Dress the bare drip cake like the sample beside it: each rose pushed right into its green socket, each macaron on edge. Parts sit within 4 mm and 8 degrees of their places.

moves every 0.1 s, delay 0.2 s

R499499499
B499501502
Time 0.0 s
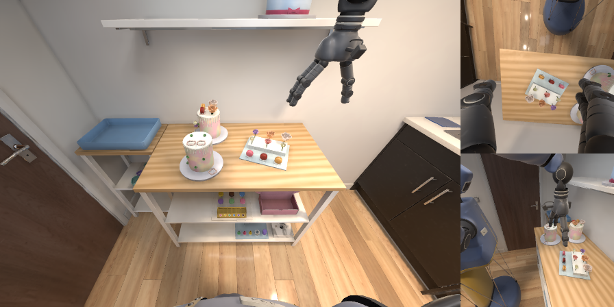C541 R574548378500600500400500496152t500408677i515590678m485590678e639452289 E498542

B497504509
R498498498 B494507518
B491511527
B488514535
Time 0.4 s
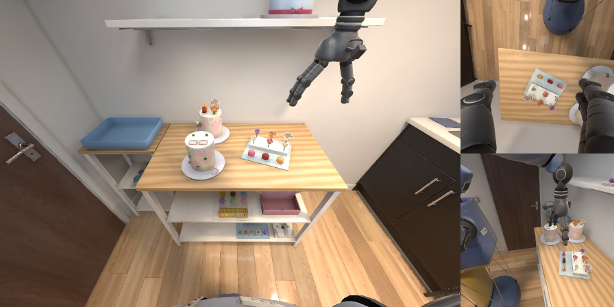C541 R574549378499600500400499496152t500408677i515590678m485590678e639452288 E498542

B485518543
B482521551
B479523559
B477525564
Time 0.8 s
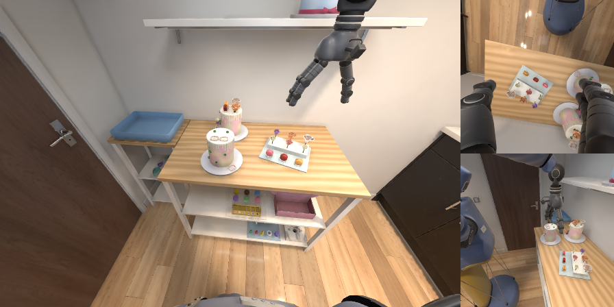C541 R573548378499600500400499496152t500408677i515590678m485590678e641451287 E498542

B476527570
B474529575
B472531579
B471532581
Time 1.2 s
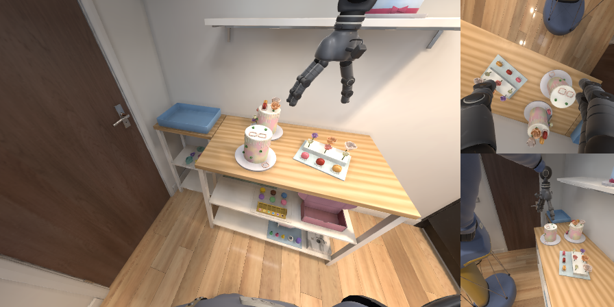C541 R573548378499600500400499496152t500408677i515590678m485590678e642452286 E498542

B470533583
B470532583
B470532582
B471532581
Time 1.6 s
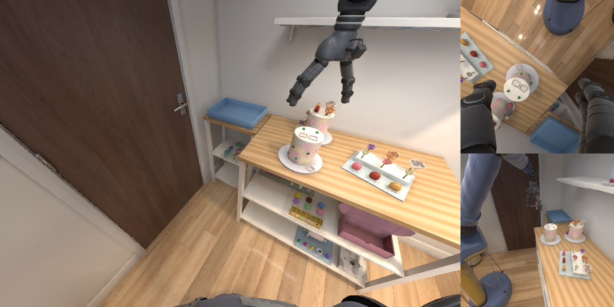C541 R574548378500600500400500496152t500408677i515590678m485590678e643451285 E498542

B472531578
B473529575
B475528571
B477526566
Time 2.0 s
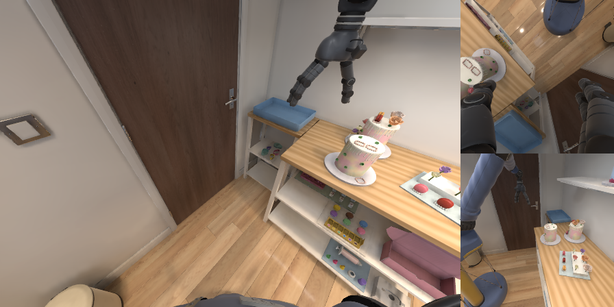C541 R574548378500600500400500496152t500408677i515590678m485590678e643452286 E498542

B479524560
B481521553
B484518545
B487515537
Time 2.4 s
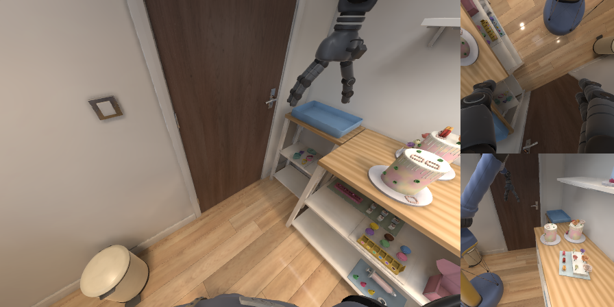C541 R574548378500600500400500496152t500408677i515590678m485590678e642452287 E498542

B491511528
B493508520
B496504511
hold
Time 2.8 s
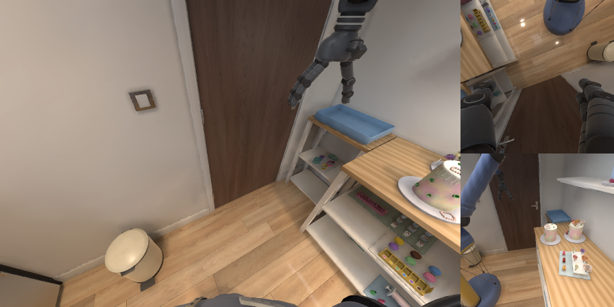C541 R574548378500600500400500496152t500408677i515590678m485590678e641452288 E498542

hold
hold
hold
hold
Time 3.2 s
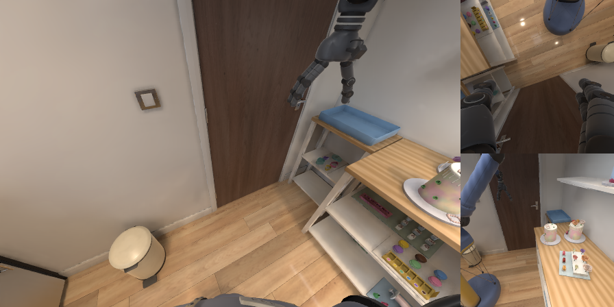C541 R574548378499600500400499497152t500408677i515590678m485590678e639452289 E498542

E493498
E473493
E442485
E408477
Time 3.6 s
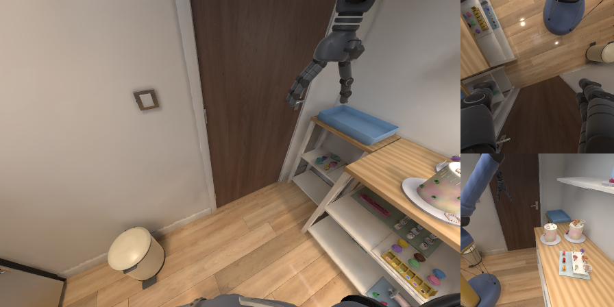C541 R572548379500600500400500495152t500408677i515590678m485590678e638452291 E497541

E380469
E360464
E352462
E357463
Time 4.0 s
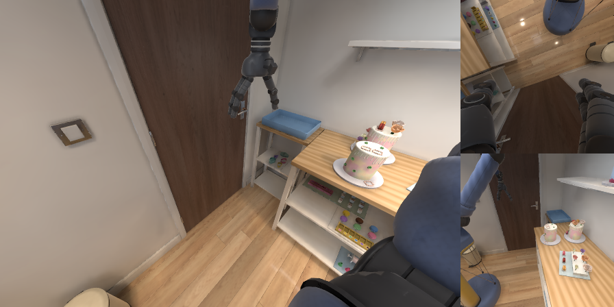C535 R510550395499600500409499458152t500408677i515590678m485590678e605454338 E475536

E374468
E401475
E436484
hold
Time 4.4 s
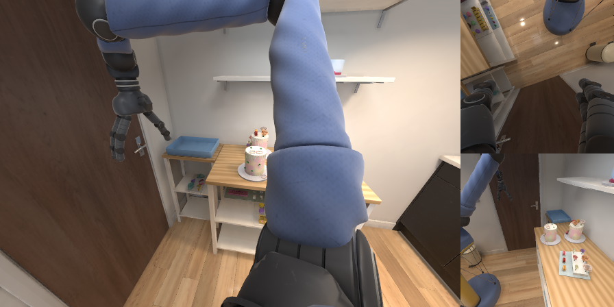C527 R416553371500600500449499414152t500408677i515590678m485590678e527457378 E441527

hold
hold
hold
hold
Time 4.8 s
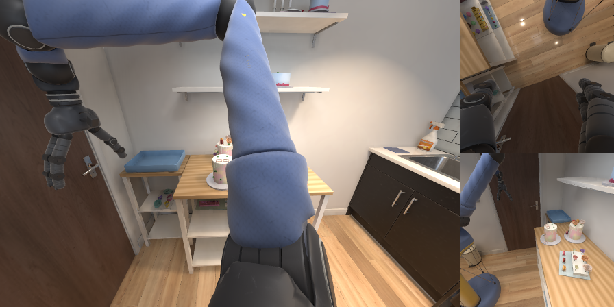C524 R394554356500600500464499407152t500408677i515590678m485590678e502458380 E431525

hold
R505500502
R510501507t500504500i500496500m500496500
R518505513500501500500t500512500i500488500m500488500e518506508
R526510519500502500500i500489500m500489500e526501504
R533514525501503500500t500510499i500490499m500490499e533506508
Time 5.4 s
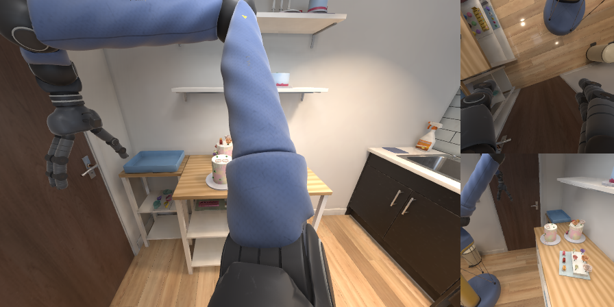C524 R396555357500600500464499407152t500409677i515589678m485589678e504458381 E431525

R537516528501505500500t500507499i500490499m500490499e534513513
R539518531502508499500t500506500i500489500m500489500e536508507
R538517531502509499500t500506500i500488500m500488500e534505503
R538517529503511499500t500507500i500488500m500488500e534501498
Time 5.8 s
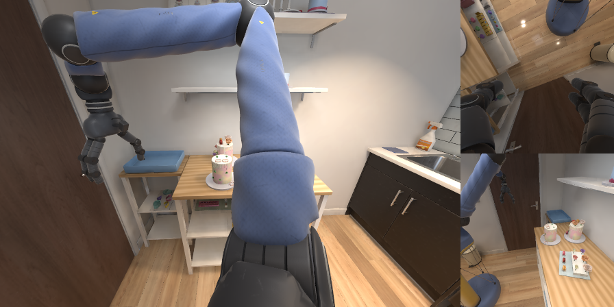C524 R409561368499600500459500409128t500424677i515574678m485574678e518461385 E431525

R539517529503512499500t500508500i500488500m500488500e533506501
R539516529503512499500t500508500i500488500m500488500e532505500
R539517531503512499500t500508500i500488500m500488500e531504498
R539517531503512499500t500509500i500488500m500488500e531509502
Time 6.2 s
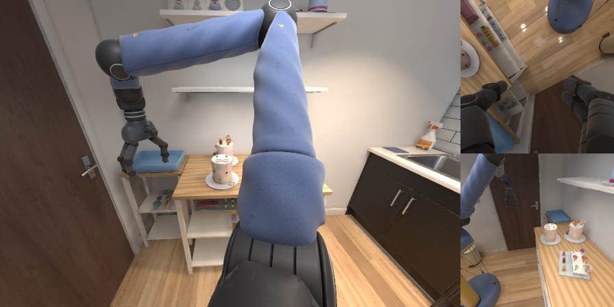C524 R425569382500600502445502416104t500432677i515559678m485559678e533463385 E431525

R538518530503512500500t500509500i500488500m500488500e529508499
R538518531504512500500t500510500i500488500m500488500e527503494
R539516531504512499500t500509500i500495500m500495500e527507497
R539516530504513499500t500511500i500495500m500495500e528516504
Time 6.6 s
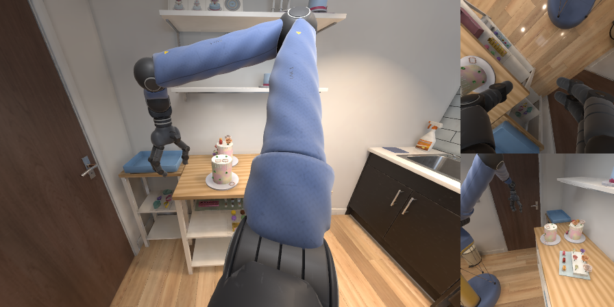C524 R441578395501600505431504427079t500443677i515544678m485544678e547466384 E431525

R538517530503513500500t500512500i500496500m500496500e527516503
R538518531503512500500t500512500e521500492
R539517531504512500500t500504499i500495499m500495499e518497489
R538516529504512500500t500502500i500499500m500499500
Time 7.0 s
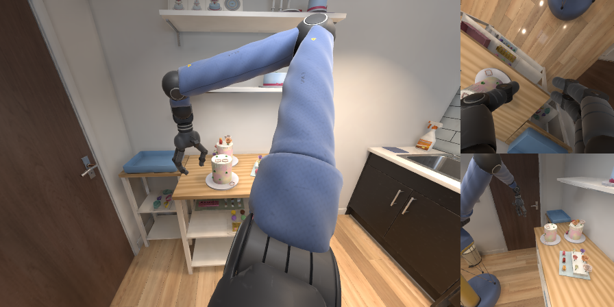C524 R458586409502600508419507442059t500456677i515537678m485537678e560471384 E431525

R539516530504512500500t500504499i500497499m500497499
R539517532504512500500t500510498i500494499m500494499
R539517532504512500500t500502500i500502500m500501500
R538517531504512500500t500498501
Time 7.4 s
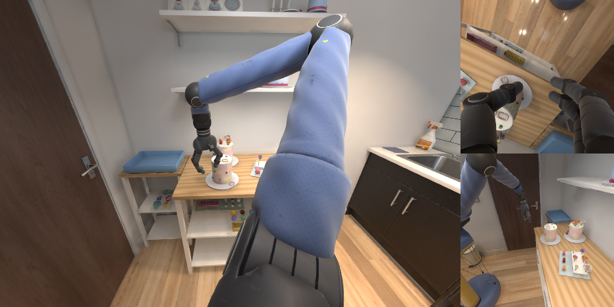C524 R474594423503599511410508457049t500462676i515534678m485534678e570473380 E431525

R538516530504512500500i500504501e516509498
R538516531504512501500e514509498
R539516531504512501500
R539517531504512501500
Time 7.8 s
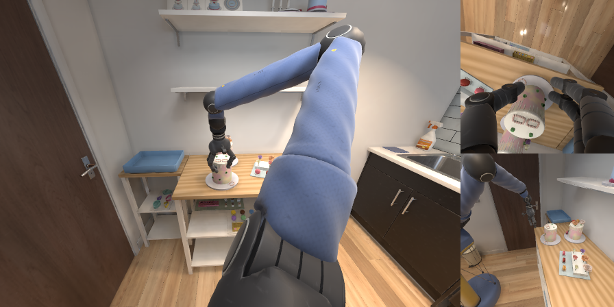C524 R490603437505599514404508474048t500464676i515534678m485534678e578477379 E431525

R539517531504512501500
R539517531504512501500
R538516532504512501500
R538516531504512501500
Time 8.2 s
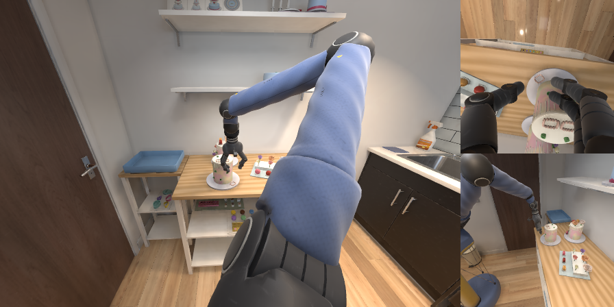C524 R507611450506598517401507492048t500464677i515535678m485534678e584482378 E431525

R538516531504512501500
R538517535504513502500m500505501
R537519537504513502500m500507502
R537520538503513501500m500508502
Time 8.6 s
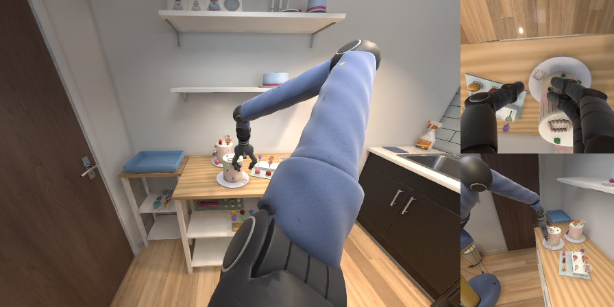C524 R523619464506598521401505509046t500464677i515535678m485530677e589486379 E431525

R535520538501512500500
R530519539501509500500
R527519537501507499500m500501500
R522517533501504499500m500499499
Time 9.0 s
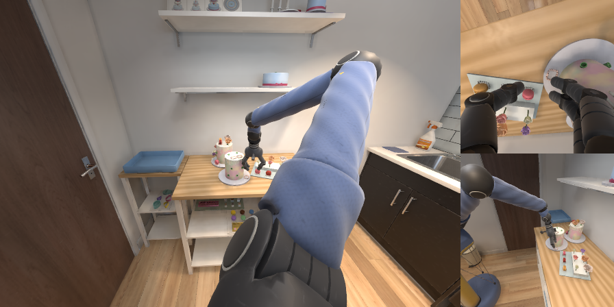C524 R540628479506597524403500525049t500464677i515535678m485536679e592492380 E431525

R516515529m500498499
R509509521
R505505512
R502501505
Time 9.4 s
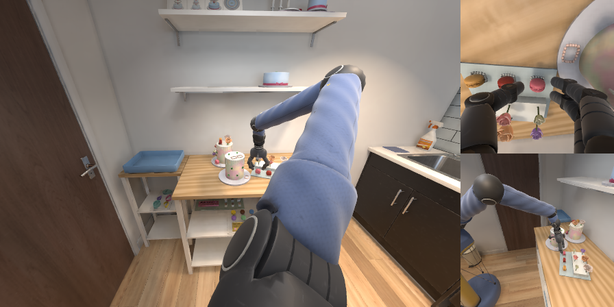C524 R550637493508597524405500531049t500464677i515535678m485536678e590500386 E431525

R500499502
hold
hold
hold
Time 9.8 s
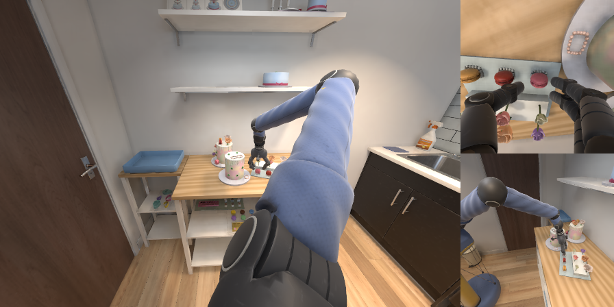C524 R551639497508597524405501531049t500464677i515535678m485535678e588502388 E431525

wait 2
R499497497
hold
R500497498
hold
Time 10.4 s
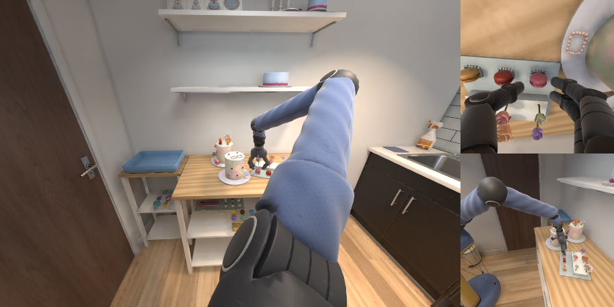C524 R551639497509597525405500531049t500464677i515535678m485535678e588502388 E431525

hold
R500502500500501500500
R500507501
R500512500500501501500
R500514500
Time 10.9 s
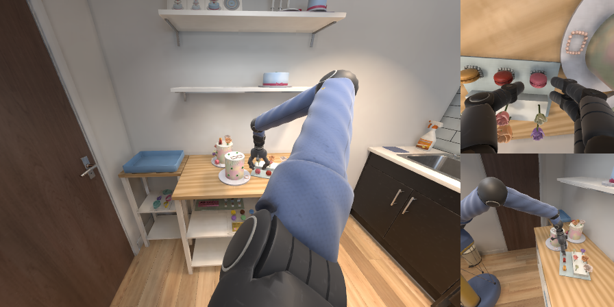C524 R551639497509597524405500532049t500464677i515535678m485535678e588502389 E431525

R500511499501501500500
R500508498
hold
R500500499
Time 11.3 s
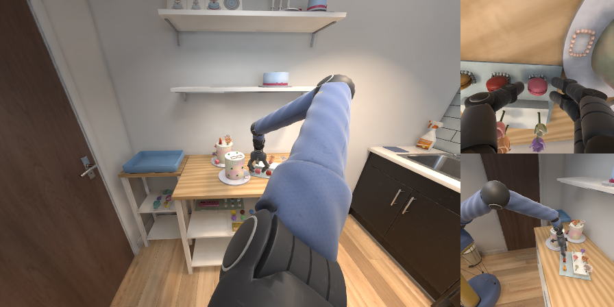C524 R551645497508597525406500533049t500464677i515535678m485535678e588505390 E431525

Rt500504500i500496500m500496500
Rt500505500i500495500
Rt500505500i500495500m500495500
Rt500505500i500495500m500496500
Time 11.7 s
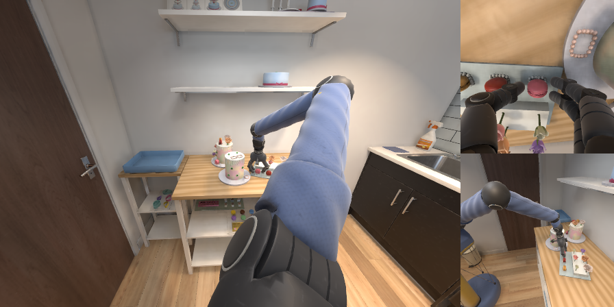C524 R551646497509597525406500533045t500466677i515533678m485534678e588506391 E431525

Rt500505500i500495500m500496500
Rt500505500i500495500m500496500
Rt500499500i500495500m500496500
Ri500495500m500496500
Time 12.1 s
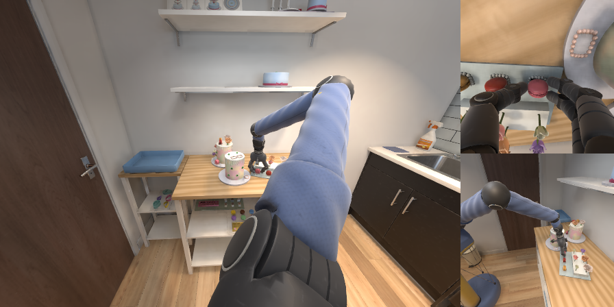C524 R551646497509597525406500533034t500471677i515527678m485529678e588506391 E431525

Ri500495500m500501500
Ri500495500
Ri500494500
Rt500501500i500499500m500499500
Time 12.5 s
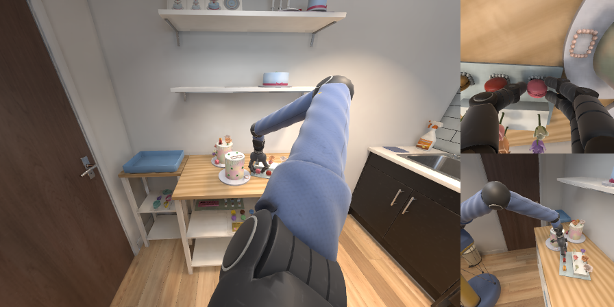C524 R551646497509597525406500533033t500469677i515522678m485527678e588506391 E431525

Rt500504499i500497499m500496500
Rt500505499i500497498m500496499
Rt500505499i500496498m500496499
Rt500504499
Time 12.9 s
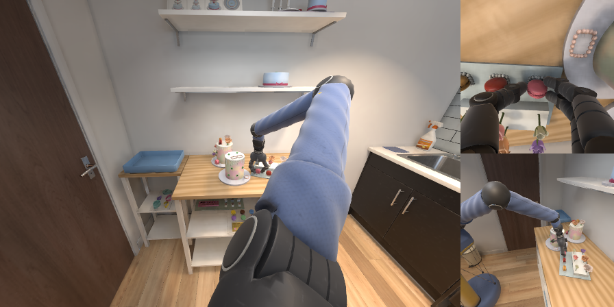C524 R551646497509597525406500533032t500470677i515521679m485527678e588506391 E431525

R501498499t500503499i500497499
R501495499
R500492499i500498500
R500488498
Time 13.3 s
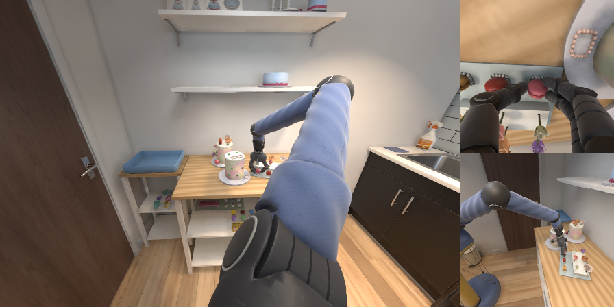C524 R551646497509597525406500533030t500471676i515520678m485527678e588506391 E431525

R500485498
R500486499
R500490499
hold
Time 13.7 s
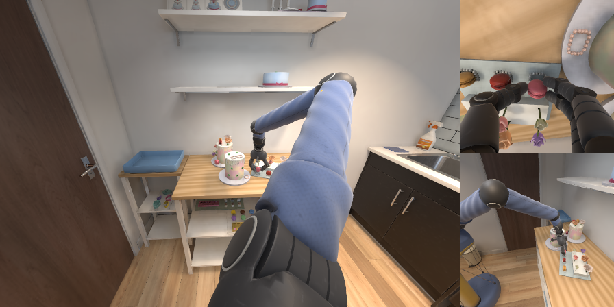C524 R551641497509597525406500533030t500471676i515520678m485527678e588504390 E431525

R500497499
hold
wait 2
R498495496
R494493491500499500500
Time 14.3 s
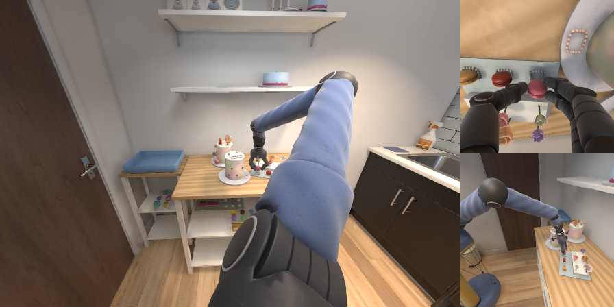C524 R551640497509597525406500533030t500471676i515520678m485527678e588503389 E431525

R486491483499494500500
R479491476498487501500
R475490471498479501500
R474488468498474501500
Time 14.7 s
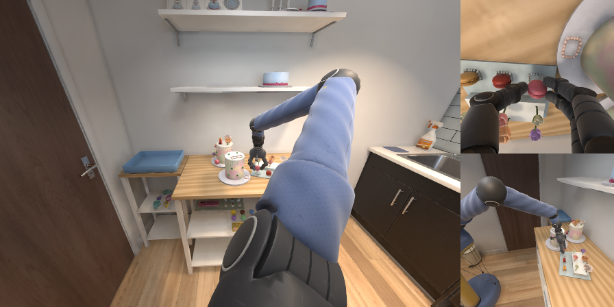C524 R548638494508597525404500530030t500471676i515520678m485527678e589501387 E431525

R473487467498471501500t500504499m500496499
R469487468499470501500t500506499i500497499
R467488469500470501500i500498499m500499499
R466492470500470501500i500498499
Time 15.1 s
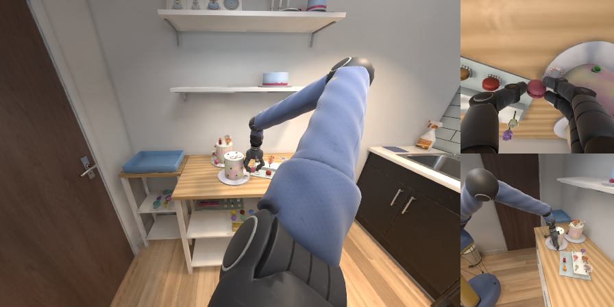C524 R537634481498597523400499494029t500470677i515519678m485524678e591493381 E431525

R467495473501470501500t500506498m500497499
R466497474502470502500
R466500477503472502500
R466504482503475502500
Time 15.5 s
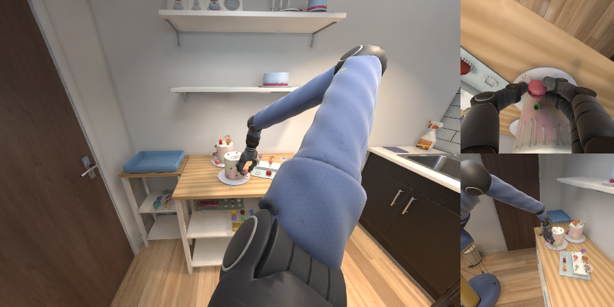C524 R523630469487597522413499452029t500471677i515519678m485526678e593488376 E431525

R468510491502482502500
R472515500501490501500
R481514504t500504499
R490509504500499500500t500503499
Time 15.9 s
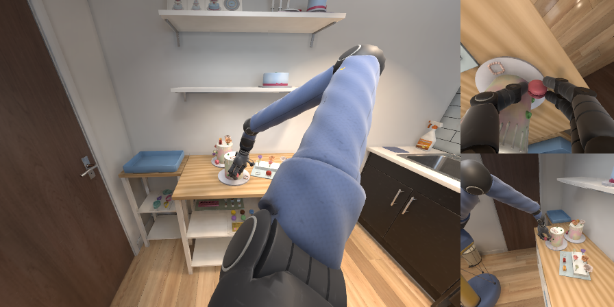C524 R508633462478596519435500424028t500472676i515519678m485526678e591489378 E431525

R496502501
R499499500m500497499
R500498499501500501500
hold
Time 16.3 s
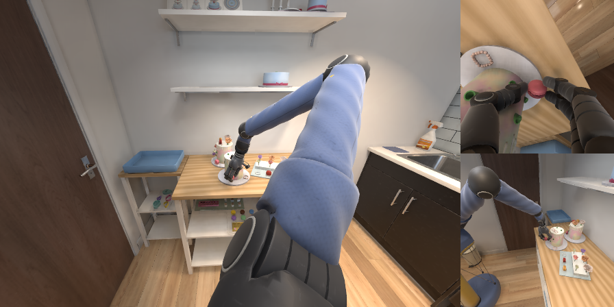C524 R502638463477596518438500422029t500471676i515519678m485526678e589493383 E431525

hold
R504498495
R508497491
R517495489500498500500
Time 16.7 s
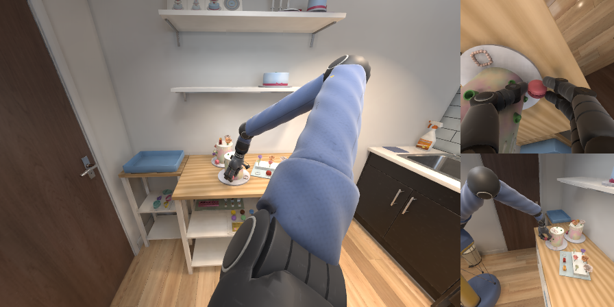C524 R502638464476595519438500422029t500471676i515519678m485526678e589493383 E431525

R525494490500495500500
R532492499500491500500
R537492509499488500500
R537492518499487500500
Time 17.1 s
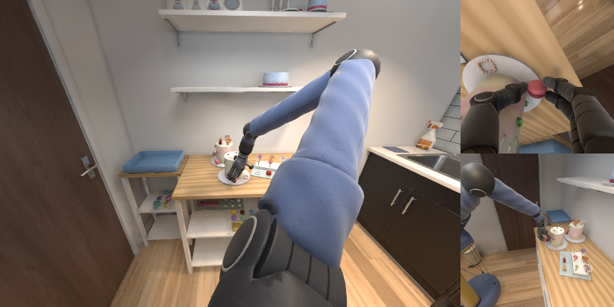C524 R509637460476595519441501419029t500471676i515519678m485526678e592489378 E431525

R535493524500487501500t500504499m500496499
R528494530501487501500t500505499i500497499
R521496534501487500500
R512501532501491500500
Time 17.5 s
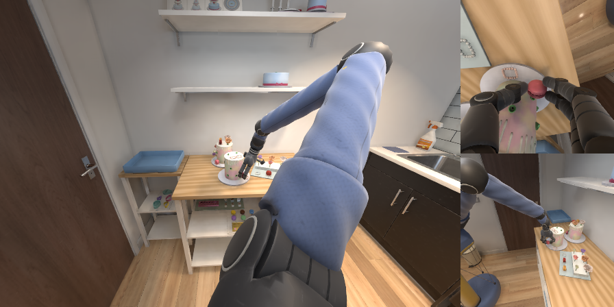C524 R524634467472595513457500410029t500471676i515519678m485526678e594487375 E431525

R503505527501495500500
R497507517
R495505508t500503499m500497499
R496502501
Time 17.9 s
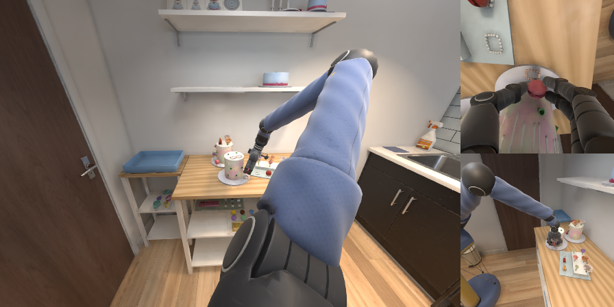C524 R530635480470595510470500405029t500471676i515519678m485526678e589490380 E431525

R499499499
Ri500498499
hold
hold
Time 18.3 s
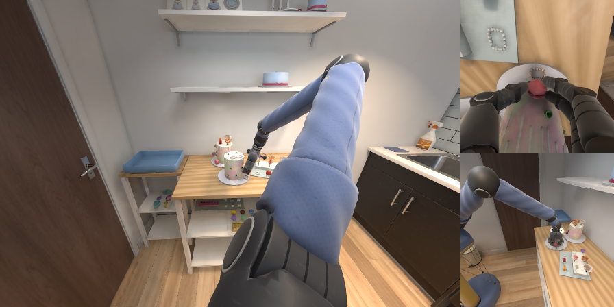C524 R528636483470595510470501405029t500471676i515519678m485526678e588492383 E431525

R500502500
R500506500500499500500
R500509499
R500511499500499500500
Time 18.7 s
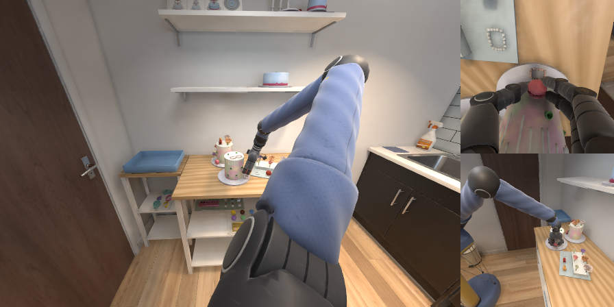C524 R528638483470595510470501405029t500471676i515519677m485526678e588493383 E431525

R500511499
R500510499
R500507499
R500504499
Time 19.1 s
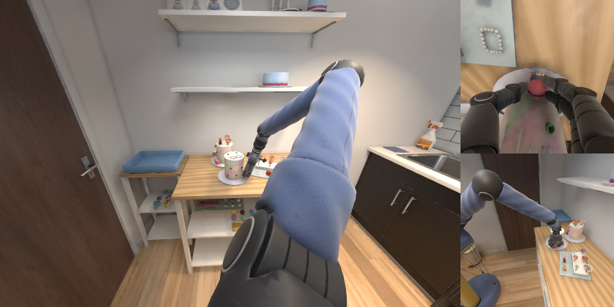C524 R528643483470595509472500404029t500471676i515519677m485526678e588496385 E431525

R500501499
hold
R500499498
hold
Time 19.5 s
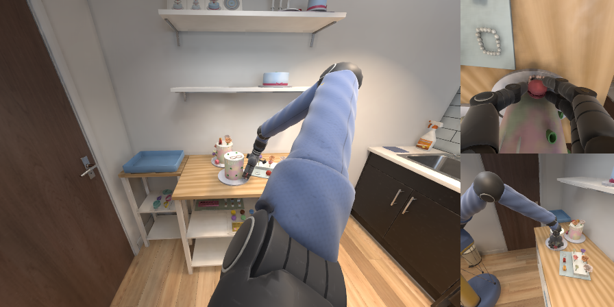C524 R528645483470595509472501404029t500471676i515519677m485526678e587497386 E431525

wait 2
Rt500502500i500499500m500499500
Rt500501500i500499500m500499500
Rt500498500i500502500m500502500
Rt500497500i500503500m500503500
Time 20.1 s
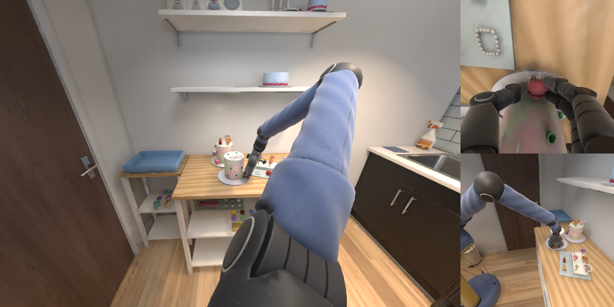C524 R528645483470595509472501404029t500471677i515519677m485526678e587497386 E431525

Rt500496500i500505500m500504500
Rt500494500i500513500m500506500
Rt500497500i500516501
Ri500511501
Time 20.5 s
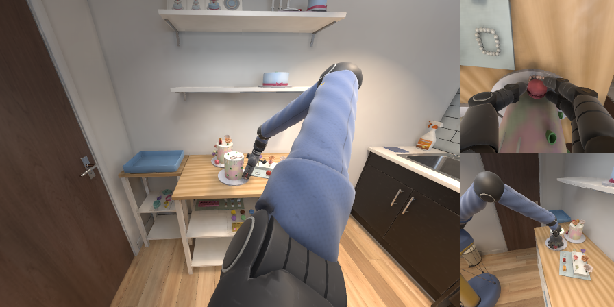C524 R528645483470595509472501404035t500468677i515521677m485529678e587497386 E431525

Ri500504500
Rm500501500
Ri500499500
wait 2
R503493498
R506487497
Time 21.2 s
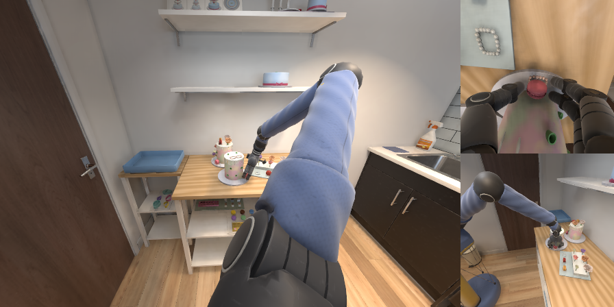C524 R528645483470595509472501404047t500464677i515534678m485534678e587497386 E431525

R510479498500499499500
R515474501500498498500t500503500i500497500m500498500
R521473512500493495500t500504499i500498500
R525475523500487491500t500502500i500498500m500498500
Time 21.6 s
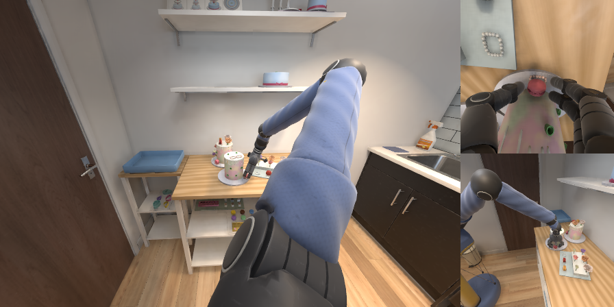C524 R531641483470595509472501404047t500464677i515534678m485534678e588494384 E431525

R527479534500483488500t500503500i500498500m500498500e464501523
R526481539500482487500t500499500i500499500m500499500e468515528
R523483538500483488500t500499500e469521530
R520483535499483489500t500499500e465522531
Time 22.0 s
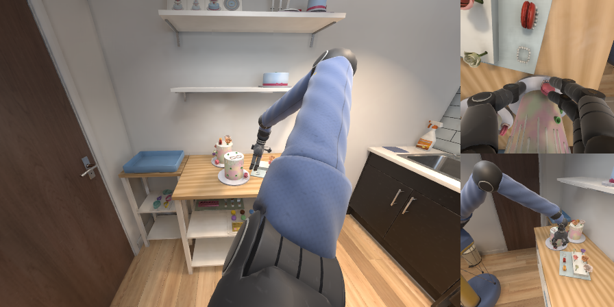C524 R542631492480598505489503401042t500468677i515532678m485532678e578488387 E431525

R517484533499485490500e464525531
R516487533499489492500e467531530
R514492528500494495500e472533528
R510497519500498497500e480527520
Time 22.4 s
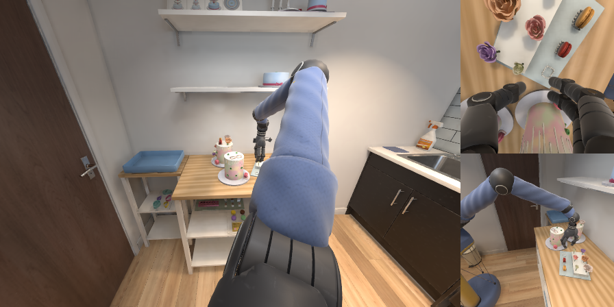C524 R551624508495600501514502401042t500467677i515531678m485531678e566495397 E431525

R505499510e486519513
R502499503
hold
R500498499
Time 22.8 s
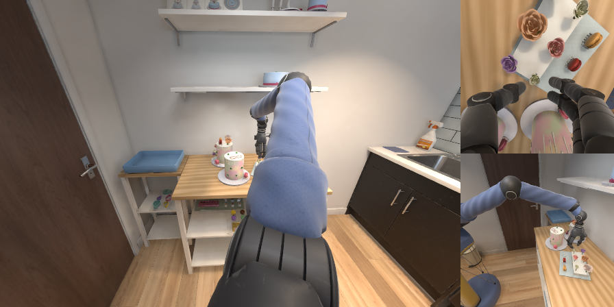C525 R556623517499600499519500402042t500467677i515531678m485531678e558503404 E431525

hold
hold
hold
hold
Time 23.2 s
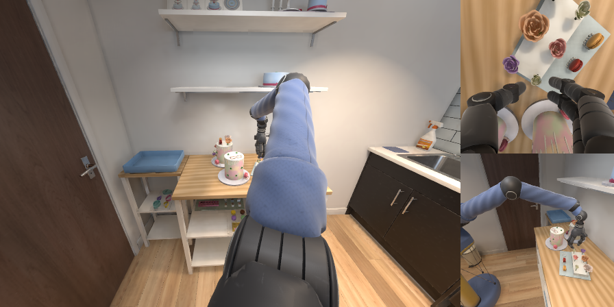C524 R556623518499600500519500402042t500467677i515531678m485531678e558503404 E431525

hold
R501497497
hold
hold
hold
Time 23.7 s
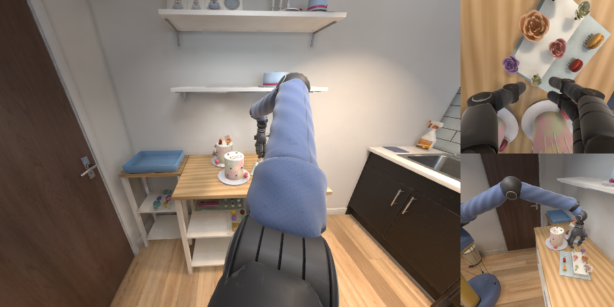C524 R556623517500600500519500402042t500467677i515531678m485531678e558503404 E431525

R499502499500500499500
R498506500500499498500
R497513500499499496500
R498518500498500494500
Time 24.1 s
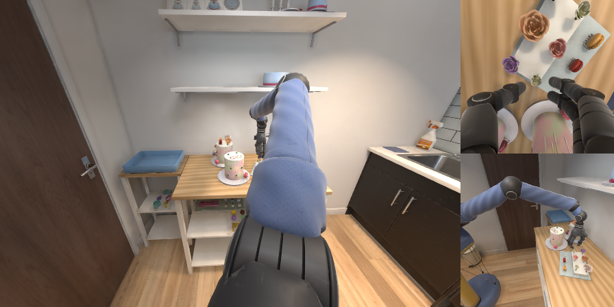C524 R555624518500600500519500402042t500467677i515531678m485531678e557503405 E431525

R499520499
R500517499
R501511498
R501506497
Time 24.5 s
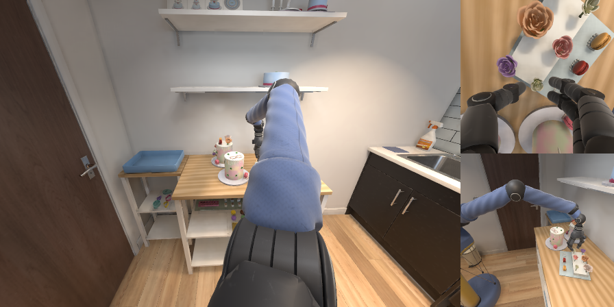C525 R555632518507600497520496402042t500467677i515531678m485531678e552508408 E431525

R500502497
hold
hold
Rt500504500i500496500m500496500
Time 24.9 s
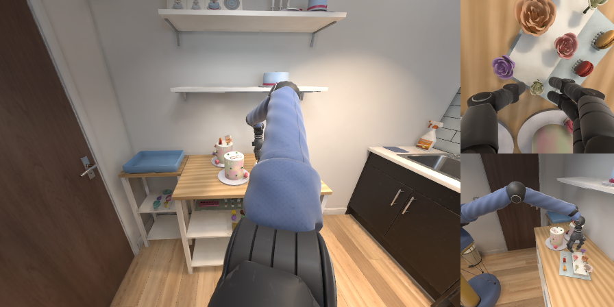C524 R555635518506600498520497402042t500467677i515531678m485531678e552510409 E431525

Rt500505500i500495500
Rt500505500m500496500
Rt500505500i500495500m500496500
Rt500505500i500495500m500496500
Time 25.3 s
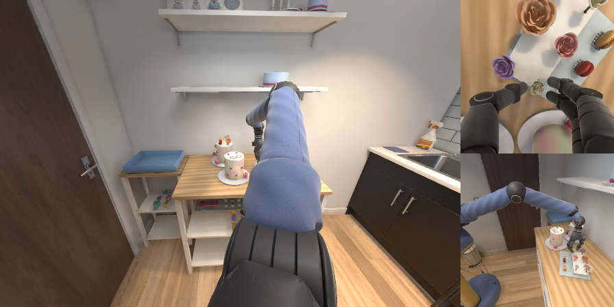C524 R555635518506600498520497402034t500471677i515527678m485528678e552510409 E431525

Rt500505500i500495500m500496500
Rt500505500i500495500m500496500
Rt500499500i500501500m500496500
Rt500499500m500496500
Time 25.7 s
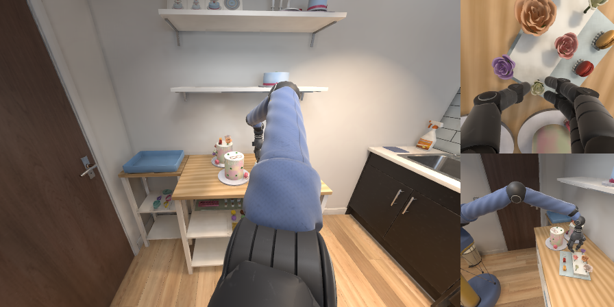C524 R555635518506600498520497402025t500476677i515523678m485524678e552510409 E431525

Rt500502499i500498499m500501500
Rt500507498i500495499m500499499
Rt500506499i500496500m500500499
Rt500504499m500498499
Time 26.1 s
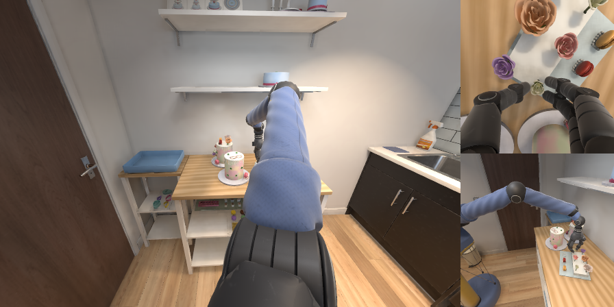C524 R555635518506600498520497402024t500476677i515523678m485522678e552510409 E431525

Ri500497499
R500497498i500496498
R500493498
R499488498
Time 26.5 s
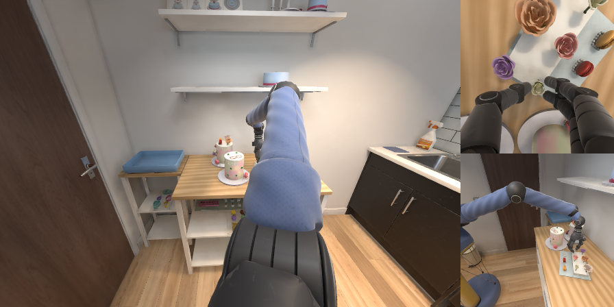C524 R555635518506600498520497402022t500478676i515522678m485522678e552510409 E431525

R499479498i500497499
R498473499
R498475499
R499483498m500497500
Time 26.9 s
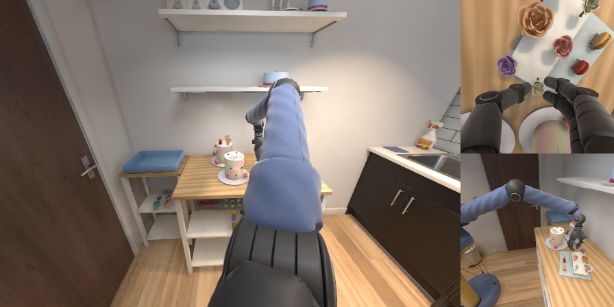C525 R555629518506600498520497402021t500478676i515522678m485522677e551507408 E431525

R500490498
Rt500503499i500496499
Rt500504499
hold
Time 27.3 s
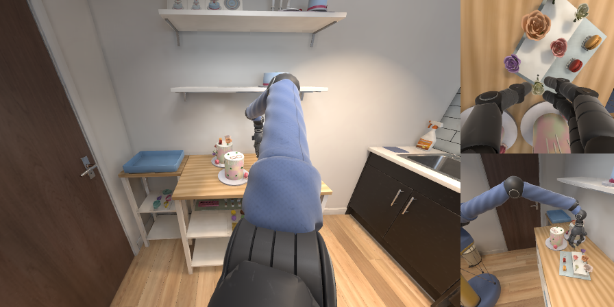C524 R554623518506600498520497402021t500478676i515522678m485521678e550504407 E431525

hold
R500492497
R500486496
R498480489501499499500
R495478480502498498500
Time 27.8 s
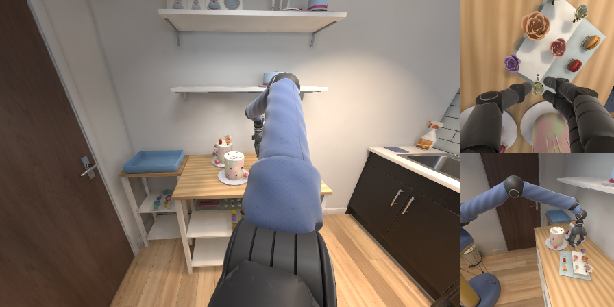C525 R554622518506600498520497402020t500479676i515521678m485521678e550503407 E431525

R490482469503496497500e508470482
R488490460504495496500e511467477
R486495454506493494500e515467474
R484497449508491493500t500504499i500496499m500497499e515467472
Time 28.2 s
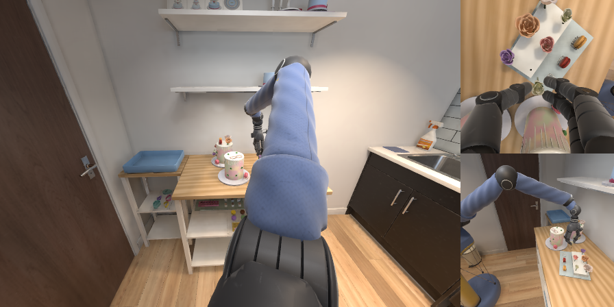C525 R551615509510599502524500403020t500479676i515521678m485521678e554491399 E431525

R483497447508490492500e510468472
R481497446508490491500e510477476
R478497447508490490500e505480481
R476497449507490490500
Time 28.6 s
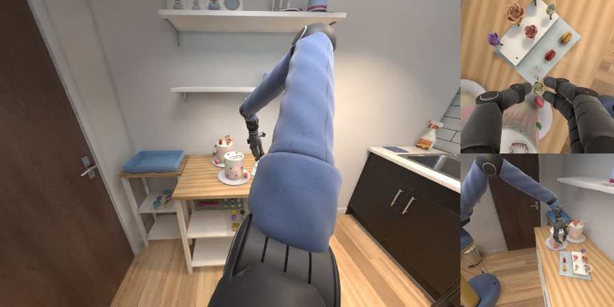C524 R544614488520597516537508407020t500479676i515521678m485521678e560474385 E431525

R471498453506490490500
R464499456506490489500
R459501465506491489500e466497510
R456502475506492489500e473512521
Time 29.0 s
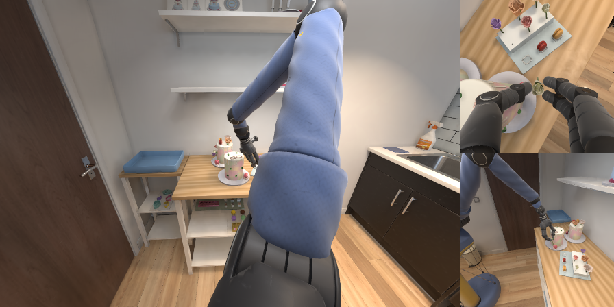C524 R533614468531590531552511416020t500479676i515521678m485521678e559463377 E431525

R456503482506493490500e469517526
R459503487505494491500
R460502488505494491500
R462502489504494491500
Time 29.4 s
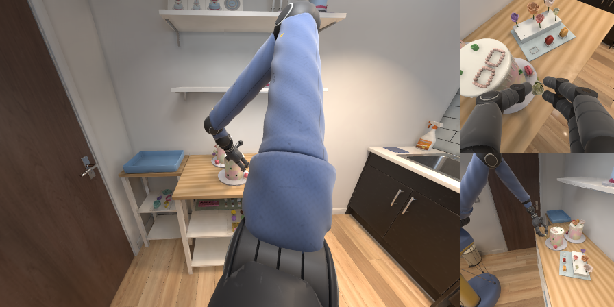C524 R514614458540580544564510423020t500479676i515521678m485521678e545464382 E431525

R463502489504494491500e447513517
R465503491504495491500e457522521
R466504492504495492500e458523519
R466505494504495492500e455523516
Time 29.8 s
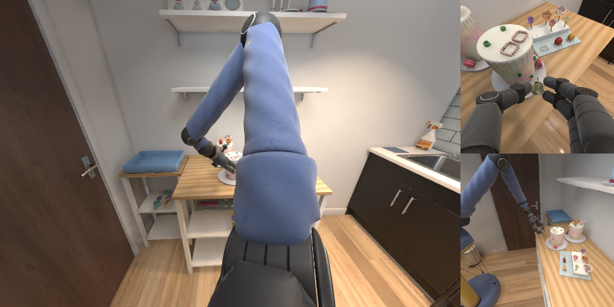C524 R498615454547571552571505430020t500479676i515521678m485521678e523467389 E431525

R467505494504496492500e457525516
R471509498503497494500e451518507
R478514505502497496500e447512500
R490517513501498497500
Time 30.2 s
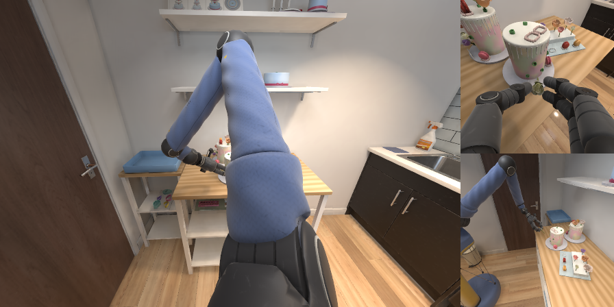C524 R484618452551562559576500435020t500479676i515521678m485521678e504475396 E431525

R502519518501499499500
R509515516
R508509510
R504503503500499500500
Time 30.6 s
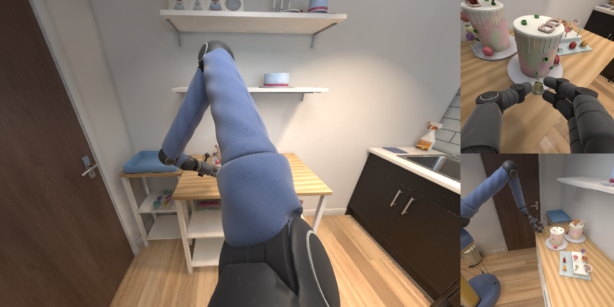C524 R481626459553559561577498436020t500479676i515521678m485521678e490481397 E431525

R501499500
hold
hold
hold
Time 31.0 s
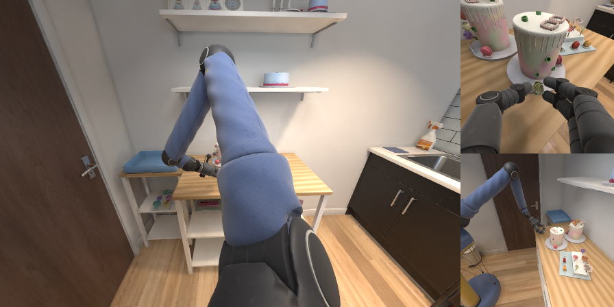C524 R482628461552559562577498437020t500479676i515521678m485521678e490483399 E431525

hold
hold
R501498499
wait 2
R503501501
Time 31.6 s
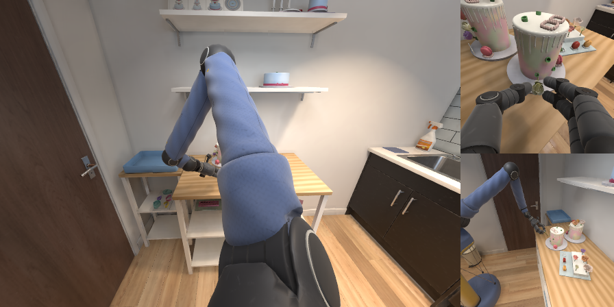C524 R482628461552559562577498437020t500479676i515521678m485521678e490483399 E431525

R504503504
R506506507500501500500
R508508510
R510510511
R510509510501501500500
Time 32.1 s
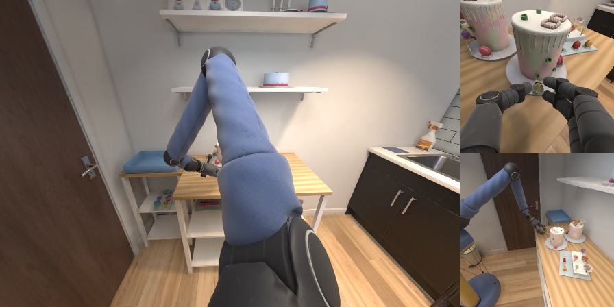C524 R484630463553559561577498436020t500479676i515521678m485521678e491485400 E431525

R509508510
R509508509
R509508509
R508507508
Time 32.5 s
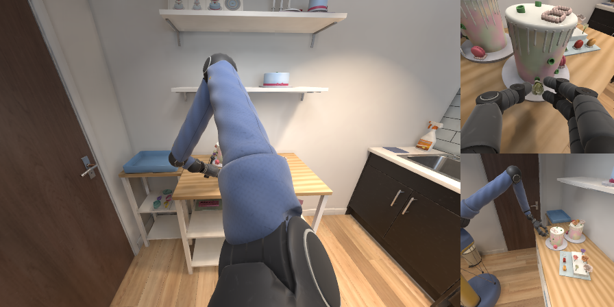C524 R488635468554559561576498435020t500479676i515521678m485521678e492489403 E431525

R506504505
R504502503
hold
hold
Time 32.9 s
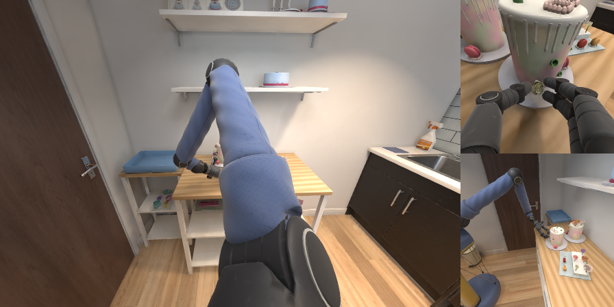C524 R491639472554559561576498435019t500479676i515521678m485521678e494492405 E431525

hold
Rt500503499i500498500
Rt500501500i500499500m500499500
Rt500499500i500501500m500501500
Rt500498500i500502500m500502500
Rt500496500i500504500m500504500
Rt500495500i500505500m500505500
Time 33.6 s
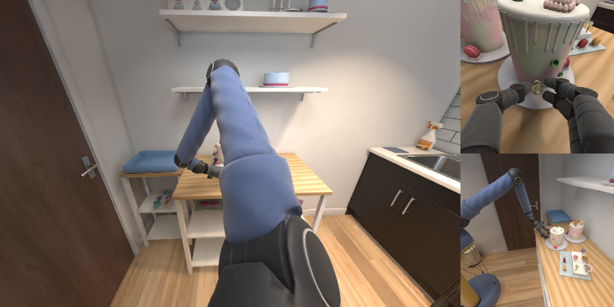C524 R491639473554559561576498435020t500478677i515521678m485521678e494493405 E431525

R501498499t500492500i500507500m500507500
Rt500493500
Rm500504500
Ri500502500
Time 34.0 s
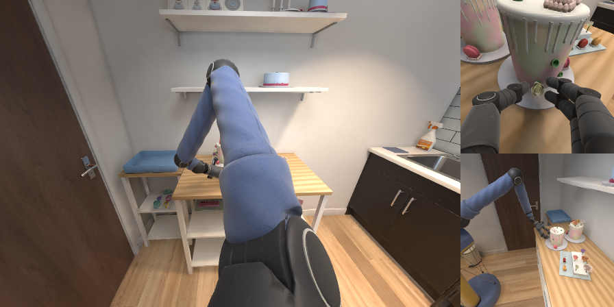C524 R491639473554559561576498435032t500473677i515527678m485527678e494493405 E431525

hold
hold
R498495495
R495491491t500496500i500504500m500504500
R490485484t500495500i500505500m500505500
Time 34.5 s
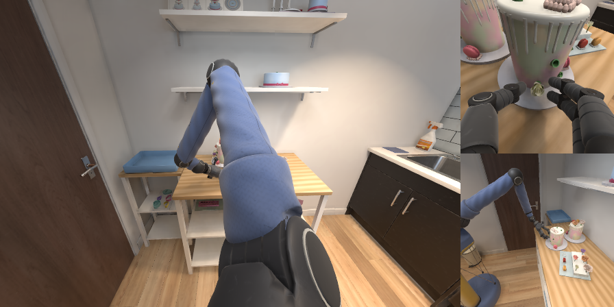C524 R491639473554559561576498435040t500468677i515530678m485530678e494493405 E431525

R487479478499500500500
R491475475498500501500
R500475475497500501500i500501500e512478489
R514477480495499502500e520474486
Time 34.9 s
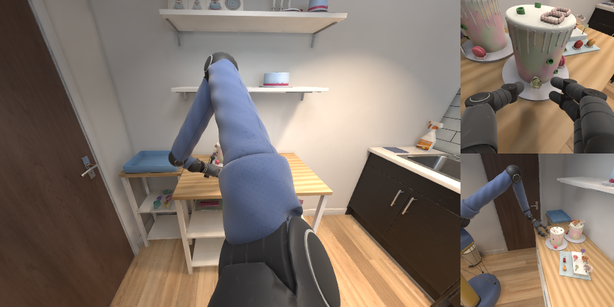C524 R487632466553559561576497436049t500463677i515535678m485535678e493488402 E431525

R526480486494499503500e536475488
R532484492493499503500
R534489497492499503500e550486493
R533493499492499503500e535481486
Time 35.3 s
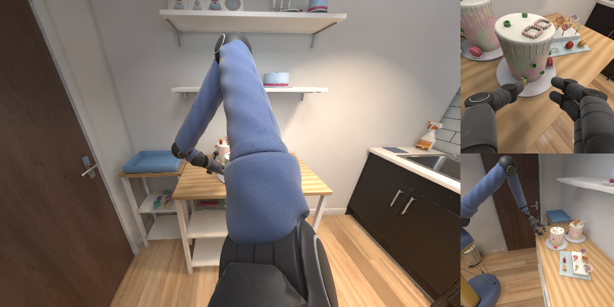C524 R494624459550565557578496437050t500463677i515535678m485535678e503476396 E431525

R534492499492498504500e522473478
R537489498491498504500e525472475
R541488499491498505500e542480479
R543489502491497505500e554489483
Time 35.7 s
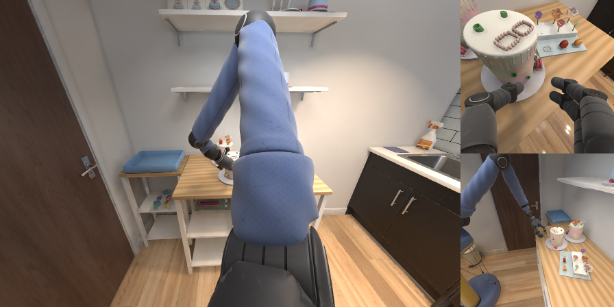C524 R508621458544574550580493440050t500463677i515535678m485535678e518466388 E431525

R545490505490497505500e555493484
R545490510489497506500e551496484
R544489516489497506500e540497485
R538488525489497506500e525500492
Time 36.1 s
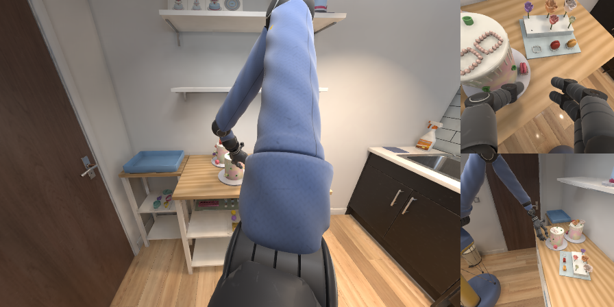C524 R526618460536584540583491445050t500463677i515535678m485535678e538458379 E431525

R530488534490496506500e517508502
R524490541490496506500e515516512
R522492546490496507500e511522519
R519492548490496508500e505527525
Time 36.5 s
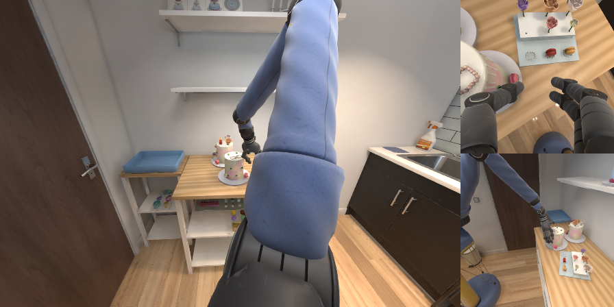C524 R541614472526592528587490452050t500463677i515535678m485535678e551457374 E431525

R518492549490496507500e500531530
R516496548490496507500
R516502549490495508500
R517508548491495508500
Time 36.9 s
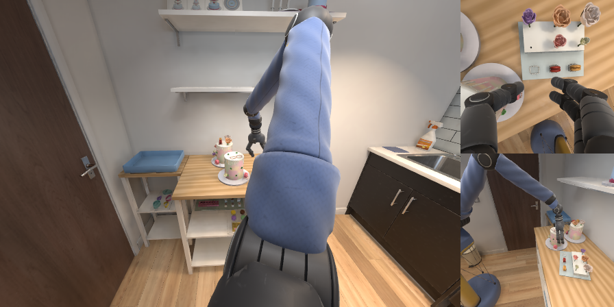C524 R548612493514598513591493458050t500463677i515535678m485535678e554466382 E431525

R517510548492496508500
R515511541493497506500
R512510534496497504500
R510509529497498503500
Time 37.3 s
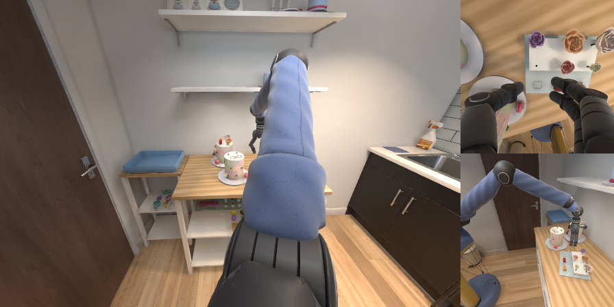C524 R555616514501600499594498465050t500463677i515535678m485535678e549486398 E431525

R510508526498499503500
R510510526
R509509524
R506506516
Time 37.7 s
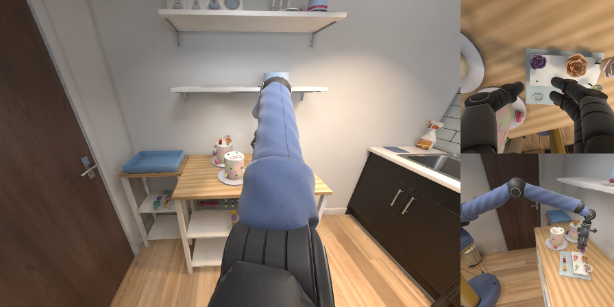C524 R559621527497600493595501468050t500463677i515535678m485535678e543506410 E431525

R503503508
R501500502
R500498499
hold
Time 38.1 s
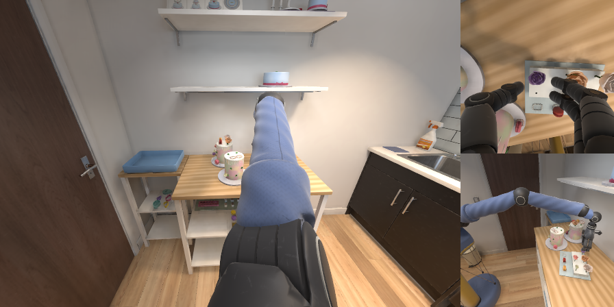C525 R562624534497600493595501468050t500463677i515535678m485535678e541519414 E431525

hold
R498504499499499500500
R497510501498499499500
R499517501498500499500
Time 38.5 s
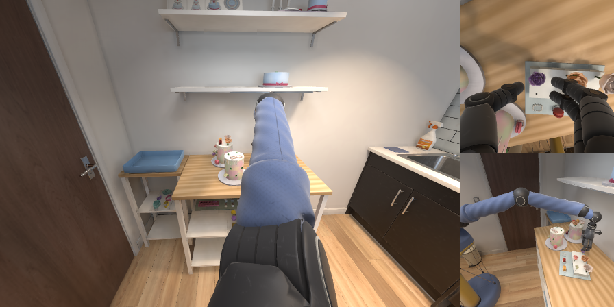C524 R562624534497600494595501468050t500463677i515535678m485535678e541520415 E431525

R499520499499500499500
R500516497
R500510496
hold
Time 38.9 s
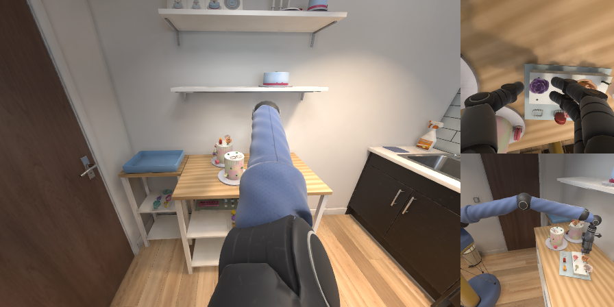C525 R561632535499600490595498468050t500463677i515535678m485535678e538528417 E431525

hold
hold
Rt500504500i500496500m500496500
Rt500505500i500495500m500495500
Rt500505500i500495500
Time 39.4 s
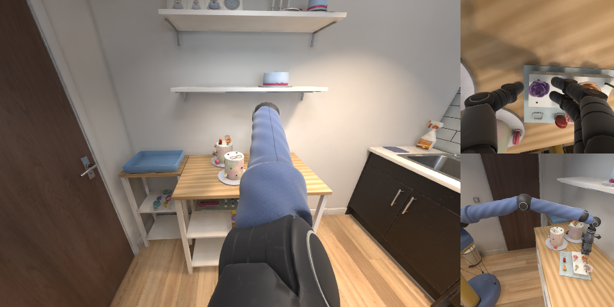C525 R561634535498600491595499468050t500463677i515535678m485535678e538530418 E431525

R499498496t500505500i500495500m500495500
Rt500505500i500495500m500495500
Rt500505500i500495500m500495500
Rt500501500i500495500m500501500
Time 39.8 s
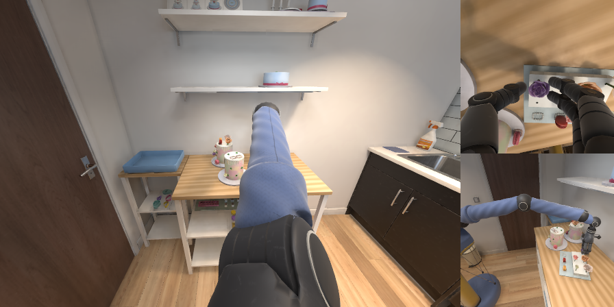C525 R561634535498600491595499468039t500469677i515530678m485530678e538530418 E431525

Rt500502500i500499500m500499500
Rt500505498i500498499m500497499
hold
Rt500504499
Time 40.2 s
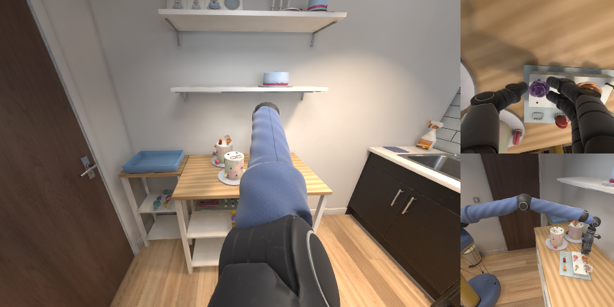C525 R561634535498600491595499468034t500471677i515527678m485529678e538530418 E431525

Ri500497499
hold
R499493497
R499487497
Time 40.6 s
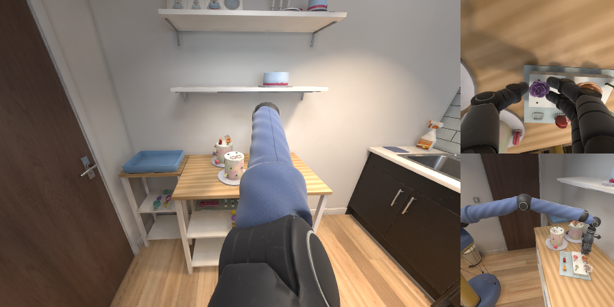C525 R561634535498600491595499468033t500472677i515527678m485528678e538530418 E431525

R499479497
R499473496
R499475497
R499482497
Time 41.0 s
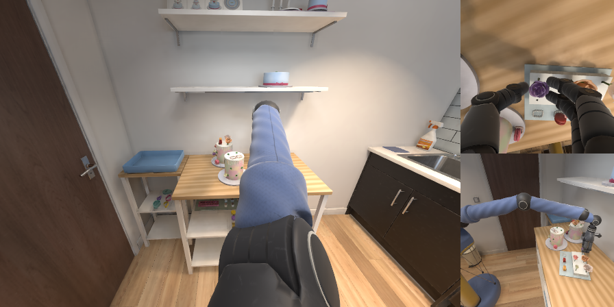C525 R561630535498600491595499468032t500472677i515527678m485527678e538527417 E431525

R499491497499500500500
hold
hold
hold
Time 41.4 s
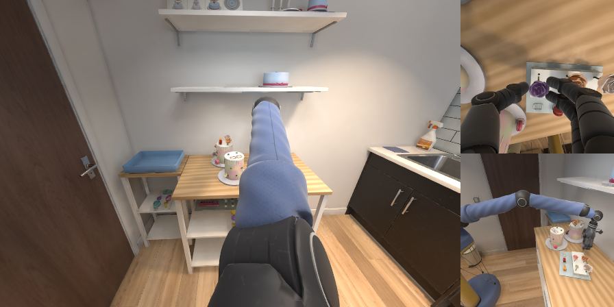C524 R561622536498600491595499468032t500473677i515526678m485527678e537525417 E431525

hold
hold
hold
R499498495
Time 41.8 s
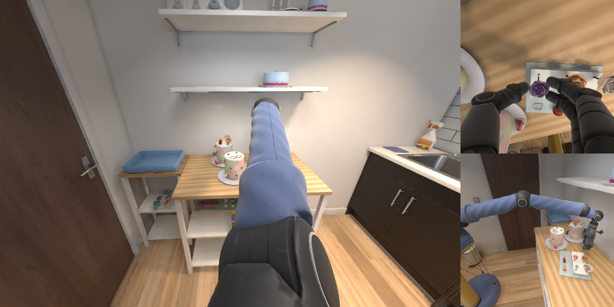C525 R561622536498600490595498468032t500473677i515526678m485527678e537525417 E431525

R498498495
hold
hold
hold
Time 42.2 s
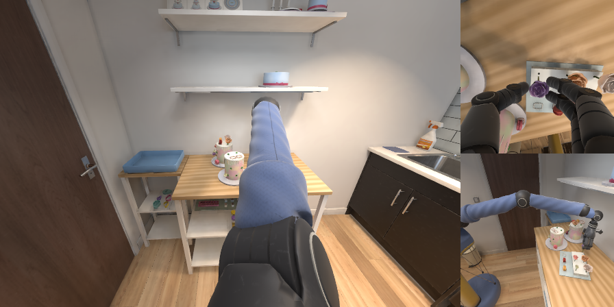C525 R560622535498600490595499468032t500473677i515526678m485527678e537524417 E431525

R499495493
R498491490501500500500
R495491485502499500500
R494494480502499501500
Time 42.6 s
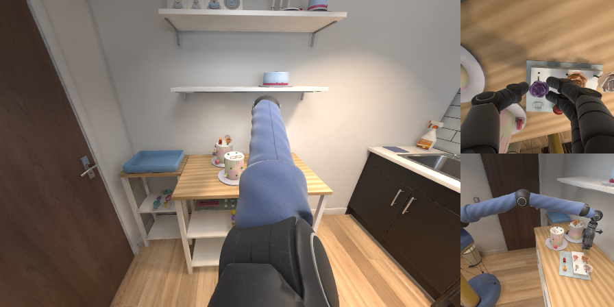C525 R560622534498600490595498468031t500473677i515526678m485527678e537523416 E431525

R494497478502499501500t500503499
R495498480503498500500t500504499i500497500m500497500
R495499480504498500500
R494498479505497501500e514478487
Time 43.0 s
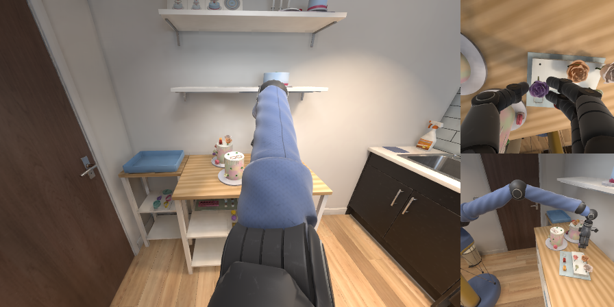C524 R558620527498600494595501470031t500473676i515526678m485527678e541509411 E431525

R494498478506497502500t500505499i500496499m500496499e513477486
R495497478506497502500e511479486
R495498477506497501500e514482486
R493499473508496501500i500496499e520479482
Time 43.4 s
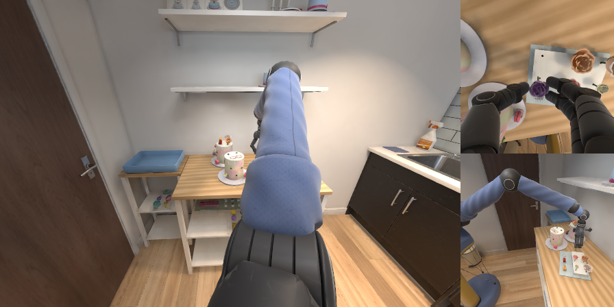C524 R555620519496600502596504474030t500474677i515526678m485527678e547494403 E431525

R491500468510494502500
R490499462512493502500
R488499456515493502500
R486499450516492502500
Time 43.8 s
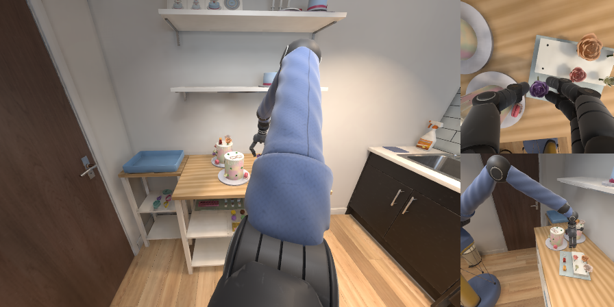C525 R552621508494599515598509482030t500474677i515525678m485526678e556481392 E431525

R484500447517491501500
R483501449518492500500
R479502451518492500500
R476501453517492499500
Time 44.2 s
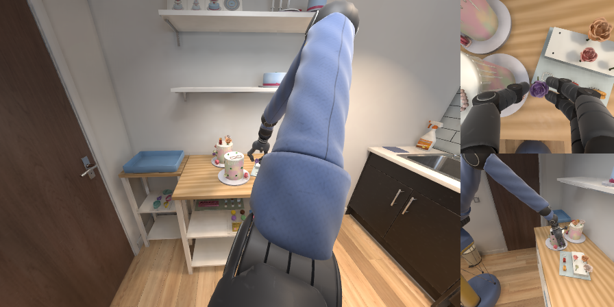C524 R545621488490592538599512497029t500474677i515525678m485526678e566466376 E431525

R473501454518492499500
R471502456518493498500
R469502457518493498500
R467502459518494498500
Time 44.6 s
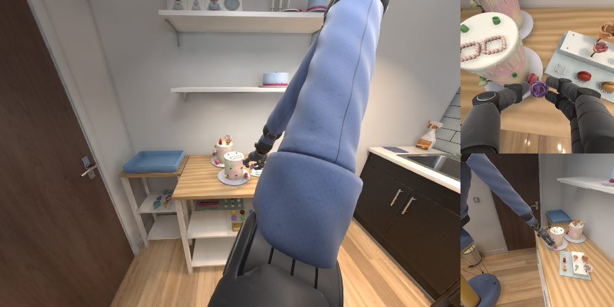C524 R534622469486579560599509511029t500474677i515525678m485526678e571459365 E431525

R470502462514495498500
R473502469510497498500
R478505481
R482508493502499500500
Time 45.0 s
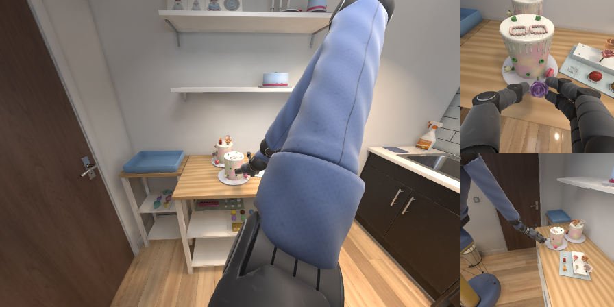C524 R520623453483564575598502520029t500474677i515525678m485526678e576462366 E431525

R489508503
R495507506t500503499
R498502505
R499499501m500498500
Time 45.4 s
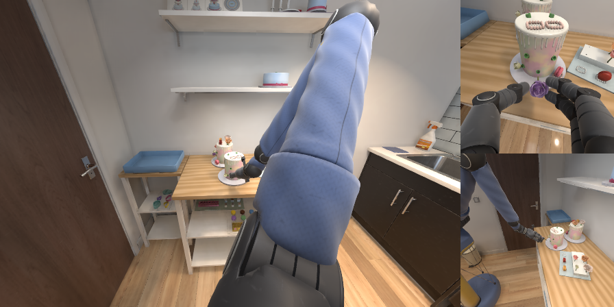C524 R514626451483561577598500521029t500474677i515525678m485526678e575467372 E431525

hold
hold
R500499499
hold
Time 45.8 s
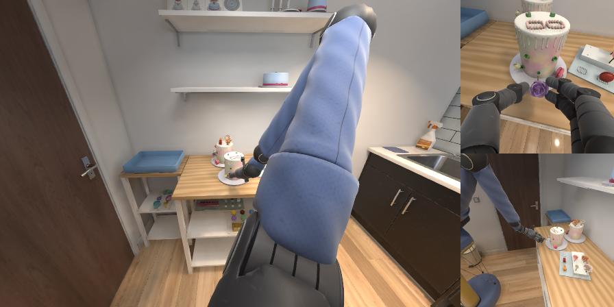C524 R513627452483561577598500521029t500474677i515525678m485526678e575468373 E431525

hold
hold
R501498500
hold
R501499500
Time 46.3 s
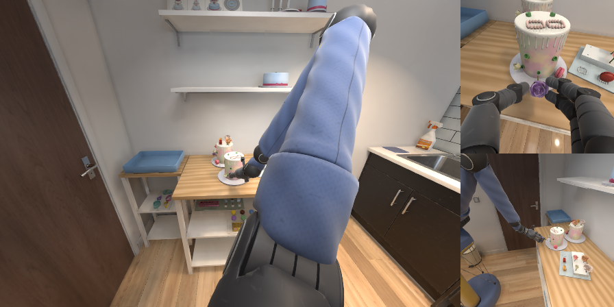C524 R513627452483561577598500521029t500474677i515525678m485526678e575469373 E431525

hold
hold
hold
R499500501
R498502505
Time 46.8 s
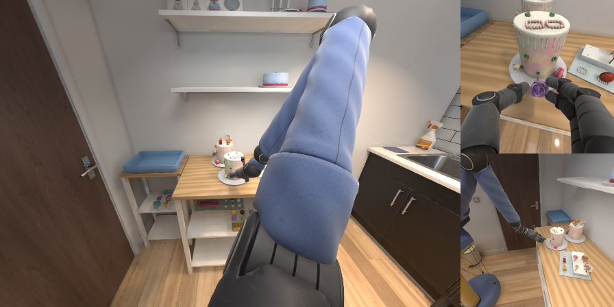C524 R514627452483561577598500521029t500474677i515525678m485526678e575469373 E431525

R497506509501501500500
R497508513
R497508514501501499500
R497508513
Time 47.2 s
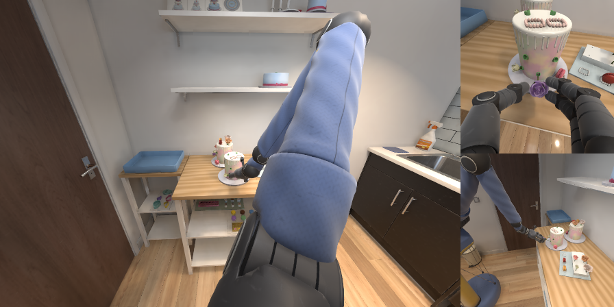C524 R513629456483561578598500521029t500474677i515525678m485526678e575471376 E431525

R497508513
R496509512501500500500
R497507512
R498506510
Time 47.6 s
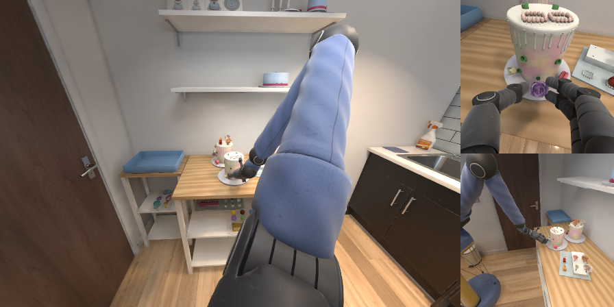C524 R511634462484561578598499520029t500474677i515525678m485526678e573476381 E431525

R499504507
R499502504
hold
R500499499
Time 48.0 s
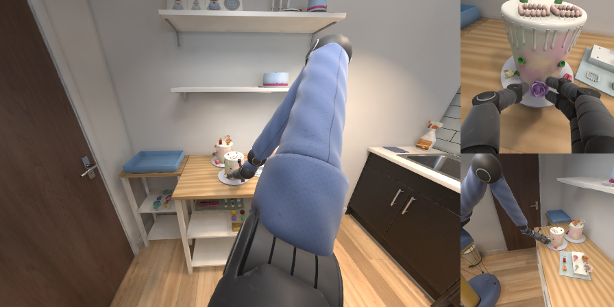C524 R510637466485560578598499520029t500474677i515525678m485526678e573480384 E431525

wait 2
Rt500502500i500499500m500498500
Rt500499500i500499500m500499500
Rt500498500i500502500m500502500
Rt500497500i500503500m500503500
Rt500496500i500504500m500505500
Rt500492500i500508500m500508500
Rm500506500
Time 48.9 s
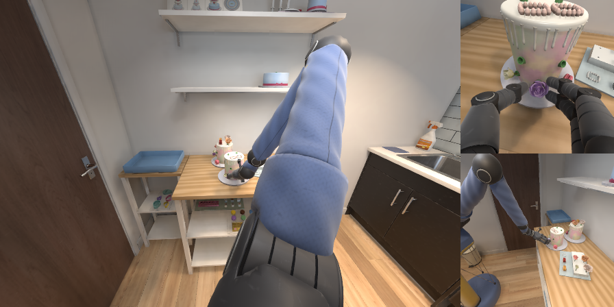C524 R510637467485560578598499520033t500472677i515527678m485528678e573481385 E431525

hold
hold
hold
hold
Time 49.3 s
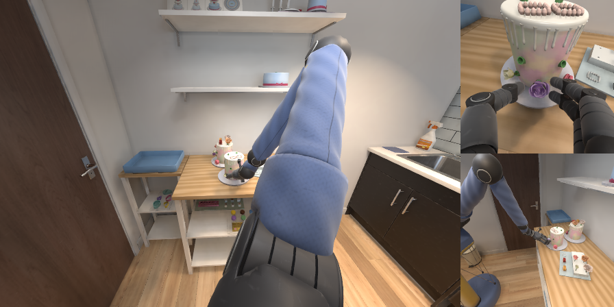C524 R510637467485560578598499520048t500464677i515534678m485535678e573481385 E431525

hold
R501495495
R503491490
R506485483
R509480479499501500500t500499500i500501500m500501500
R516477485496501501500
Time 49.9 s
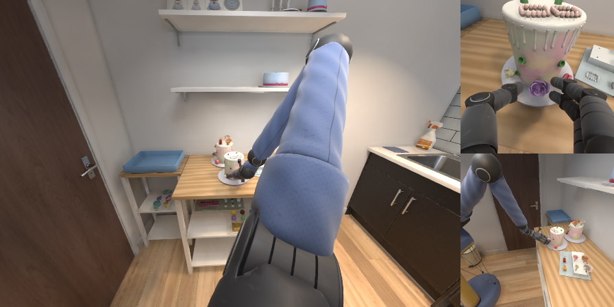C524 R511636465484560578598499520049t500464677i515535678m485535678e573479383 E431525

R523476497493502502500
R530477509488504503500
R534480518483505503500
R535484525481506503500
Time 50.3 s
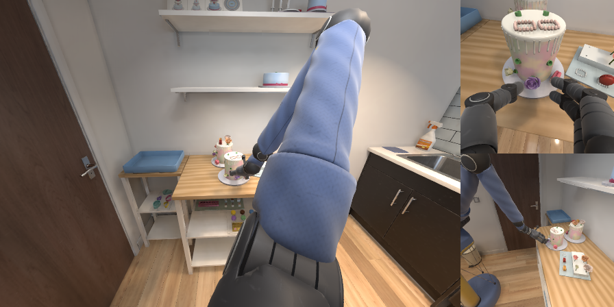C524 R517627460485564575598502518050t500463677i515535678m485536679e574468374 E431525

R534489528481507503500
R533492531481508503500
R532494532482508502500
R532495532482508501500
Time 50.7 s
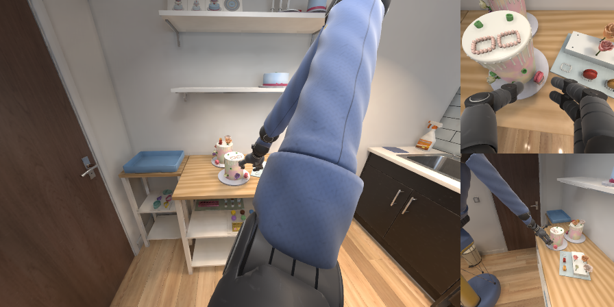C524 R532622469487580558599510508050t500463677i515535678m485536679e572459365 E431525

R532495531482508501500
R532494530482508500500
R532493530482508500500
R532493529482509499500
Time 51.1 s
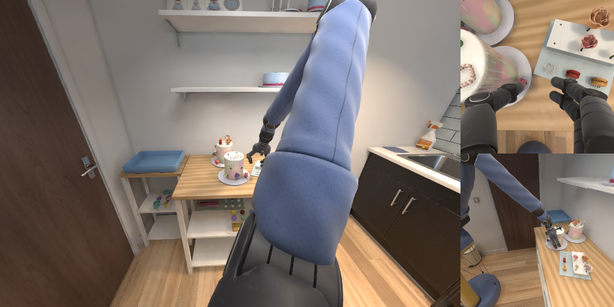C524 R546620483490593535599514493050t500463677i515535678m485536679e569463371 E431525

R533494529482509498500
R533498530483509497500
R533504531485508497500
R530510528490505498500
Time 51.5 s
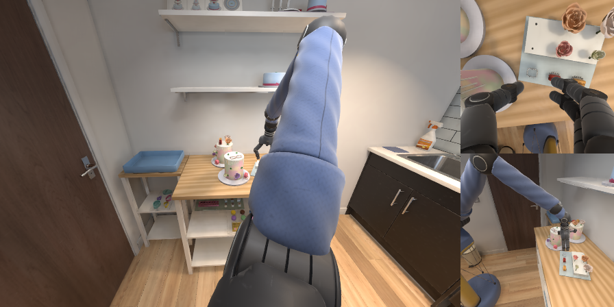C524 R560618495493599510597509477050t500463677i515535678m485536679e562473384 E431525

R525511524495503499500
R518508515498501499500
R511504508
R505500503
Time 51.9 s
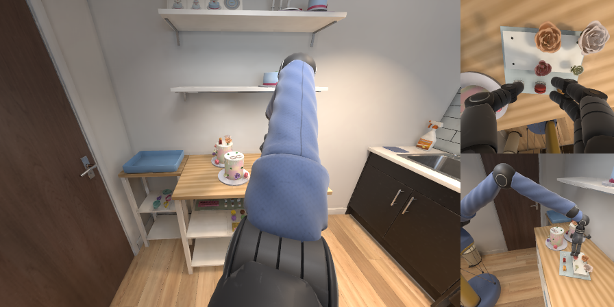C525 R573622507495600493595502468050t500463677i515535678m485536679e556491398 E431525

hold
R500500499
hold
hold
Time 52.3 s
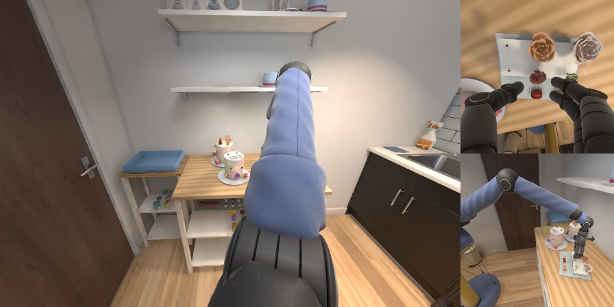C524 R576623510496600493595502468050t500463677i515535678m485536679e555495401 E431525

hold
R500501499
R500504501499500499500
R500511503498500498500
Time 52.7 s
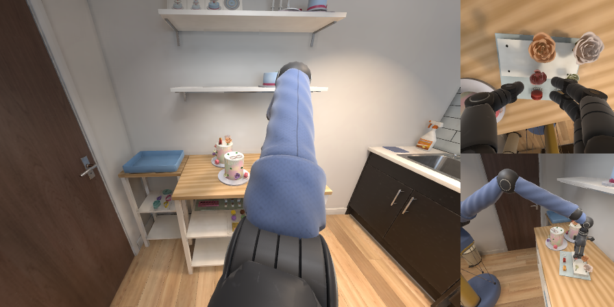C524 R576624510496600493595502468050t500463677i515535678m485536679e555495401 E431525

R499516503497500497500
R499517501
R500514499
R501509498
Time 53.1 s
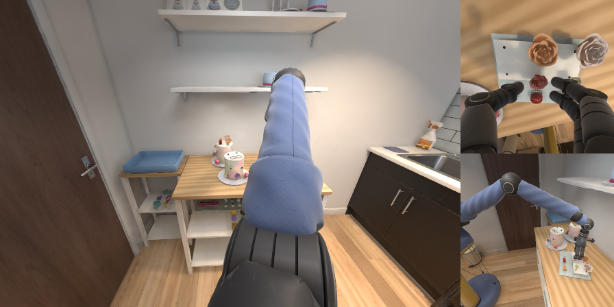C524 R576629512499599490595498468050t500463677i515535678m485536679e552500405 E431525

R500505498
R500502498
hold
Rt500505500i500496500m500495500
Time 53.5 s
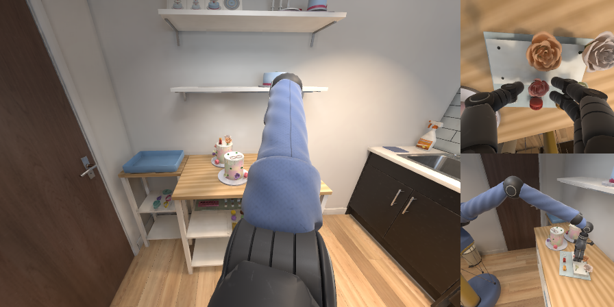C524 R576634512499599489595497468050t500463677i515535678m485536679e552503406 E431525

Ri500495500m500494500
Rt500506500i500495500m500494500
Rt500506500i500495500m500494500
Rt500506500i500495500m500494500
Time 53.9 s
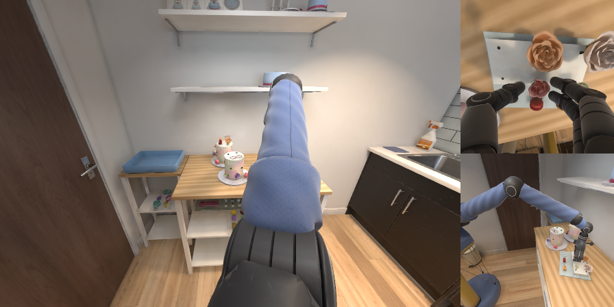C524 R576635512499599490595497468044t500466677i515533678m485532678e552504406 E431525

Rt500506500i500495500m500494500
Rt500501500i500495500m500499500
Rt500502499i500499500m500498499
Rt500505498i500498499m500495498
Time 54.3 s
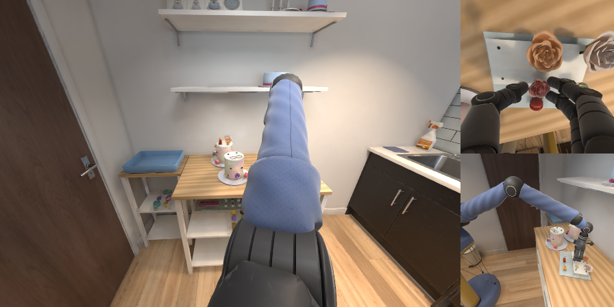C524 R576635512499599490595497468032t500472677i515527678m485527679e552504406 E431525

Rt500507498i500498499
Ri500497499
hold
Ri500497499
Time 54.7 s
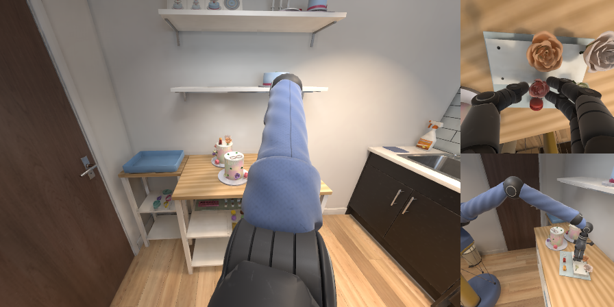C524 R576635512499599490595497468030t500473677i515526678m485526678e552504406 E431525

R500494499
R500488499
R500478499
R499473499
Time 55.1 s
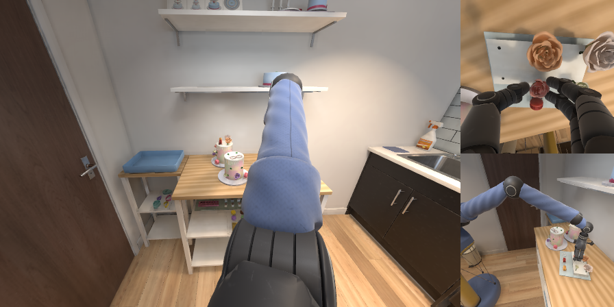C525 R576634512499599490595497468029t500474676i515526678m485525678e552503406 E431525

R499475500
R500483499
R501491499
R501495499
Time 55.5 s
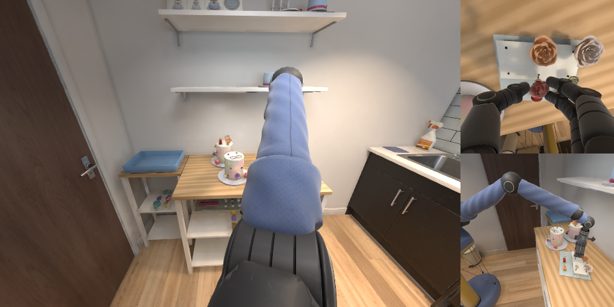C524 R576624512499599490595497468028t500475676i515526678m485525678e550498405 E431525

hold
hold
hold
R498494496
R495491493
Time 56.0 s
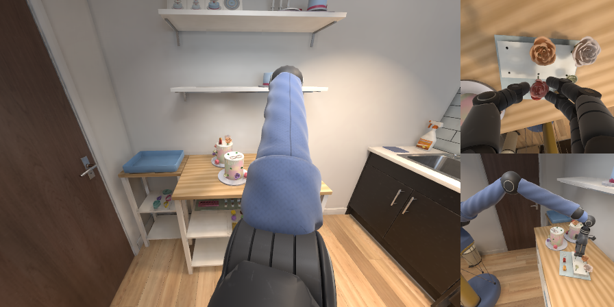C524 R576623512499599490595497468028t500475676i515526678m485525678e550498404 E431525

R488490484502500499500
R480492474504500499500
R472491466508500498500e507465477
R469492460511500497500
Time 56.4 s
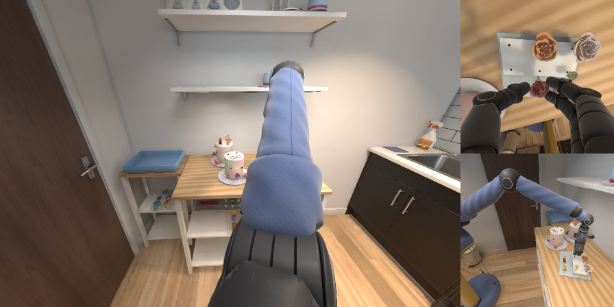C525 R573621509500600490595497468028t500475676i515526678m485525678e550492401 E431525

R467493458513499496500
R466494459514499496500
R464495460515500496500
R463494461515500496500
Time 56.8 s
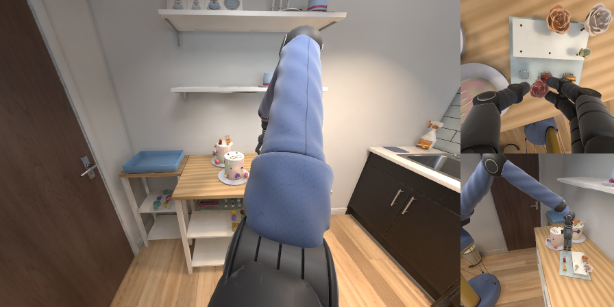C524 R560618494505600506595498468028t500475676i515526678m485525678e553472387 E431525

R462493462515500496500
R461494463514500496500e501485483
R459494464514499495500e521498489
R459494467515499495500e534511497
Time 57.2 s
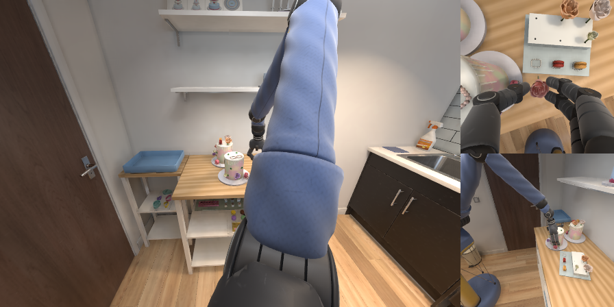C524 R544616479511595529595498468028t500475676i515526678m485525678e551457373 E431525

R459494469515500496500e534521507
R457494470515500496500e527529518
R455493472515499495500e505526526
R454493473515500495500e481521532
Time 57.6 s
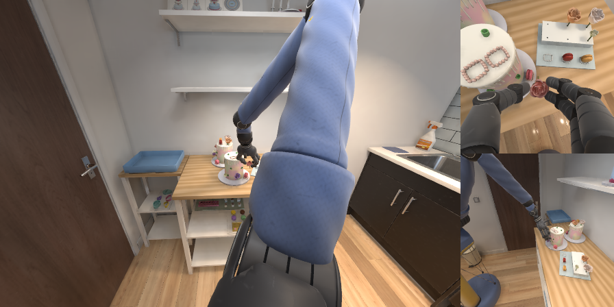C524 R526613465517585549595499468028t500475676i515525678m485525678e562458369 E431525

R458494477513500496500e464514531
R463495480511500496500e456510528
R468496483509500497500e458513527
R470498486507500498500e460514524
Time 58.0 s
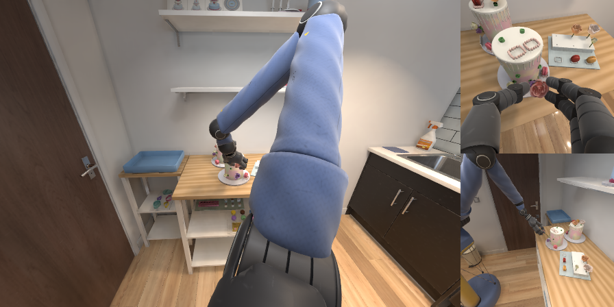C524 R508610455522572566595500469028t500475676i515525678m485525678e558465379 E431525

R476501493504501498500e460508518
R484507503502501499500i500497499m500496499e465505512
R491509509e481507510
R499508510e497510509
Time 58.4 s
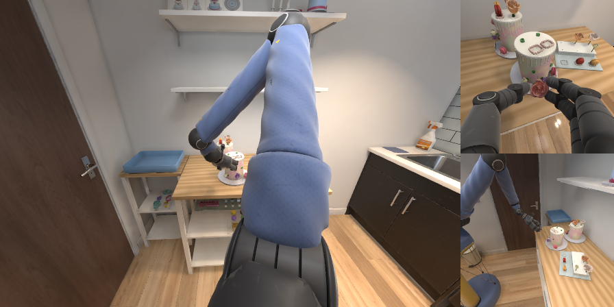C524 R495609450524564573595499469028t500475676i515525678m485525678e540468388 E431525

R503505507
R503502503
hold
hold
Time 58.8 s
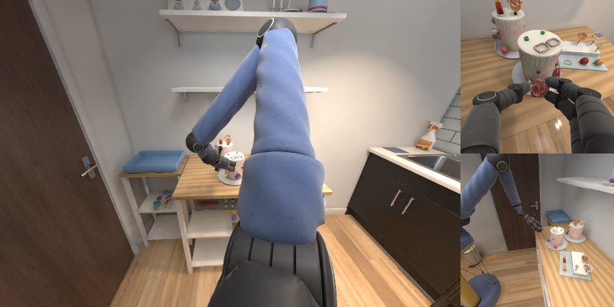C524 R493613454525563573595499468027t500475676i515525677m485525678e535470390 E431525

R501500501
R502503504
R504506508
R504507510
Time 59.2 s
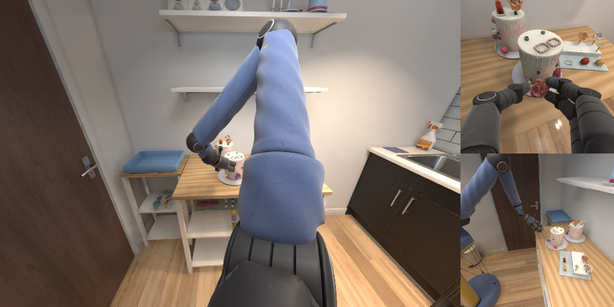C524 R494614455525563573595499468027t500475676i515525677m485525678e535470391 E431525

R504507511
R505507511
R505508511
R504508511
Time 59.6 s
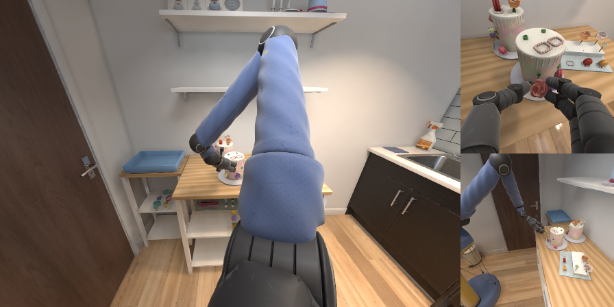C524 R495617459525563573595499468027t500475676i515525677m485525678e537474393 E431525

R504507511
R505507511
R505506509
R504505507
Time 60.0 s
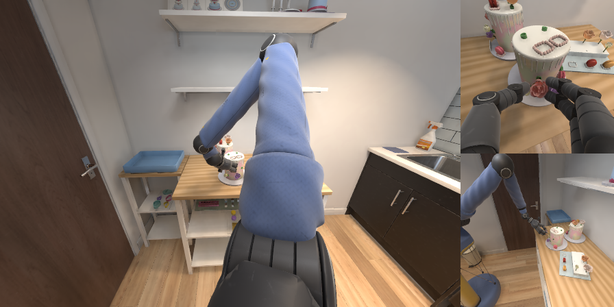C524 R497621465525563573595499468027t500475676i515525677m485525678e539478395 E431525

R502503505
R501501504
R501500501i500497500m500497500
R501499499
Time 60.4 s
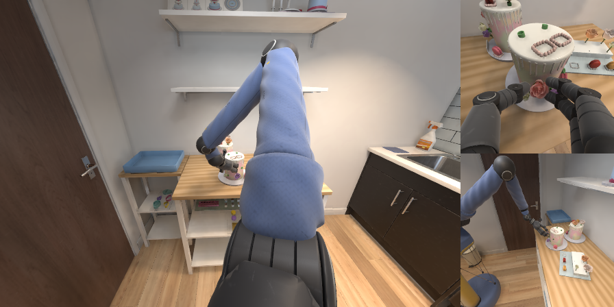C524 R498624469525563573595500468025t500476676i515524677m485524677e540480397 E431525

Rt500502500
Rt500503500i500498500m500498500
Rt500502500
Rt500500499i500499500m500499500
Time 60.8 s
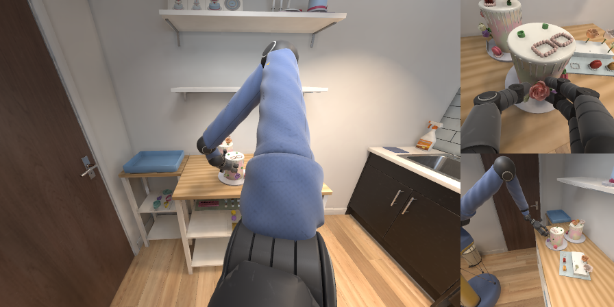C524 R498625469525563573595500468022t500478676i515522677m485522678e541481397 E431525

Rt500498500i500501500m500501500
Rt500497500i500503500m500503500
Rt500496500i500504500m500504500
Rt500495500i500505500m500506500
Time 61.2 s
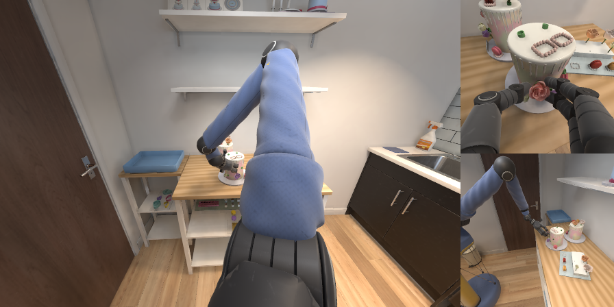C524 R498625469525563573595500468022t500477676i515522677m485522678e541481397 E431525

Rt500490500i500509500m500510500
Rt500491501i500508501m500509500
hold
Ri500503500
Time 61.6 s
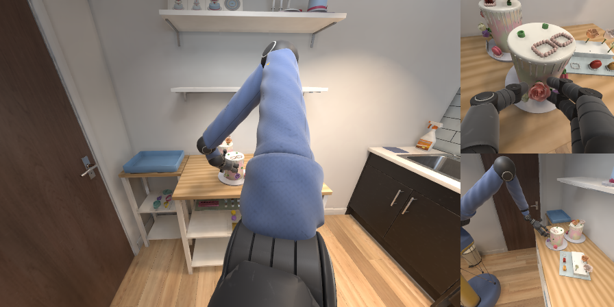C524 R498625469525563573595500468035t500471676i515528677m485528678e541481397 E431525

Rt500498500i500502500
Rt500499500
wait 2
R499495495
R498491489
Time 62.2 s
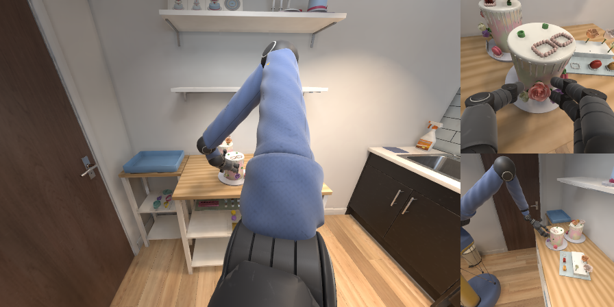C524 R498625469525563573595500468048t500464677i515534678m485534678e541481397 E431525

R496485481
R496480475t500503500i500497500m500497500
R502480476499501501500i500498500m500498500
R512483481497502503500i500497500m500498500e516483483
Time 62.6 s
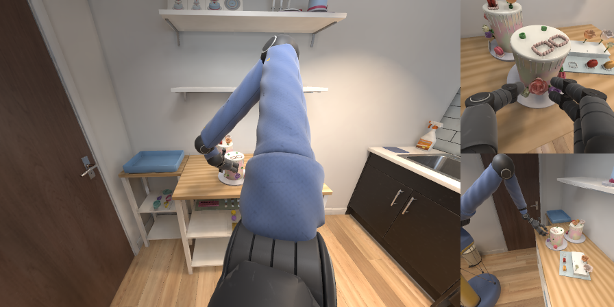C524 R497621464525563574595500469048t500464677i515534678m485534678e540478395 E431525

R525489490496503505500t500503500m500498500e525482478
R533494498495504506500t500501500i500499500m500499500e537487478
R536497505494505508500e548495479
R538498509492506509500t500499500
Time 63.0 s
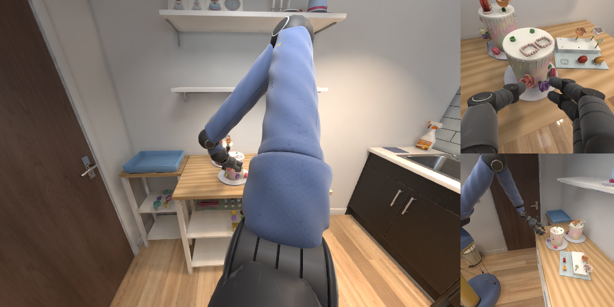C524 R504615458523567570594503466041t500468677i515531678m485531678e545469388 E431525

R539499511492507509500
R542499515491508510500
R546499520490509511500
R549499523489510511500
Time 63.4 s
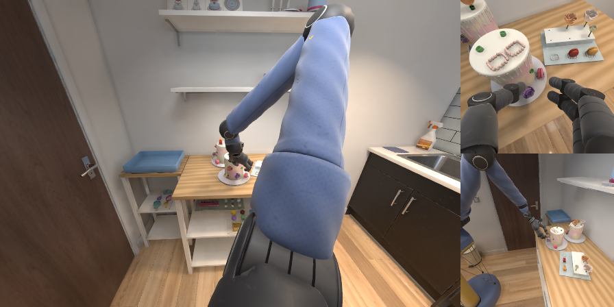C524 R519616462520577560589511456041t500467677i515531678m485531678e564467377 E431525

R548499524489510511500
R546499525489511510500
R546499526489511509500
R546500527489511508500
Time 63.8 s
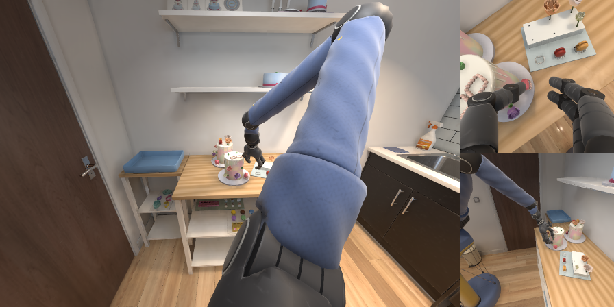C524 R539616472514589544579517442042t500467677i515531678m485531678e581469369 E431525

R546500526489511508500
R547499526488512508500
R547498526488512507500e494521524
R546499526488512506500e486523529
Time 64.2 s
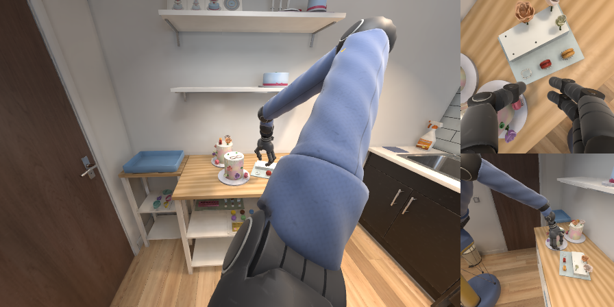C524 R559617483507596526566515427042t500467677i515531678m485531678e587475370 E431525

R546500526488512505500
R545502525490510504500
R544504524492509503500
R540507520495506501500
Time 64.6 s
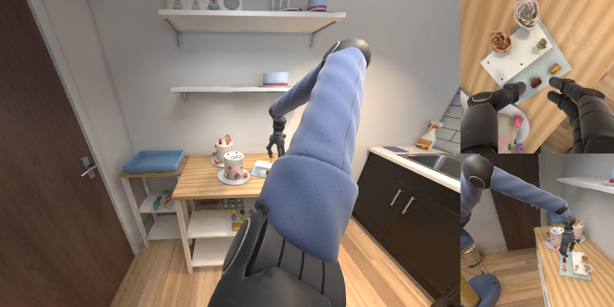C524 R579618494501600507551506414042t500467677i515531678m485531678e583484380 E431525

R532509515498503500500
R521507509
R512505504
R506502501
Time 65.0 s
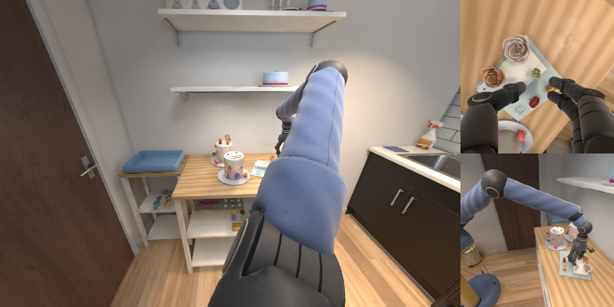C525 R595622502498600500544501410042t500467677i515531678m485531678e579495390 E431525

hold
hold
R500499499500500500500
hold
hold
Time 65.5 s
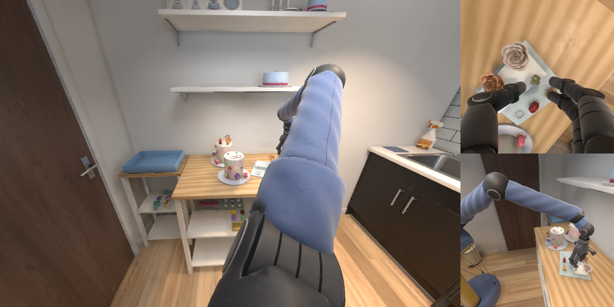C524 R597623504498600500544501410042t500467677i515531678m485531678e579498392 E431525

R498501501499500499500
R496505502498500497500
R495513503495500495500e476527526
R496518504494500493500e472536531
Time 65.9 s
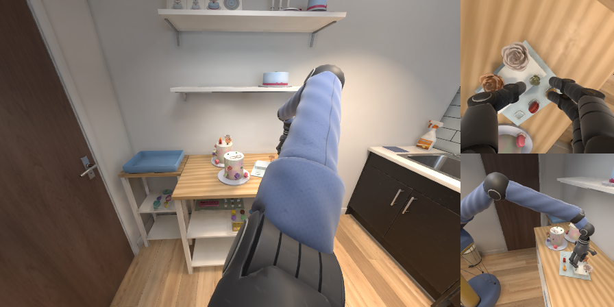C524 R597624504499600500544500410042t500467677i515531678m485531678e577498393 E431525

R497520502496500495500e478531525
R499517499
R500510497
R500506497
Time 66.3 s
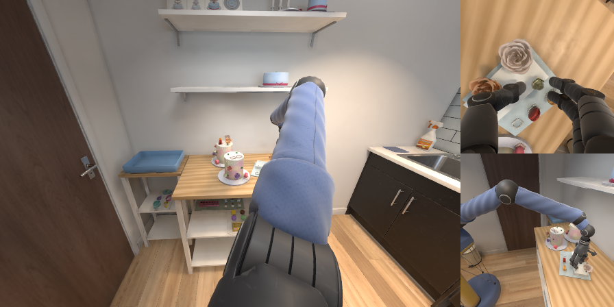C525 R596632505506600493544491411042t500467677i515531678m485531678e570507401 E431525

hold
R500500499
hold
Rt500505500i500495500m500495500
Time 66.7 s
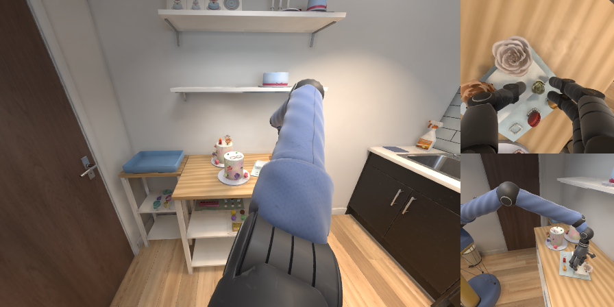C524 R596635505506600493544491411042t500467677i515531678m485531678e570508402 E431525

hold
Rt500505500i500495500m500495500
Rt500505500i500495500m500495500
Rt500505500i500495500m500495500
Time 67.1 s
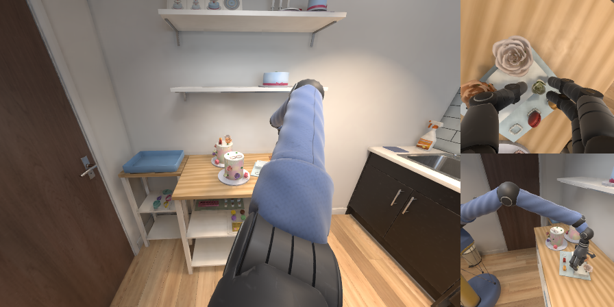C524 R596635505506600493544491411035t500471677i515528678m485528678e570508402 E431525

Rt500505500i500495500m500495500
Rt500505500i500495500m500495500
Rt500499500i500501500m500495500
Rt500502499i500498499m500499499
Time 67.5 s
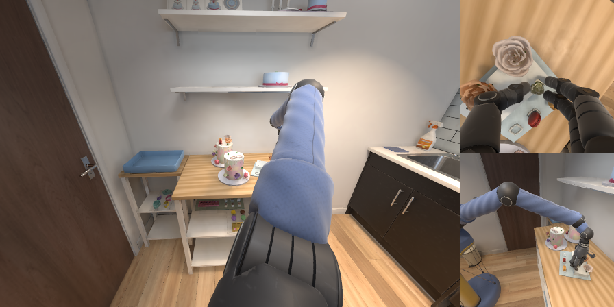C524 R596635505506600493544491411024t500476677i515523678m485522678e570508402 E431525

Rt500505498i500496499m500498499
Ri500497499m500499499
Rt500504499
R500496499
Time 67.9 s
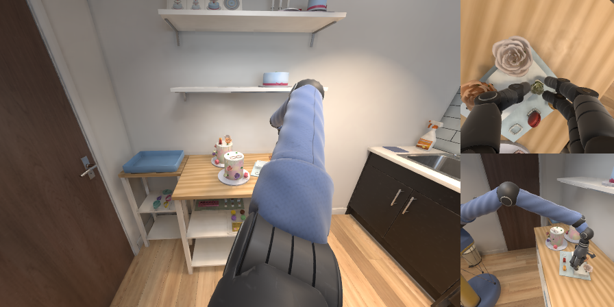C524 R596635505506600493544491411023t500477677i515522678m485521678e570508402 E431525

R500491499
R499484499m500498499
R498476500
R498474500i500497499
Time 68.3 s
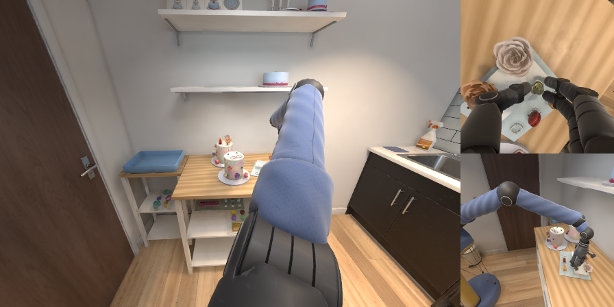C524 R596634506507600493544491411022t500478676i515522678m485521678e570508401 E431525

R499478500
R499487499t500504499
R499494499
Rm500498500
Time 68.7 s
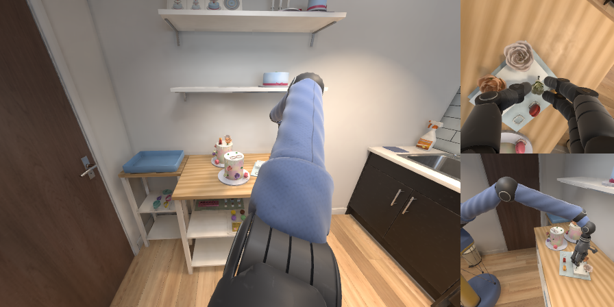C524 R595625506507600493544491411021t500478676i515522678m485521677e568503400 E431525

Ri500497499
hold
Ri500496499m500497499
Rt500504499
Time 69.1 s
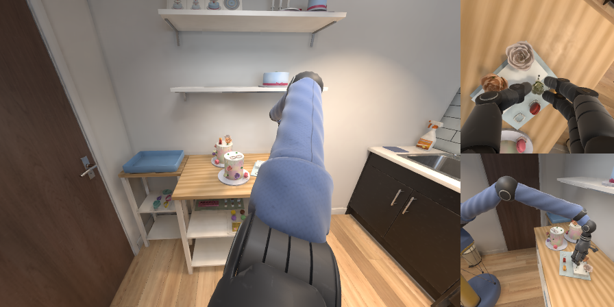C524 R595624506506600493544491411021t500478676i515522678m485521678e567502400 E431525

R499497497
R496495494
R489492488501502502500
R480491482504505504500e514482484
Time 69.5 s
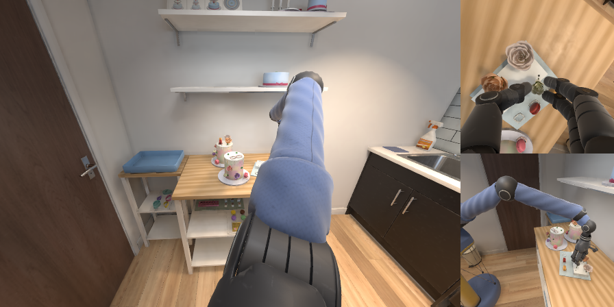C524 R595624506507600493544491411020t500478676i515521678m485520677e567502400 E431525

R477491478506507506500e522477476
R480492477507509508500e529482474
R482494480508511510500e533488473
R482494480509512511500e536489469
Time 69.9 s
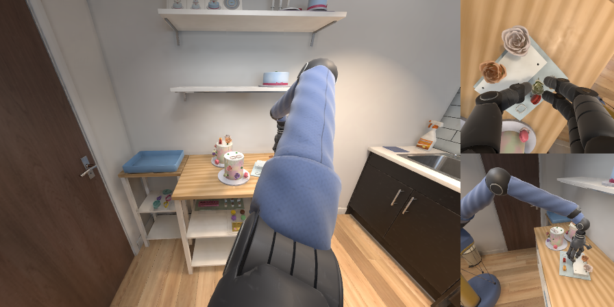C525 R588621500502600498539497408020t500479676i515521678m485520677e574492391 E431525

R480493477509513513500e538489465
R479491474509514515500e538490463
R479490473509514515500e535492463
R479490472508514516500e532495464
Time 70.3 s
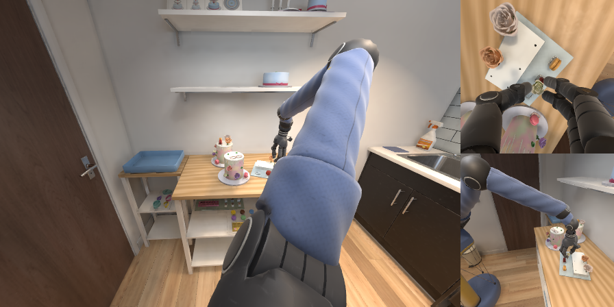C524 R579619492488599511521514403020t500479676i515521678m485520677e589483375 E431525

R480491473507513516500e534502465
R480492474506513517500e542513463
R479493474506513518500e546522463
R477493475506512518500e546528464
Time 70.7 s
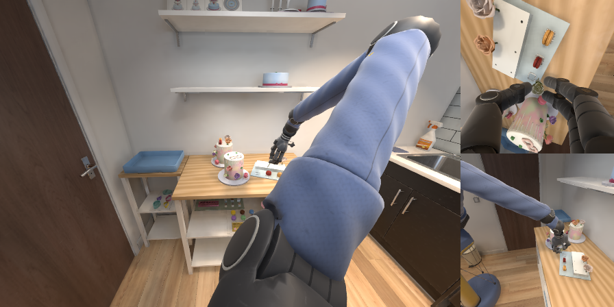C524 R569615482471592527496527404020t500479676i515521678m485520677e603478357 E431525

R476494477505511518500
R473495479504511518500
R471498481504511518500
R469499483504510519500
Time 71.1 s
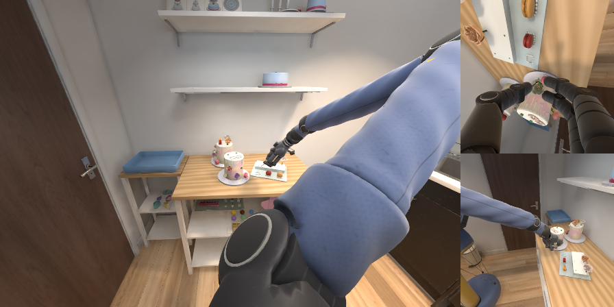C524 R559612472455579542471531410020t500479676i515521678m485520677e622487340 E431525

R468501486503508518500
R468505493502506514500
R467510500501503509500
R475511504500501504500
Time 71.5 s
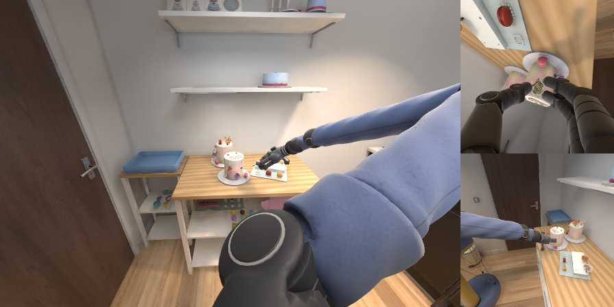C524 R546612465443563553450525417020t500479676i515521678m485520677e635504329 E431525

R485507505
R494502503
R498500501
hold
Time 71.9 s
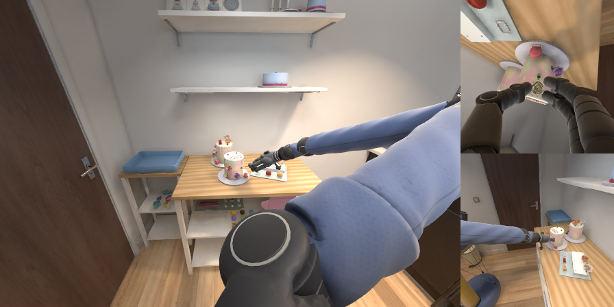C524 R536616466440557556446521419019t500479676i515521678m485520677e637512334 E431525

hold
hold
hold
R498499499
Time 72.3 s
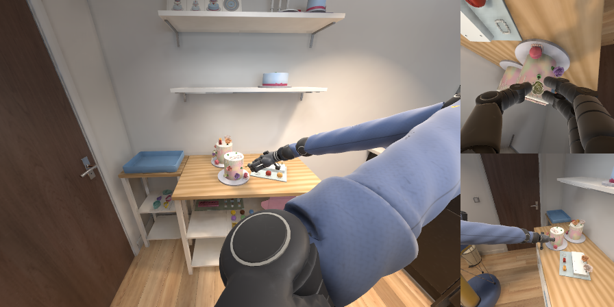C524 R536616467440557556446522419019t500479676i515521678m485520677e637512335 E431525

R497499500
R497499500
hold
hold
R496500501
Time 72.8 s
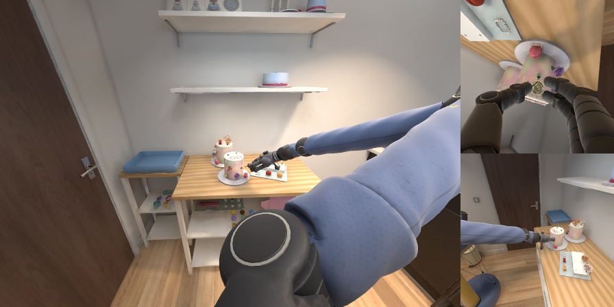C524 R535616467440557556446522419019t500479676i515521678m485520677e637512335 E431525

R493502503
R489504505
R487506507
R487507508500501499500
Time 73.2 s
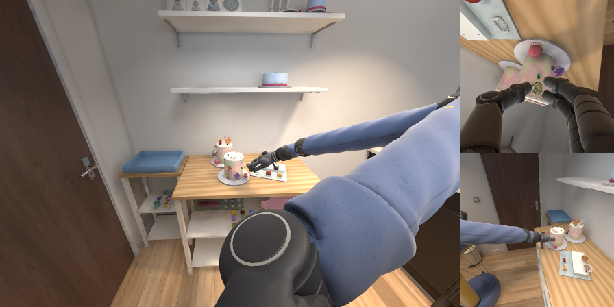C524 R534617468440557556446522419019t500479676i515521678m485520677e636513337 E431525

R488508508
R488508508
R488508509
R490508508
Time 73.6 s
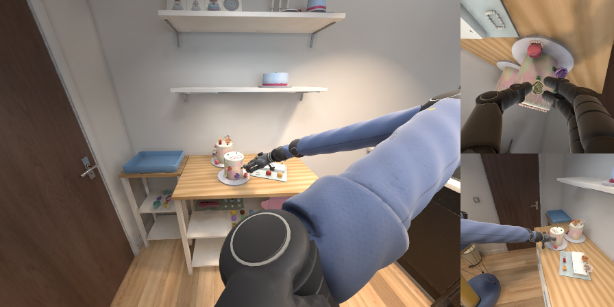C524 R529621472441558556445522419019t500479676i515521678m485520677e634515343 E431525

R491506507
R493504504
R495502502
R497501501
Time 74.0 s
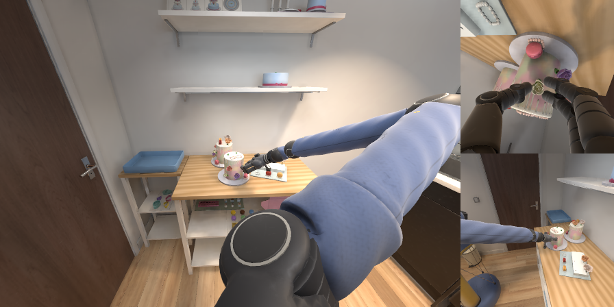C524 R525624476441558556445522419019t500479676i515521678m485520677e632518348 E431525

hold
hold
Ri500498500m500498500
Rt500501500i500499500m500499500
Rt500499500i500501500m500501500
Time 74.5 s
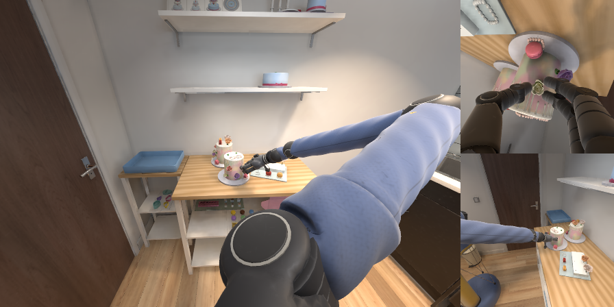C524 R524625476441558556445522419019t500479676i515521678m485520677e632519350 E431525

Rt500498500i500502500m500502500
Rt500496500i500504500m500504500
Rt500495500i500505500m500505500
Rt500492500i500507500m500508500
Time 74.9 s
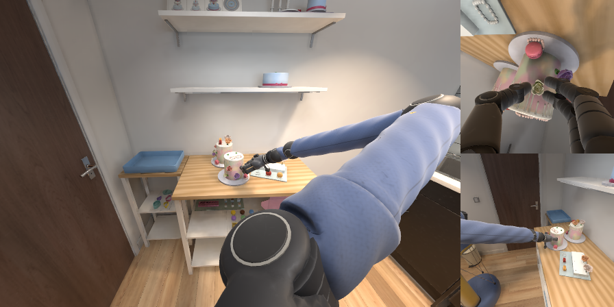C524 R524625476441558556445522419023t500477677i515523678m485521678e632519350 E431525

R499498499
hold
Rt500498500
hold
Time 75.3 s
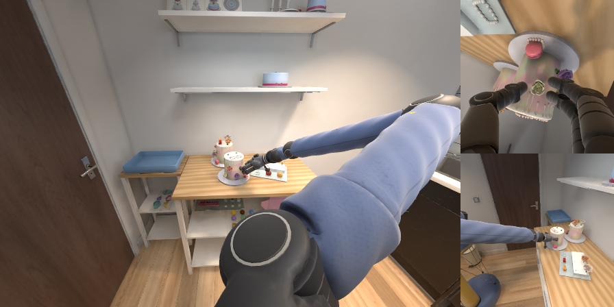C524 R524625476441558556445522419038t500469677i515530678m485529678e632519350 E431525

hold
R502496497
R506492493
R513486487499500500500e507496485
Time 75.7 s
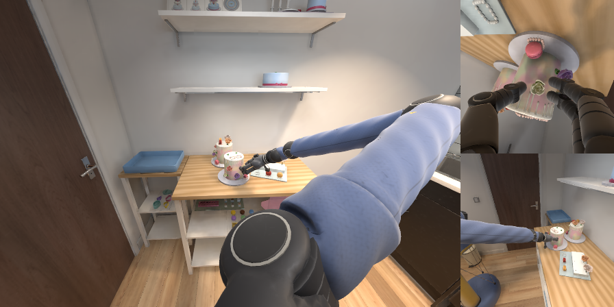C524 R524625476441558556445522419040t500468677i515530678m485530678e632519350 E431525

R520482483498500499500m500501500
R528481485496499494500t500504499i500498500m500498500
R533484489493498489500t500502500m500498500
R534489496490498486500t500503500
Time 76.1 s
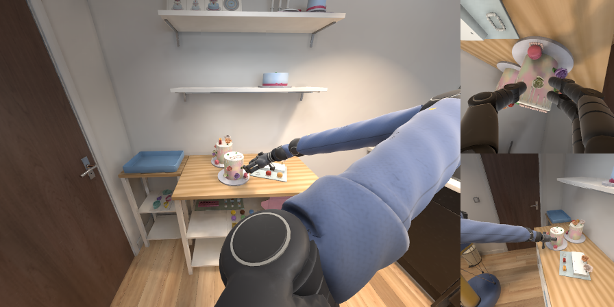C524 R531619471442560555445521419040t500468677i515530678m485530678e634515342 E431525

R533495502489498486500t500499500i500500501m500501500
R533500507489498485500t500499500i500499500m500500501
R533503509489497485500t500499500i500499500
R531506512489497485500
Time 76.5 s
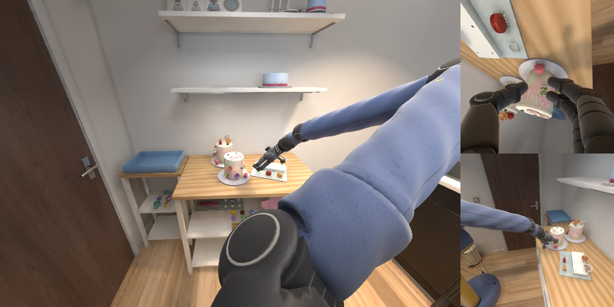C524 R547617469453577544452519415036t500470676i515529678m485529678e627497341 E431525

R528510514489498485500
R527511515489498485500
R528511514489497486500
R530510513489497486500
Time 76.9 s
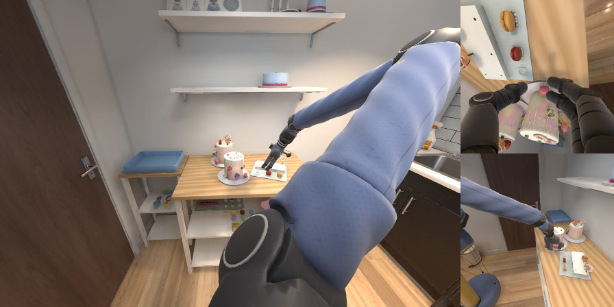C524 R561621474470591528459514410036t500470676i515528678m485529679e613485352 E431525

R530510512489497485500
R530512512488497485500
R529515513489498487500e459518547
R528518513492498490500e474526539
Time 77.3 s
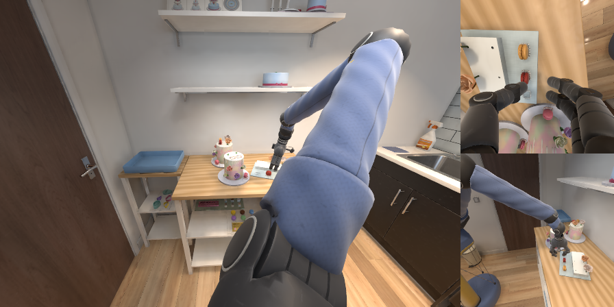C524 R575626479488599511466506406036t500470676i515528678m485529679e595481368 E431525

R525518512496499494500e484526530
R519512508
R511506503
R505502500500500499500
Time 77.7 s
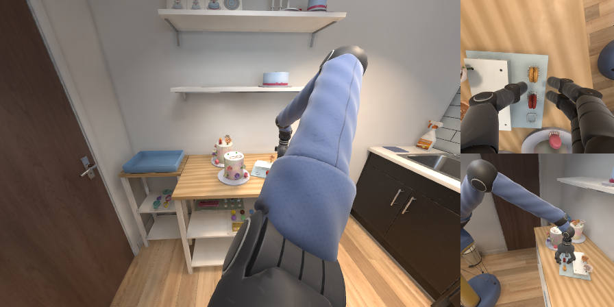C524 R586634484499600500468500405036t500470676i515528678m485529679e584487382 E431525

hold
R500500500
hold
hold
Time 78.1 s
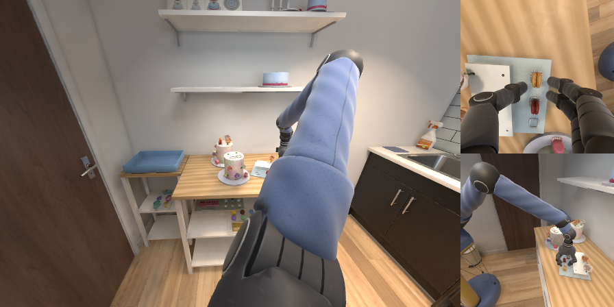C524 R588635485500600500468500405036t500470676i515528678m485529679e583489384 E431525

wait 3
R500498499
R501498498
hold
hold
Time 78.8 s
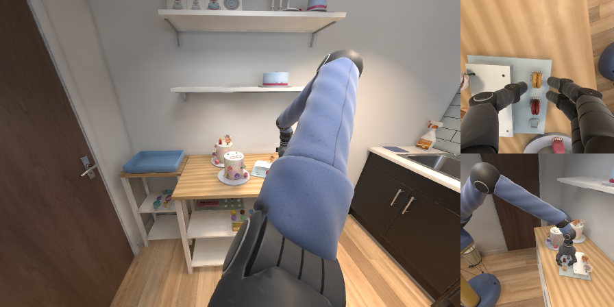C524 R588635485500600500468500405036t500470676i515528678m485529679e583489384 E431525

R500498499
hold
R500501499
R499506500
R499513500501499500500
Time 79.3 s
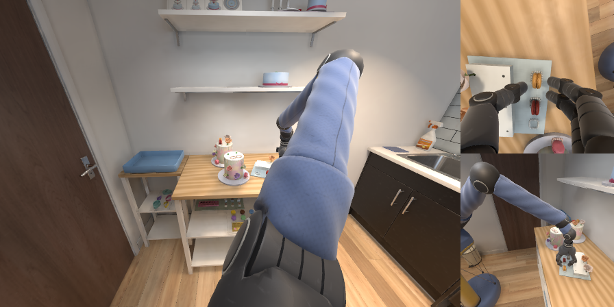C524 R589635485500600500468500405036t500470676i515528678m485529679e583489384 E431525

R499519500
R500519499
R500514498
R500507498
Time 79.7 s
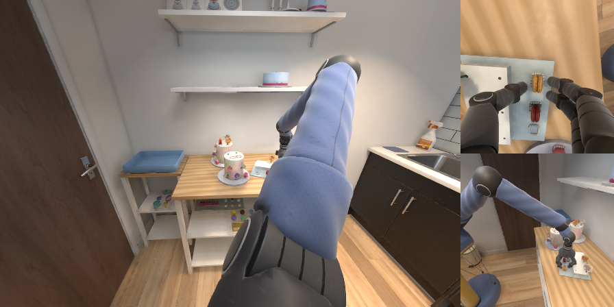C524 R589642485500600500469500405036t500470676i515528678m485529679e584492386 E431525

hold
hold
Rt500504501i500495500m500495500
Rt500504501m500494500
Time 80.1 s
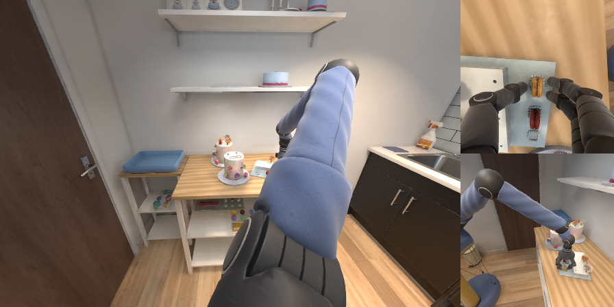C524 R589645485500600501469501405036t500470676i515528678m485529679e584495387 E431525

Rt500505500i500495500m500494500
Rt500506500i500495500m500494500
Rt500506500i500495500m500494500
Rt500506500i500495500m500494500
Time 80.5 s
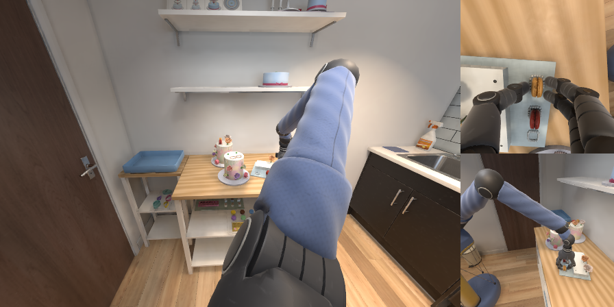C524 R589645485500600501469501405026t500474677i515523678m485523679e584495387 E431525

Rt500501499i500494499m500499499
Rt500504498i500498499m500496498
Rt500507497i500497498m500494497
hold
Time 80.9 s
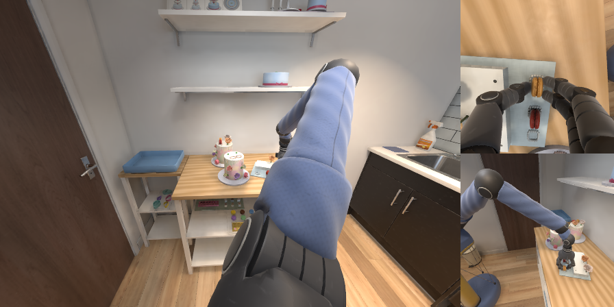C524 R589645485500600501469501405020t500477677i515519679m485520679e584495387 E431525

Rm500495499
Ri500496499
hold
R500496499
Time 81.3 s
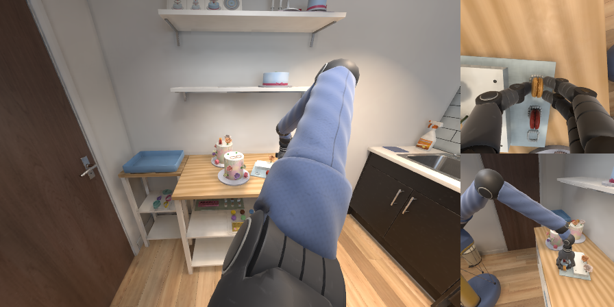C524 R589645485500600501469501405019t500478677i515520678m485520679e584495387 E431525

R500493499
R500488499
R500485499
R500486499
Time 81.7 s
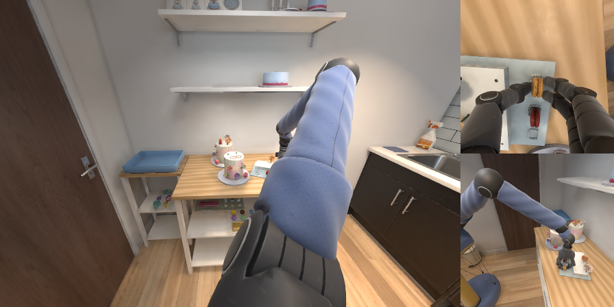C524 R589644485500600501469501405019t500478677i515520678m485520679e584494386 E431525

R499491499
R499495499
R500497499
hold
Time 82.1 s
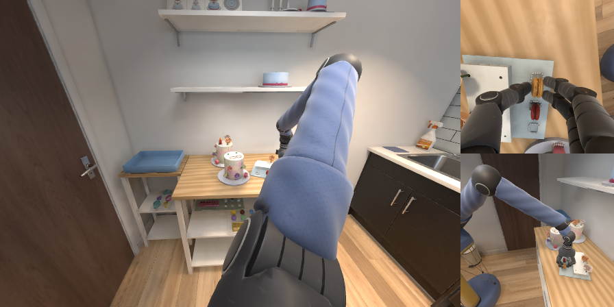C524 R589639485500600501469501405019t500478677i515520678m485520679e584491385 E431525

hold
hold
R496494499
R491490499
R482485498500499500500
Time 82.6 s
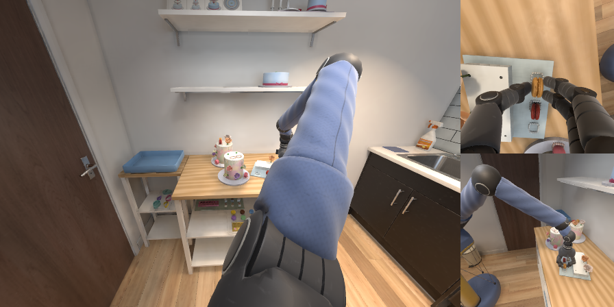C524 R589639485500600501469501405019t500478677i515520678m485520679e584491385 E431525

R473480497500497500500
R463475497499493500500
R458473497499489500500
R456472498499487500500
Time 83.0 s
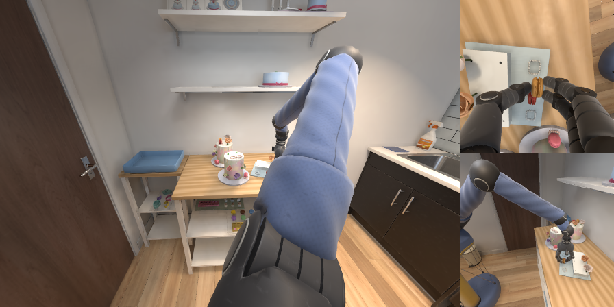C524 R579632485500600501472501404019t500478677i515520678m485520679e581487384 E431525

R456472497499487500500
R455471497499486500500
R456470497499486501500
R457471496499487501500
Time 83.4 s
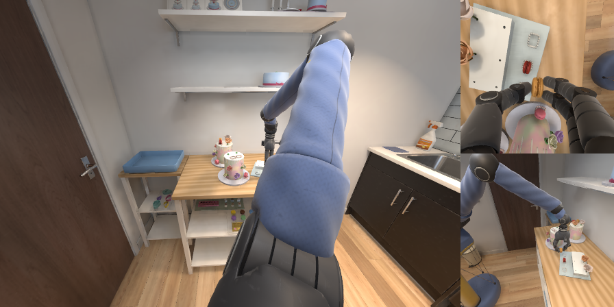C524 R561621484501600500491500400019t500478677i515520678m485520679e572478383 E431525

R457470496499487500500
R456471496499487500500
R456470497500486501500
R456471497499486501500
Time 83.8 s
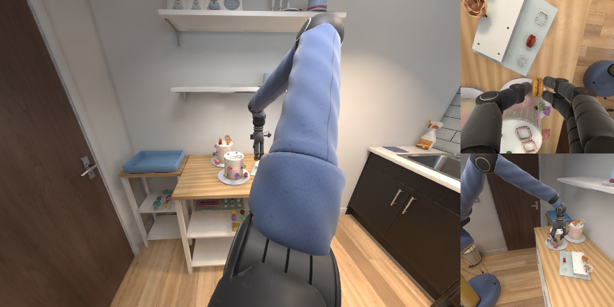C524 R542608483501600499511498401019t500478677i515520678m485520679e562470381 E431525

R457471497499487501500
R456472497499487501500
R457473498499488501500
R462479498499491501500
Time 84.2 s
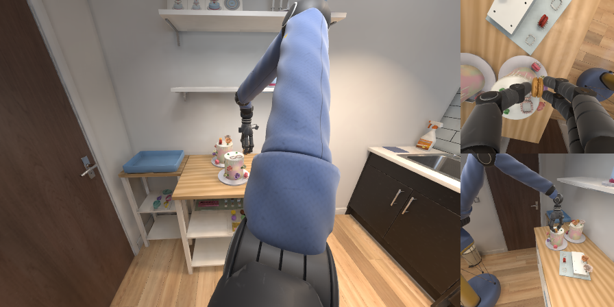C524 R523597482501600498531498405019t500478677i515520678m485520679e550462379 E431525

R468487498500494501500
R478500498
R486511498500499500500t500505499m500494498
R493514499
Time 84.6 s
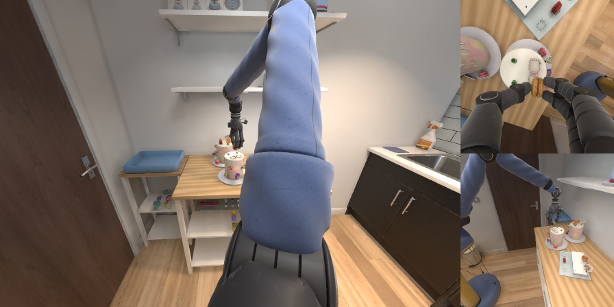C524 R508590482501600498542497409019t500478677i515520678m485520679e540458378 E431525

R498510499500500501500
R501504498
R501500497
hold
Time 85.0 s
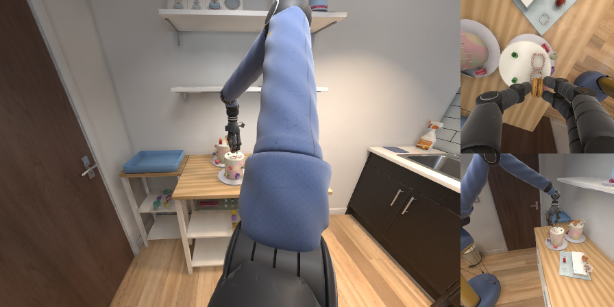C524 R505595482501600497543497410019t500478677i515520678m485520679e539461381 E431525

hold
hold
hold
hold
R502498498
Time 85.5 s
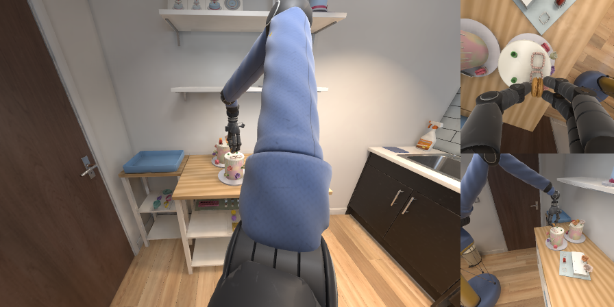C524 R504596482501600497543497410019t500478677i515520678m485520679e539461381 E431525

hold
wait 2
R501501499
R501505499501499499500
R501509499
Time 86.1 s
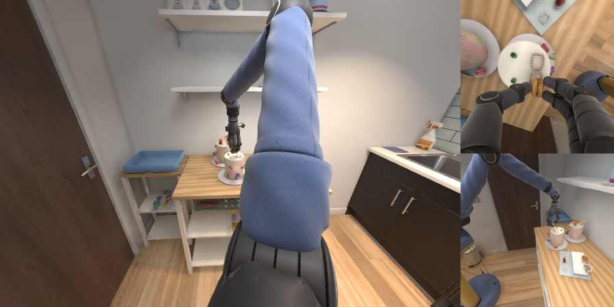C524 R505596482501600497543497410019t500478677i515520678m485520679e540461381 E431525

R501511499500499500500
R501511498
R501510498
R501507498
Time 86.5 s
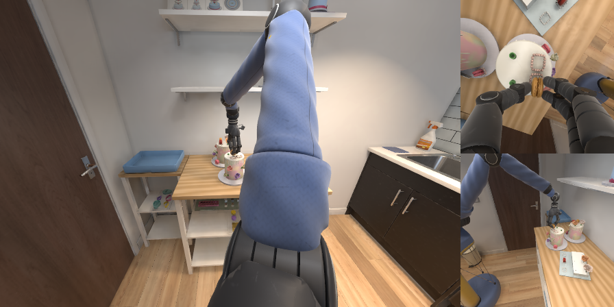C524 R505600482502600498544497410019t500478677i515520678m485520679e539463383 E431525

R500504498
R500501498
hold
hold
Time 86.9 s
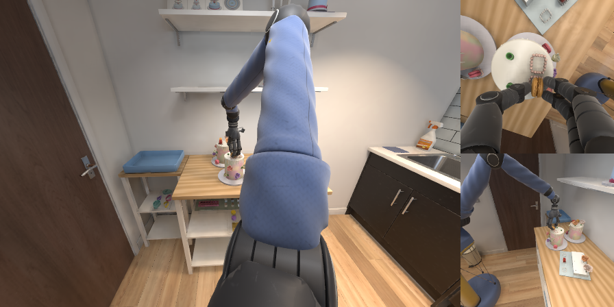C524 R505604482501600498544497410019t500478677i515520678m485520679e540465384 E431525

Rt500504499i500497499m500495498
Rt500501500i500499500m500498500
Rt500499500i500501500m500501500
Rt500498500i500502500m500502500
Rt500497500i500504500m500504500
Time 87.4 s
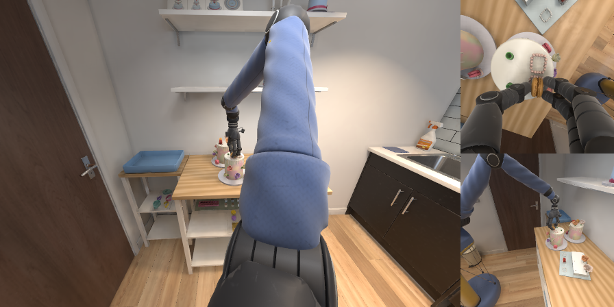C524 R505604482501600498544497410020t500478677i515520678m485520679e540465385 E431525

Rt500496500i500505500m500505500
Rt500495500i500506500m500507500
Rt500496499m500505499
Rt500498499m500502499
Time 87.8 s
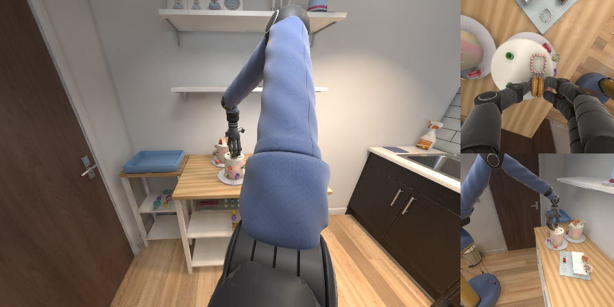C524 R505604482501600498544497410027t500474677i515524678m485523679e540465385 E431525

hold
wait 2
R501493499
R501487499
R501477499
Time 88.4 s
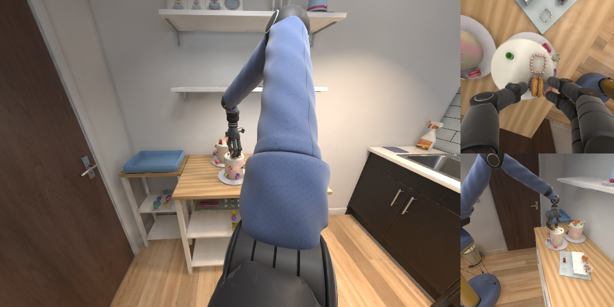C524 R505604482501600498544497410034t500471676i515528678m485527678e540465385 E431525

R503471499t500499500i500501500m500501500
R510474499500502500500
R518485500500504500500
R527499502501507500500
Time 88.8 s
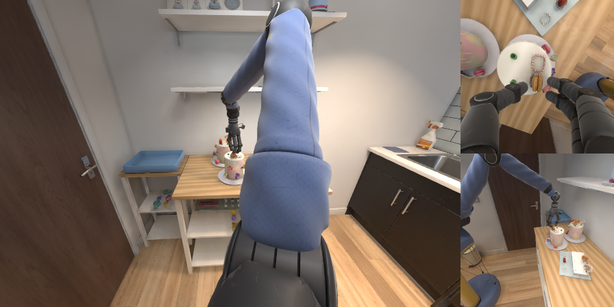C524 R505596482501600498544498410035t500471676i515528678m485528678e539461381 E431525

R534511503501511500500
R541520503501515500500
R543524503501516500500
R544526503501517500500
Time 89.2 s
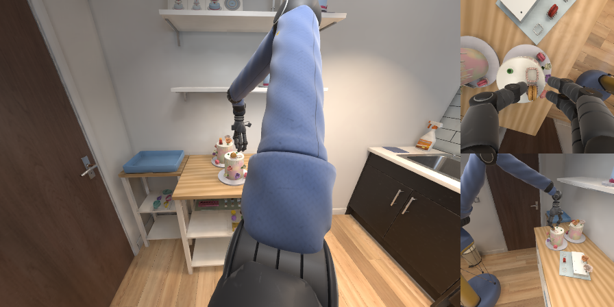C524 R516595484501600498534498406036t500470677i515529678m485528678e546462380 E431525

R543527503501517499500
R542528503501517499500
R541528503501517500500
R542528503501517500500
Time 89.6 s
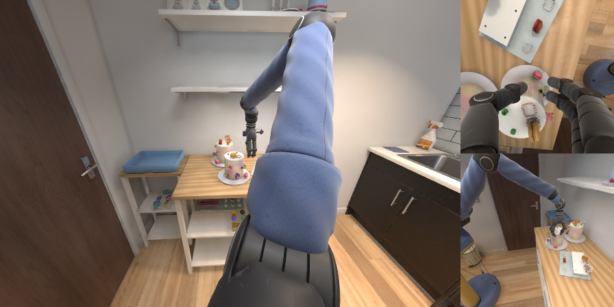C524 R534607486500600499510499400036t500470677i515529678m485528678e558470383 E431525

R543527503501517500500
R542528504501516500500
R541527505501515500500
R535525505501510499500
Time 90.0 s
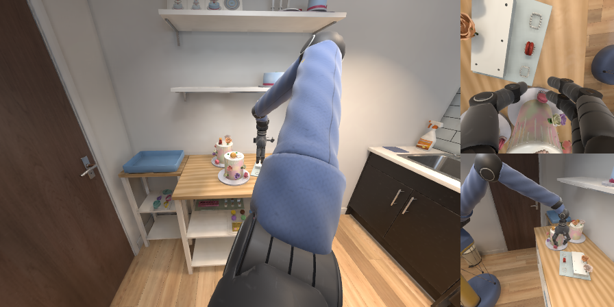C524 R552620487500600499484499401036t500470677i515529678m485528678e569480385 E431525

R528522505501505499500
R519515503
R512507501
R505502500
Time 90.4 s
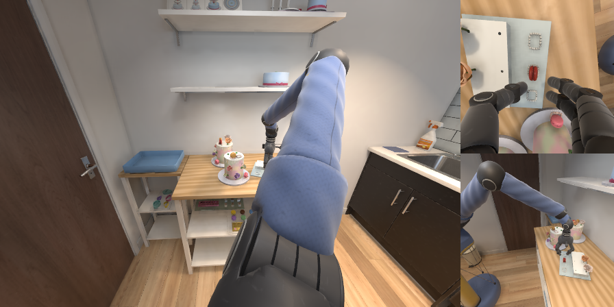C524 R567632490499600500469500405036t500470677i515529678m485528678e576489388 E431525

R502500499
hold
hold
hold
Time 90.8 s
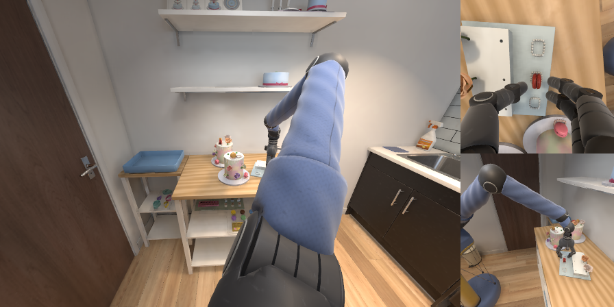C524 R571634491500600500468500405036t500470677i515529678m485528678e577490389 E431525

hold
hold
R499498499
R498498499
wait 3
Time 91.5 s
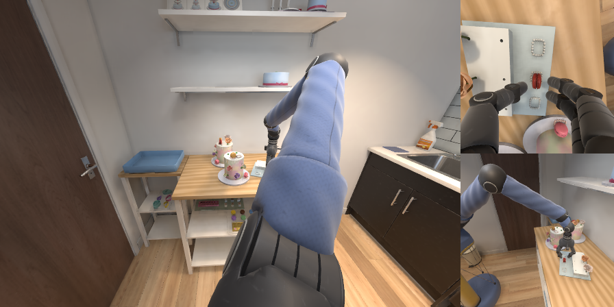C524 R570634491500600500468500405036t500470677i515529678m485528678e576490389 E431525

R500502499
R499506500
R498512501
R498516501499499500500
R499517499
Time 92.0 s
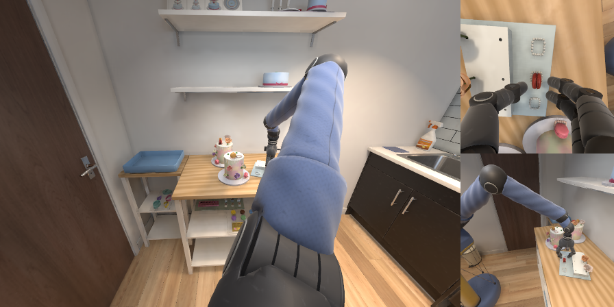C524 R570636491500600500468500405036t500470677i515529678m485528678e576492390 E431525

R500514499
R501509499
R500506498
R500502498
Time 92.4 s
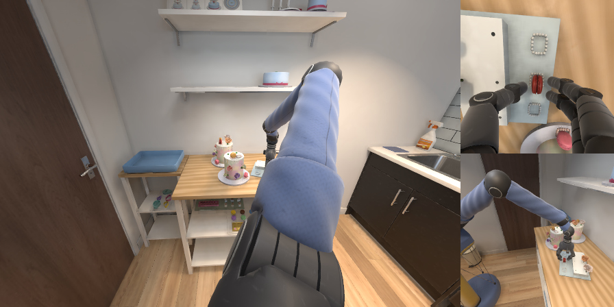C524 R569644492500600499469499405036t500470677i515529678m485528678e576496393 E431525

hold
hold
Rt500505500i500494500m500495500
hold
Rt500505500i500494500m500495500
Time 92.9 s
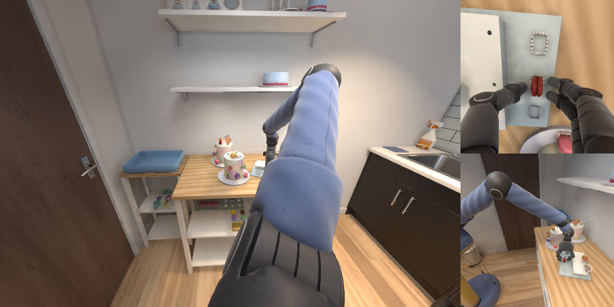C524 R569645492500600499469499405036t500470677i515529678m485528678e576497393 E431525

Rt500505500i500494500m500495500
Rt500505500i500494500m500495500
Rt500505500i500494500m500495500
Rt500499500i500499499m500495500
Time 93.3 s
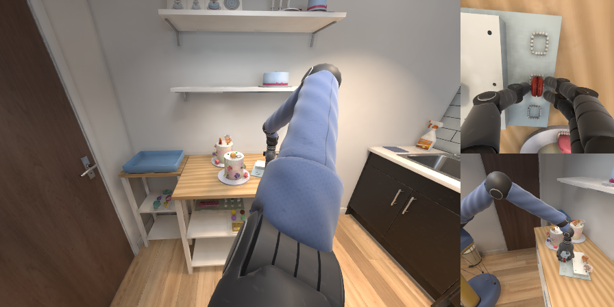C524 R569645492500600499469499405024t500476676i515522678m485523678e576497393 E431525

Rt500502500i500497499m500499500
R500499499t500505498i500495498m500498499
Rt500507498
Rt500507498i500495499m500497499
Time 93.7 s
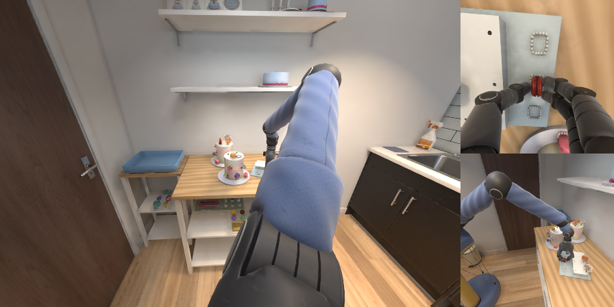C524 R569645492500600499469499405020t500476677i515519678m485519678e576497393 E431525

Rt500506498
R500497499
R500494499i500494498
R500490499
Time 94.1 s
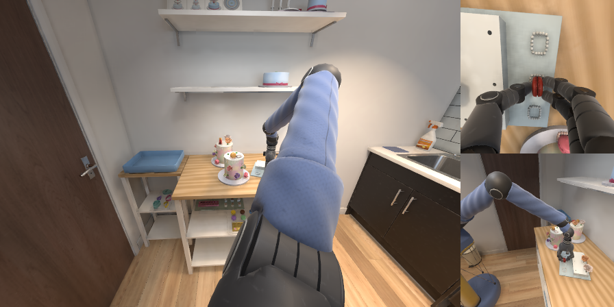C524 R569645492500600499469499405018t500479677i515519679m485519678e576497393 E431525

R500486498
R500485498
R500488499
R501492499
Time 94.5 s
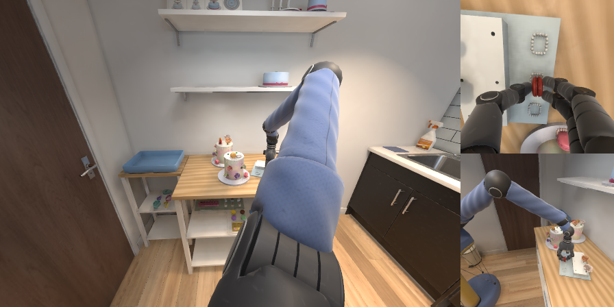C524 R569642491500600499469499405017t500479676i515519679m485519678e576495392 E431525

hold
hold
hold
R497494498
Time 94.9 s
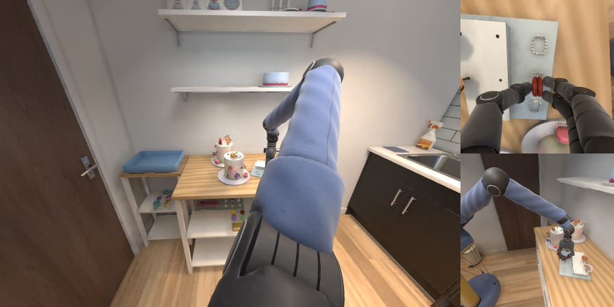C524 R569639492500600499469499405017t500479676i515519679m485519678e576494391 E431525

R493488498
R485481497500498500500
R477476496500495500500m500496498
R470469496500491500500
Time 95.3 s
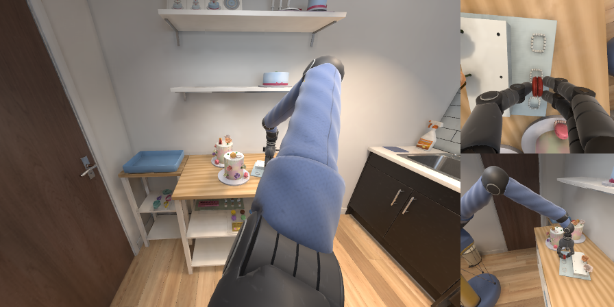C524 R567636491500600499469499405017t500479676i515519679m485519678e575492391 E431525

R465465495500487500500
R462463494499485500500
R462463494499485500500
R462463494499485501500
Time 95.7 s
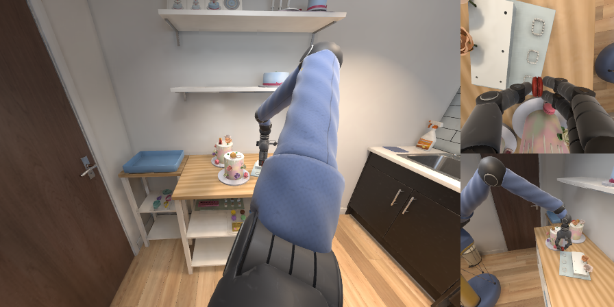C524 R554624490501600500484500401017t500479676i515519679m485519678e570484388 E431525

R463464493499484501500
R463463494499484501500
R463463494499485501500
R463463495499485501500
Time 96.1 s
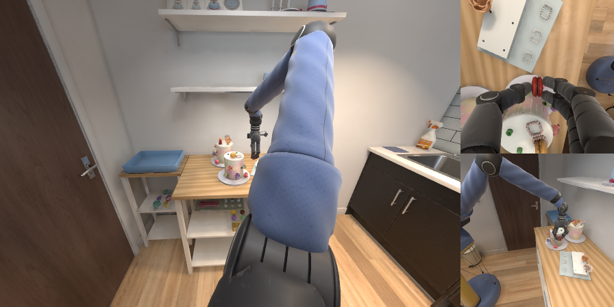C524 R538608488501600499508499400017t500479676i515519679m485519678e560473385 E431525

R465465496499486500500
R469471497499489500500
R474480498499493501500
R482495499500497501500
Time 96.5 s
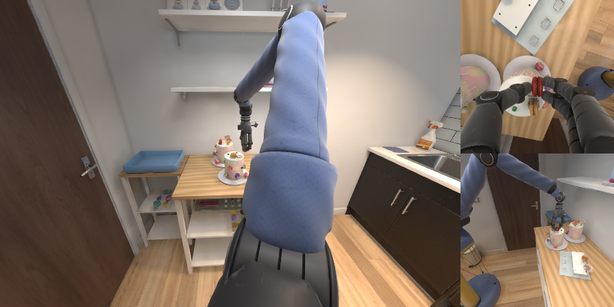C524 R522594486501600498529498404017t500479676i515519679m485519678e548463381 E431525

R489508499500499501500
R495512498
R498509498
R500504498
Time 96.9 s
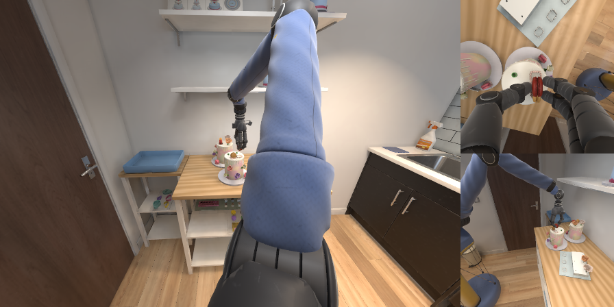C524 R515593487501600497533497406017t500479676i515519679m485519678e543462381 E431525

R500500498
R500499498
hold
hold
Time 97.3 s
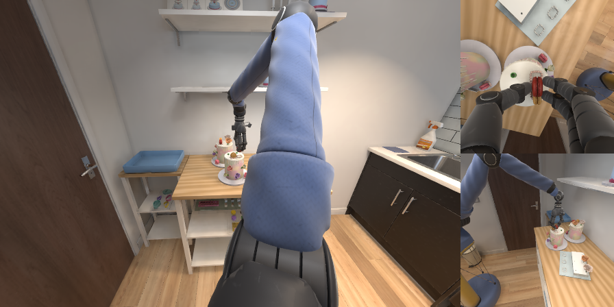C524 R515596486500600497533497406017t500479676i515519679m485519678e544464382 E431525

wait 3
R502497498
hold
R501498498
hold
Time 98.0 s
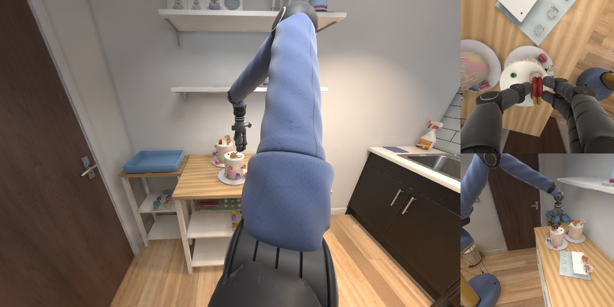C524 R515596486500600497533497406017t500479676i515519679m485519678e544464382 E431525

hold
R500502499
R500505499500499500500
R500509499
R500511500
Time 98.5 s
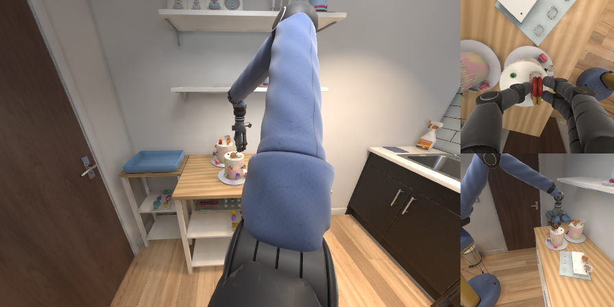C524 R515596486500600497533497406017t500479676i515519679m485519678e544464383 E431525

R500511499
R500509499501500499500
R500507498
R500505498
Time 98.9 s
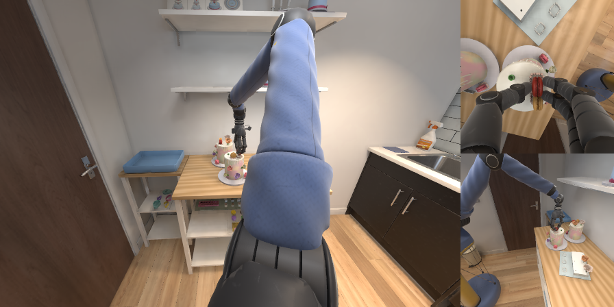C524 R515601487500600497534497406017t500479676i515519679m485519678e544466385 E431525

hold
hold
hold
Rt500502499i500497499m500498500
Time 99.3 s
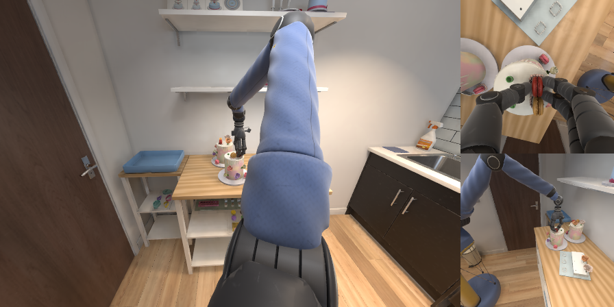C524 R514604487501600498534497406017t500479676i515519679m485519678e544467386 E431525

Rt500500501i500499500m500499500
Rt500499500i500502500m500502500
Rt500498500i500503500m500503500
Rt500496500i500504500m500504500
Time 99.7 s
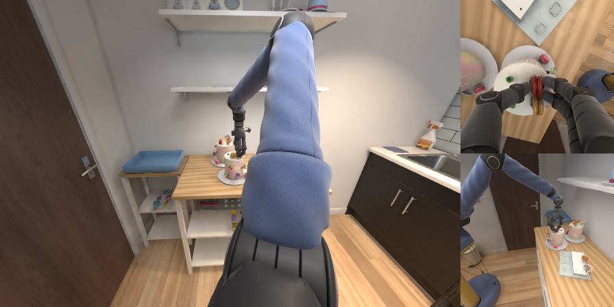C524 R514604487501600498534497406019t500478677i515519679m485519678e544467386 E431525

Rt500493500i500508500m500507500
Rt500495500i500506500
hold
Ri500501499
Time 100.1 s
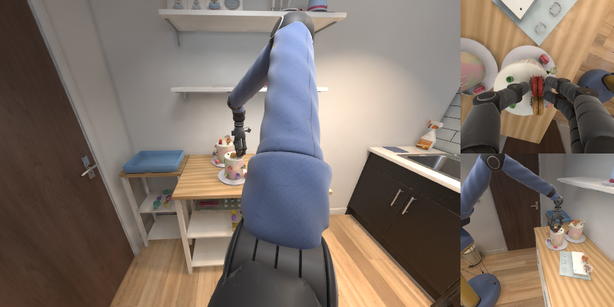C524 R514604487501600498534497406030t500472677i515525679m485525678e544467386 E431525

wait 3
R501493499
R501488499
R503483499
R507483501t500496500i500504500m500504500
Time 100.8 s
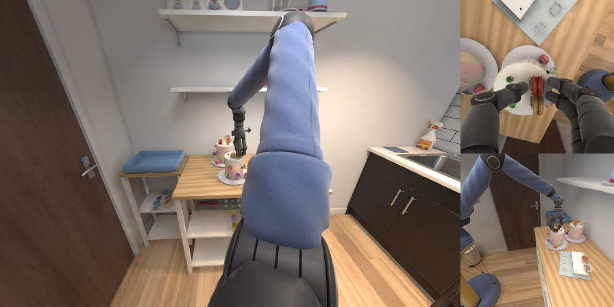C524 R514604487501600498534497406034t500471677i515527678m485527678e544467386 E431525

R517491505500501501500t500488500i500512500m500513500
R527501509500504501500t500483500i500517500m500517500
R538508513501508502500
R545509517502513503500
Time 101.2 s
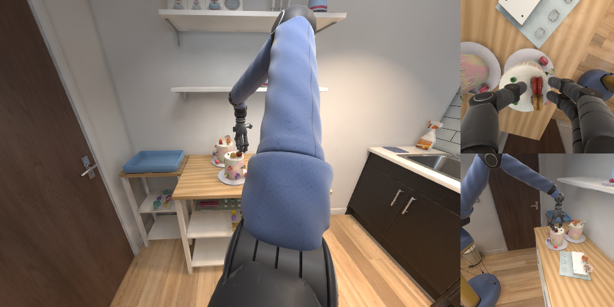C524 R518598488501600498533498406043t500466677i515532678m485532678e545465384 E431525

R548510516503516503500
R548509516503517503500
R548510516503518503500
R547511516503518503500
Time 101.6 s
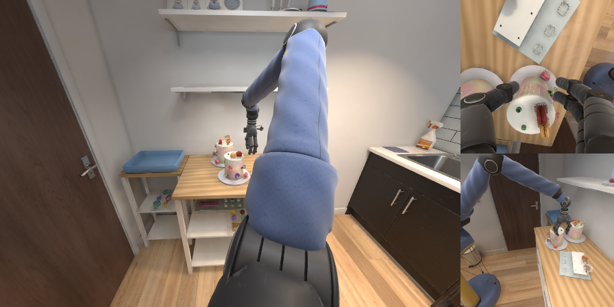C524 R536603495497600500517500401068t500454677i515545678m485544678e556472386 E431525

R548510516502517504500
R548508517502517504500
R549507518502517504500
R549508518501518504500
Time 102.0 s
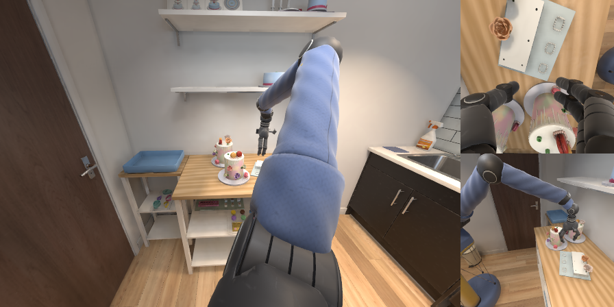C524 R556608503491600504490503401069t500454677i515545678m485545678e570482387 E431525

R549509517501518504500
R547511515501517504500
R547513514501516504500
R545515513501514504500
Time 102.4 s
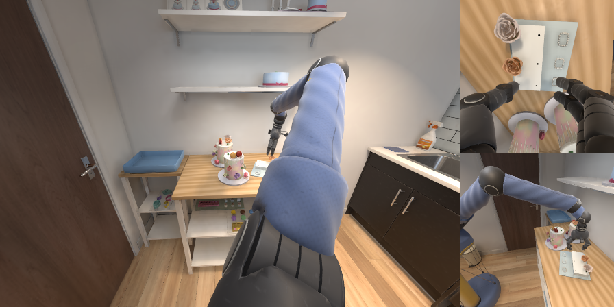C524 R577612511486599508464502407069t500453677i515545678m485545678e579494390 E431525

R540514511501509502500
R534512508501505501500
R523508505
R513504502
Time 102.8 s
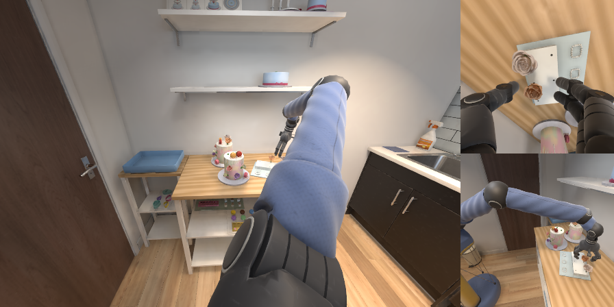C524 R596619517482598511446500416069t500453677i515545678m485545678e585507393 E431525

R506500500
R502499499
hold
hold
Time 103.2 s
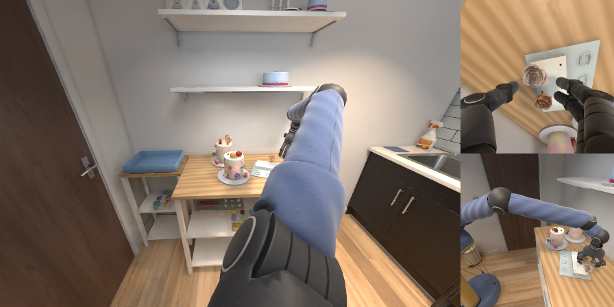C524 R603622519482598512445500417069t500453677i515545678m485545678e586512394 E431525

hold
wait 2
R498498499
hold
hold
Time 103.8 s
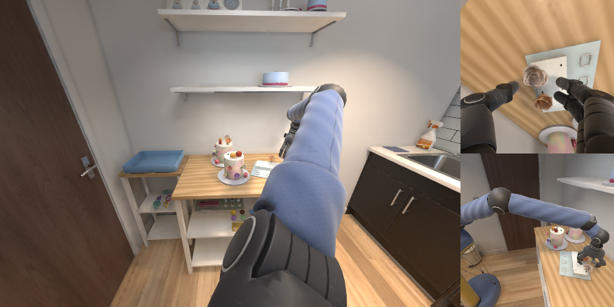C524 R603622519482598512445500417069t500453677i515545678m485545678e586512395 E431525

hold
R502503501498500502500
R504509502497500504500
R503517503497500505500
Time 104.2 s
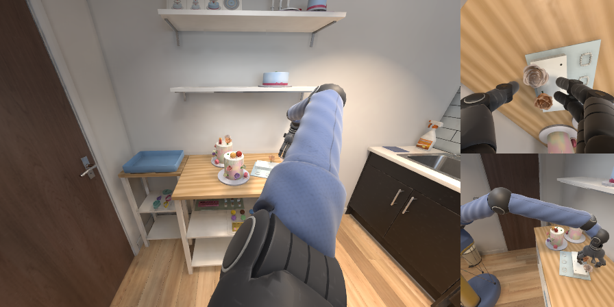C524 R603622520482598512445500417069t500453677i515545678m485545678e586512395 E431525

R502519502497500504500
R501515499
R500509498
R499502497
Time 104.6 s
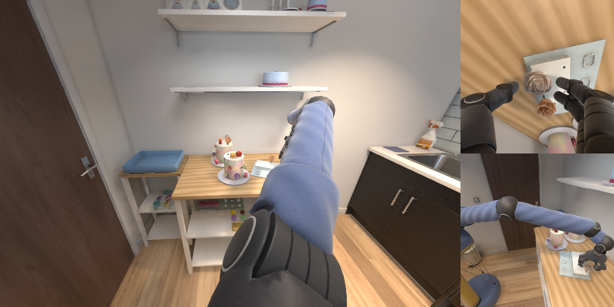C525 R604630521475597507445492417069t500453677i515545678m485545678e582523400 E431525

R499500498
hold
Rt500504499i500496500m500496500
Rt500505499i500495500m500495500
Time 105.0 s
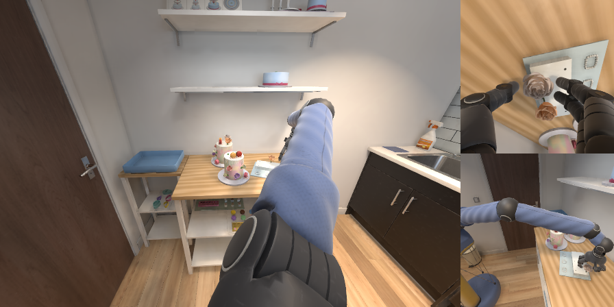C524 R604632521476597507445492417069t500453677i515545678m485545678e583524401 E431525

Rt500505500m500495500
Rt500505500i500495500m500495500
Rt500504500i500495500m500495500
Rt500505500i500495500m500495500
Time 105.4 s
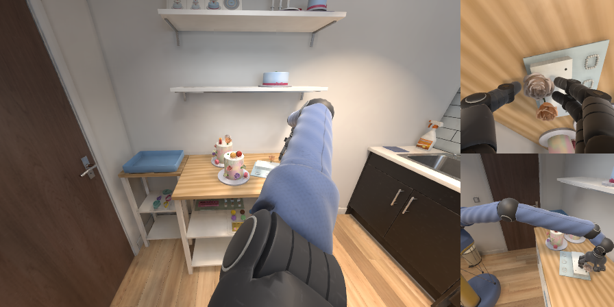C524 R604632521476597507445492417059t500458676i515541678m485540678e583525401 E431525

Rt500504500i500495500m500495500
Rt500504500i500495500m500495500
Rt500499500i500501500m500495500
Rt500501500i500499500m500499500
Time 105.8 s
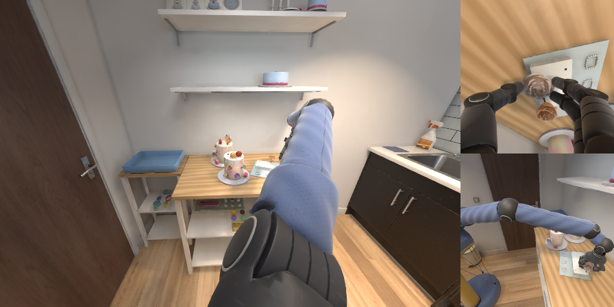C524 R604632521476597507445492417050t500463676i515536678m485535678e583525401 E431525

Rt500505499i500497499m500498499
R500499498t500506499i500496499
Rt500506499m500497499
hold
R499497498i500496499
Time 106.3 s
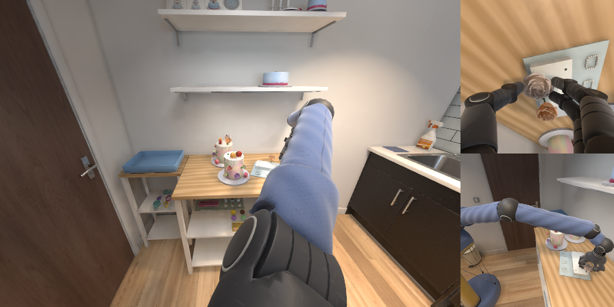C524 R604632521476597507445492417048t500464676i515535678m485533678e583525401 E431525

R500494498m500496499
R501488498
R501479499
R501473500
R501476499
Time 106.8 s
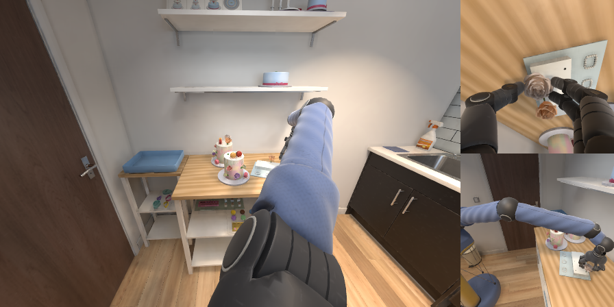C525 R604630521476597507445492417047t500465676i515534677m485533677e582524400 E431525

R501483498
R500491499
hold
hold
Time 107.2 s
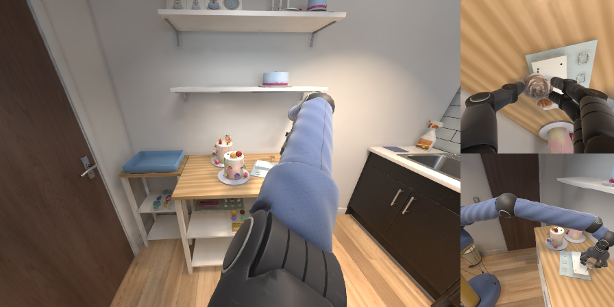C524 R605621521476597507445493417046t500465676i515534677m485533677e581519400 E431525

hold
hold
hold
hold
R499492498
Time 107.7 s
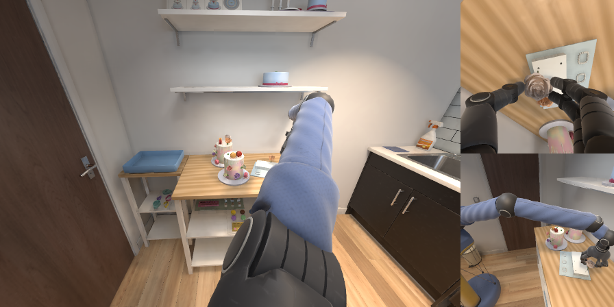C524 R605620521476597507445492417045t500465676i515534677m485532677e581519400 E431525

R497485498
R492476496
R483471494500501499500t500504499i500497500
R470471491500502498500
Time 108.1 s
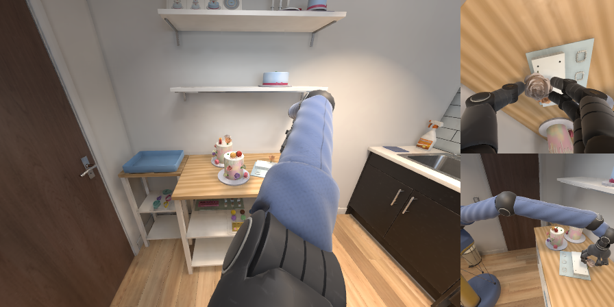C525 R604617521476597507445492417045t500465676i515533677m485532677e580517399 E431525

R458477488500503498500
R451481487501504497500m500496500
R449482487501504497500
R448482487500504497500t500504499
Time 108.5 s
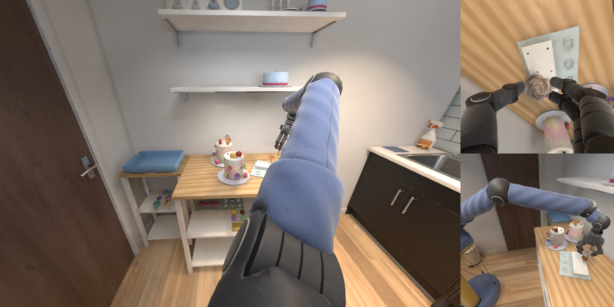C524 R591606518479597509442495419045t500466676i515533678m485532677e579503394 E431525

R448483487500504497500
R447483486500504497500
R448483486500504497500
R449484486500505497500
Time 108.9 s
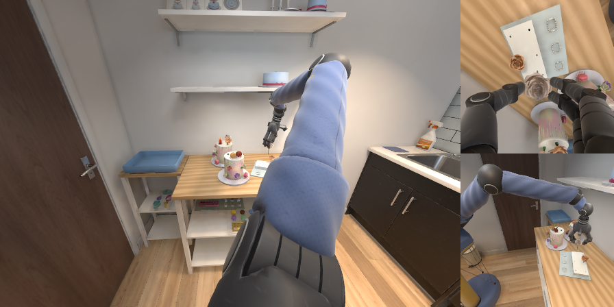C524 R568599513486598511437499423044t500466676i515533678m485532678e578491388 E431525

R449484486501505496500
R447484486501504496500
R448483487501504497500
R449483487501504497500
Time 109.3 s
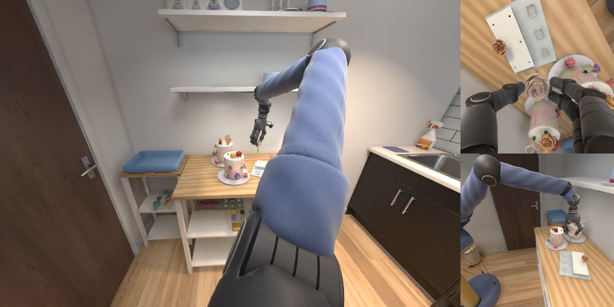C524 R546593508493599513431505427044t500466676i515533678m485532678e573482385 E431525

R448484486501504497500
R448484486500504497500
R449483486501504497500
R449483486501504497500
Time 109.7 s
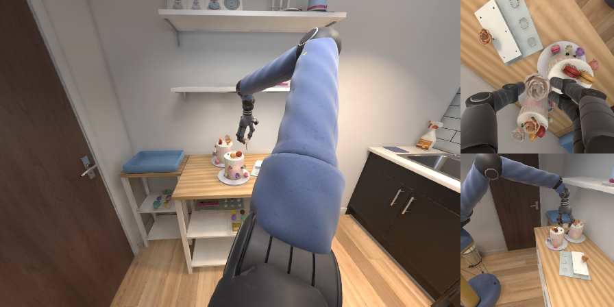C524 R524586503499599515427510432044t500466676i515533678m485532678e565476385 E431525

R450484486501504497500
R453485487501503498500
R459487489500502499500
R470495491
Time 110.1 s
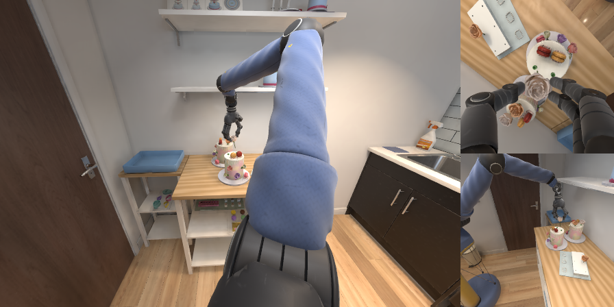C524 R502580498506599516424515437044t500466676i515533678m485531678e552471386 E431525

R480505493
R492510495
R499510497
R501506498
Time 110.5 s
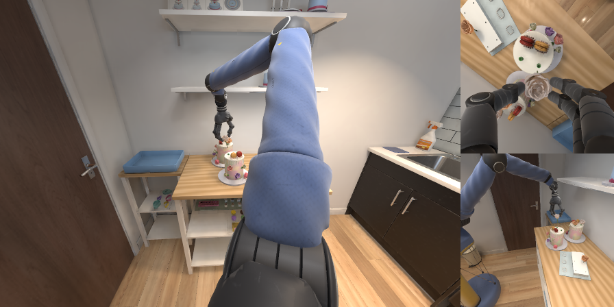C524 R491580495507598516423515438044t500466676i515533678m485531678e544470388 E431525

R501501498
hold
hold
hold
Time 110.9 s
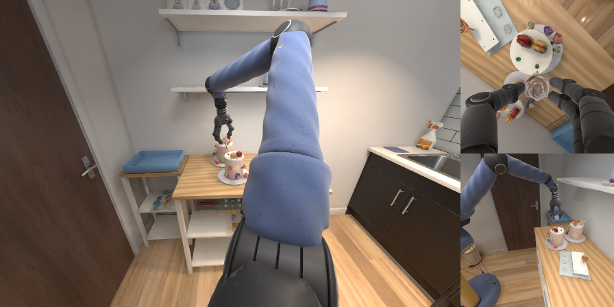C524 R490583494506599516423515438044t500466676i515533678m485531678e545471389 E431525

hold
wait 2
R502498498501500500500
R503498498
hold
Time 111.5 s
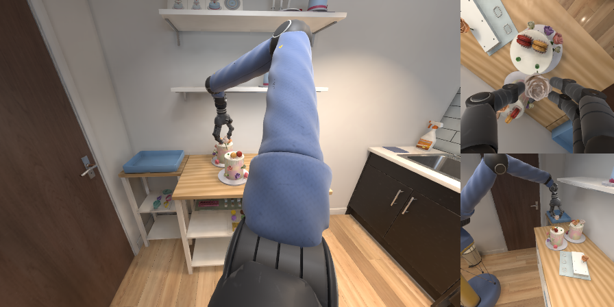C524 R490583494506599516423515438044t500466676i515533678m485531678e545471389 E431525

hold
hold
R501502499
R502506499
R504511499499500500500
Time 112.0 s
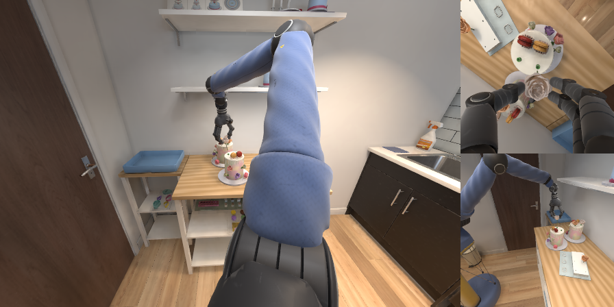C524 R491583494506598516423515438044t500466676i515533678m485531678e546471388 E431525

R505514500
R505516500499501501500
R504516498499501501500
R504515498
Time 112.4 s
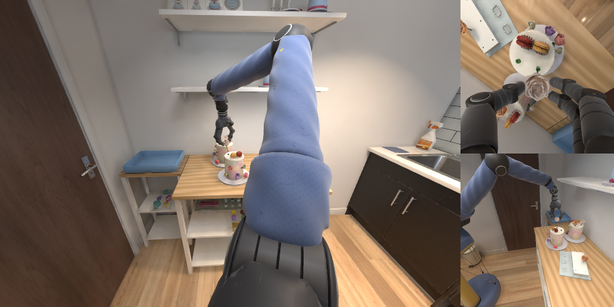C524 R492587495507599515423515438044t500466676i515533678m485531678e547474390 E431525

R504515498
R504514498
R504512498
R503508498500500500500
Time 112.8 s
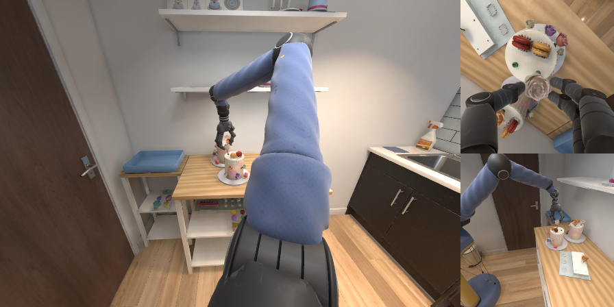C524 R494595495506599514423513438044t500466676i515533678m485531678e549478393 E431525

R502505498
hold
R501500498
hold
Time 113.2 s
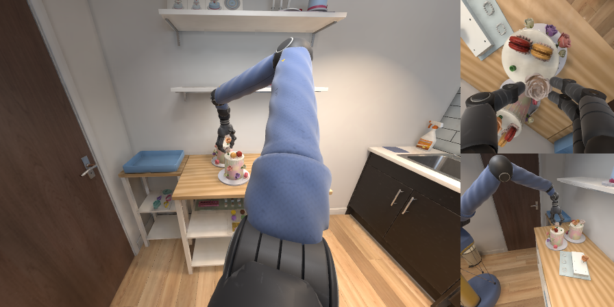C524 R495600495506599514423513438043t500466676i515533678m485531678e550480394 E431525

hold
Rt500503500i500498500
Rt500501500i500499500m500499500
Rt500499500i500501500m500501500
Rt500498500i500502500m500502500
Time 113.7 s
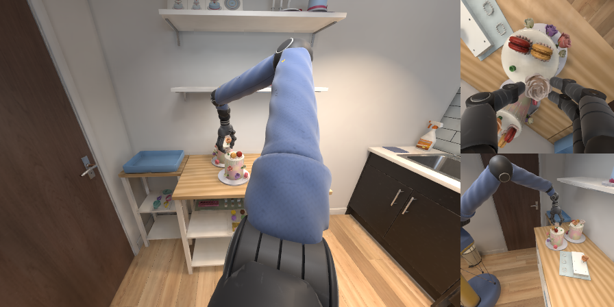C524 R495600495506599514423513438043t500467676i515533678m485531678e550480394 E431525

Rt500496500i500504500m500504500
Rt500496500i500505500m500505500
Rt500491500i500509500m500510500
hold
Rm500506500
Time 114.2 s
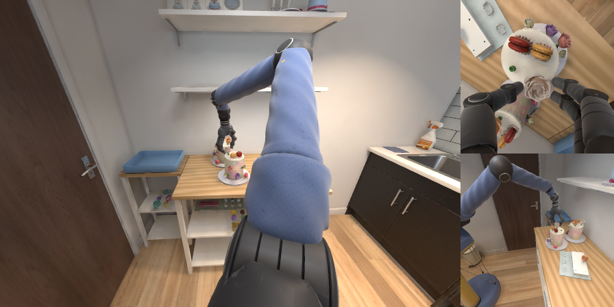C524 R495600495506599514423513438053t500462676i515537678m485536678e550480394 E431525

hold
hold
hold
hold
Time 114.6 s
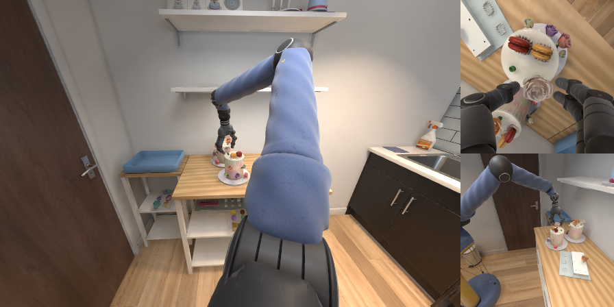C524 R495600495506599514423513438065t500455676i515543678m485543678e550480394 E431525

R499492499
R498485499
R497474497
R497467495500501500500
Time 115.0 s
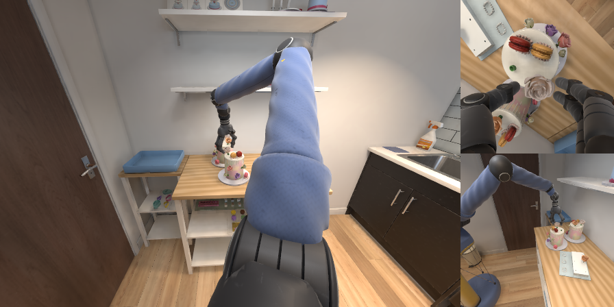C524 R494599495506599514423513438066t500455676i515543678m485543678e550480394 E431525

R503467491501502500500
R513475486502503500500e507487488
R526488480503506501500e520487483
R536498477504510501500e532494483
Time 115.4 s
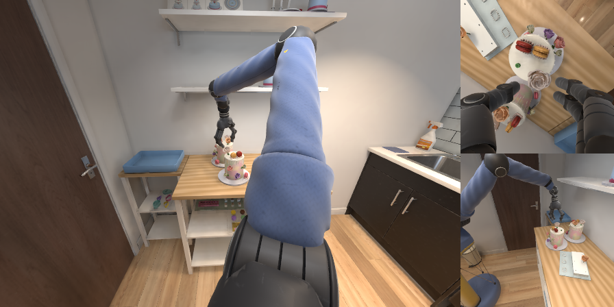C524 R495587492506599515421514440066t500455676i515543678m485543678e550474390 E431525

R546505482506513501500e540503485
R551508491507514501500e540508488
R552509501507514501500e535510491
R552508509507514501500e529511494
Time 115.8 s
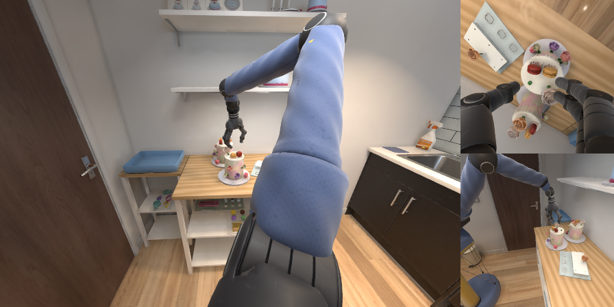C524 R511587486507597521413517454066t500455676i515543678m485543678e564470381 E431525

R551507515508514502500e525513496
R550506519508515502500
R550505520508515503500
R548505522509514503500
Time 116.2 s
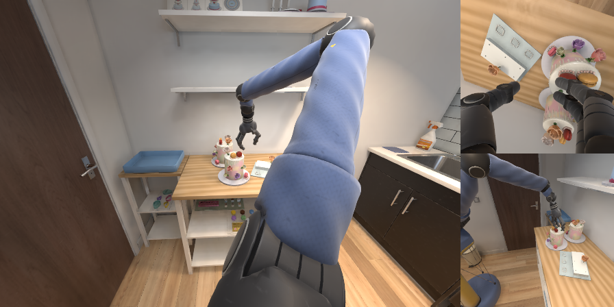C524 R533591491510595530405518475066t500455676i515543678m485543678e578473375 E431525

R548505524509514503500
R547505526509514503500
R546506528509513504500e509515505
R544507528509513504500e506515507
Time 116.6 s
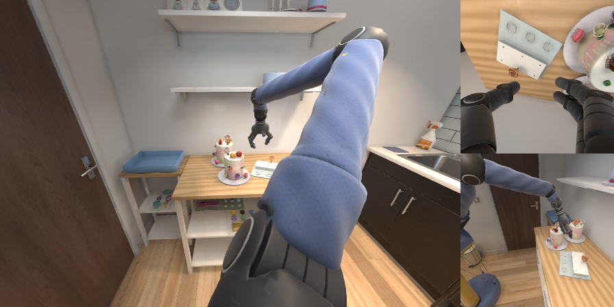C524 R554595501513592538401514498066t500455676i515543678m485543678e587479373 E431525

R541512528509513504500e509523511
R537521528509513504500e511531515
R530533526509512504500e509535518
R523539523508510504500
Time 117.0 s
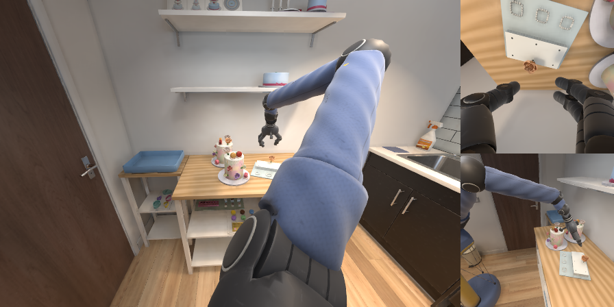C524 R573600514515588546402507519066t500455676i515543678m485543678e592485375 E431525

R515540517506506503500
R508535512
R503524507502501500500
R501514503
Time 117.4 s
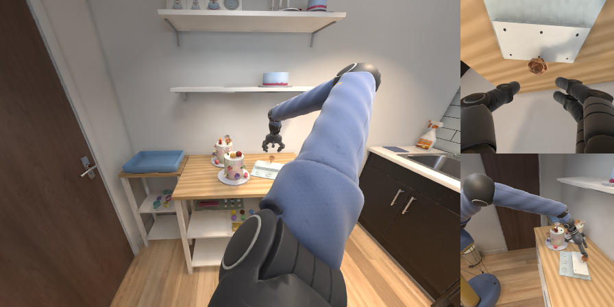C524 R582617523516584551405499532066t500455676i515543678m485543678e596498380 E431525

R500506500
hold
hold
R500499499
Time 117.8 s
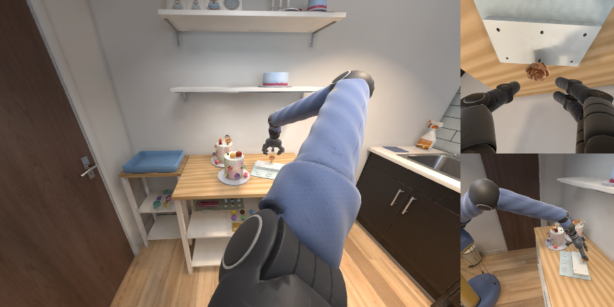C524 R582623525517584552405499532066t500455676i515543678m485543678e596503383 E431525

hold
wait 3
R499498499
R498498499
hold
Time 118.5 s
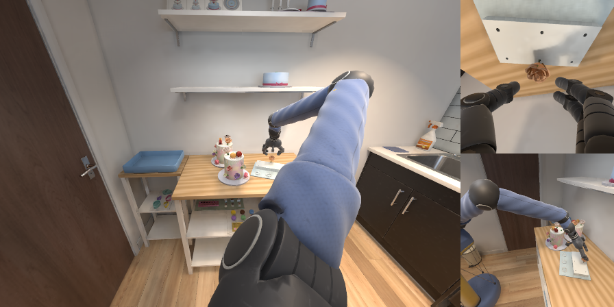C524 R582623525517584552405499532066t500455676i515543678m485543678e596503383 E431525

hold
hold
R501503498501500502500
R501509498502500503500
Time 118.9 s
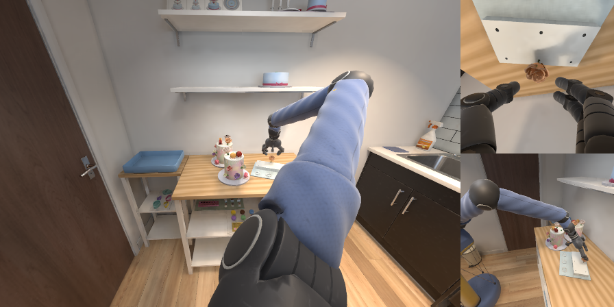C524 R582623525517584552405499532066t500455676i515543678m485543678e596503383 E431525

R502516498502500503500
R501519498502500503500
R500516498
R500509498
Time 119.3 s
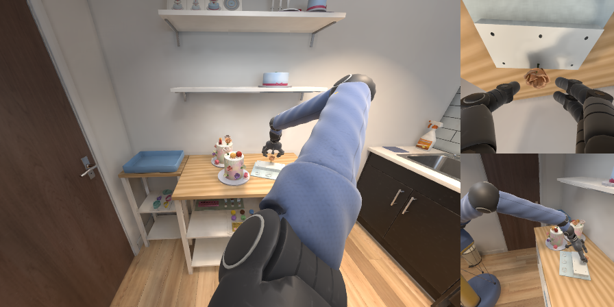C524 R582629525514583554405495532066t500455676i515543678m485543678e598505383 E431525

R500502499
R500499499
Rt500504500i500496500m500496500
Ri500495500m500495500
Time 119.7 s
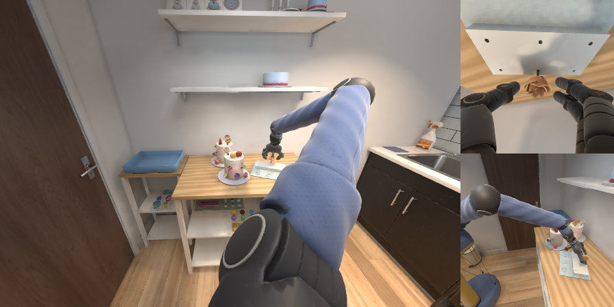C524 R582633525513583555406493532066t500455676i515543678m485543678e599508383 E431525

Rt500505500m500495500
Rt500504500i500495500m500495500
Rt500504500i500496500m500495500
Rt500504500i500495500m500495500
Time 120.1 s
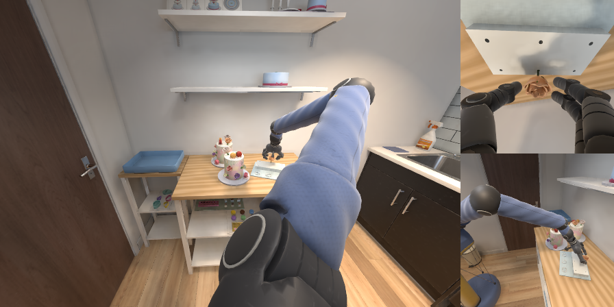C524 R582633525513583555406493532057t500460676i515539678m485539678e598508383 E431525

Rt500504500i500496500m500495500
Rt500504500i500496500m500495500
Rt500499500i500496500m500499500
Ri500496500
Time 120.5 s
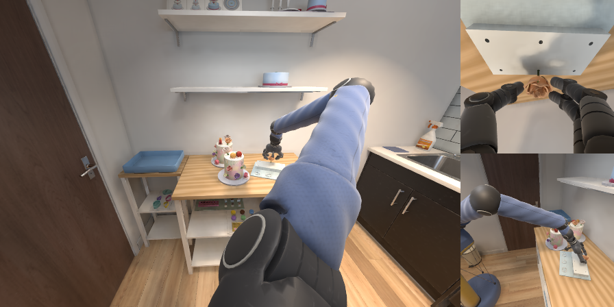C524 R582633525513583555406493532047t500464676i515534678m485533678e598508383 E431525

Rt500501500i500500501m500498500
Rt500506499i500499500m500496499
Rt500507499
Ri500497499m500496499
R500497499i500496499m500495499
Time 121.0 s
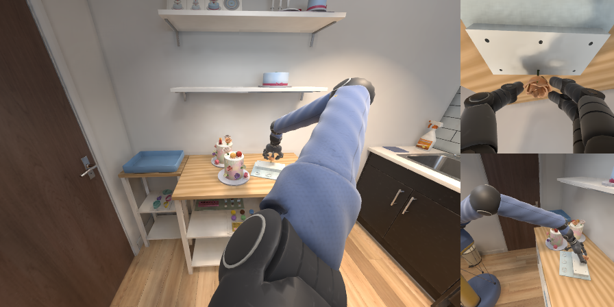C524 R582633525513583555406493532046t500464676i515532678m485533678e599508383 E431525

R500493499
R500488498
R500479498
R501473498
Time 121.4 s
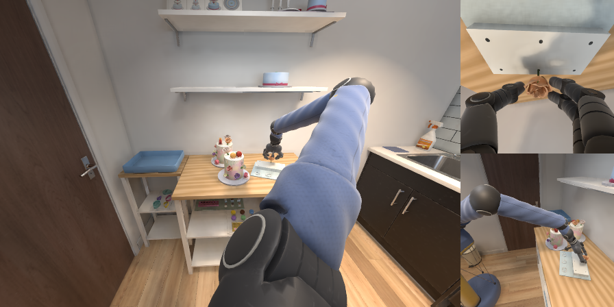C524 R582632525513583555406493532044t500465676i515531678m485532678e599508383 E431525

R501477498
R500484498
R500491499
R500495499
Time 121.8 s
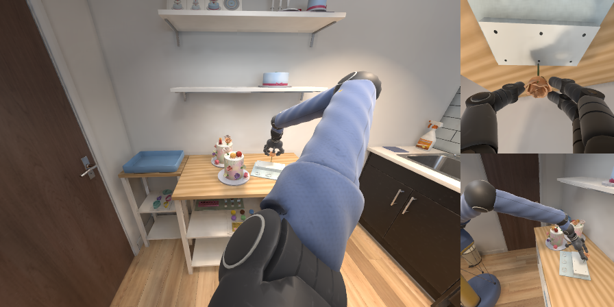C524 R583623524513583555406493532043t500466676i515531678m485531678e599503381 E431525

hold
hold
R496494498
R491490497
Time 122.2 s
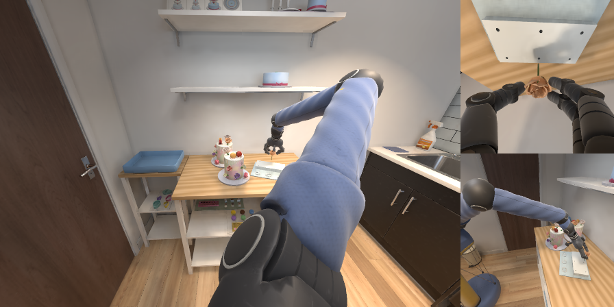C524 R583621524513583555406493532042t500466676i515531678m485531678e599502380 E431525

R482484494500501500500
R472480490499502501500
R463475488497504501500
R458472488495506502500
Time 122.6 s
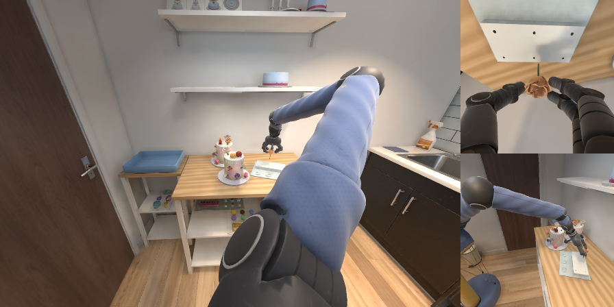C524 R577617523513583555406493533042t500466676i515530678m485531678e599501379 E431525

R455470488494507502500t500505499m500496499
R456470488495507502500
R456470487495507502500
R456470487494507502500i500497499
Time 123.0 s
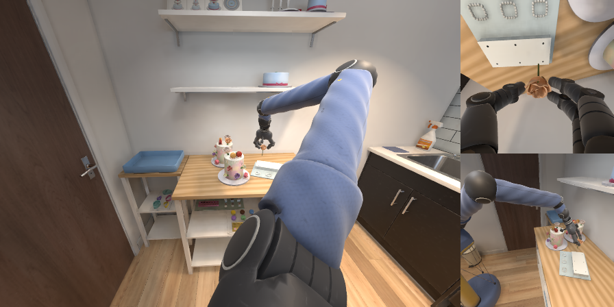C524 R560605518515586548409493541041t500467676i515530678m485531678e594496381 E431525

R456470487494507501500e470495517
R456470487495507501500e468494517
R455470486495507501500e467495517
R456471486495507502500e466497517
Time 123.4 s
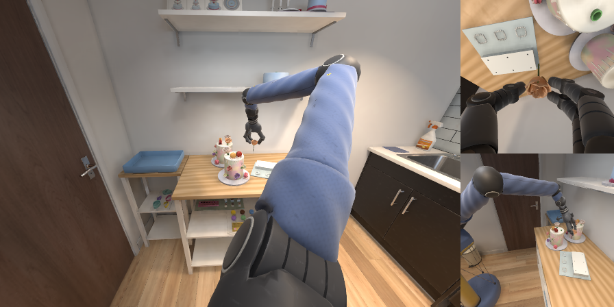C524 R542593512518590540414495551041t500467676i515530677m485530678e584493386 E431525

R459475487495506501500
R462479488496504501500
R470490490498503501500e474492508
R479500491e478488503
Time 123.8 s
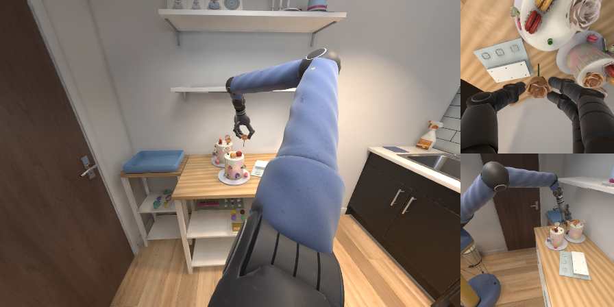C524 R523582507520593532419497559040t500467676i515530677m485530678e571488391 E431525

R489507492e484492502
R495508495e490497502
R499505497e492498502
R501501498e493497501
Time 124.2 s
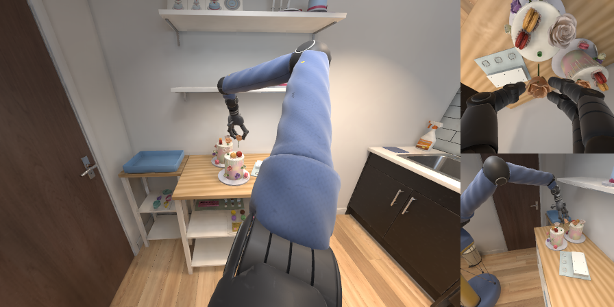C524 R515583504520593530420498561040t500467676i515530677m485530678e563483391 E431525

hold
hold
hold
hold
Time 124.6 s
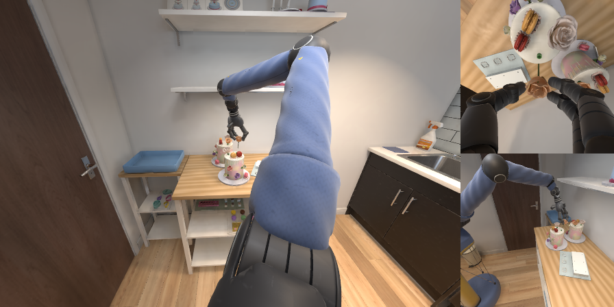C524 R515584504520593530420497560040t500467676i515530677m485530678e561480390 E431525

hold
hold
R501498498
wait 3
R500501498
R499505497
R498510496
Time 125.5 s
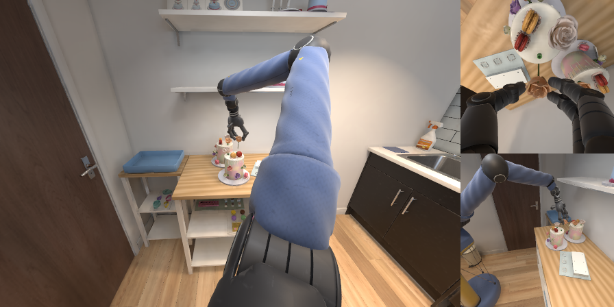C524 R515584504520593530420497560040t500467676i515530677m485530678e561480390 E431525

R497514496
R497515496
R498515495499500500500
R499515495
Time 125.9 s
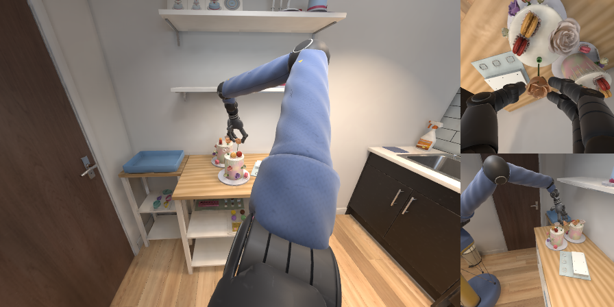C524 R514589503520593530420497560040t500467676i515530677m485530678e562482391 E431525

R498515495
R498513495
R499511496
R500508497i500499500
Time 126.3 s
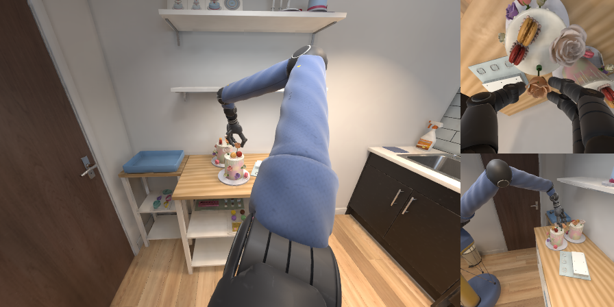C524 R513596502520593529420498560040t500467676i515530677m485530678e562486393 E431525

R500505497
hold
R500499498
hold
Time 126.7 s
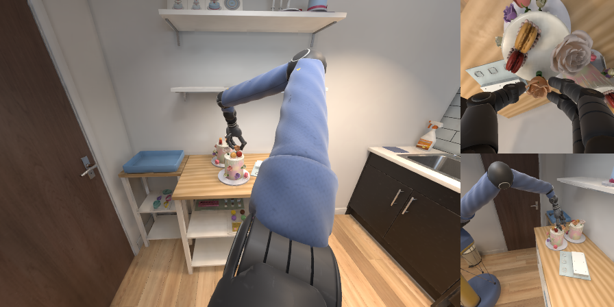C524 R512601501520593530420498560040t500468676i515530678m485530678e563488394 E431525

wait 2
Rt500501500i500499500m500499500
Rt500499500i500501500m500501500
Rt500498500i500502500m500502500
Rt500496500i500504500m500504500
Rt500495500i500505500m500505500
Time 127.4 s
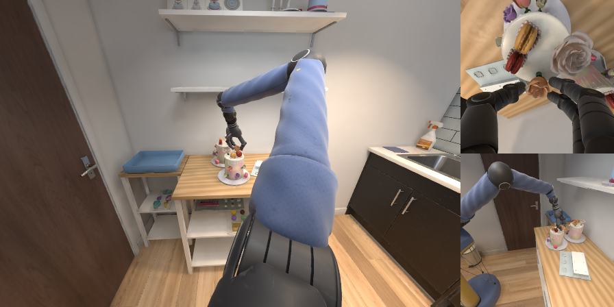C524 R512601501520594529420498560042t500467676i515531678m485531678e563488394 E431525

Rt500491500i500510500m500510500
hold
Ri500506500m500506500
Rt500498500
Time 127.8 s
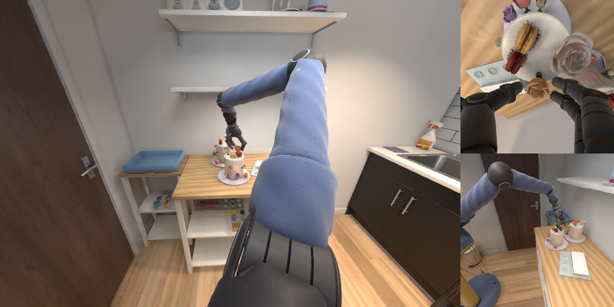C524 R512601501520594529420498560057t500459676i515539678m485539678e563488394 E431525

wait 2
R502493499
R503487500
R504476502e495493498
R504468501t500495500i500504500m500504500e494489495
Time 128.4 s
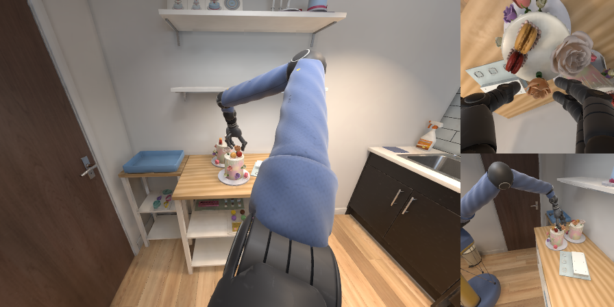C524 R513600501520594529420498560063t500456676i515542678m485542678e563488394 E431525

R503463494t500487500i500513500m500513500e498487492
R501465484e500484488
R498467472e497470479
R495471462e500469475
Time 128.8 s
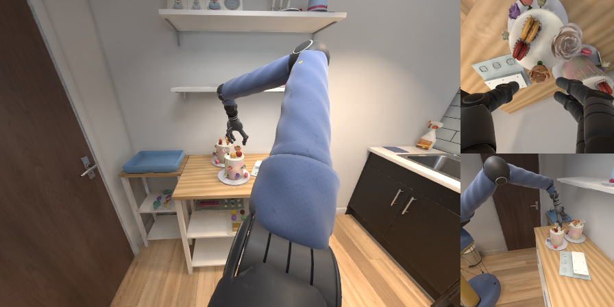C524 R514589501520593530420498560073t500451676i515547678m485547678e563482390 E431525

R495476459e506479479
R496483464e510490485
R498490475e506495492
R499494485
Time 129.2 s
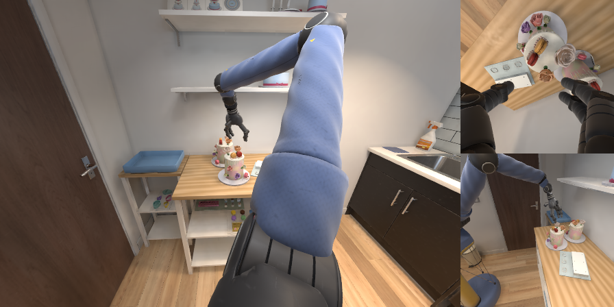C524 R512577487520593531420497560089t500444676i515555678m485555678e564469380 E431525

R499498492
R499498496
hold
hold
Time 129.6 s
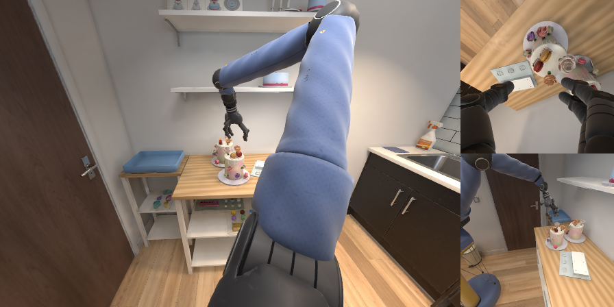C524 R511574480520593530420498560089t500444676i515555678m485555678e566466376 E431525

hold
hold
hold
hold
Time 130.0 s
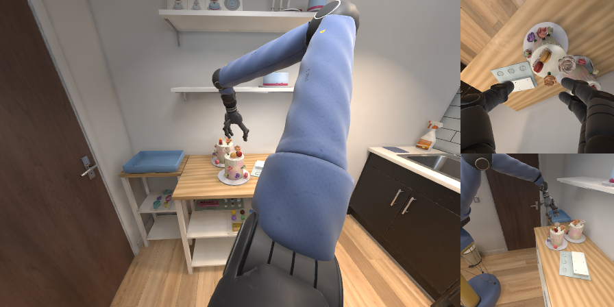C524 R511574480520593530420498560089t500444676i515555678m485555678e566466376 E431525

hold
hold
hold
hold
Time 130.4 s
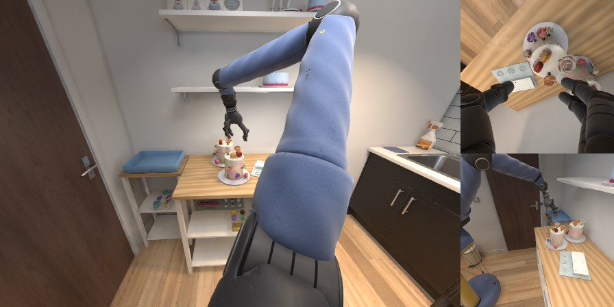C524 R511574480520593529420498560089t500444676i515555678m485555678e566466376 E431525

done
